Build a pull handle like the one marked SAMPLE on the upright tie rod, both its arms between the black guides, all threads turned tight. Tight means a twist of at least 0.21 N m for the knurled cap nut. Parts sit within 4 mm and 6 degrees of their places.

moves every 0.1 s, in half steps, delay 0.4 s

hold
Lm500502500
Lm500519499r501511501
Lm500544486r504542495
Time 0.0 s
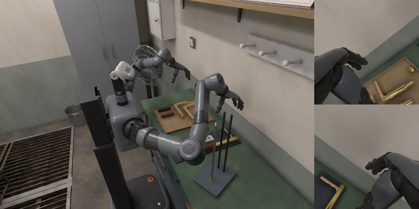C533 R581660474500600501595499532096t517487622i529606624m506607625r482607621e521655393 L526653558500600499405500468096t517513622i529394623m506393625r482393621e444645609

Li500501500m500556464r505564468
Lm500544457r504554450
Lm500521467r501527455
hold
Lm500502493r500501493
Lm500500495r500499495
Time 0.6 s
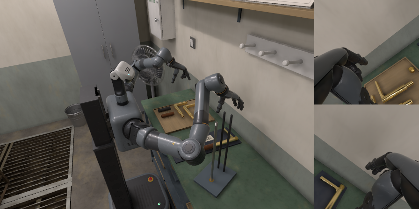C533 R581660474500600501595499532096t517487622i529606624m506607625r482607621e521655393 L526653558500600499405500468076t517513622i529395624m506445602r487447606e444645609

R500496500 L500496500
R500484500e500484500 L500484500e500484500
R500468500e500466500 L500468500e500466500
R499452499e500454500 L499454499e500456500
R497444500e502454504 L499446499e504454498
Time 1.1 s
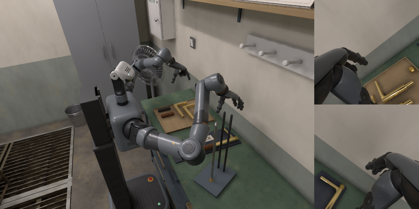C533 R581660474500600501595499532096t517487622i529606624m506607625r482607621e521655393 L526653558500600499405500468071t517513622i529395624m506457577r487461570e444645609

R500450500e502458504 L500450500e504458498
R501464501e500464500 L500462500e500464500
R500468500e500466500 L500466500e499466501
R499464499e499464499 L499464501e499464501
R499458499e500460500 L499460501e500460500
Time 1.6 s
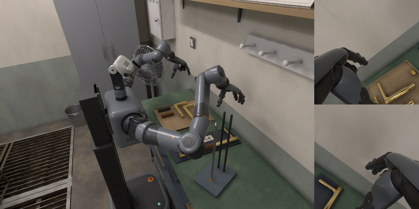C533 R581649474500600501595499532096t517487622i529606624m506607625r482607621e521646394 L526642557500600499405500468071t517513622i529395624m506456575r487460567e444637609

R500458500e500458500 L500460500e500458500
R500464500e499458499 L500462500e497458500
R500476500e497466494 L500474500e494464503
hold
hold
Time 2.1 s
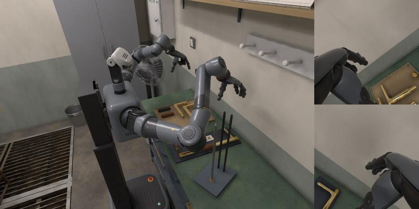C533 R581639474500600501595499532096t517487622i529606624m506607625r482607621e521636394 L526632558500600499405500468071t517513622i529395624m506456575r487460567e445627609

hold
hold
hold
R499492489504498498500 L499508507t500497501i499508502
R501482472507494498500 L502522518500498500500t500492502i499514502
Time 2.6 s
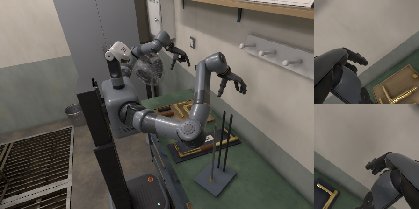C533 R581635474500600501595499532096t517487622i529606623m506607625r482607621e521629393 L525628558500600499405500468071t517513622i529395624m506456575r487460567e444620609

R503472449514488496500 L506540532500494500500t500489502i499516501
R505462426519482493500 L507556546501492501500t500490501i499511500
R505456413522480493500 L509568556503492500500t500488500i499510500
R505450408524478495500 L509572559503492500500t500490500i499511500
R506450406525478493500 L510574563501492499500t500490500i499511500
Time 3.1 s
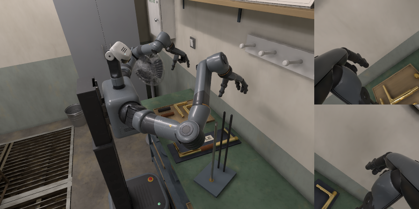C533 R581633472501600504594498534096t517487622i529606623m506607625r482607621e519629390 L526630560500600499405500467065t517510623i528402625m506456575r487460567e442620610

R508450408525478493500e427466464 L512576565500492500500t500489500i499510500
R508448408525478493500 L510578563501492501500t500490500i500505500
R508448410525478493500 L510576563503490500500t500492500i500503500
R508454413522480493500 L510572560503492500500t500501499i500504499
R509462419521480495500 L510564552501492499500t500491499i499514497m500500498r500500498
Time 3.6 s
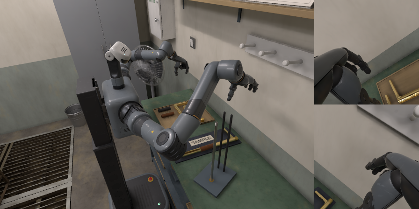C533 R583620447505596527585481550096t517487622i529606623m506607625r482607621e500624375 L529650576500600501408500460036t517492624i526422625m506456575r487460567e431624611

R505472440515484498500 L508548539501494499500t500498500i500501500m500500501r500500499
R502484464510490498500 L504530525t500498500i500499500m500500501
R499492483 L501514514t499500500i501492501m500500501r500500501
Lt500499500
Lt500499500
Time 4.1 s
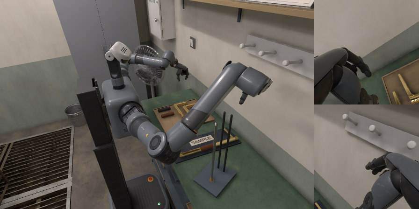C533 R585607425505587548572463559096t517487622i529606623m506607625r482607621e494625372 L532669592499600502412500453021t517482623i525434624m506456574r487460566e425627612

hold
hold
hold
B497500503
B487500510
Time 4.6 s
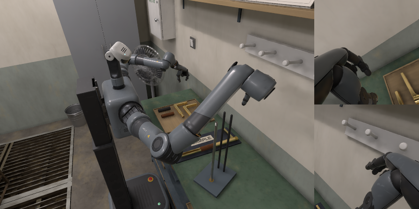C533 R585605421504586551570461560096t517487622i529606623m506607625r482607621e496627372 L532671594500600502412501453022t517481623i526427625m506456575r487460567e424628612

B473499521
R490494499 L490494499500498500500 B459499532
R486492501 B449498540
B443498544
B440497547
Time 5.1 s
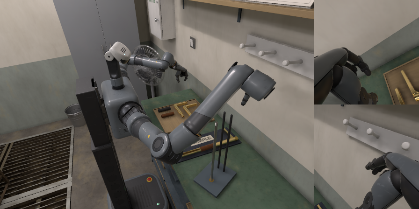C533 R584606423503586551569462561096t517487622i529606623m506607625r482607621e495627372 L528672595499600502413500451023t517481623i526427625m506456575r487460567e421628611

L503502500 B440497545
B444498541
B453499533
L501500499 B465499525
B479499517
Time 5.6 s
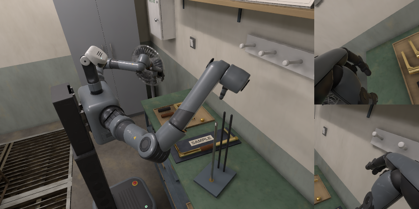C533 R563606438495586550559462571096t517487622i529606623m506607625r482607621e486627374 L480671599499600502422500437023t517481623i526427625m506456575r487460567e377628599

R511506502 L511506502 B492500504
B500500490
B501500477
L501498499 B501500465
R495498493 B500500453
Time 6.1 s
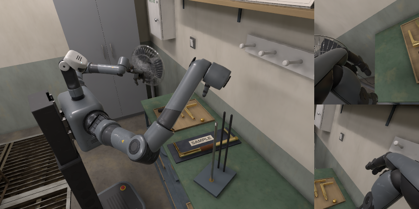C533 R547605445490586550551461577096t517487622i529606623m506607625r482607621e477627374 L449671596499600502429501429023t517481623i526427625m506456575r487460567e342628584

R495498493 L500496494 B500500443
L503500497500502500500 B500500435
B500500429
R501502499 B500500425
L499498499 B500500423
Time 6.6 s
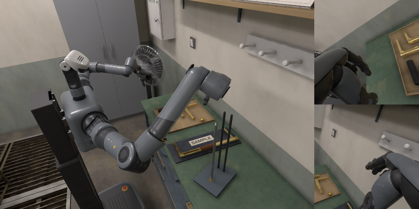C533 R546605425496586551560462570096t517487622i529606623m506607625r482607621e468627364 L466671587499600502421501438023t517481623i526427625m506456575r487460567e354629587

R497498497 B500500424
B500500427
B500500433
B500500441
B500500452
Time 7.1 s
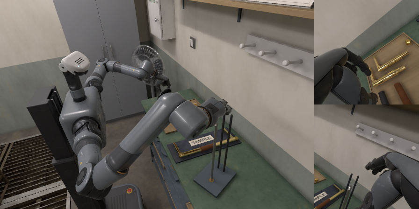C533 R531606381510586550576462552096t517487622i529606623m506607625r482607621e440627344 L498671558500600502407500463023t517481623i526427625m506456575r487460567e389629589

R500500503 B500500463
R502500504 L500500503 B500500476
L499500504 B500500489
R503498506
hold
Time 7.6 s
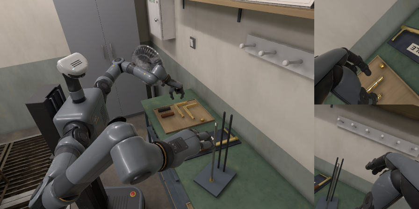C533 R511606351520586547585461535096t517487622i529606623m506607625r482607621e412627333 L516671531500600503402500483023t517481623i526427625m506456575r487460567e420629583

hold
L500500500
hold
hold
hold
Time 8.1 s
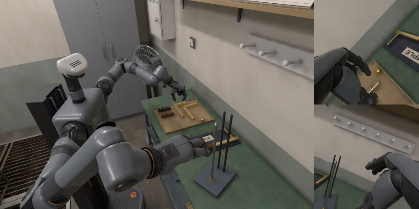C533 R507605346522586546587462531096t517487622i529606623m506607625r482607621e406627331 L519671525500600502401500487023t517481623i526427625m506456575r487460567e425628581

hold
L507498498501502499500
L518496495501504496500
L532496494501506493500e521534497
L545496498501508490500e528554496
L555498501501508487500e533566490
L561502507501506484500e533576484
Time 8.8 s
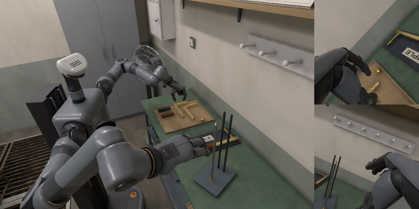C533 R507605346522586546587462531096t517487622i529606623m506607625r482607621e407627331 L520671525500600502401501487023t517481623i526427625m506456575r487460567e425629581

L563510517499502486500e529588480
L563524532499498489500e525598472
L555540550501492490500e515608465
L544560564500488494500e506606460
L529580575500484500500e496602456
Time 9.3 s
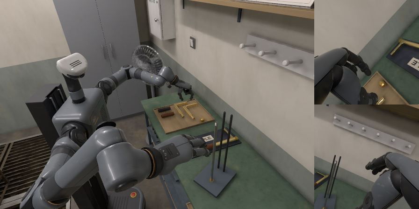C533 R507606345522586546587462531096t517487622i529606623m506607625r482607621e406626331 L533670525510599503401511494023t517481623i526427625m506456575r487460567e433643578

L514598580500482506500e488598451
L497608578502480510500e483590450
L484610569502482513500e481576453
L475604558502484515500e479562457
L473586545502488513500e483546465
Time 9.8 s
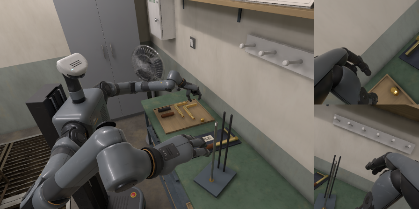C533 R507605345522586546587462531096t517487622i529606623m506607625r482607621e406626331 L547683539515599503402516487023t517481623i526427625m506456575r487460567e437670568

L479560529502492510500e486530477
L487532515502494507500e494516486
L495510506
L499502501500500500500
hold
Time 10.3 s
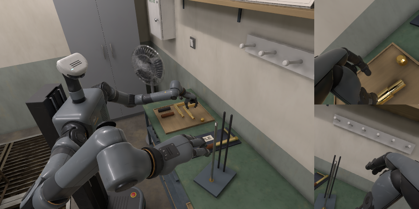C533 R507605345522586546587462531096t517487622i529606623m506607625r482607621e406626331 L542711556503600505404504472023t517481623i526427625m506456575r487460567e431689557

hold
L500500500
L501504499
L499510499
L499512499
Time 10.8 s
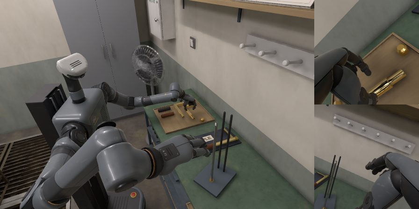C533 R507605345522586546587462531096t517487622i529606623m506607625r482607621e406626331 L541715558500600505405502470023t517481623i526427625m506456575r487460567e430692555

L497512500
L499510501
L500512500500498500500
L500512500
L500512500
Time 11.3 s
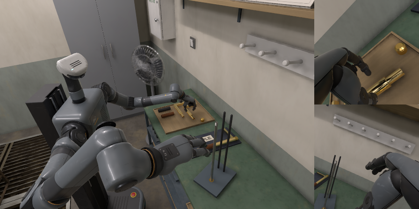C533 R507605345522586546587462531096t517487622i529606623m506607625r482607621e406626331 L541717558500600505405502470023t517481623i526427625m506456575r487460567e430692555

L499510499
L499510499
L500512500
L500512500
L500512500
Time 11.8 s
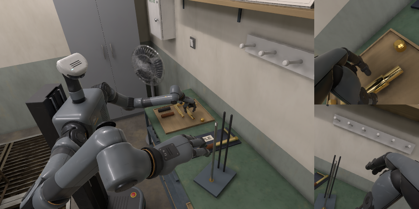C533 R507605345522586546587462531096t517487622i529606623m506607625r482607621e406626331 L540721558500600505405502469023t517481623i526427625m506456575r487460567e429693554

L500512500
L500512500
L500510500
L500510500
L500512500
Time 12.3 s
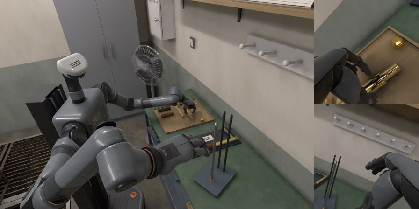C533 R507605345522586546587462531096t517487622i529606623m506607625r482607621e406626331 L540724558500600505405502469023t517481623i526427625m506456575r487460567e429694554

L499512501
L500500500
hold
L501500501
hold
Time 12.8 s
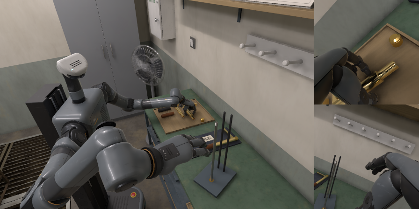C533 R507605345522586546587462531096t517487622i529606623m506607625r482607621e406626331 L541726558500600505405502469023t517481623i526427625m506456575r487460567e428694553

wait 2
Lt500499500
L499500501t500493500i500506500
Lt500488500i499511500
Li499511500
Lt500498500i500501500
Lt501494498i500506498m500500498r500500498
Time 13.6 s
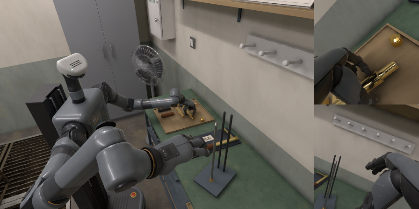C533 R507605345522586546587462531096t517487622i529606623m506607625r482607621e406626331 L540726558500600505405502469023t517481623i526427625m506456575r487460567e428694553

Lt501487496i499512496m500500497r500500497
Lt502484495i499515495
Lt501484495i499515495m500500497r500500497
Lm500500497r500500497
L499498501t501485496m500500497
L497494503499502499500m500500497r500500497
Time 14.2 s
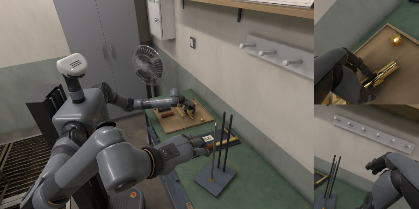C533 R507605345522586546587462531096t517487622i529606623m506607625r482607621e406626331 L540726558500600505405502469010t517472623i525435624m506456573r487460565e428694553

L499488504493502496500
L498476509484500494500m500500497r500500497
L496466513474500493500
L495460517468500490500m500500497r500499498
L493458520465500488500
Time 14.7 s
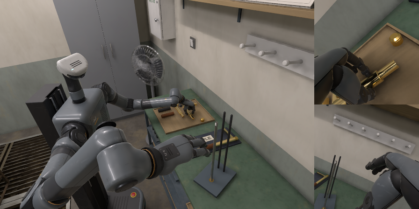C533 R507606345522586546587462531096t517487622i529606623m506607625r482607621e406626331 L540726558500600504405502470009t516471623i525436624m506456568r487459561e428694553

L491460525465500488500
L490462529465502488500t503484496m500499498r500499499
L489464533465502488500
L488468535464500489500
L486474536464500489500
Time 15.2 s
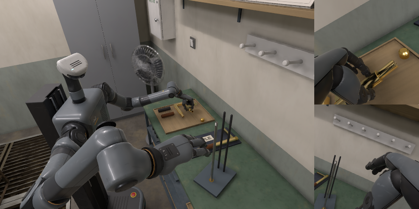C533 R507605345522586546587462531096t517487622i529606623m506607625r482607621e406626331 L539717562509597478405502469008t516471623i525436624m506456565r487459558e425694556

L488476537467500489500
L487480542467500489500
L485486543465500488500
L485494543464500489500
L484498545464500489500
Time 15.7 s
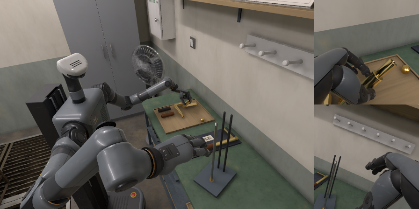C533 R507605345522586546587462531096t517487622i529606623m506607625r482607621e406626331 L537709569518583448405501469009t516471623i525436624m506455563r487458557e422693558

L485504543467500489500
L485508540468500490500
L489510533477500493500
L491510522486500495500t502487496i499513496
L496508510491500498500t501495498i500506498
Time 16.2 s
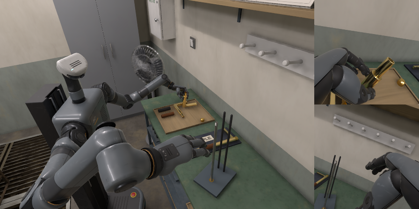C533 R507605345522586546587461531096t517487622i529606623m506607625r482607621e406626331 L533704580526559424405501468008t517470623i525436624m506455563r487458557e424691559

Lt500501500i500499500
Lt499502500
Lt499503501i500499500
L499502499t499503500i500498500
Lt500505500i500496500
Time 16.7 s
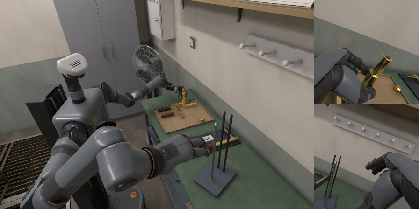C533 R507605346522586546587462531096t517487622i529606623m506607625r482607621e406626331 L531704586529544415405502468008t517469623i525435624m506455563r487458557e427689560

Li500496500
Li500498500m500500501
Lt500503500m500501505r500501505
Lm500500506
L501500496m500500506r500501505
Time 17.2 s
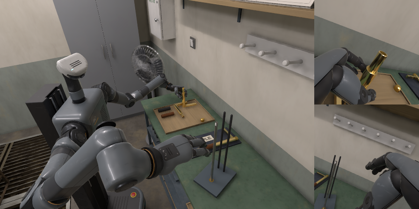C533 R507605345522586546587462531096t517487622i529606623m506607625r482607621e406626331 L531705586529544415405501468014t517474623i525431625m506455563r487458557e427689560

L505500488t500500501m500500508r500501506
L506500484t500498500i500501500m500501506
L505500483t500500501i500499500
L504500487t500497500i500502500
Lt501491498i500508498m500500499r500500499
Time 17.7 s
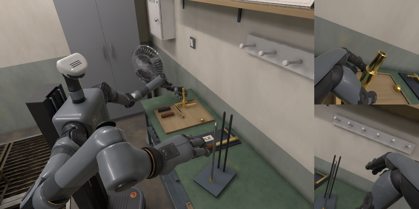C533 R507605345522586546587462531096t517487622i529606623m506607625r482607621e406626331 L532705585529544415405501468018t517477623i526430625m506455569r487459562e427689560

Lt501485497i499514497m500500497r500500497
Lt501490498i499509498
Lt501489497i499510497m500500497r500500497
Lt501492498m500500497r500500497
Lt500491497i499509497m500500497
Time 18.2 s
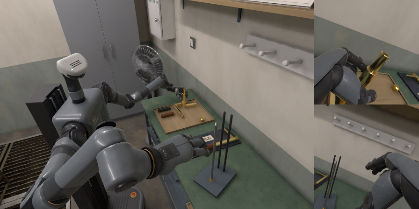C533 R507605345522586546587462531096t517487622i529606623m506607625r482607621e406626331 L533705582529544415405501468010t517472623i525435624m506456574r487460566e426691559

Lt500492498m500500497r500500497
Lt500492498i499508498m500500497r500500497
Lm500500497
Lt501491497m500500497r500499498
Lt501490497i499508498r500499498
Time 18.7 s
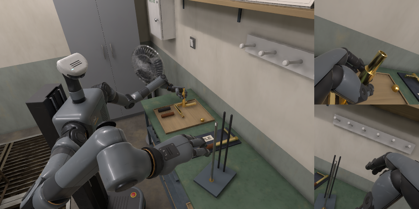C533 R507605345522586546587462531096t517487622i529606623m506607625r482607621e406626331 L533705582529544415405501468000t518462621i524443622m506456568r487460561e427690559

L499498499t502485494i499513495
L499492499t503476489i498521489m500500499r500499499
L500482497r500498499
L501464493t503475488i498520489
L502446483500498500500t504474488i499519491
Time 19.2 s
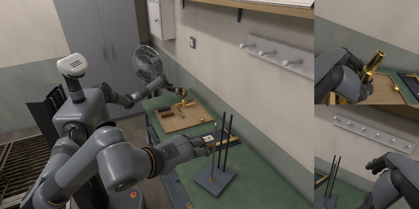C533 R507605345522586546587462531096t517487622i529606623m506607625r482607621e406626331 L533705582529544415405501468000t517461621i524445622m506456564r487459557e427690559

L502432462501496499500
L505430440501494499500
L507434420501492499500
L508440410500490500500
L509440406499490499500
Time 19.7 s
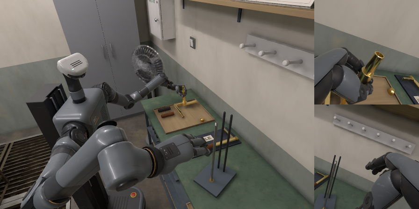C533 R507605346522586546587462531096t517487622i529606623m506607625r482607621e406626331 L533698580529544415406500467000t516461621i524448621m506455563r486457556e425691559

L509440406500492497500
L508440408501492499500
L509438406500492500500
L509440406499490499500
L508440408500490497500
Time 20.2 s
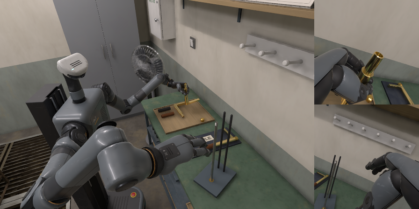C533 R507605346522586546587462531096t517487622i529606623m506607625r482607621e406626331 L536682557536544418409499459000t516461621i524448621m506455563r486457556e420698553

L508440408501492499500
L509440409500492500500
L511442407500492500500
L508442408501490499500
L506440406501490499500
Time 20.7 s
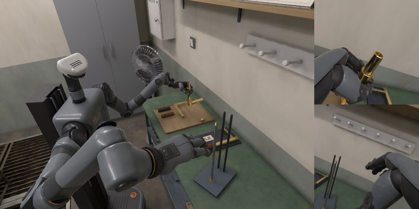C533 R507605346522586546587462531096t517487622i529606623m506607625r482607621e406626331 L538669535543544421412499452000t516461621i524448621m506455563r486457556e422701546

L509440406500492500500
L508442408500492500500
L508442408501490499500
L509440406501490499500
L508440408500492500500
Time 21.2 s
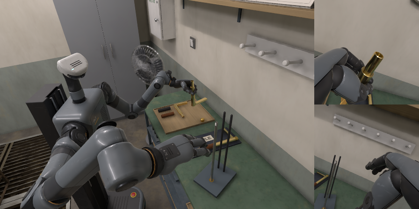C533 R507606346522586546587462531096t517487622i529606623m506607625r482607621e406626331 L541654510549544425417499445000t516461621i524448621m506455563r486457556e434700538

L508442408500492500500t506473487
L508442408500490500500
L508442408501490499500
L508440408501492499500e551440452
L508442408500492500500e552428469
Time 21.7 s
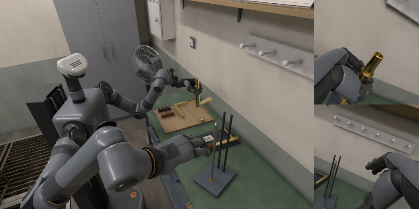C533 R507606345522586546587462531096t517487622i529606623m506607625r482607621e406626331 L544639485555544429422498438000t516461621i524448621m506455563r486457556e450692526

L508442408500490500500e549420469
L507442409500490500500e544414467
L506440406500492500500e541404467
L507440409500492500500e533400463
L507440409501492499500e525398455
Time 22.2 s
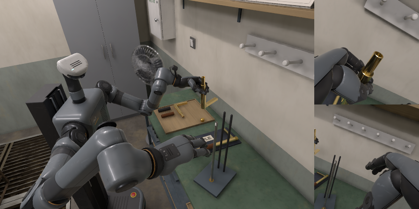C533 R507606345522586546587462531096t517487622i529606623m506607625r482607621e406626331 L547624459561544434427497431000t517460621i524448621m506455563r486457556e464677513

L507444409501492499500e514396451
L507452412500492500500e506394454
L506464419e499414453
L505478429500498500500e487444445
L505492437e484462446
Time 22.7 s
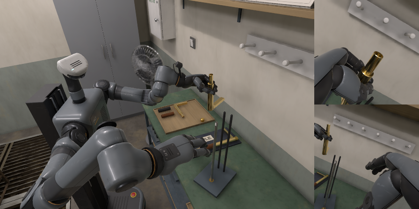C533 R507606345522586546587462531096t517487622i529606623m506607625r482607621e406626331 L550608432567544440435497424000t517460621i524448621m506455563r486457556e474652502

L504502447
L504504463
L500502479
L498498493
hold
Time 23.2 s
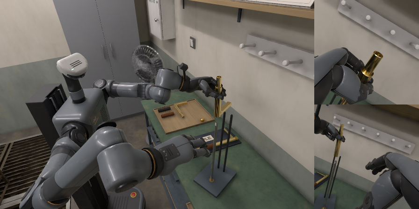C533 R507606345522586546587462531096t517487622i529606623m506607625r482607621e406626331 L552602411569544443438496422000t517460621i524448621m506455563r486457556e472632488

hold
hold
hold
L496496502
L494494503
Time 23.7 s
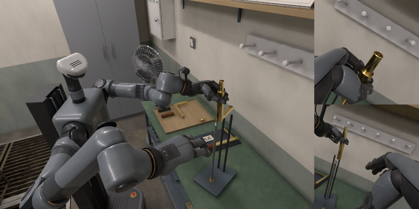C533 R507606345522586546587462531096t517487622i529606623m506607625r482607621e406626331 L553603407569544442437496422000t517460621i524448621m506455563r486457556e470630483

Li499518491
hold
hold
hold
L496498502503500500500
L493502505504502501500
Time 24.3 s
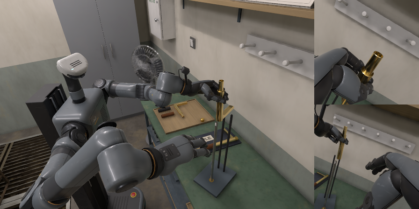C533 R507606345522586546587462531096t517487622i529606623m506607625r482607621e406626331 L552603407569544442437496422000t517460621i524448621m506455563r486457556e470630483

L492504506503504503500
L493506507503504503500
L495506506504504501500
L495506506504502501500
L494506503503502503500
L496506502
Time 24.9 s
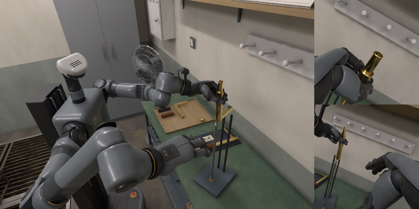C533 R507606345522586546587462531096t517487622i529606623m506607625r482607621e406626331 L552604408568545442437497423000t517460621i524448621m506455563r486457556e471631484

L496506502
L497506503
L497508503
L496508502
L496506502
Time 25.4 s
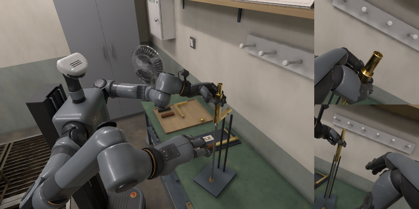C533 R507606345522586546587462531096t517487622i529606623m506607625r482607621e406626331 L551607408565548441435496424000t517460621i524448621m506455563r486457556e472633486

L496506502
L497504500
hold
L496498502
hold
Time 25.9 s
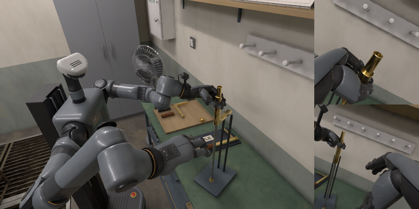C533 R507606345522586546587462531096t517487622i529606623m506607625r482607621e406626331 L551610408565548441435497424000t517460621i524448621m506455563r486457556e472636487

L497496503
hold
hold
L497494503
hold
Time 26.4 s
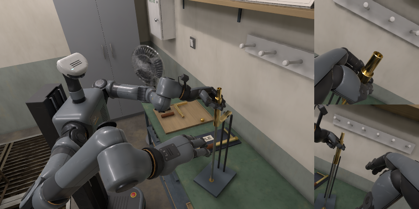C533 R507606345522586546587462531096t517487622i529606623m506607625r482607621e406626331 L551611408565548441435497424000t517460621i524448621m506455563r486457556e472637487

Lt505473486i499517491
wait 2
L496508502
L496526502
L499552501e502532515
L499572501e502544518
L499586501e500552521
L497590500e497554519
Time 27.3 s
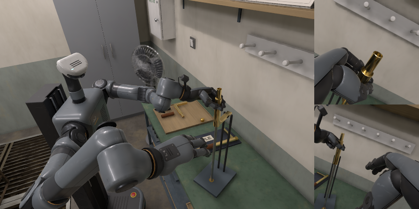C533 R507606345522586546587462531096t517487622i529606623m506607625r482607621e406626331 L551612409565548441435497424000t517460621i524448621m506455563r486457556e472637487

L496594502e495552520
L496596502e492552517
L497592500e490548518
L497594500e488546516
L497594503e488544513
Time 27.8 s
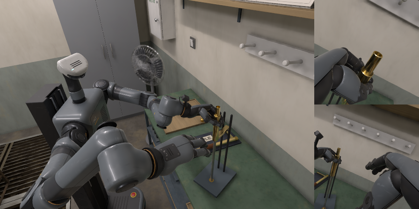C533 R507606345522586546587462531096t517487622i529606623m506607625r482607621e406626331 L552632409565548441435497424000t517460621i524448621m506455563r486457556e472649492

L497594503e486542512
L497590503e485540508
L497594503e485538505
L496594502e483534504
L497592500e483530501
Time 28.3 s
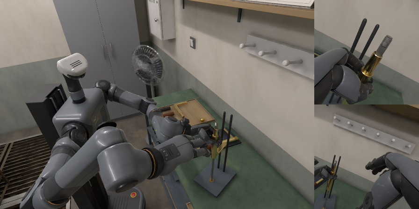C533 R507606345522586546587462531096t517487622i529606623m506607625r482607621e406626331 L551662409565548441435497424000t517460621i524448621m506455563r486457556e469663496

L497588500e484528497
L496580502e484526497
L497558503e490518496
L499534501e493508496
L496516502e497504497
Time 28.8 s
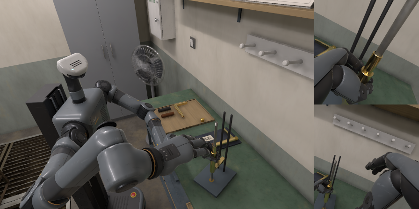C533 R507606345522586546587462531096t517487622i529606623m506607625r482607621e406626331 L552688409566548442435497424000t517460621i524448621m506455563r486457556e465673497

hold
hold
hold
L499496501
L499502501
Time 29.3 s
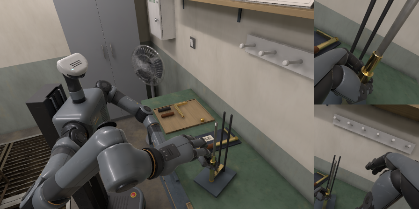C533 R507606345522586546587462531096t517487622i529606623m506607625r482607621e406626331 L551700409566548441435497424000t517460621i524448621m506455563r486457556e462677496

L497506500
L497508500
L499506501
L497508503
L496508502
L497506500
L499496501
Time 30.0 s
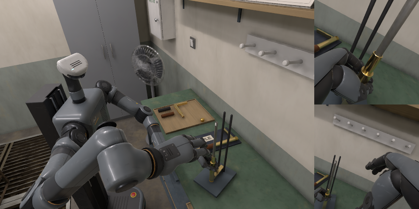C533 R507606345522586546587462531096t517487622i529606623m506607625r482607621e406626331 L552702409565548441435497424000t517460621i524448621m506455563r486457556e462677496

hold
L499496501
Lt504473486i499517492
hold
hold
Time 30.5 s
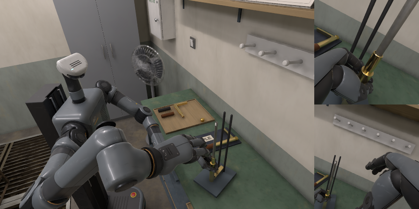C533 R507605345522586546587462531096t517487622i529606623m506607625r482607621e406626331 L551704409565548441435497424000t517460621i524448621m506455563r486457556e461678495

L500498500499500499500t503476489i499515493
Lt501489496i499507497m500500501
Lt501500500i500501500
Lt500501500i500499500
Lt500501500i500499500
Lt500501499i500499499
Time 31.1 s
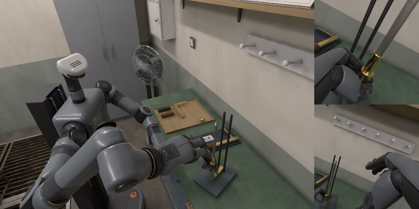C533 R507606345522586546587462531096t517487622i529606623m506607625r482607621e406626331 L552704409566547441435497424000t517460621i524447622m506455563r486457556e461678495

Lt500503500i500497500
Lt500514501i501486502m500501505r500502504
Lt500522502i502479503m500500506r500503506
Lt500517502i501484502m500501508r500502507
Lt500509501m500503509r500501506
L501502499m500502510r500500505
Lm500499511
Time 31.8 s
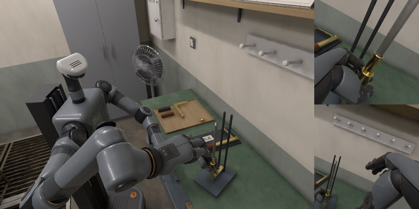C533 R507605345522586546587462531096t517487622i529606623m506607625r482607621e406626331 L551703409566547441435497424002t517466622i525441623m506455564r486457557e461678496

Lm500497510
Lm500497508
L504502501m500497507
L499498507m500497506
L488488516
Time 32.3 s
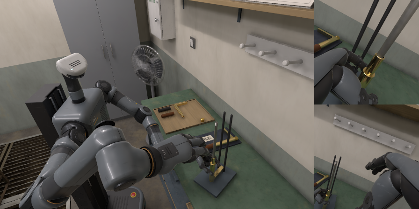C533 R506605346522586546587461531096t517487622i529606623m506607625r482607621e406626331 L550703409566547441435497424024t517483623i526425625m506459573r487460566e461678496

L473478527m500498502
L462472536m500501496
L459472536m500501494
L467478527e499506537
L480484519m500501497
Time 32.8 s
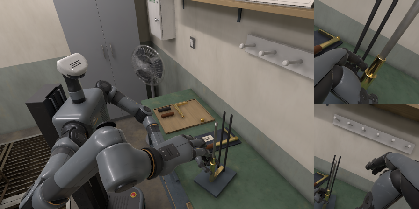C533 R507606345522586546587462531096t517487622i529606623m506607625r482607621e406626331 L549702411566547441435497424026t517483623i526425625m506455581r487460566e461679499

L489492509
hold
hold
hold
hold
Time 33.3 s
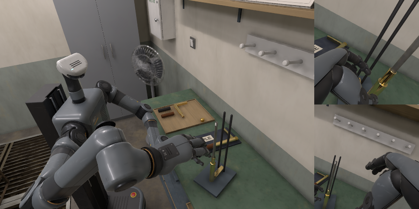C533 R507605345522586546587461531096t517487622i529606623m506607625r482607621e406626331 L540695419566547441435497424026t517483623i526425625m506456576r487460566e461682510

hold
L501502499
hold
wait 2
Lt500502501i500497501m500500502
Lt500509501i501489502m500498515
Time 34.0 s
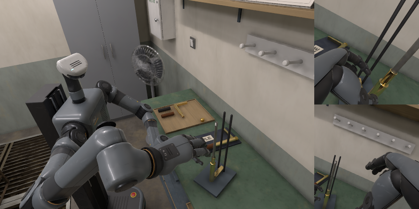C533 R507605345522586546587462531096t517487622i529606623m506607625r482607621e406626331 L540695419566547441435497424025t517483623i526425625m506456575r487460566e461682510

Lt500520501i502478501m500485536
Lt500524499i502477499m500454546
Lt500522497i502480497m500440534
Lm500456514
Lm500475500
Lm500490499
Lt501500500i500501500m500501500
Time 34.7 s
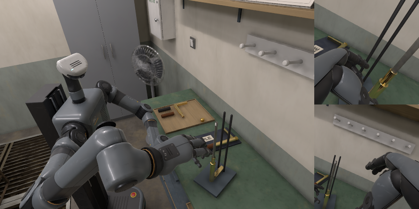C533 R507605345522586546587462531096t517487622i529606623m506607625r482607621e406626331 L540695419566547441435497424071t516504624i528402626m506432619r487460566e461682510

L498502509503502500500t500494502i499507501m500510501
L495502520506506500500t500489501i499511500m500512500e491510525
L489504542511514497500t500486501i499509499m500512500e481520551
L485504562517522496500t500487500m500511499
L481506575521528495500t500489500i499506499m500512500
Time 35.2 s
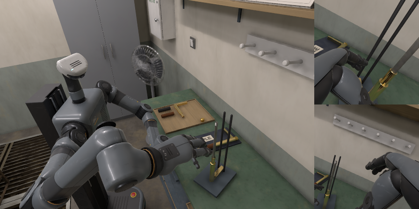C533 R507605345522586546587462531096t517487622i529606623m506607625r482607621e406626331 L540695419566547441434497425096t517512622i529398625m506396625r487460566e461682510

L479506578521530495500t500488500i499510500m500512500
L477508579522530496500t500488500i499513500m500506500e477474612
L477508579524530495500t500491500i499510500m500505500e476460607
L477508579524530495500t500497500m500503500e469454604
L476508578522530496500t500498500e462450595
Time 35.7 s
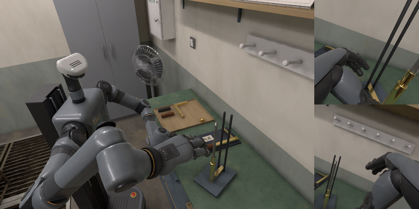C533 R507605345522586546587461531096t517487622i529606623m506607625r482607621e406626331 L537697431558553438424508436067t517496623i528410624m506414624r487460566e457684527

L476506578522530496500t500497500i500502500m500502500e459444587
L479506578522530496500t500501500i500501500m500501500e457436580
L479508578522530496500t500498500i500502500m500501500e455434570
L479508578522530496500t500499500i500499500e454432563
L479508578524530495500t500499500i500499500e450436555
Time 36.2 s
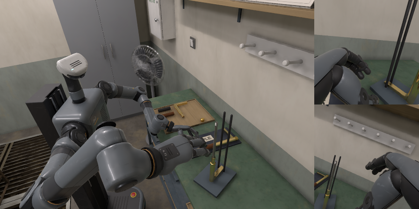C533 R507605345522586546587461531096t517487622i529606623m506607625r482607621e406626331 L529700455541566437409524466045t517484624i526423625m506423624r487459566e450674555

L479508578524530495500i500499500e451438545
L479508578522530496500m500499500e454438536
L479508578522530496500e455444529
L477508579522532496500e454452524
L477508576522532496500e454456521
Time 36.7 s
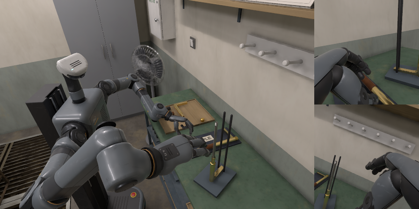C533 R507605345522586546587462531096t517487622i529606623m506607625r482607621e406626331 L523702476528577443406533498042t517483624i526423625m506424624r487459566e437657573

L479508578522530496500
L479508578522530496500
L476510578524530495500e464480510
L477510576524530495500
L476510578522530496500
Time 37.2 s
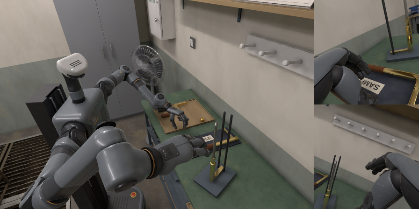C533 R507605345522586546587462531096t517487622i529606623m506607625r482607621e406626331 L517704497517587454411534532043t517483624i526423625m506423624r487459566e425643581

L477508576522530496500
L477510576522528496500
L477510576522528496500
L476510578522530496500
L476508575524530495500
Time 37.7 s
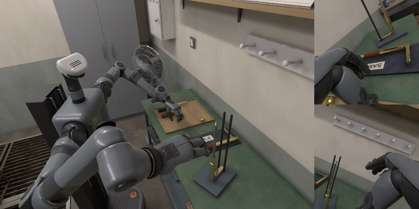C533 R507605345522586546587462531096t517487622i529606623m506607625r482607621e406626331 L510707519511595470427528562043t517483624i526423625m506423624r487460566e416636584

L476508575524530495500
L474510576524530497500
L475514572522528496500
L479518565520526496500
L484518548515518498500
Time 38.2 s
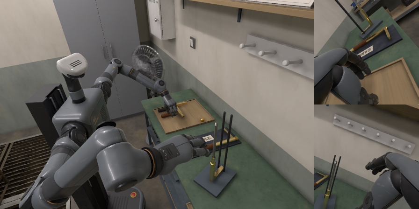C533 R507605345522586546587462531096t517487622i529606623m506607625r482607621e406626331 L504709540511599489448516584043t517483624i526423625m506423624r487459566e412630584

L492518527508510500500
L495512512504504501500
hold
hold
hold
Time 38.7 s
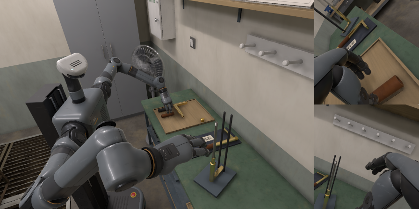C533 R507605346522586546587462531096t517487622i529606623m506607625r482607621e406626331 L499714557514599503468502595043t517483624i526423625m506423624r487459566e410627584

hold
L500506500
L499514501
L499522501500498500500
L499528501
L499532501
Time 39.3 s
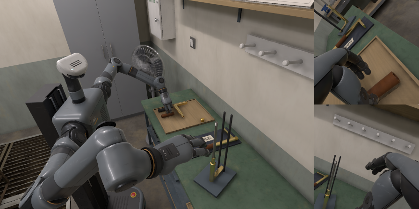C533 R507605345522586546587462531096t517487622i529606623m506607625r482607621e406626331 L498715558513599504469500595043t517483624i526423625m506423624r487459566e411628584

L499532501
L500524500
L500516500
L501508501
hold
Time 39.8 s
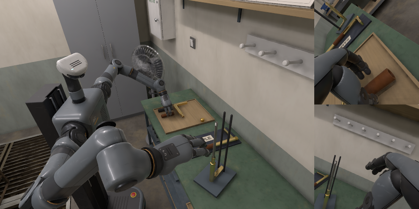C533 R507605345522586546587462531096t517487622i529606623m506607625r482607621e406626331 L498720558513599504469500595043t517483624i526423625m506423624r487459566e411632584

hold
Lt500497500i500503500m500503500
Lt500492500i499508500m500508500
Lt500488500i499512500m500512500
Lt500489500i499512500m500512500
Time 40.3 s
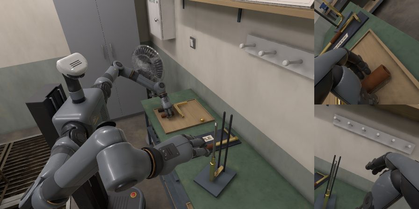C533 R507605345522586546587462531096t517487622i529606623m506607625r482607621e406626331 L498725558513599504468500595043t517483624i526423625m506423624r487460566e412635584

Lt500498500i500502500m500501500
Lt501492497i500503498m500502498r500500498
Lt502484495i500505498m500504497r500500497
Lt502482495i499507498m500507497
Li499509498m500508498r500500497
Li499510497m500509497r500500497
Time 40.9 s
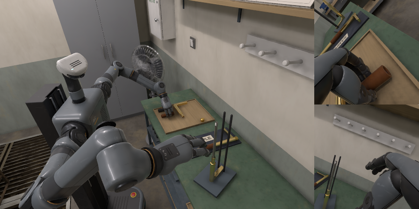C533 R507605345522586546587462531096t517487622i529606623m506607625r482607621e406626331 L498725558513599504468500595025t517475624i525433625m506433625r487460566e412635584

Lt501485496
Lr500500497
hold
hold
L499486499i499509498r500499497
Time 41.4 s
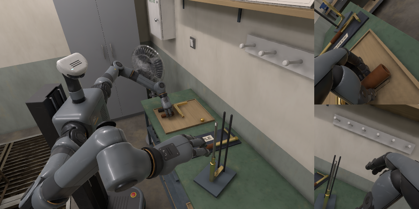C533 R507605345522586546587462531096t517487622i529606623m506607625r482607621e406626331 L498725558513599504468500595023t517472623i525432625m506433624r487459562e412635584

L500472497500498500500
L504454490494494500500
L509440475490492502500
L516436458483486504500r500499499
L524438441476480505500
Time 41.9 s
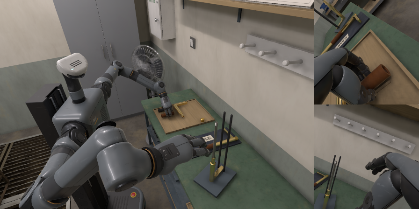C533 R507605346522586546587462531096t517487622i529606623m506607625r482607621e406626331 L498723558513599504468500595023t517473623i525433624m506433624r487459558e412634584

L526442435473476506500
L526442432472476504500
L526442432471476506500
L528442431471474506500
L528444431472474504500
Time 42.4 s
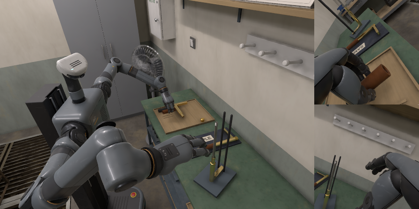C533 R507605345522586546587462531096t517487622i529606623m506607625r482607621e406626331 L502707547510599491456512589023t517473623i525433624m506433624r486458556e411628584

L525444431472476504500
L525444431472476504500
L528444431472476504500
L528444431471476506500
L525444431471474506500
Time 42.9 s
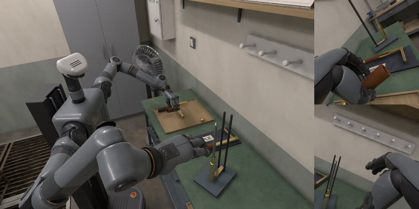C533 R507605345522586546587462531096t517487622i529606623m506607625r482607621e406626331 L509692528510594468436531570023t517473623i525433624m506433624r486457556e411626583

L525444431472474504500
L526442429472476504500
L526444429472476504500
L525446428472474504500
L525444428472474504500
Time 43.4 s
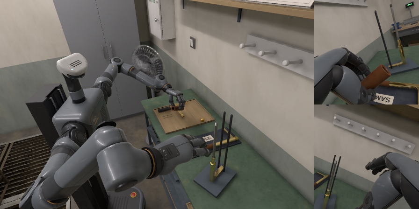C533 R507605345522586546587462531096t517487622i529606623m506607625r482607621e406626331 L515678510514585449422541547023t517473623i525433624m506433624r486457556e413628583

L525444428472476504500
L523444427472476504500
L523446427471474506500
L525446428472474504500
L525444428472474504500
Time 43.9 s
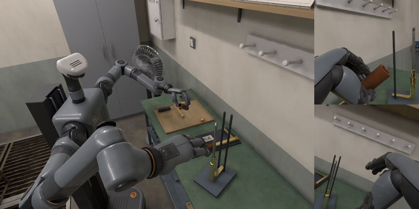C533 R507605345522586546587462531096t517487622i529606623m506607625r482607621e406626331 L523660488525568431411545512023t517473623i525433624m506433624r486457556e421632582

L525444428472474504500
L525446428472474504500
L524444425472474504500e587540428
L524444425472474504500e584528419
L524444425472474504500e580520408
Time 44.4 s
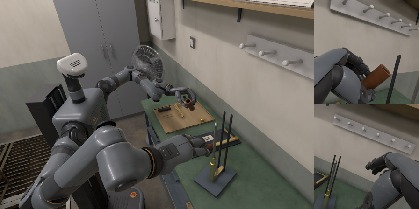C533 R507605345522586546587462531096t517487622i529606623m506607625r482607621e406626331 L530645468539550423410539480023t517473623i525433624m506433624r486457556e438642576

L524444425472476504500e574514397
L524444425472476504500e567506390
L524444425471474506500e558494385
L524446425472474504500e549488377
L523450427475476504500e534500372
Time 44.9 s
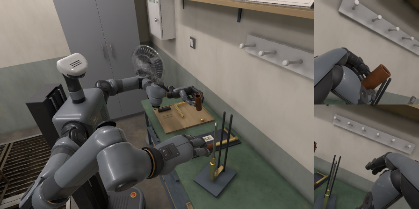C533 R507605345522586546587462531096t517487622i529606623m506607625r482607621e406626331 L537629448555532423416525451023t517473623i525433624m506433624r486457556e460651555

L522464428480482504500e521502384
L523480432486488501500e509504398
L522492439492494500500e500508416
L520504448497498500500
L515506462
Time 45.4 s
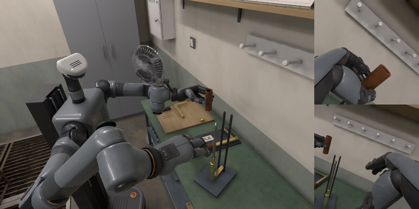C533 R507605345522586546587462531096t517487622i529606623m506607625r482607621e406626331 L543615428570517430429505430023t517473623i525433624m506433624r486457556e474650524

L509504475
L504502490
L500500497
hold
hold
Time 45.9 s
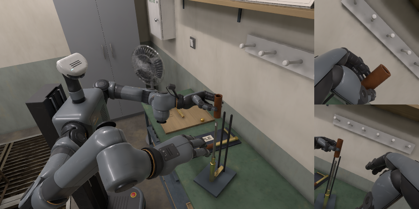C533 R507605345522586546587462531096t517487622i529606623m506607625r482607621e406626331 L549614414572514432432502427023t517473623i525433624m506433624r486457556e474650503

L499506501
L497512500500500503500
L499518499499500504500
L497524497
L497536500
L497546500e492536500
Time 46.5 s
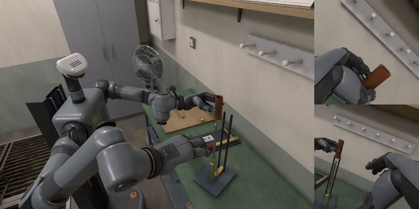C533 R507605345522586546587462531096t517487622i529606623m506607625r482607621e406626331 L549615413572514432431502427023t517473623i525433624m506433624r486457556e474650502

L500562500e487548499
L500578500e485550505
L500588500e485546511
L500594500e485542514
L501596501e485540511
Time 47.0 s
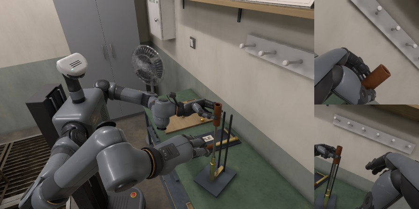C533 R507605345522586546587462531096t517487622i529606623m506607625r482607621e406626331 L548625412572515432431500427023t517473623i525433624m506433624r486457556e473656502

L500596503e483538509
L499596501499500501500e483536509
L499592499e485532505
L499574499
L500550500
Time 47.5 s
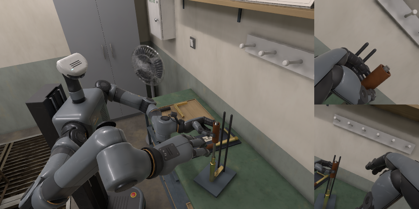C533 R507605345522586546587462531096t517487622i529606623m506607625r482607621e406626331 L548649412572515432432500427023t517473623i525433624m506433624r486457556e469668505

L499526501
L499508501
hold
hold
L500502500
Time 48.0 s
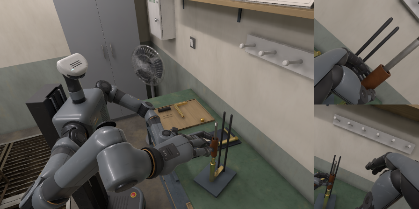C533 R507605345522586546587462531096t517487622i529606623m506607625r482607621e406626331 L548668412572515432432500427023t517473623i525433624m506433624r486457556e465676506

L501504501e494508497
L501508501e493510496
L500510500e493510496
L499510499e493510496
L499510501e493510496
L500512503e494508497
L501512501e494508497
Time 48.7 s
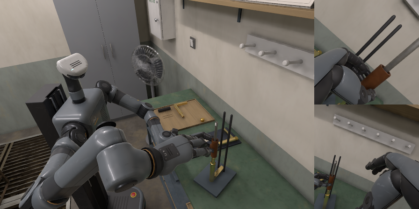C533 R507605345522586546587462531096t517487622i529606623m506607625r482607621e406626331 L548670412572515432432500427023t517473623i525433624m506433624r486457556e464678506

L500512500e493510496
L499510499e493510496
L497510500e493510496
L499510501e493510496
L501512501e493508496
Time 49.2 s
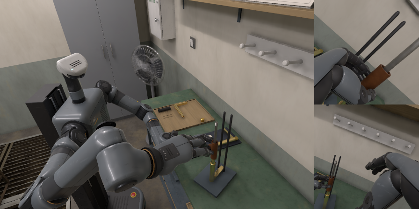C533 R507605345522586546587462531096t517487622i529606623m506607625r482607621e406626331 L548673412572515432432500427023t517473623i525433624m506433624r486457556e462680505

L501512501e493508496
L500510500e493510496
L497510500e493510496
L499512501e493508496
L500512500e493508496
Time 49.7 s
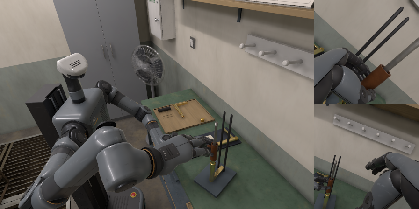C533 R507605345522586546587462531096t517487622i529606623m506607625r482607621e406626331 L548676412572515432432500427023t517473623i525433624m506433624r486457556e460683504

L500510500e491510495
L500510500e491510495
L500512500e491508495
L499512501e491510495
L499510501e491510495
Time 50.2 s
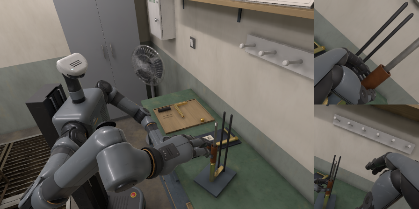C533 R507605345522586546587462531096t517487622i529606623m506607625r482607621e406626331 L548679412572515432432500427023t517473623i525433624m506433624r486457556e458685504

L500510500e491508495
L501512501e491508495
L500500500500500500500e500500500
hold
hold
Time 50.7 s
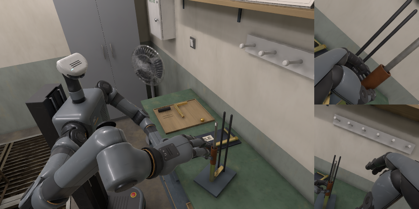C533 R507605345522586546587462531096t517487622i529606623m506607625r482607621e406626331 L548682412572515432431500427023t517473623i525433624m506433624r486457556e455688502

hold
hold
hold
L501500501t501487497i499508498m500507498
Lt501494499i500503499m500503499
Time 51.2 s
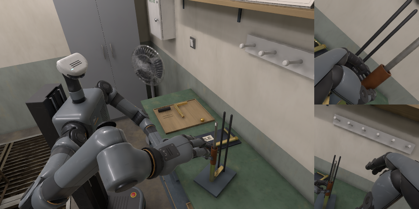C533 R507606345522586546587462531096t517487622i529606623m506607625r482607621e406626331 L548683412572515432431500427023t517473623i525433624m506433624r486457556e455688502

Lt500501500i500499500m500499500
Lt500501500
Lt500501500i500498500m500498500
Lt500502500i500498500m500498500
Lt500504500i500495500m500495500r500500501
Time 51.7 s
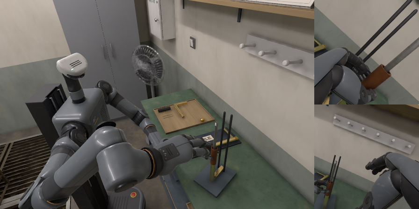C533 R507605345522586546587462531096t517487622i529606623m506607625r482607621e406626331 L548683412572515432431500427024t517473623i525433624m506433624r486457556e455688502

Lt500508500i501493500m500493500r500501505
hold
Lr500501505
Lr500501505
Lr500501505
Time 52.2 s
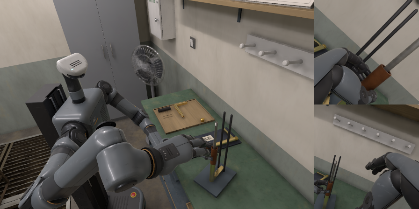C533 R507605345522586546587462531096t517487622i529606623m506607625r482607621e406626331 L548683412572515432431500427030t517476623i526429625m506430624r486457556e455688502

Lr500501504
hold
hold
hold
Rr500495501
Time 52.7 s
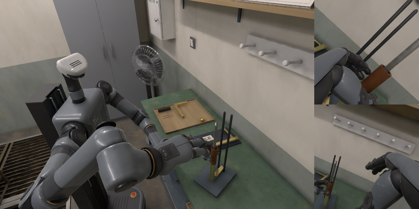C533 R507605345522586546587462531096t517487622i529606623m506607625r482607621e406626331 L548683412572515432431500427043t517483623i526424625m506424624r487459563e455688502

Rr502473499
Rr505441478
Rr504440453
Rr502462448
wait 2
Rr500500496
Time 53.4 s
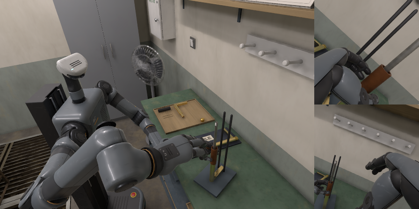C533 R507605345522586546587462531096t517487622i529606623m506607625r485578619e406626331 L548683412572515432431500427043t517483623i526423625m506424624r487460566e455688502

R500502506t500504501i500496501m500496500 L496500504
R502508518499502504500t500510502i499491501m500490500 L488498511
R503514538498506509500t500511502i499489501m500488500 L474496520
R503524565496512513500t500511501i499488500m500488500 L453494528500506500500
R504532585495514517500t500511500i499488500m500488500 L434496529497512500500
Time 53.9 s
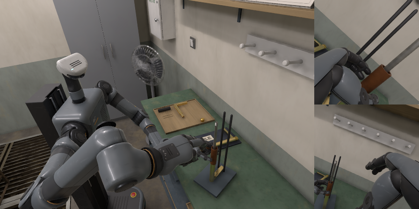C533 R507605345522586546587462531096t517487622i529606623m506607625r487540567e406626331 L548683412572515432431500427043t517483623i526423625m506424624r487460566e455688502

R505538596495516520500t500510500i499488500m500488500 L417502517496522499500
R508540599495516520500t500510500i499488500m500488500e499478504 L410510505493530499500e439546553
R509544600495518520500t500511500i499488500m500488500e519494503 L405514495493536499500e416558540
R509542597495518520500t500510500i500495500m500493500e543512501 L405512492491536498500e402556528
R509542597495516520500t500509500i500495500m500495500 L405512492491536498500e398548524
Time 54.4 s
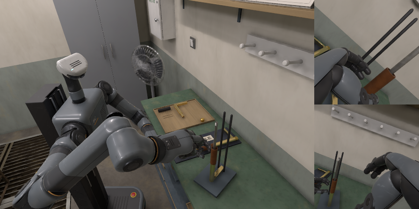C533 R508611358516589542592471525073t517502624i528590625m506592625r487540567e402623332 L538682417569515429428499430043t517483623i526423625m506424624r487460566e450694511

R511540599495516520500t500500499 L405512492491538498500e399538519
R509540600495518520500t500508499i499491499m500493499r500501498 L406514494493538499500e400530518
R509540600494518519500t500502500i500499500m500498500r500501500 L406514494493538499500e415518523
R509542600494516519500t500508499i500496499m500496499r500500499 L403512491491538498500e442504537
R508542599495516520500t500499500i500503500m500502500r500500501 L405512489491536498500e466496547
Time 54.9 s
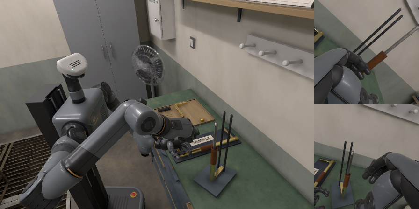C533 R510621382505593537599489512045t517515624i526577625m506577625r487540567e410623332 L515685417547510412412496453043t517483623i526423625m506424624r487460566e428707522

R509542600495516520500 L406514488493538499500e476492548
R511542599495516520500r500500501e579500555 L406514488493538499500e481490545
R508542599495518520500e574494561 L405514489493538499500e484488542
R508542596495518520500e571496567 L406516488493538499500e489488536
R506540592497516519500 L410514489493536499500e493490529
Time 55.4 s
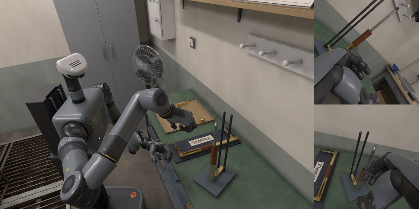C533 R512633409493594532600509497033t517522623i526571624m506572624r487541566e434629340 L487688414514503401401496486043t517483623i526423625m506424624r487460566e409711530

R507534579497512516500 L423514490494530500500
R506524556498508511500 L444510490496524499500
R503514532497506506500 L467506495497514500500
L486504498500506500500
hold
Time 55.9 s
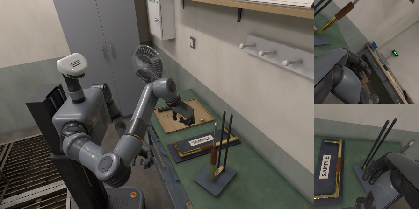C533 R514645437478593531593529479038t517520623i526573624m506574624r487540567e454629357 L458691411477495403403497523043t517483623i526423625m506424624r487460566e404708540

R500500500
hold
B501500502
B503500511
B508500525
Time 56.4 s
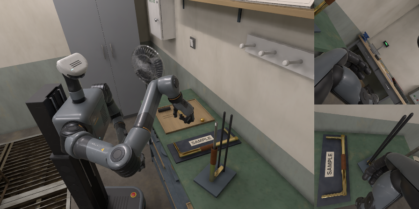C533 R515649446474592530590534474038t517520623i526573624m506574624r487540567e460629364 L449693410466493406406498534043t517483623i526423625m506424624r487460566e404707542

B513500540
R503500506 B517501552
B520501562
R500500506 B522501569
L500500503 B523502573
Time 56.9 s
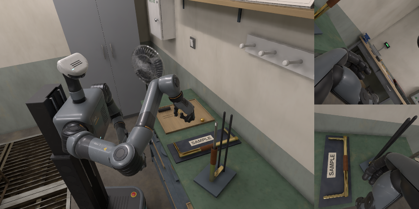C533 R516649450473592529591534477038t517520623i526573624m506574624r487540567e464629366 L452693412469494405405498531043t517483623i526423625m506424624r487460566e403707543

B524502576
B524502572
B523502567
B520501561
B516501551
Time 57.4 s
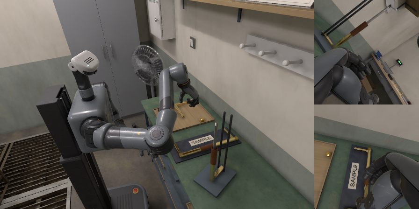C533 R526649483467592522594534499038t517520623i526574624m506574624r487540567e494629390 L472693432492494401400498508043t517483623i526423625m506424624r487460566e394707547

R498498496 L497498497 B513501539
B509501526
hold
R500498494 L500498494
hold
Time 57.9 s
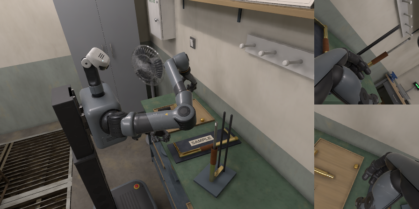C533 R527649519463592513592534521038t517520623i526574624m506574624r487540567e518629420 L487693456516493401401497484043t517483623i526423625m506424624r487460566e384707549

hold
hold
hold
R500502503 B500500500
R500508508
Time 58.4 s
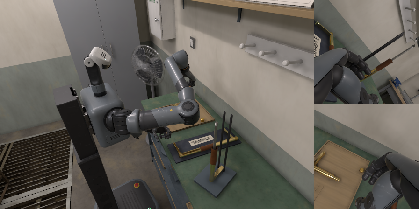C533 R526649525462592512591534526038t517520623i526573624m506574624r487540567e522629426 L489693460520494402402498480043t517483623i526423625m506424624r487460566e382707549

R503524527499502501500
R507546549497502503500
R506566568496504502500
R504588582494504500500
R500606589493504496500e486526581
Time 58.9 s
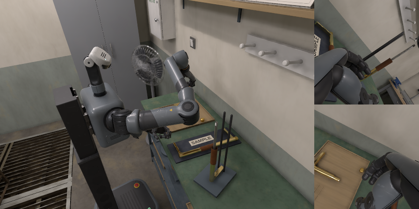C533 R526649526462592512591534525038t517520623i526573624m506574624r487540567e522629427 L489693460520494402402498480043t517483623i526423625m506424624r487460566e382707549

R492620592491502492500e476526589
R486628593492502485500e468532595
R482628589492500479500e458536594
R477622582492496474500e449536589
R474608571493492469500e445534582
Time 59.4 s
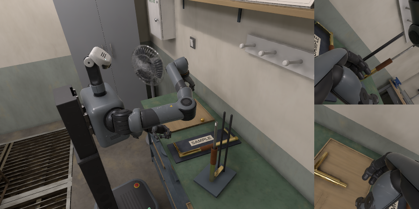C533 R528669544461592508591536521038t517520623i526574624m506574624r487540567e520635444 L489693460520494402402498480043t517483623i526423625m506424624r487460566e382707549

R473590562496490469500e443532572
R473572554497488470500e445528558
R475554545499488472500e450522546
R479538538500488476500e458518535
R486522528502492483500e470508524
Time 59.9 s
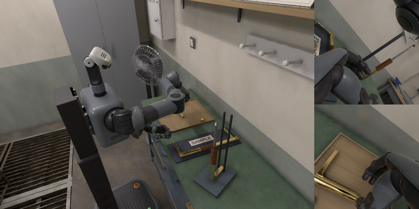C533 R524702566479598498596521521038t517520623i526574624m506574624r487540567e509644469 L489693460520493402402498480043t517483623i526423625m506424624r487460566e382707549

R492510515502496491500e485506511
R497502506501498496500
hold
hold
hold
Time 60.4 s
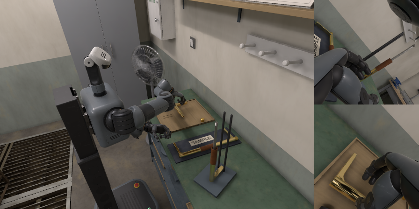C533 R519715577501600495595500530038t517520623i526574624m506574624r487540567e496649482 L489693460520493402402498480043t517483623i526423625m506424624r487460566e382707549

R497502500
R497506500
R496510502
R497510503
R497510503501502501500
R499512501e496498504
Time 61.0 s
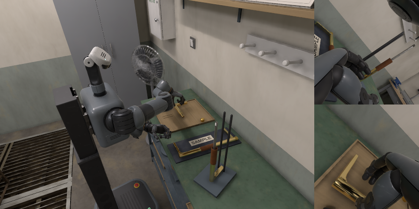C533 R518716578503600495595498531038t517520623i526574624m506574624r487540567e495650482 L489693460520493402402498480043t517483623i526423625m506424624r487460566e382707549

R497512500e496494504
R497510500e496498504
R499510501e494500503
R499512501e494502503
R500510500e497502503
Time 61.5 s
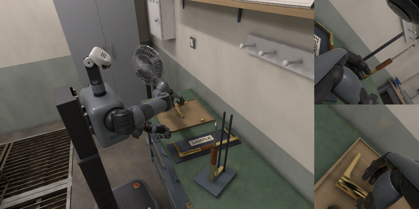C533 R518719579503600496595499530038t517520623i526574624m506574624r487540567e494651483 L489693460520493402402498480043t517483623i526423625m506424624r487460566e382707549

R501510499
R500510500
R500512500
R500512500
R500510500
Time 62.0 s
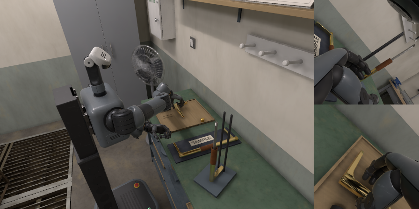C533 R517722579503600496595499530038t517520623i526574624m506574624r487540567e493651484 L489693460520493402402498480043t517483623i526423625m506424624r487460566e382707549

R500510500
R499512499
R499512499
R500512500
R500500500
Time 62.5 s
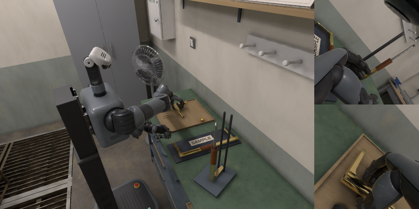C533 R518725579503600496595499530038t517520623i526574624m506574624r487540567e491652485 L489693460520494402402498480043t517483623i526423625m506424624r487460566e382707549

hold
hold
hold
hold
hold
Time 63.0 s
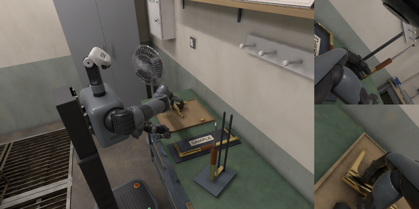C533 R517726579502600496595499530038t517520623i526574624m506574624r487540567e491653485 L489693460520494402402498480043t517483623i526423625m506424624r487460566e382707549

Rt500505500i500496500m500496500
hold
Ri500496500m500496500
Rt500504500i500496500m500496500
Rt500504500i500496500m500496500
Ri500496500m500496500
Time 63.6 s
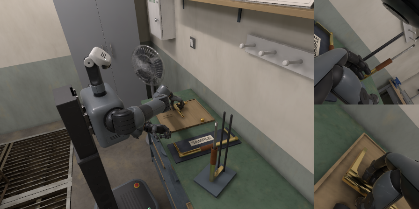C533 R517726579503600496595499530037t517520623i526573624m506574624r487540567e491653485 L489693460520494402402498480043t517483623i526423625m506424624r487460566e382707549

Rt500504500i500496500m500496500
Rt500504500i500496500m500496500
Rt500504500i500501500m500501500
Rt500506498i500498499m500498499
Rt502519494i499492497m500492496r500500497
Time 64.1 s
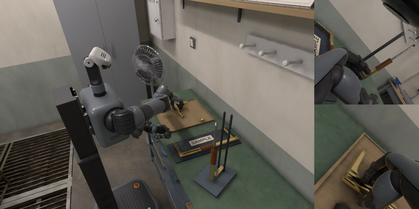C533 R517726579503600496595499530026t517525623i525567624m506568624r487540567e491653485 L489693460520494402402498480043t517483623i526423625m506424624r487460566e382707549

Rt503529489i499485495m500485494
R503500500500500497500t504531488i499484495m500485494r500500497
Ri499484495m500485494r500500497
Rr500500497
R504500498
Rr500500497
hold
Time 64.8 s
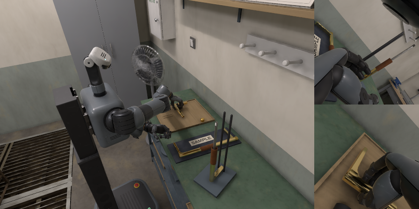C533 R517726579503600496595499530019t517529623i525564624m506564624r487540564e491653485 L489693460520493402402498480043t517483623i526423625m506424624r487460566e382707549

hold
R503494500r500501498
R503484500
R500462500
R499438499504498501500r500501498
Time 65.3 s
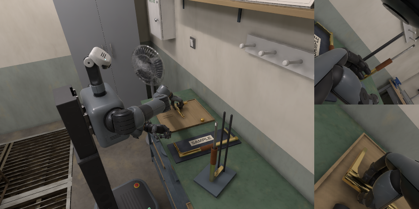C533 R518726579503600496595498530018t517529623i525564624m506564624r487541560e491653485 L489693460520493402402498480043t517483623i526423625m506424624r487460566e382707549

R498410493510496504500
R501392490516496506500e560440457
R502386486520496510500e561442444
R503384484523494513500e558448439
R503382484523494513500e549454439
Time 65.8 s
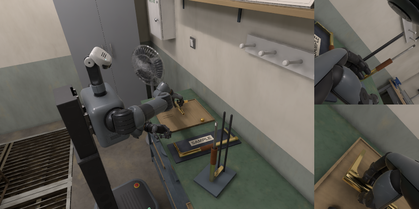C533 R518718579502600498595499531018t517530623i525565625m506565624r487542557e494650483 L489693461520493402402498480043t517483623i526423625m506424624r487460566e382707549

R502382486525494511500e541458440
R501382484525494511500
R502382483523492513500
R503382484523492513500
R503384484525494511500e519472452
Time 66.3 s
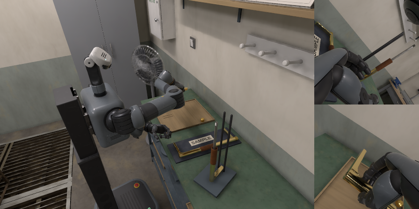C533 R519688576492598517594501535018t517530623i525565625m506565624r486542556e510636468 L489693460520493402402498480043t517483623i526423625m506424624r487460566e382708549

R503386484525494511500e516472452
R501386484523494513500e512478460
R502386483525494514500e509478463
R503388481525494511500e508482464
R506396476523494510500e508486461
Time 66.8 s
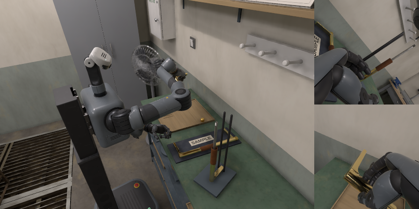C533 R519658572480590538591503541018t517530623i525565625m506565624r486542556e517629454 L489693460520493402402497480043t517483623i526423625m506424624r487460566e382708549

R508408461522494512500e510494450
R514430437520494510500i499483494m500484493r500501500e513502429
R518452414517494508500e512510409
R520466397517496508500e509520392
R521472390516496509500e500520387
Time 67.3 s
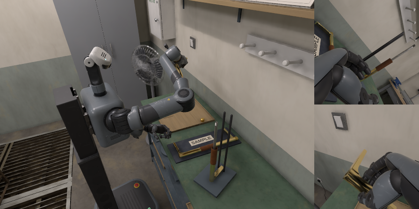C533 R520629568467577555588504547018t517530623i525565625m506565624r486542556e519624444 L489693460520493402402498480043t517483623i526423625m506424624r487460566e382707549

R521476390515496508500e488514384
R521476390515494508500
R520476391515494508500
R520476391515496508500
R521476390515496508500
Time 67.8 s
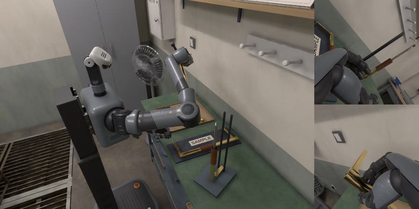C533 R524619546460565564586503551018t517530623i525565625m506564624r486543556e521627419 L489693460520494402402498480043t517483623i526423625m506424624r487460566e382707549

R523476388515494508500
R523476391515494508500
R521476396515494508500
R519478407513496506500e434480435
R517480418512496505500e439472451
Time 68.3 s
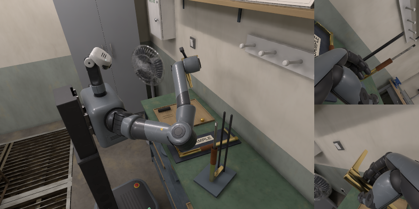C533 R529613517453553571584502554018t517530623i525565625m506564624r486543556e511629390 L489693460520494402402498480043t517483623i526423625m506424624r487460566e382708549

R514482424509496505500e457498464
R514480419510494507500e480550474
R521478405515494508500e495582482
R526478394516496509500
R525478388515496508500
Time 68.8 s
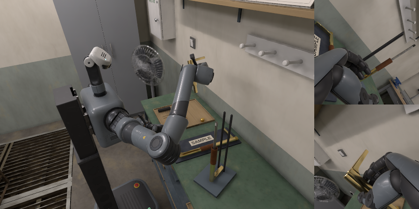C533 R535606489448540575582499557018t517530623i525565625m506564624r486543556e494625371 L489693460520494402402498480043t517483623i526423625m506424624r487460566e382707549

R523476388515494508500
R520476391516494509500
R521478393516494509500e493538499
R523478391516494509500e497520500
R523476391515496508500e508524510
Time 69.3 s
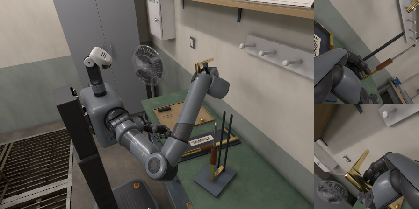C533 R540601463443527578580497560018t517530623i525565625m506564624r486543556e490642366 L489693460520494402402498480043t517483623i526423625m506424624r487460566e382707549

R521478393515496508500e518528519
R520486403513496506500e515512513
R520494413509496505500
R514500424
R511504437503498500500
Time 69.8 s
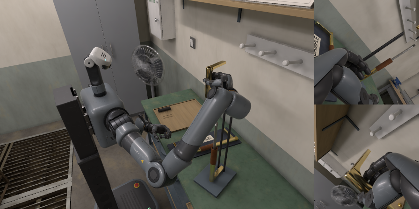C533 R545595437439513578578495562018t517530623i525565625m506563624r486543556e489651367 L489693460520494402402498480043t517483623i526423625m506424624r487460566e382707549

R509504454
R506502473
R501500487
hold
hold
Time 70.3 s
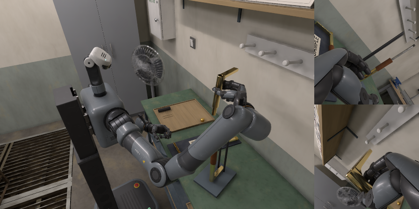C533 R549594413437506578577493563017t517530623i525564624m506563624r486543556e492652368 L489693460520494402402498480043t517483623i526423625m506424624r487460566e382707549

hold
hold
hold
R496496502
hold
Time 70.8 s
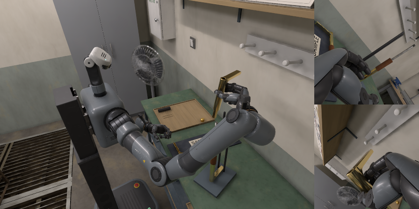C533 R550594410437505577577493563017t517530623i525564624m506563624r486543556e492651368 L489693460520494402402498480043t517483623i526423625m506424624r487460566e382707549

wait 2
R499498501500500497500
R497502503500500494500
R494506503500498492500
R494508503499498489500
R496506502499500489500
R496506502498500490500
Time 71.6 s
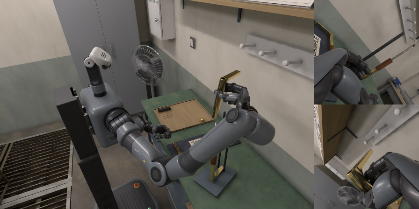C533 R550594410437506577577493563017t517530623i525564624m506563624r486543556e492651368 L489693460520494402402498480043t517483623i526423625m506424624r487460566e382707549

R494506503498500490500
R494506503498500490500
R496506502500498492500
R496506502
R497508500t503528489i499483494
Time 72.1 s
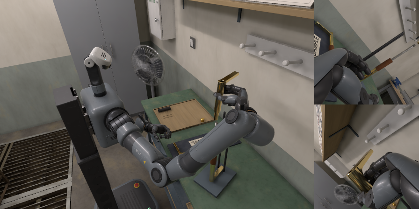C533 R549597411437512577576488564017t517530623i525564624m506563624r486543556e492653369 L489693460520494402402498480043t517483623i526423625m506424624r487460566e382707549

R497508500
R497508500
R497508500
R499508501
R499508501
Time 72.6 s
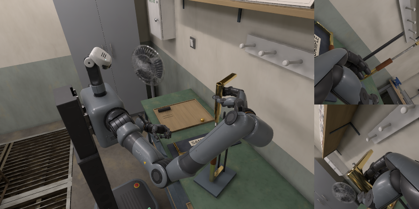C533 R549600411437516576575485565017t517530623i525564624m506562624r486543556e492654369 L489693460520494402402498480043t517483623i526423625m506424624r487460566e382707549

R497508500
R497504500
hold
hold
R499508501
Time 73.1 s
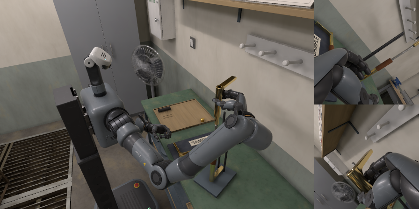C533 R549603411437516576575485565017t517530623i525563624m506562624r486543556e491657369 L489693460520494402402498480043t517483623i526423625m506424624r487460566e382707549

R497522500
R497544500e483526495
R497560500
R500574500
R500580500
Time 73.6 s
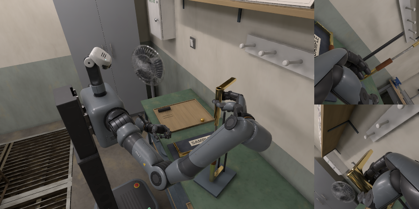C533 R549605411437516576575485565017t517530623i525563624m506562624r486543556e491658369 L489693460520494402402498480043t517483623i526423625m506424624r487460566e382707549

R499580501
R497572500
R497550500
R497528500
R497510500
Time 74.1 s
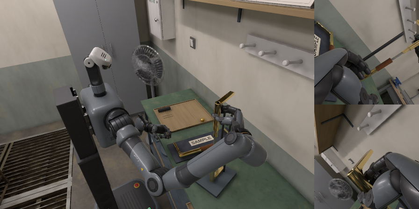C533 R549620411437516576575485565017t517530623i525563624m506562624r486543556e486668370 L489693460520494402402498480043t517483623i526423625m506424624r487460566e382708549

hold
hold
hold
hold
hold
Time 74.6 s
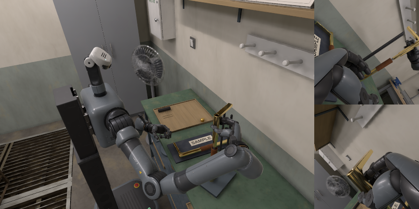C533 R549635411437516576575485565017t517530623i525563624m506562624r486543556e483674371 L489693460520494402402498480043t517483623i526423625m506424624r487460566e382708549

R499496499
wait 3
R496500499
R496506499
R499508499
R497508497
R496508499
R496510499
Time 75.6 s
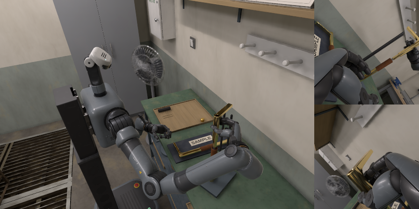C533 R549636411437516576575485565017t517530623i525563624m506562624r486543556e483675371 L489693460520494402402497480043t517483623i526423625m506424624r487460566e382708549

R497510497
R497508497
R497508497
R497510497
R497510497
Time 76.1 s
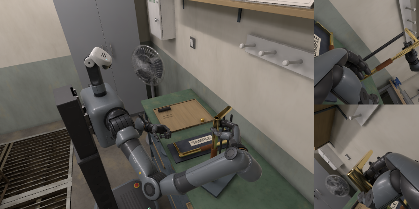C533 R549639411437516576575485565017t517530623i525564624m506562624r486543556e482676371 L489693460520494402402497480043t517483623i526423625m506424624r487460566e382708549

R497508497
R497508497
R497510497
R497510497
R497510497
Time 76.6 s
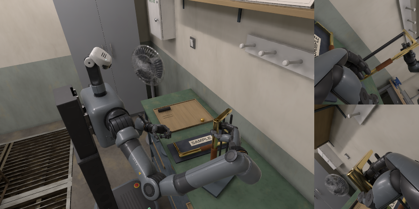C533 R549642411437516576575485565017t517530623i525564624m506562624r486543556e481677372 L489693460520494402402497480043t517483623i526423625m506424624r487460566e382708549

R496510499e493500496
R496510499
R497508497
R497508497
R497508497
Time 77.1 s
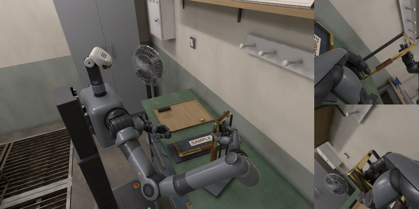C533 R549645411437516576575485565017t517530623i525564624m506562624r486543556e480679372 L489693460520494402402497480043t517483623i526423625m506424624r487460566e382708549

R497510497
R497510497
R499496499
Rt501527489i499483493m500487493
hold
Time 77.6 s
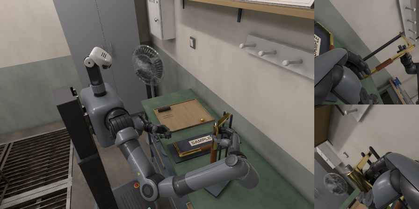C533 R549648411437516576575485565017t517530623i525564624m506562624r486543556e479679372 L489693460520493402402497480043t517483623i526423625m506424624r487460566e382707549

hold
hold
hold
R497500497t501520493i499488496m500491496
Rt500506499i500496499m500497499
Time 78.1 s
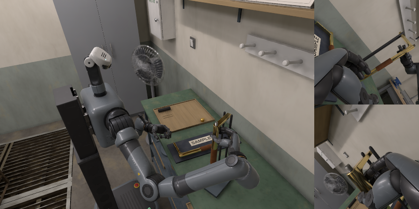C533 R549648411437516576575485565017t517530623i525564624m506562624r486543556e479679372 L489693460520494402402498480043t517483623i526423625m506424624r487460566e382707549

Rt500499500i500501500m500501500
Rt500498500i500501500m500501500
Rt500498500i500501500m500501500
Rt500498500i500501500m500501500
Rt500493500i501505500m500506500r500499502
Rt500490500i501512500m500512500r500498506
Ri501512500r500497506
Ri501506500m500506500r500498507
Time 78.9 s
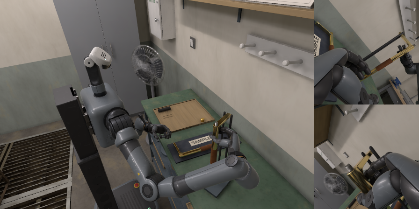C533 R549648411437516576575485565022t517528623i525567624m506565624r486543556e479679372 L489693460520494402402498480043t517483623i526423625m506424624r487460566e382707549

Ri500499500r500499505
Ri500498500r500500504
hold
hold
hold
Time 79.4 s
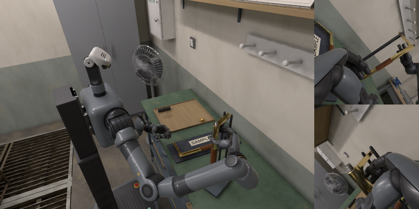C533 R548648411437516576575484565043t517518623i526579625m506577624r487540563e479679372 L489693460520494402402498480043t517483623i526423625m506424624r487460566e382707549

hold
hold
hold
R501500501
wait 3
R507498490
R517492478499502501500
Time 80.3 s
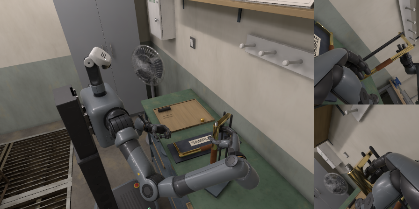C533 R549648411437516576575484565043t517517623i526577625m506577624r487540566e479679372 L489693460520494402402498480043t517483623i526423625m506424624r487460566e382707549

R532478467499504501500
R542462460496508502500
R545438462492514503500
R542416471489520503500
R541404478487522502500
R541400481486524504500
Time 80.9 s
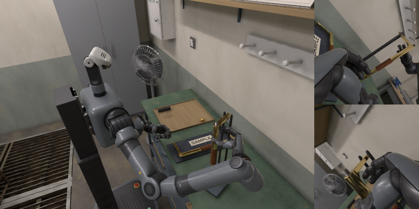C533 R553646407438516577576485564043t517517623i526577625m506577624r487540566e483676372 L489693460520494402402498480043t517483623i526423625m506424624r487460566e382707549

R540400482488526505500
R538408488486526504500t500502500i500497500m500498500e514420494
R527434511484518499500t500503500i500498500m500499500e504440496
R515462540483512495500t501513499i500494500m500494499r500500498
R500498572481506491500t500501500i500499500m500499500r500500501
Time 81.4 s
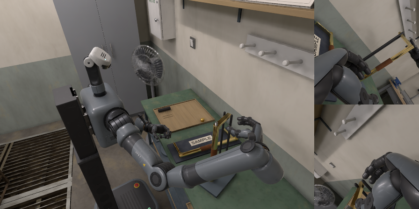C533 R565625399451522584586494551043t517517623i526577625m506577624r487540566e491657369 L489693460520493402402498480043t517483623i526423625m506424624r487460566e382707549

R489522593478500488500t501509499i500494499m500495499r500500499
R484534601477498487500t499495501i500501500m500501501r500500501
R483536603477498487500
R481538604478496486500e491508495
R481536604478496486500t500497500
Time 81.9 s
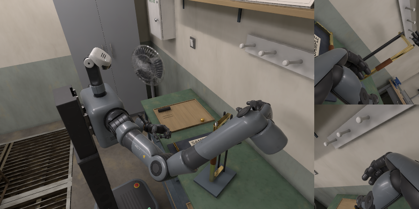C533 R571611403464534587592499539033t517524623i526573625m506573624r487540566e492646368 L489693460520493402402498480043t517483623i526423625m506424624r487460566e382708549

R483536606477496487500
R483538606477496487500
R483538606478496486500
R481536604478498486500
R483536603477498487500e513448509 Le499500501
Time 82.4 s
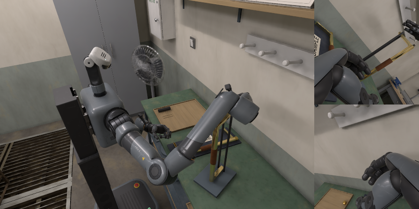C533 R567622433468558574590496542036t517521624i526573625m506574625r487540566e490649367 L489693460520494402402498480043t517483623i526423625m506424624r487460566e382707549

R481536604478498486500
R483536603478498486500
R484536604478498486500
R487534598479498487500
R486532593481498488500
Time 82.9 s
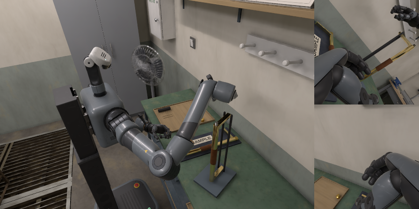C533 R562633461473577558588495547037t517520623i526573625m506574625r487540566e493641369 L489693460520493402402498480043t517483623i526423625m506424624r487460566e382707549

R488524573485498489500
R493514547491498492500
R495506520
hold
hold
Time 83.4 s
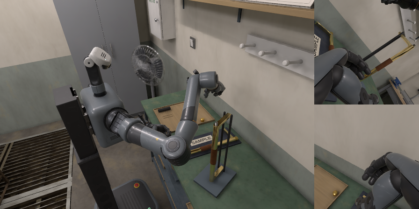C533 R558643487481590540586496551037t517520623i526573625m506574625r487540566e506638382 L489693460520493402402498480043t517483623i526423625m506424624r487460566e382707549

hold
hold
R503506506499502501500
R509518514499502504500
R518538525499504504500
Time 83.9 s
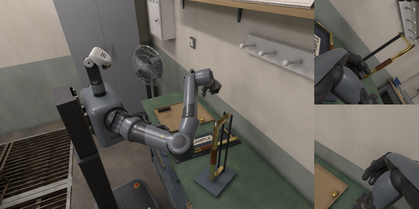C533 R557645493484592536586495552037t517520623i526573625m506574625r487540566e510639387 L489693460520494402402498480043t517483623i526423625m506424624r487460566e382707549

R526560540496508507500e517516532
R526580555495508509500e524520548
R523598567492508509500e526522558
R517616577489508506500e525528568
R510624582484506499500e524524578
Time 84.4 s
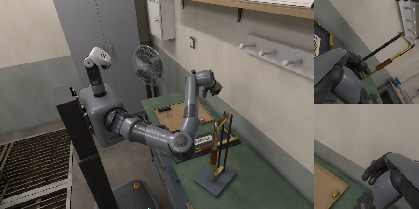C533 R559649496482592535586497550037t517520623i526573625m506574625r487540566e512642389 L489693460520494402402498480043t517483623i526423625m506424624r487460566e382707549

R500630584480504495500e520522585
R491626578478502491500e514518586
R485618573478498486500e510508584
R483604563479496481500e504508579
R483586552482494478500e501506571
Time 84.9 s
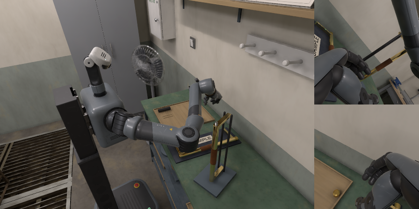C533 R565677514478594528589508544037t517520623i526573625m506574625r487540566e518647406 L489693460520494402402498480043t517483623i526423625m506424624r487460566e382707549

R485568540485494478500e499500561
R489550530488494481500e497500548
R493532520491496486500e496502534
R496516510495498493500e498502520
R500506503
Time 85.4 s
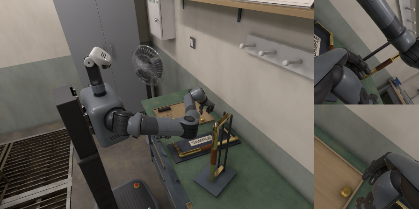C533 R562707532490599507589506545037t517520623i526573625m506574625r487540566e521650428 L489693460520493402402498480043t517483623i526423625m506424624r487460566e382707549

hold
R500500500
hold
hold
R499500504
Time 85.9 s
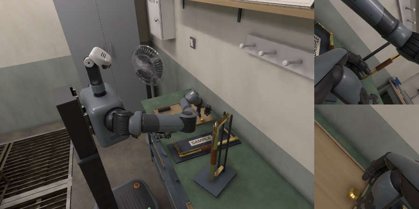C533 R561715537500600500588500547037t517520623i526573625m506574625r487540566e520650436 L489693460520493402402498480043t517483623i526423625m506424624r487460566e382707549

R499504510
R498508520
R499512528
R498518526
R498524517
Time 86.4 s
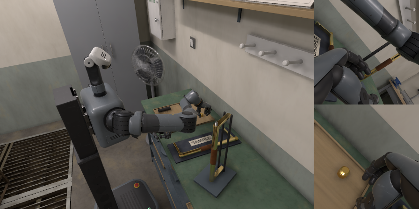C533 R561715537500600500588500547037t517520623i526573625m506574625r487540566e520650436 L489693460520493402402498480043t517483623i526423625m506424624r487460566e382707549

R499528507
R500530500501500499500
R501528499
R500520500
R500510500
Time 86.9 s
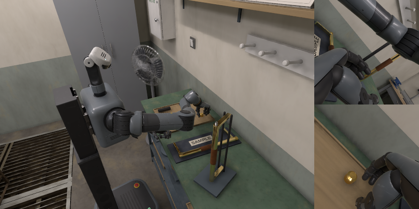C533 R561718542499600500588501547037t517520623i526573625m506574625r487540566e519653443 L489693460520493402402498480043t517483623i526423625m506424624r487460566e382707549

hold
hold
Rt500503500i500497500m500496500
Rt500509500i499491500m500491500
Rt500502500i500499500m500499500
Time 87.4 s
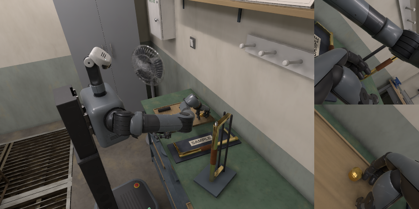C533 R561725543500600500588500547037t517520623i526573625m506574625r487540566e518657444 L489693460520493402402498480043t517483623i526423625m506424624r487460566e382707549

Rt500506499i500498499m500498499r500500499
Rt500501500i500497500m500497500r500500501
Rt500503500i500496500
Rt500502500m500496500r500500501
Rt500503500i500496500m500496500
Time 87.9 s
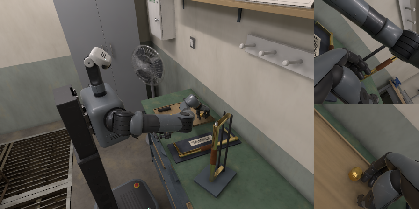C533 R561725543500600500588500547026t517525623i525568625m506568625r487540566e518657444 L489693460520493402402498480043t517483623i526423625m506424624r487460566e382707549

Rt500503500
hold
Rt500501500
Rt500506499i500497499m500496499r500500498
Rt500499500i500499500m500499500r500500499
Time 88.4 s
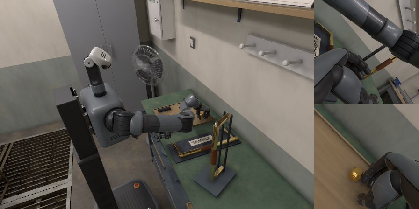C533 R561725543500600500588500547019t517528623i525564625m506564625r487540567e518657444 L489693460520493402402498480043t517483623i526423625m506424624r487460566e382707549

Rt500504499i500497499m500497499r500500499
Rt500499501i500501501m500502501r500500501
Rm500502500
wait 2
R500490500t500497500i500503500m500503500
R499478501500498500500t500492500i501509500m500508500
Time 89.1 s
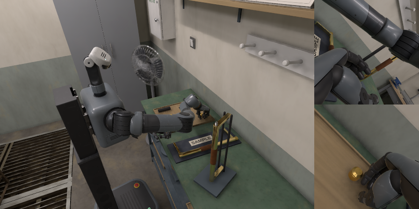C533 R561725543500600500588500547011t517533623i525560624m506560624r487540566e518657444 L489693460520493402402498480043t517483623i526423625m506424624r487460566e382707549

R500464506500496500500t500489500i501511500m500511500e507474501
R502458513500494500500e506472508
R503464530500486500500
R504478544500478500500
R504488541500478500500
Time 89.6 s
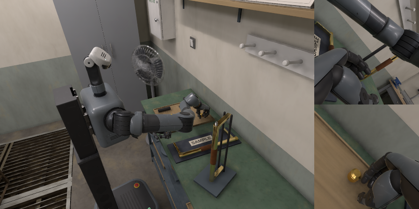C533 R561722543500600500588500548023t517527624i525567625m506567624r487540567e518656443 L489693460520493402402498480043t517483623i526423625m506424624r487460566e382707549

R500492530500484500500
R499494516
R502498504
hold
hold
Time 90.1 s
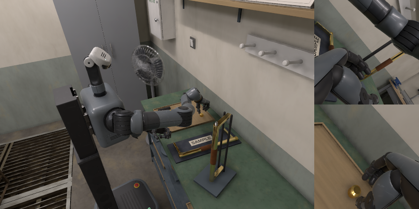C533 R562715551500600500579500561036t517521624i526573625m506573624r487540567e517651449 L489693460520493402402498480043t517483623i526423625m506424624r487460566e382707549

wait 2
R499506499
R499514499
R499524501
R499528501
R500532500
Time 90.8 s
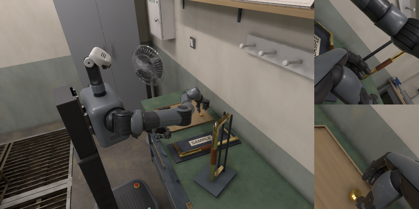C533 R562715553500600500578500562036t517521624i526573625m506573624r487540567e517651451 L489693460520493402402498480043t517483623i526423625m506424624r487460566e382707549

R501530499
R499526499
R497518500
R500508500
hold
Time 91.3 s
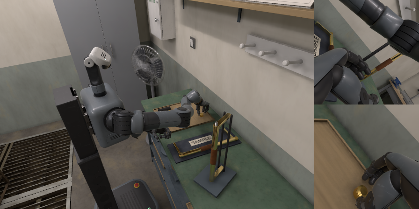C533 R562722553500600500578500562036t517520624i526573625m506573624r487540567e516654452 L489693460520493402402498480043t517483623i526423625m506424624r487460566e382707549

hold
Rt500507500i499494500m500495500
Rm500489500
Ri499494500
Rt500502500i499493500m500495500
Rt500502499i500498499m500500499
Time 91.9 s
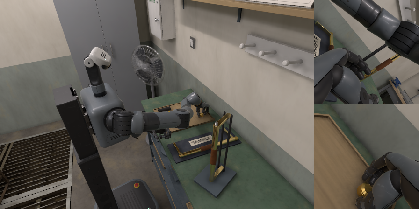C533 R561725553500600500578500562036t517520624i526573625m506573624r487540567e515657452 L489693460520493402402498480043t517483623i526423625m506424624r487460566e382707549

Rt500506499i500497499m500499499r500500498
Rt501510497i500497498m500497498r500500497
Rt501509498
Ri500496499m500495499r500500497
Rr500500497
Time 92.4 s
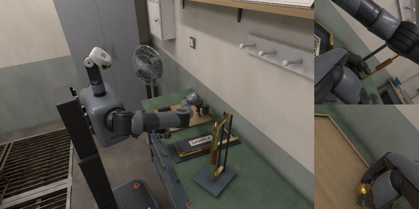C533 R561725553500600500578500562023t517526624i525565625m506565624r487540567e515657452 L489693460520493402402498480043t517483623i526423625m506424624r487460566e382707549

hold
Ri500495499r500500497
hold
hold
R500486500t500508498i500496499r500501497
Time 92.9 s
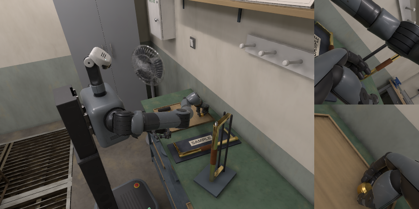C533 R561725553500600500578500562020t517528623i525565624m506565625r487540562e515657452 L489693460520493402402498480043t517483623i526423625m506424624r487460566e382707549

R500472497
R498450485500498500500e517470475
R496434469499496501500e523458453
R497428446499494501500t501509498i500495499m500495498r500501499e528454436
R496428427500494500500t501510498m500494498
R496428415500492500500t501512497i500494498m500493497r500501499
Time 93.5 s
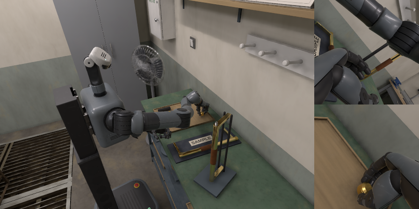C533 R561722552500600500578500562020t517528623i525565624m506565625r487541558e516655451 L489693460520493402402498480043t517483623i526423625m506424624r487460566e382707549

R493432413499492501500
R491430411499492501500i500494498
R493430413499492501500t501513497
R493430413499490501500e487452410
R493430413499490501500e480450415
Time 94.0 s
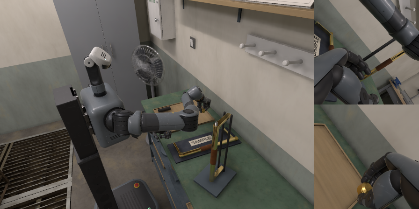C533 R560703535501600501575499567020t517528623i525564624m506564624r486542556e522644432 L489693460520493402402498480043t517483623i526423625m506424624r487460566e382707549

R494432411499492501500e473450419
R494430411499492501500
R493430413499492501500
R493430413499492501500
R493430413499492501500
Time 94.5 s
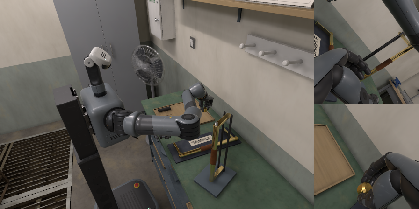C533 R558684512501600500569499572020t517528623i525564624m506564624r486543556e519633407 L489693460520493402402498480043t517483623i526423625m506424624r487460566e382707549

R493430413499492501500
R493432413499492501500
R494430411499490501500
R494430411499490501500
R494430414499492501500
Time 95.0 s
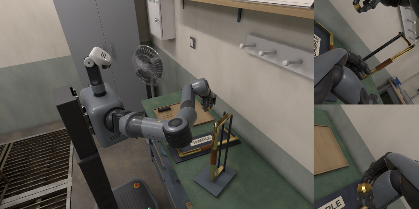C533 R556666488501600500564499577020t517528623i525564624m506564624r486543556e507621386 L489693460520493402402498480043t517483623i526423625m506424624r487460566e382707549

R494430414499492501500
R493430415499490501500
R494436420499486501500
R496442427499480501500
R497452438500472503500
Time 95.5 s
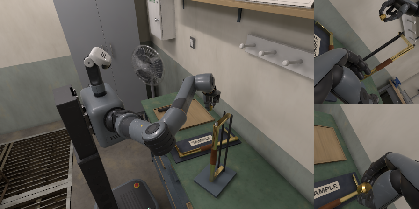C533 R554648464501600500558500582020t517528623i525564624m506564624r486543556e491614372 L489693460520493402402498480043t517483623i526423625m506424624r487460566e382707549

R496460448500466503500
R498464452500464500500
R498466452500462500500
R498466452499460501500
R496466453499460501500
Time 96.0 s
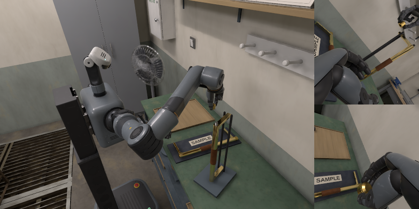C533 R552633445500600500541500591020t517528623i525564624m506564624r486543556e480611367 L489693460520494402402498480043t517483623i526423625m506424624r487460566e382707549

R498466455499462501500
R498470452500464500500
R496478448500472500500
R494488444499482501500
R497498441499490501500
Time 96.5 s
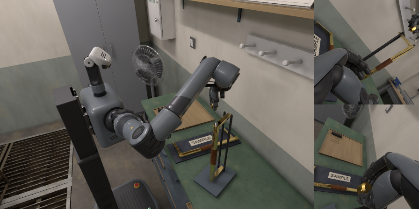C533 R551625433500600500511500599020t517528623i525564624m506564624r486543556e482611367 L489693460520494402402498480043t517483623i526423625m506424624r487460566e382707549

R497504444
R496506456
R497504470
R498500487
hold
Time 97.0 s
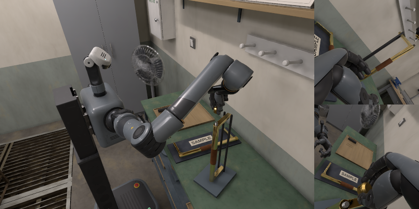C533 R550621419501600500489500599020t517528623i525564624m506564624r486543556e482611368 L489693460520493402402498480043t517483623i526423625m506424624r487460566e382707549

hold
hold
R500500500
R499504499
R497508500
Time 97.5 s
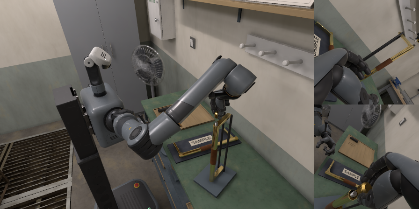C533 R549622412500600500489501599020t517528623i525564624m506564624r486543556e480611366 L489693460520494402402498480043t517483623i526423625m506424624r487460566e382707549

R496510499
R496510499501500501500
R499510499
R499510499
R496510499
R497510500
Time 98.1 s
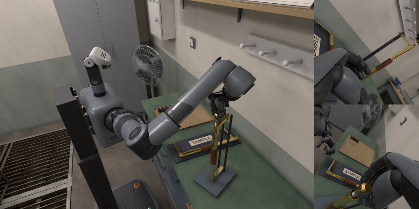C533 R549623412500600499489501599020t517528623i525564624m506564624r486543556e479611366 L489693460520494402402498480043t517483623i526423625m506424624r487460566e382707549

R499510501
R500510500
R500512500
R499512499i500495499m500493497
R499510499
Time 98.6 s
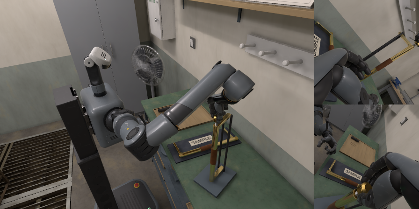C533 R549626412500600500489500599020t517528623i525564624m506564624r486543556e477611365 L489693460520494402402498480043t517483623i526423625m506424624r487460566e382707549

R499510501
R500510503
R500498500
R500498500
hold
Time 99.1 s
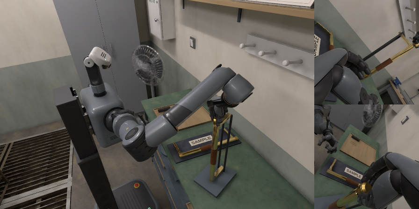C533 R548629412500600500489500599020t517528623i525565624m506564624r486543556e476611365 L489693460520494402402498480043t517483623i526423625m506424624r487460566e382707549

hold
hold
hold
R499500501500516500500
R499500501500538500500t502515496m500492497
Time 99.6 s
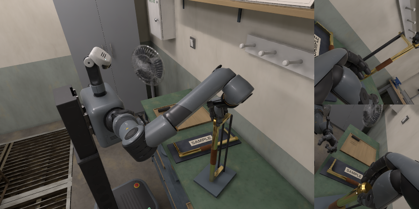C533 R549630412500600500489500599020t517528623i525564624m506564624r486543556e476611365 L489693460520494402402498480043t517483623i526423625m506424624r487460566e382707549

R499500501499570499500i500494499
R497500500499596499500
R497500500499610499500
R496500502499614499500
R496500502500612497500t502513496m500492497
R496500502500610497500
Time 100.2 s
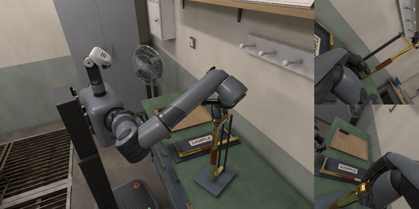C533 R549630412499600500517501599020t517528623i525564624m506564624r486543556e468610363 L489693460520494402402498480043t517483623i526423625m506424624r487460566e382707549

R496500502499608499500t502512497i500495499e469462523
R497500503499608499500t501511497m500492497e514490505
R497500503499610499500i500494498e556510494
R497500503499610499500t501508498i500495499m500493498
R497498503499598499500t501503499i500498499m500497499
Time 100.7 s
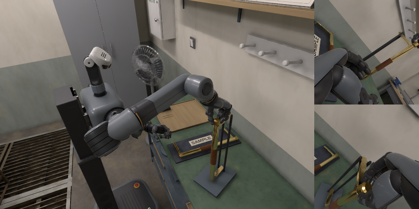C533 R548630412499600500593501536019t517529623i525565625m506565624r486543556e447601364 L489693460520493402402498480043t517483623i526423625m506424624r487460566e382707549

R497498503499578499500t500499500i500501500m500501500e585512510
R496498502497528500500t500499500i500501500
R496500499499474501500t500498500i500501500m500501499
R494500497500428503500t500497500i500502500m500501500
R496498499500400503500t500496500i500503500m500503500
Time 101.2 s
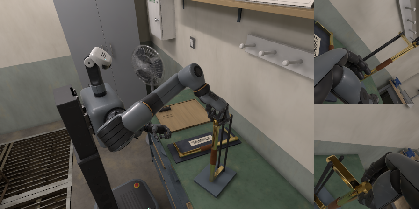C533 R549630412500600501586500449020t517529623i525566625m506566624r486543556e460600366 L489693460520494402402498480043t517483623i526423625m506424624r487460566e382707549

R497498500501388501500t500497500i500502500m500503500
R500500497503388500500i500501500
R503500497503388500500
R503500497501386501500r500500501
R501500499501388501500m500499500r500499505
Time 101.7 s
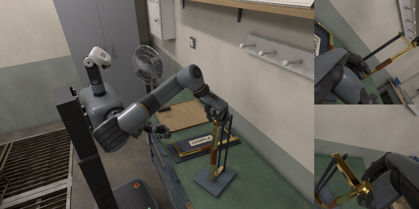C533 R548630412499600499595500470027t517526623i526570625m506570625r486543556e453600365 L489693460520493402402498480043t517483623i526423625m506424624r487460566e382707549

R503500500501388501500t500499500i500499499r500497506
R503500500501386501500r500498507
R503500500501390501500t500501500i500495499m500498500r500499507
R501500501500406503500t500503500m500496500
R501500501499434501500m500495500
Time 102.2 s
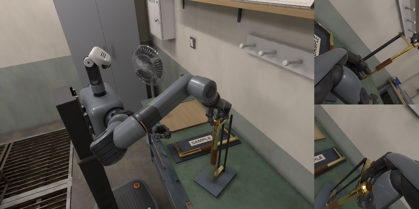C533 R548630412500600500574500567030t517525623i526571625m506571624r487542558e454609360 L489693460520494402402498480043t517483623i526423625m506424624r487460566e382707549

R499498501499484501500t500503500i500496500m500495500
R497498500499532501500t500501500i500501500m500501500
R496500499499572501500t501508499i500498500m500498499r500500498
R494500500500598500500t502516496i500494498m500495497r500500497e418502477
R496498502499610499500t502519495i499491498m500492497
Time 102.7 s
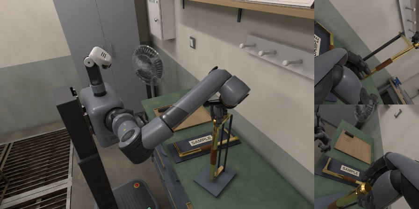C533 R549630412501600500495500600025t517525623i525567624m506567624r487540567e474611364 L489693460520494402402498480043t517483623i526423625m506424624r487460566e382707549

R497498503499612499500r500500497
R497498503499614499500t503517495i499490498m500490497r500500497
R497498503500614497500t503517495i499489497
R497498503500614497500r500500497e484474512
R497498503499614499500r500500497e525484509
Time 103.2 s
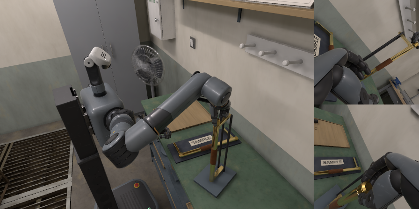C533 R548630412499600500557501582020t516529623i525566624m506566624r487540565e459611360 L489693460520494402402498480043t517483623i526423625m506424624r487460566e382707549

R497498503499612499500
R497498503497608497500t502513496i499491497m500491497r500500498
R497496503497592497500t501506499i500496499m500496499r500501500
R497496503499568499500t499500500i500499500m500501500r500500501
R496496502500522500500t500499500i500501500m500501500r500500502
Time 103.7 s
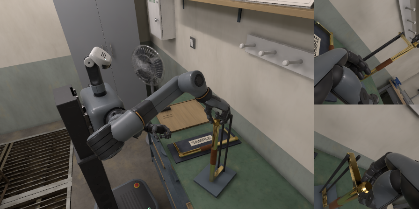C533 R548630412499600500600501491019t516530623i525565625m506566624r487540560e451604362 L489693460520494402402498480043t517483623i526423625m506424624r487460566e382707549

R494498500499474501500t500498500i500501500m500501500
R494498500499432501500t500498500i500502500m500502500
R496498499501404501500t500497500i500502500m500503500
R499500499501390501500m500502499
R500500497501388501500i500500499m500501499
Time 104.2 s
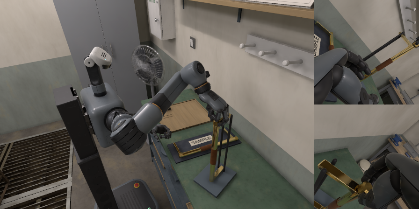C533 R549630413500600500572500430022t516529623i525567625m506567625r487541560e467603365 L489693460520494402402497480043t517483623i526423625m506424624r487460566e382707549

R503500497503386500500
R503500497503386500500
R501500499501388501500t500499500m500499500r500500502
R503500500501388501500r500500504
R503500500501386501500t501498500r500500505
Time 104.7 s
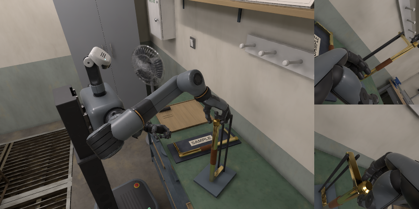C533 R548630412499600499600501498028t516526623i526570625m506571625r487540561e450605362 L489693460520494402402498480043t517483623i526423625m506424624r487460566e382707549

R503500500501388501500t501501500r500500504
R501500501500404503500t501504500i500497500m500496500
R501500501500432503500t500504500
R499500501499478501500t500503500i500496500m500496500r500500501
R497500500499526501500t499498500i500497500m500496500
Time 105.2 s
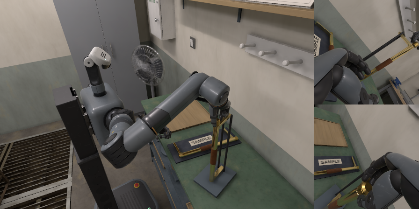C533 R548630412501600500542500591029t516525623i526570624m506570624r487540564e462612360 L489693460520494402402498480043t517483623i526423625m506424624r487460566e382707549

R494498500499570501500i500497500
R496498502497598500500t500505499i500499500m500499500e421502477
R497500500499610499500t501514497i500496499m500496498r500500497
R499500499500614497500t502521494i499493498m500491496
R497500500500614497500i499492498m500490496e434480502
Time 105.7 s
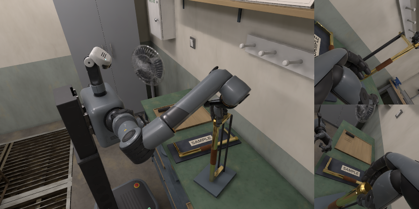C533 R549630412500600500503500600024t517526623i525566624m506566624r487540567e472612363 L489693460520494402402498480043t517483623i526423625m506424624r487460566e382707549

R497500503499614499500t503518495i499490497m500488496r500500497
R499498501499612499500r500500497
R499498501499614499500t503517495
R497498503499614499500r500500497
R497498503499614499500t502516495
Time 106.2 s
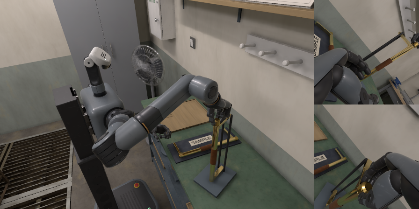C533 R548630412500600500585501553019t516530623i525566624m506566624r487540564e452609360 L489693460520493402402498480043t517483623i526423625m506424624r487460566e382707549

R497498503497594497500e587502514
R496498502497572497500t502514495i499490497m500489495r500501497
R494496500499542499500t502514496
R494496500
R494496500500504500500t502516495r500501499
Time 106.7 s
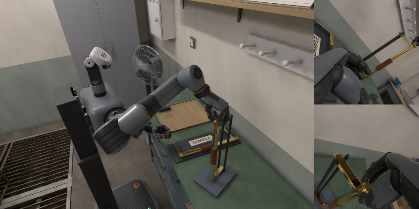C533 R549630412499600500589501454019t517531623i525566624m506566625r487540560e458601365 L489693460520494402402498480043t517483623i526423625m506424624r487460566e382707549

Rm500489495
Rt502514496i499491497m500490496
R494498500t501506499i500496499m500496499
R496500499t500499500i500501500m500501500r500499500
R494500497499484501500t500499500i500501500m500501500
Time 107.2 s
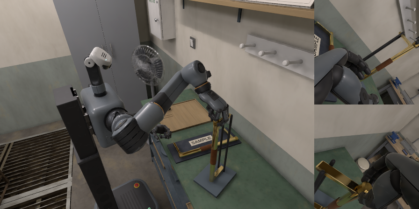C533 R549630412500600500568500427019t517530623i525566624m506566625r487542557e469603366 L489693460520494402402497480043t517483623i526423625m506424624r487460566e382707549

R496500499499460501500t500498500i500502500m500502500
R496500499501430501500t500498500i500502500m500502500
R497500497501404501500t500497500m500502500
R497500497501390501500t500498500i500501500
R500500497501386501500
R503500497503386500500
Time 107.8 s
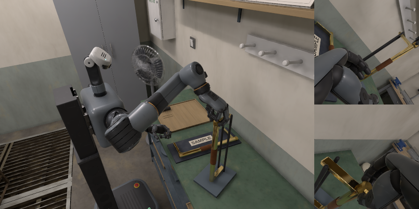C533 R548630412500600500582500442024t517528623i526569625m506569625r487541557e464602366 L489693460520493402402498480043t517483623i526423625m506424624r487460566e382707549

R503500497503388500500i500499500
R501500499503388500500i500498500
R503500500501386501500t500499500i500499500r500499505
R503500500501388501500t500498501r500500507
R501500501501388501500t500500501i500499500m500498500r500499509
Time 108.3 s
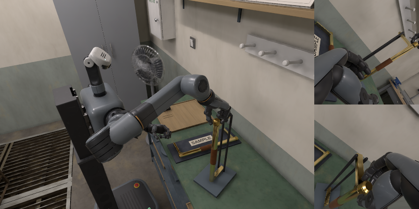C533 R548630412500600500592501538028t517526623i526570625m506570625r487541557e449606361 L489693460520494402402498480043t517483623i526423625m506424624r487460566e382707549

R501500501500404503500t500504500i500495500m500494499
R501498501499430501500t500505500m500494500
R499500501499478501500t500502500i500498500m500498500
R497500500499526501500t500507498i500499499m500499499
R496500499499570501500t501515495i500495498m500496497r500500497
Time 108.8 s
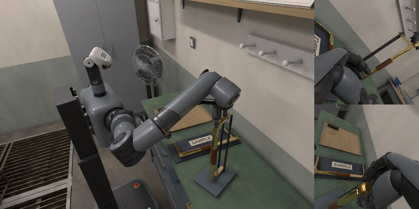C533 R548630411501600500524500597028t517525624i526569625m506570625r487541563e467612361 L489693460520494402402498480043t517483623i526423625m506424624r487460566e382707549

R497500500500596500500t503521493i499492497m500492496e421502477
R496498502499610499500t503519494i499491498
R496498502499614499500i499490498m500491497r500500497
R497498503499614499500r500500497
R497498503500614497500i499490497e452470511
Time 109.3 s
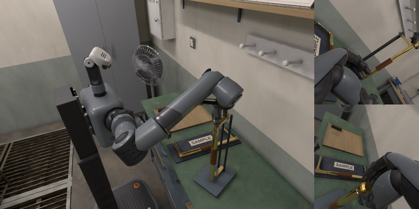C533 R549630411500600500520501598021t516528623i525566624m506566624r487540566e468612362 L489693460520494402402498480043t517483623i526423625m506424624r487460566e382707549

R497498503500614497500t503518495r500500497
R497498503499614499500
R497496503499612499500
R497496503497610497500t502514496i499491498m500492497r500501498e576484517
R499496501497594497500t501506498i500496499m500496499r500501500
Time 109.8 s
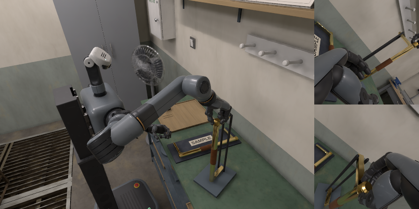C533 R548630412499600500594501534020t516530623i525566625m506565624r487540561e450607361 L489693460520493402402498480043t517483623i526423625m506424624r487460566e382707549

R499496501499570499500t500499500i500499500m500500499r500500501
R497496500500524500500t500499500i500501500m500501500
R497496500500474500500t500498500i500502500m500502500
R496498499500432500500t500498500i500502500m500502500
R496498499501404501500i500502500m500502500
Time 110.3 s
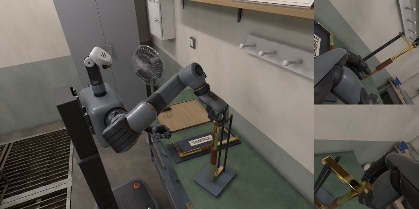C533 R548631412500600500576500435021t517530623i525567625m506566624r487541558e462601366 L489693460520494402402498480043t517483623i526423625m506424624r487460566e382707549

R497500497501390501500m500502500
R501500499501388501500
R501500499501386501500
R501500499503386500500
R503500500503388500500t500499500i500499500m500499500
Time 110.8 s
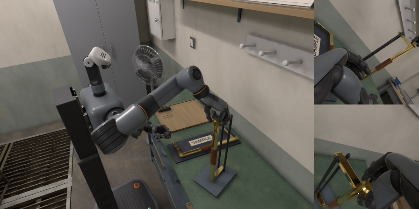C533 R548630412499600500594501467027t516527623i526570625m506569624r487540560e454601364 L489693460520493402402498480043t517483623i526423625m506424624r487460566e382707549

R503500500501386501500t500498500r500500503
R503500500501388501500r500500504
R503500500501388501500t501501500i500498500m500499500r500500507
R501500501501406501500t501504500i499495500m500495500
R500500503500430503500i499495500
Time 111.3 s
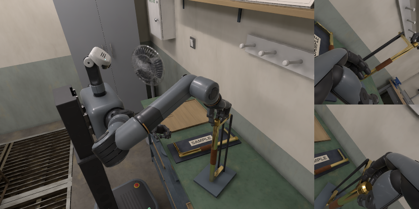C533 R548630412500600500569500573027t516526623i526570625m506570624r487540560e454610360 L489693460520494402402498480043t517483623i526423625m506424624r487460566e382707549

R499500501499478501500t500499500i500496500m500495500
R499500501499526501500t500503499i500499499m500500499
R497500500499568501500t500512497i500496498m500497498r500500497
R496500499497598500500t502520495i499493498m500494497e421502477
R496498499499610499500t502520494i499492497m500493497
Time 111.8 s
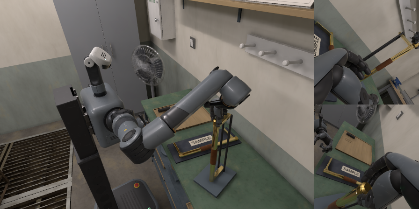C533 R549630412500600501497499600023t517527623i525566625m506566625r487540567e474612363 L489693460520494402402498480043t517483623i526423625m506424624r487460566e382707549

R496498502500612497500i499490497m500492497r500500497
R497498503499612499500t503517495i499489497m500491497r500500497
R497498503499612499500
R497498503499614499500r500500497e484472512
R497498503500614497500e519484509
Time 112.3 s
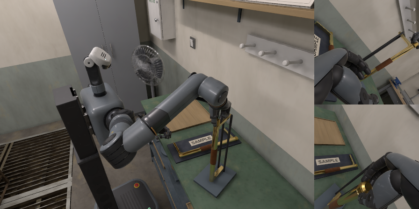C533 R548630411500600500565501576019t516530623i525566624m506565624r487540564e459611360 L489693460520494402402498480043t517483623i526423625m506424624r487460566e382707549

R497498503500612497500
R497496503499614499500t503514496i499490498m500492497r500500498
R497496503499596499500t501506499i500496499m500496499r500500499
R499496501499570499500t499499500i500499500m500501500r500500501
R497496500499524499500t500499500i500501500
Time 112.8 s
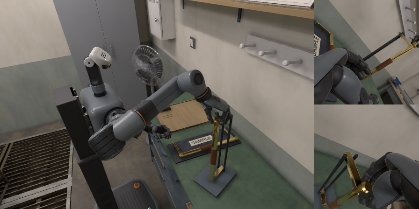C533 R548630412500600500599501483019t516530623i525566624m506565624r487540560e451605362 L489693460520494402402498480043t517483623i526423625m506424624r487460566e382707549

R497498500497474500500t500498500i500502500m500502500
R496498499499432501500t500498500i500502500m500502500
R496498499501402501500i500502500m500502500
R497500497501390501500i500502499m500502499
R500500497501386501500
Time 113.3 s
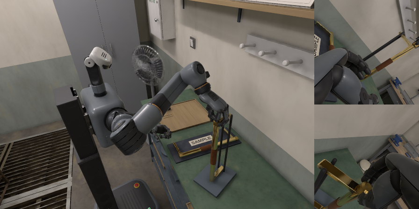C533 R549630412500600500572500431022t516528623i525567625m506567624r487540560e467604365 L489693460520494402402497480043t517483623i526423625m506424624r487460566e382707549

R501500499501388501500
R503500500503388500500
R503500500503388500500t500498500i500499501m500499501r500500502
R501500499501386501500r500500504
R503500500500386503500r500500505
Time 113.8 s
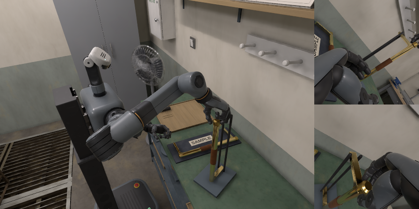C533 R548630412499600499598501519028t516526623i526571624m506570624r487540560e450605362 L489693460520494402402498480043t517483623i526423625m506424624r487460566e382707549

R501500501500388503500t501501500i500498500m500499500r500500505
R501500501501406501500t501504500i499493499m500495500
R501500501500430503500
R499498501500458503500t500501500m500495500
Rt500505499i500498499m500499499r500500499
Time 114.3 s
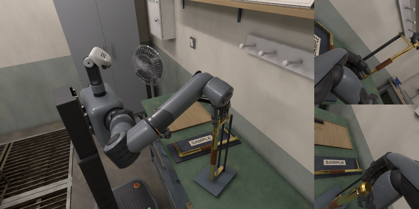C533 R548630411501600500533500594028t516525623i526570625m506569625r487540564e462612360 L489693460520494402402498480043t517483623i526423625m506424624r487460566e382707549

Rt501514496i500495498m500497497r500500497
Rt501521493i499492497m500494496
Rt501520494m500493497r500500497
R499500501499514499500i499491498m500492498r500500497
R499502501499532499500r500500497
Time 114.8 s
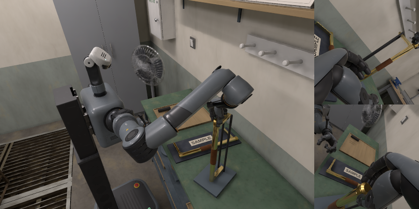C533 R549630412500600501489499599023t517526624i525565624m506565625r487540567e476612364 L489693460520494402402498480043t517483623i526423625m506424624r487460566e382707549

R499502501500562500500r500500497
R500502500500592500500m500492497r500500497e427504477
R499502499499608499500
R499502499499612499500t504518495r500501497
R499502499499612499500
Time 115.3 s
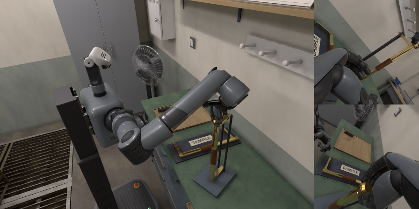C533 R548630411500600500501500600020t516529623i525565624m506565624r487540562e473612363 L489693460520493402402498480043t517483623i526423625m506424624r487460566e382707549

R497502500499612499500e448474507
R497502500499612499500i499490497r500501499
R499502501499612499500
R499500501499614499500
R499500501499614499500t503514496i499491498m500492498r500501500
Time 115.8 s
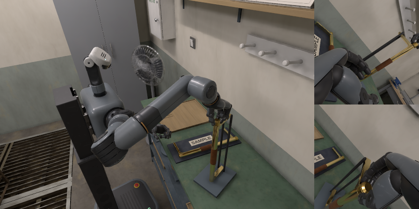C533 R548630412500600500587501548019t516529623i525565624m506565624r487541557e453610360 L489693460520493402402498480043t517483623i526423625m506424624r487460566e382707549

R497500500499600499500t501506499i500496499m500497499e586498515
R497500500499580499500t500499500i500501500m500500499r500499500
R497500500499532501500t500499500m500501500r500499500
R496500499499478501500t500498500i500502500m500501500
R494500497500432503500t500498500i500502500m500502500
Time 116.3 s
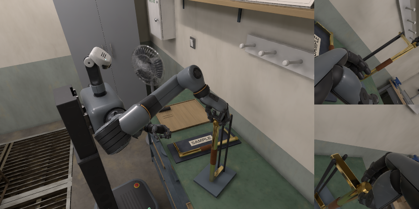C533 R549630412500600500587500450020t517530623i525566625m506566624r486542557e456601364 L489693460520493402402498480043t517483623i526423625m506424624r487460566e382707549

R494500497500402503500t500498500i500502500m500502500
R500500497501390501500
R501500499501388501500m500501500
R501500499503388500500
R503500497503386500500
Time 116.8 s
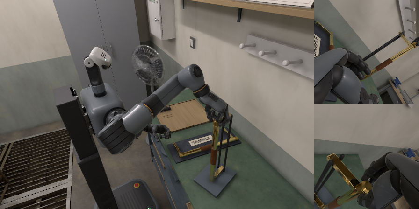C533 R548631412499600500591501458026t516527623i526570625m506569624r487542557e459602365 L489693460520493402402498480043t517483623i526423625m506424624r487460566e382707549

R503500497503386500500i500499500
R503500500501386501500t500499500m500499500r500499504
R503500500500388500500t500498500r500499505
R501498501500388500500t500500501i500498500r500499509
R501498501500404503500t500503500i500495500m500495500
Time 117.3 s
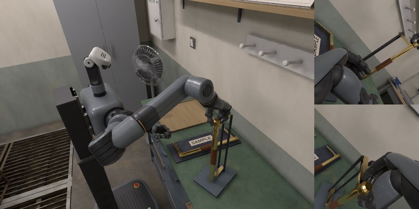C533 R548631412500600500582500557028t516526623i526570625m506570624r487542557e451609360 L489693460520494402402498480043t517483623i526423625m506424624r487460566e382707549

R501500501500430503500i500495500r500500505
R500500500500478503500t500504500m500495500
R497500500499526501500t501506499i500497499m500499499
R496500499499568499500t501514497i500494498m500497498r500500497
R496500499499598499500t503520494i499490497m500493497e419502476
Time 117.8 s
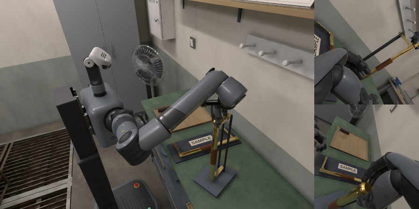C533 R549631412500600500501500600024t516526624i525567625m506567624r487540566e471612362 L489693460520494402402498480043t517483623i526423625m506424624r487460566e382707549

R497498500500612500500
R496498502500614500500t503519494i499488497m500490497r500500497
R496498502499614499500r500500497
R497498503500614497500t503518495
R496498502500612497500t503517495m500491497r500500497e478466515
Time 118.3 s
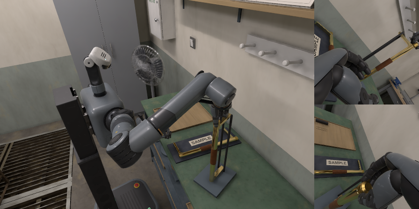C533 R549631411500600499547501588020t516529623i525566625m506565624r487540564e464612361 L489693460520494402402498480043t517483623i526423625m506424624r487460566e382707549

R496498502499614499500t503516495i499489497m500492497
R497498503499612499500t502513496i499490497m500494497r500501497
R497498503497612497500t502510497i499492498m500495498
R497498503497596497500t501504499i500497499m500498499r500500499
R499496501499568499500t500499500i500499500m500499500r500499502
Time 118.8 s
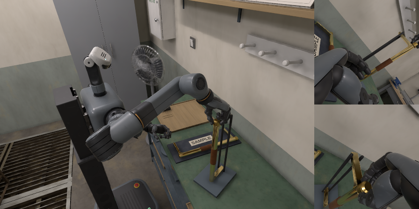C533 R548631412499600500600501503019t516530623i525566625m506565624r487540560e449605362 L489693460520493402402498480043t517483623i526423625m506424624r487460566e382707549

R497496500500522500500t500499500i500501500m500501500
R497498500500474500500t500499500i500502500m500502500
R494498500500432500500t500499500i500502500m500502500
R496500499500404503500t500497500i500504500m500504500e418508483
R500500497501390501500
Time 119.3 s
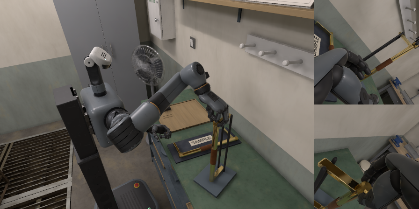C533 R549631412500600500572500430022t516528623i525567625m506566625r487540559e465602366 L489693460520494402402497480043t517483623i526423625m506424624r487460566e382707549

R501500499501388501500m500503500
R503500497503388500500m500501500r500500501
R501500499503386500500t500499500i500499500m500499500r500500504
R503500500503386500500r500500505
R503500500501386501500i500498499r500500505
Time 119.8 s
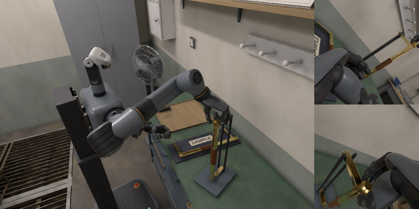C533 R548631412499600499600501498030t516525623i526572625m506571625r487540560e451603363 L489693460520494402402498480043t517483623i526423625m506424624r487460566e382707549

R503500500501386501500
R503500500501390501500t501501500i500496499m500498500r500500502
R501500501500406503500t501504500i500495500m500495500
R500500503499430501500i500496500m500495500
R500500503499476501500t500504500i500496500m500495500
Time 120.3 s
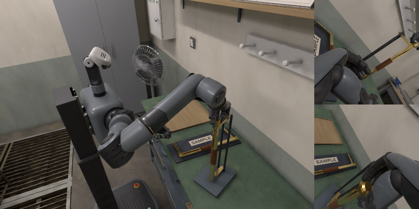C533 R548631411500600500552500586029t516524623i526570625m506570625r487540565e458611360 L489693460520494402402498480043t517483623i526423625m506424624r487460566e382707549

R499498501499526501500t500501500i500499500m500499500
R496500499500570500500t500509498i500496499m500497498r500500498
R496500499500598500500t502517495i499493498m500493497r500500497e419502476
R497500500500610500500t502520494i499491497m500491496
R497500500499614499500r500500497
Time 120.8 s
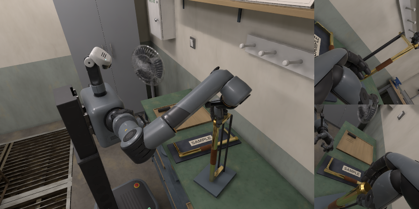C533 R549631412500600500499500600023t517526624i525566625m506565625r487540567e474612364 L489693460520494402402498480043t517483623i526423625m506424624r487460566e382707549

R496498502499612499500t503518494i499489497m500490496r500500497
R496498502500612497500
R496498502500612497500r500500497e478468515
R497498503499614499500
R497498503499614499500
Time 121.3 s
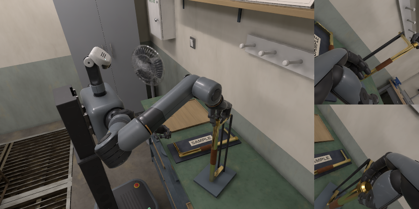C533 R548631412499600500572501569019t516530623i525566624m506565624r487540564e455610360 L489693460520494402402498480043t517483623i526423625m506424624r487460566e382707549

R497496503497612497500t503517495r500501498
R497496503497596497500
R499496501499572499500
R497496500500542500500t502516496i499489497r500501498
R496496502500516500500t502515496m500491497
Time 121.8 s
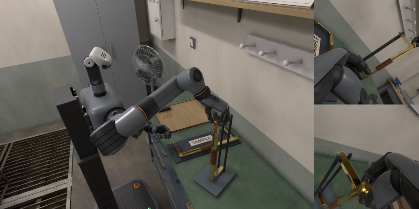C533 R548631412499600500593501463019t517530623i525566625m506565624r487540560e453602364 L489693460520494402402498480043t517483623i526423625m506424624r487460566e382707549

Rt502514496i499491497m500492497r500501499
Rt502513496r500501499
Rt501511497i499492498m500493498
R497498500t500505499i500496499m500497499
Rt500499500i500500501m500501500r500499500
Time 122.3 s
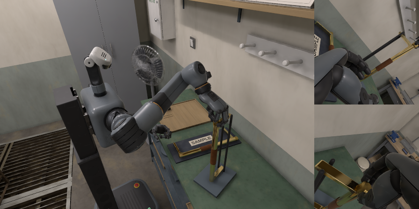C533 R549631412500600500567500426019t517530623i525566625m506565624r487542557e468602366 L489693460520494402402497480043t517483623i526423625m506424624r487460566e382707549

R497500500500484500500t500499500i500501500
R497500500500460500500t500498500i500501500m500502500
R496500499500428500500t500498500i500502500m500502500
R499500499501402501500t500497500i500503500m500503500
R499500499501392501500m500503500
R500500497501388501500m500502500
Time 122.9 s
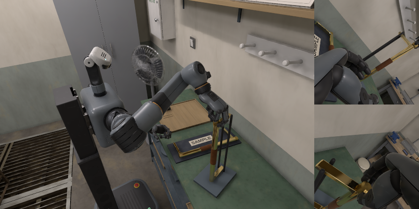C533 R549631412500600500569500427022t518529623i525567625m506566625r486542556e466602366 L489693460520494402402498480043t517483623i526423625m506424624r487460566e382707549

R503500497501388501500t500499500r500500501
R504500498503386500500i500499500
R503500500503388500500t500499500r500499505
R503500500501386501500r500499505
R501500501501386501500t499499500r500500506
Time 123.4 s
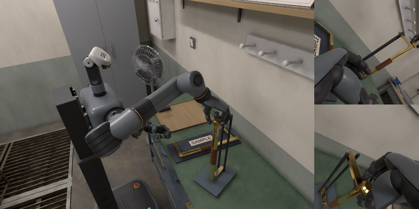C533 R548631412499600499600501507029t518525623i526571625m506570625r487542556e449604363 L489693460520494402402498480043t517483623i526423625m506424624r487460566e382707549

R501500501501390501500t499501500i500497499m500498499r500500507
R501500501500406503500t499504500i499493499m500494499
R501500501500428503500t500504500m500495500r500499503
R499500501499474501500t500504500m500496500
R497500500499526501500t501505499i500499500m500500499
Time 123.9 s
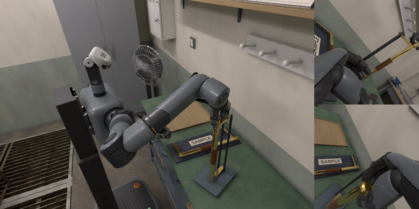C533 R548631411500600500552500585029t517524623i526570625m506570625r487541561e462611360 L489693460520494402402498480043t517483623i526423625m506424624r487460566e382707549

R496500499499570501500t501513497i500496499m500497498r500500497
R496500499499598499500t503520494i499492497m500493497e421502477
R496500499499610499500t503519494i499491497r500500497
R496498502500614500500t504519494i499488496m500491497r500500497
R497498503499612499500r500500497
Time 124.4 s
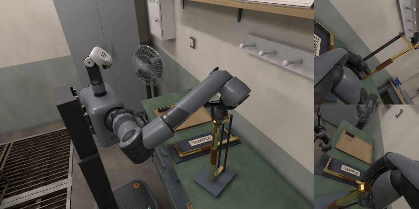C533 R549631412500600500503500600023t516526624i525566625m506565624r487540567e472612363 L489693460520493402402497480043t517483623i526423625m506424624r487460566e382707549

R497498503500612497500r500500497
R496498504500614497500i499488497r500500497e481472512
R496498504499614499500e520484507
R497498503499614499500r500501497
R499496504497612497500t503515496i499489497m500493498
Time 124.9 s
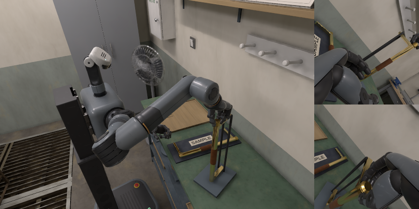C533 R549631411499600499585501553019t516530623i525566624m506564623r487540562e452609360 L489693460520493402402498480043t517483623i526423625m506424624r487460566e382707549

R499496504497594497500t501506498i500495499m500497499r500500499
R500496503499570499500t499500500i500501500m500501500r500499502
R499496501500524500500t500499500m500501500
R497498500500476500500t500499500i500502500m500502500
R497498500500432500500t501499500i500503500m500502500
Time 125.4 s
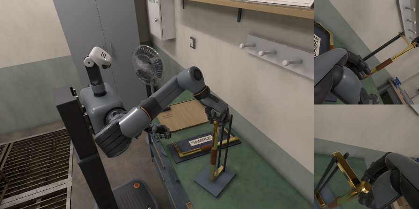C533 R548631412499600500593501463019t516530623i525567625m506564624r487541558e459603364 L489693460520494402402498480043t517483623i526423625m506424624r487460566e382707549

R497498500501402501500t500498500m500502500
R499500499501390501500
R500500497503388500500t500499500i500499500m500501499
R501500499503386500500i500499500
R503500500503388500500
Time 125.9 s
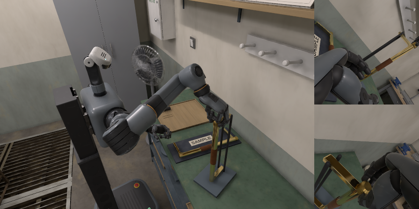C533 R548631412499600500586500450024t515527623i526569625m506567624r487540560e460602364 L489693460520493402402498480043t517483623i526423625m506424624r487460566e382707549

R503500500501388501500
R501500499501386501500t500499500r500500501
R503500500501388501500t501498500m500500501r500500503
R503500500500390500500t501500501i500498500m500501501r500500507
R501500501500404500500t501504501i499495500m500497501
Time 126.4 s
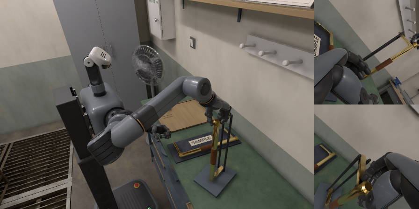C533 R548631412500600500588500548027t515526623i526570625m506569623r487540560e451609360 L489693460520494402402498480043t517483623i526423625m506424624r487460566e382707549

R500500503500430503500i499495500m500496501
R499500501499478501500t501504500i500496500m500495500
R499500499499528501500t501504499m500500499
R496500499499570501500t501512496i500495498m500498498r500500498e445506480
R496500499497598500500t501514496i500494498m500497498r500500497
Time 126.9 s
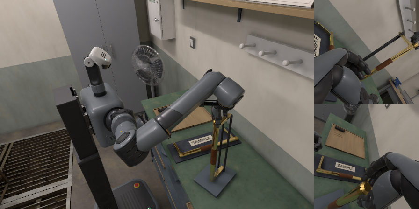C533 R549631412501600500507499600027t516526624i525568625m506569624r487540566e471612362 L489693460520494402402498480043t517483623i526423625m506424624r487460566e382707549

R497500500499610499500
R496500502499614499500t503516495i499490497m500494498r500500497
R499498501499612499500t503519494i499488496m500492497r500500497e435480501
R499498501499612499500
R499498501500612497500r500500497
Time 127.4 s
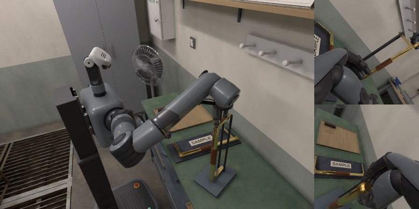C533 R549631411500600500538501593021t516529623i525566625m506566624r487540565e464612360 L489693460520494402402498480043t517483623i526423625m506424624r487460566e382707549

R499498501500614497500i499489497r500500497
R499498501499612499500e543472518
R499498501497612497500t503516496i499490498m500493498r500500498
R499496501497596497500t501507498i500496499m500497499r500501500
R499496501499570499500t500499500i500500499m500501500r500500501
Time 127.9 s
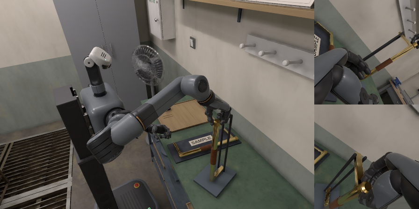C533 R548631412499600500597501524019t516530623i525566624m506565623r487540562e450606362 L489693460520493402402498480043t517483623i526423625m506424624r487460566e382707549

R497498500499522501500t500499500i500501500r500500502
R499498499499474501500t500498500i500501500m500501500
R496498499500432500500t500498500i500502500m500502500
R496498499501404501500
R498500496501390501500m500502500
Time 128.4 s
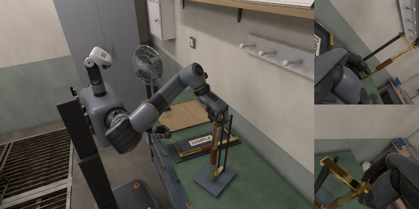C533 R549631412500600500573500431021t516529623i525567625m506566624r487541559e466602366 L489693460520494402402498480043t517483623i526423625m506424624r487460566e382707549

R501500499501386501500
R501500499503388500500
R501500499503388500500m500499500
R501500499503388500500t500498500
R503500500501388501500r500500503
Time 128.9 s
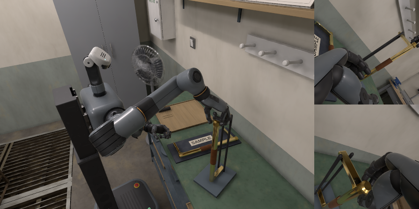C533 R548631412499600500599501488027t516526623i526570625m506569624r487540560e451603363 L489693460520493402402498480043t517483623i526423625m506424624r487460566e382707549

R503500500501386501500
R503500503501388501500t501501500r500500506
R500500503500404500500t501504500i500496500m500496500
R500500503499428501500
R500500500500460503500t500504500i500496500
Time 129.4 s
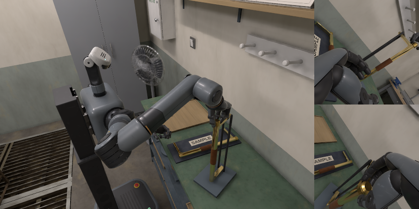C533 R548631411500600500560500580028t516525623i526570624m506569624r487540561e458611360 L489693460520494402402498480043t517483623i526423625m506424624r487460566e382707549

Rt500501500i500501500m500501500
R499500501499498501500t501509498i500497499m500497499r500500498
Rt501517495i499493498m500494498r500500497
R499500501t502520494i499490498m500491497
Ri499491498r500500497
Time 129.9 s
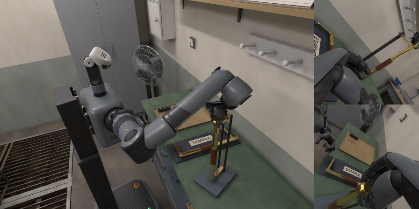C533 R549631412500600501490500599023t517527624i525567624m506565624r487540567e475612364 L489693460520494402402498480043t517483623i526423625m506424624r487460566e382707549

R499498501500506500500t502519494i499490498m500491497r500500497
R499500501500520500500
R497500500499544499500t502520494i499491497r500500497
R499500499499578499500e434508475
R499500499499602499500
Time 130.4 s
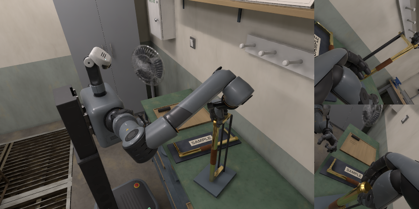C533 R549631411500600500489500599020t517529623i525566624m506565624r487540564e476612364 L489693460520494402402498480043t517483623i526423625m506424624r487460566e382707549

R497500500500612500500t503518494i499492498m500492497r500501497
R497500500499614499500
R497500500499614499500
R497500500500612497500
R499500501500612497500t503517495r500501499
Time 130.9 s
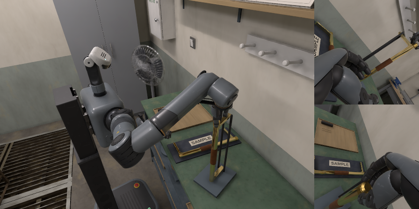C533 R549631412500600499541501591019t516529623i525565624m506565624r487540560e463613360 L489693460520493402402498480043t517483623i526423625m506424624r487460566e382707549

R499500501499612499500
R499498501497614500500e552474517
R499498501499606499500t502510497i500494498m500494498
R499498501499592499500t500501500i500499500m500499500
R497498500497558500500t500499500i500501500m500501500
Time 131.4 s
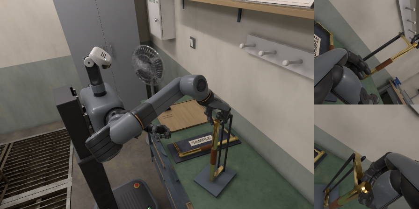C533 R548631412500600500598500520019t516530623i525566624m506565624r487541557e449605362 L489693460520493402402498480043t517483623i526423625m506424624r487460566e382707549

R497498500499506501500t500499500i500501500m500501500
R497498497499454501500t500498500i500502500m500502500
R496500496501416501500t500498500i500503500m500502500
R497500497501396501500t500498500m500502500
R499500499501388501500
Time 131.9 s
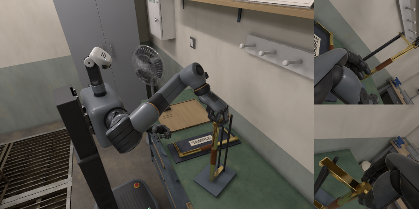C533 R549631412500600500573500431022t516528623i525567625m506567625r486542556e465602366 L489693460520493402402497480043t517483623i526423625m506424624r487460566e382707549

R501500499501386501500
R503500497503386500500
R504500498503386500500i500499500
R503500500501388501500
R503500500501386501500t500499500r500499504
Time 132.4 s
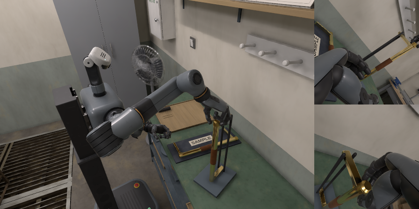C533 R548631412499600499600501498028t516526623i526571625m506570625r486542556e450603363 L489693460520494402402498480043t517483623i526423625m506424624r487460566e382707549

R503500500501388501500r500499505
R501500501501396501500t501504500i500495500m500495500r500498510
R501500501500416500500
R500500500499452501500i499494500m500495500
R497500500499502501500t500501499i500499499m500499499r500500501
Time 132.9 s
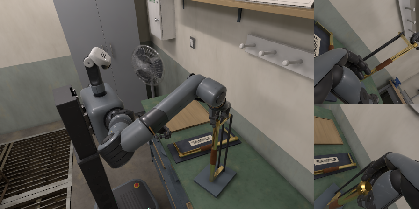C533 R548631411500600500551500586028t516525623i526570625m506570625r487542557e460611360 L489693460520494402402498480043t517483623i526423625m506424624r487460566e382707549

R497500500499550501500t500509498i500495498m500496498r500500498
R496500499499586501500t501518495i499492497m500494497r500500497e429504477
R496498499500604500500t503520494i499491498m500492497r500500497
R496498502499612499500i499490498m500491497r500500497
R496498502499614499500i499489497r500500497
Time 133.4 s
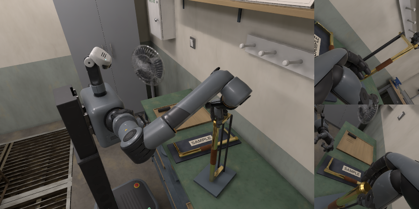C533 R549631412500600500498500600023t517527624i525566625m506565625r487540567e473612363 L489693460520493402402497480043t517483623i526423625m506424624r487460566e382707549

R496498502499612499500i499488497r500500497e441474506
R497498503499614499500r500500497
R497498503499614499500
R497498503498614496500r500501497
R499498504497614497500
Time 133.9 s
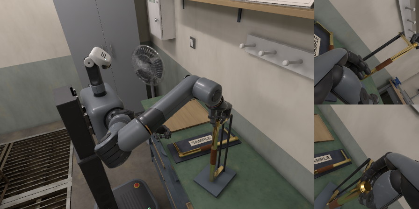C533 R549631411499600500572501569019t515530623i525567625m506565624r487540563e453610360 L489693460520494402402498480043t517483623i526423625m506424624r487460566e382707549

R497496503499604499500t503510497i499493498m500495498r500500499e586494515
R499496501499584499500t501502500i500499500m500499500r500499501
R499500499500500500500t501499500i500502500m500499499r500499502
R496500499t501498500i500503500m500500499
Rt501499500i500504500m500501499
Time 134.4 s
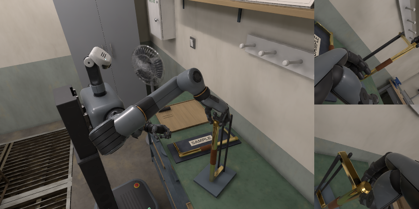C533 R548631412500600500596500473019t515530623i525566625m506565624r487541559e454601365 L489693460520493402402498480043t517483623i526423625m506424624r487460566e382707549

Rt500498500i500502500m500502500
Rt500498500i500501500
Rt500499500i500499500m500499500
Rt501497500i500501500m500502500r500500502
Rr500500504
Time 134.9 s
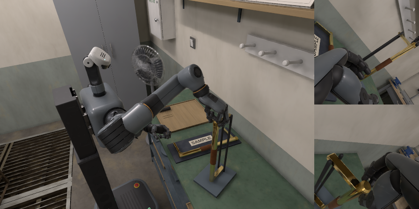C533 R548631412500600501585501447025t515528623i526571625m506568624r487540560e459601365 L489693460520494402402498480043t517483623i526423625m506424624r487460566e382707549

R500500500500488500500m500503500
R501500499500464500500r500500503
R499500499501434501500t501499501m500501500r500500502
R497500497501408501500r500500502
R500500497501406499500r500500502
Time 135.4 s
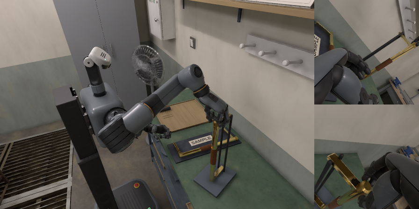C533 R548631412500600500585501447029t515525623i526571625m506569624r487540561e459601365 L489693460520494402402498480043t517483623i526423625m506424624r487460566e382707549

R501500499501424499500
R503500500503452500500
hold
R499500501500496500500
Rr500500501
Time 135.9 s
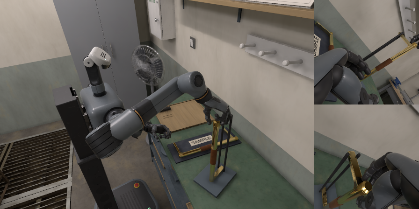C533 R548631412499600500600501506032t516523624i526571625m506571624r487540565e449604362 L489693460520494402402498480043t517483623i526423625m506424624r487460566e382707549

Rt500501500i500499500
Rt500505500i499493500m500494500
Ri499489500m500489500
Rt500505500i499494500
Rt500504500i500499499m500501500
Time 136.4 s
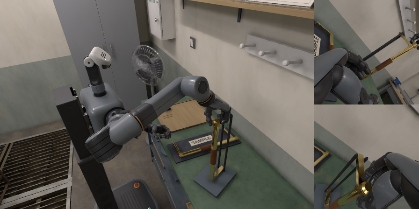C533 R548631412500600500596500528032t516523624i526571625m506571624r487540566e449606361 L489693460520494402402498480043t517483623i526423625m506424624r487460566e382707549

Rt501508498i500494498m500497498r500500499
Rt502520493i499488496m500491495r500500497
Rt504530488i498481494m500483493
Rt504531487i498479493m500482492r500500497
R499498499500506500500t503527490i499482494m500485494r500500497
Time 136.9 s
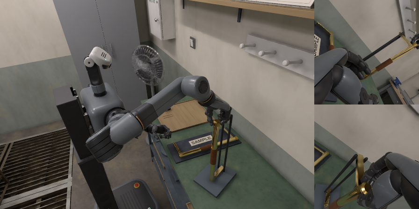C533 R549631412500600500596500527022t516526624i525565626m506565626r487540567e449606361 L489693460520493402402498480043t517483623i526423625m506424624r487460566e382707549

R499498499500516500500t502521493i499486496m500488496r500500497
R499498499500522500500t503523492m500488495r500500497
R499498499500524500500t504526490i499484495m500486494r500500497
R499498499500518500500t504523492i499485495m500487495
R499498499500510500500t505526490i499484495m500486494r500501497
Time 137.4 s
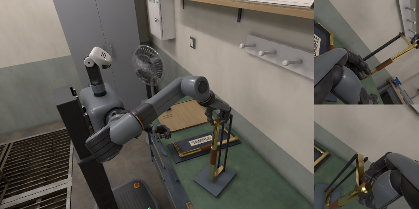C533 R548631412500600500597500526019t517529623i525564625m506565624r487540563e449606362 L489693460520493402402498480043t517483623i526423625m506424624r487460566e382707549

R497498497499506499500t506529488i499483494m500484493
Rt507531488i499482494
Rr500501499
Rt508530488
Rt508529488i499483494r500501499
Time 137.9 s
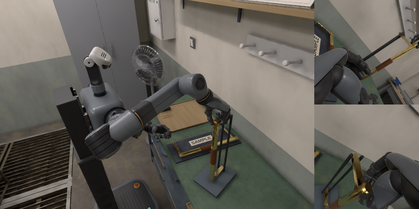C533 R549631412500600501600500510019t514529623i525564625m506565625r487540559e449604362 L489693460520493402402498480043t517483623i526423625m506424624r487460566e382707549

R497498497500506500500
R497498497500512500500t507528489i499484494m500485493r500501499
R499498499499518501500t507527489
R499498499499520501500t507527490r500501500
R497498497500516500500t508527490m500485494
Rt509528489
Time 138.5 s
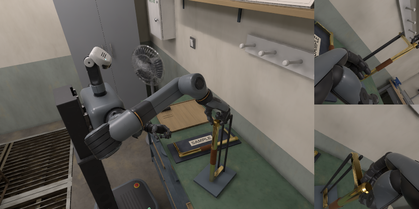C533 R548631412500600501600500507018t514530623i525564625m506565625r487542557e448604363 L489693460520493402402498480043t517483623i526423625m506424624r487460566e382707549

hold
hold
R498498496500504500500
R497498497500508500500
R497498497500508500500
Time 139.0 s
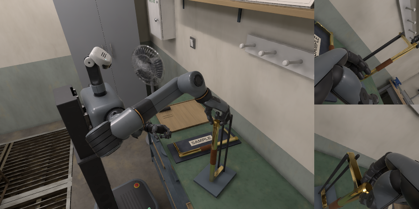C533 R549631413500600500600500495018t514530623i525563625m506565625r486543556e449603363 L489693460520493402402497480043t517483623i526423625m506424624r487460566e382707549

R498498496500508500500
hold
hold
hold
R499500499500500500500
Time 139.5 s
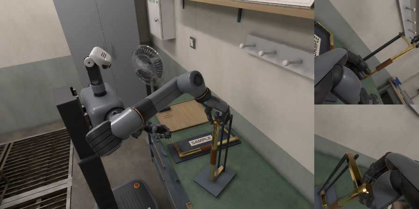C533 R549631413500600501600500492018t515530623i525563625m506565625r486543556e449602363 L489693460520493402402498480043t517483623i526423625m506424624r487460566e382707549

hold
Rt509528489m500484493
hold
Rt506517495i499491497m500490496
Rt501503500i500498500m500498500
Rt499499500i500501500m500501500
Rt500499500i500502500m500501500
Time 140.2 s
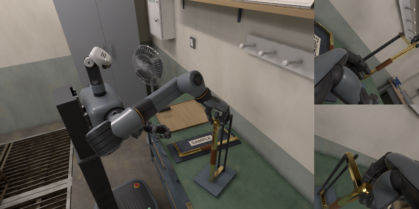C533 R549632413500600501600500490019t515529623i525563625m506565625r486543556e450602363 L489693460520493402402498480043t517483623i526423625m506424624r487460566e382707549

Rt500499499m500502499
R499500499t500498500i500502500m500502500
Rt501493500i501507500m500507500r500499503
Rt501491500i501511499m500508500r500498506
Rt502493500m500506499r500497507
Ri500504500m500502500r500498506
Rr500499505
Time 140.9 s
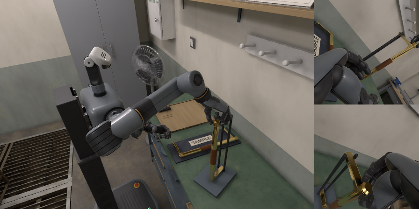C533 R548632412500600501599500490025t515526623i525567625m506568625r486543556e450602363 L489693460520493402402498480043t517483623i526423625m506424624r487460566e382707549

Ri500498500r500500503
R500494500t500498500i500501500m500501500
R499482499i500501500e514512494
R498464496i500501500e519518490
R499448486500496500500m500501500e515512495
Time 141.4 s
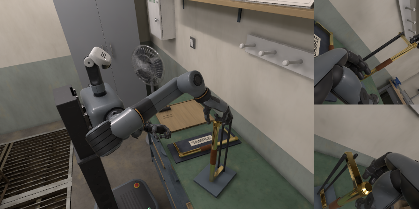C533 R548631412500600501599500490041t517518623i526576625m506575625r487540565e450602363 L489693460520493402402498480043t517483623i526423625m506424624r487460566e382707549

R497440468499488501500e506508497
R494444444499476501500
R492456425501470501500
R491464414501466501500
R492472423500468500500
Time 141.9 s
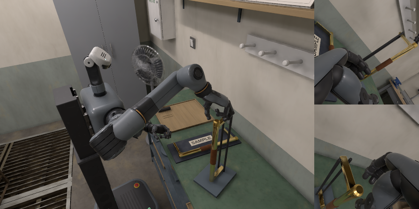C533 R548623410500600500600500492043t517517623i526576625m506576625r487540566e452605362 L489693460520493402402498480043t517483623i526423625m506424624r487460566e382707549

R494480444500476500500
R497488468500486500500
hold
R500498497
hold
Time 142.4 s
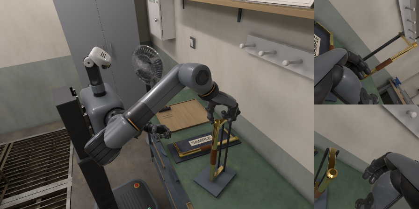C533 R546612390500600501598500520043t517517623i526576625m506577625r487540566e448608361 L489693460520494402402498480043t517483623i526423625m506424624r487460566e382707549

hold
hold
hold
hold
hold
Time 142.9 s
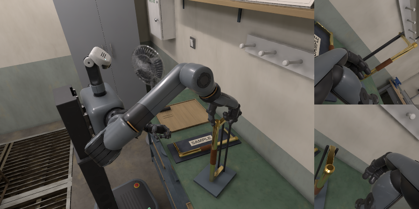C533 R546611387500600501597500524043t517517623i526576625m506577625r487540566e448609360 L489693460520494402402498480043t517483623i526423625m506424624r487460566e382707549

hold
hold
hold
hold
hold
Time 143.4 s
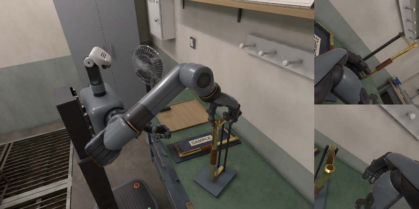C533 R546611388500600501597500524043t517517623i526576625m506577625r487540566e448609360 L489693460520493402402498480043t517483623i526423625m506424624r487460566e382707549

done
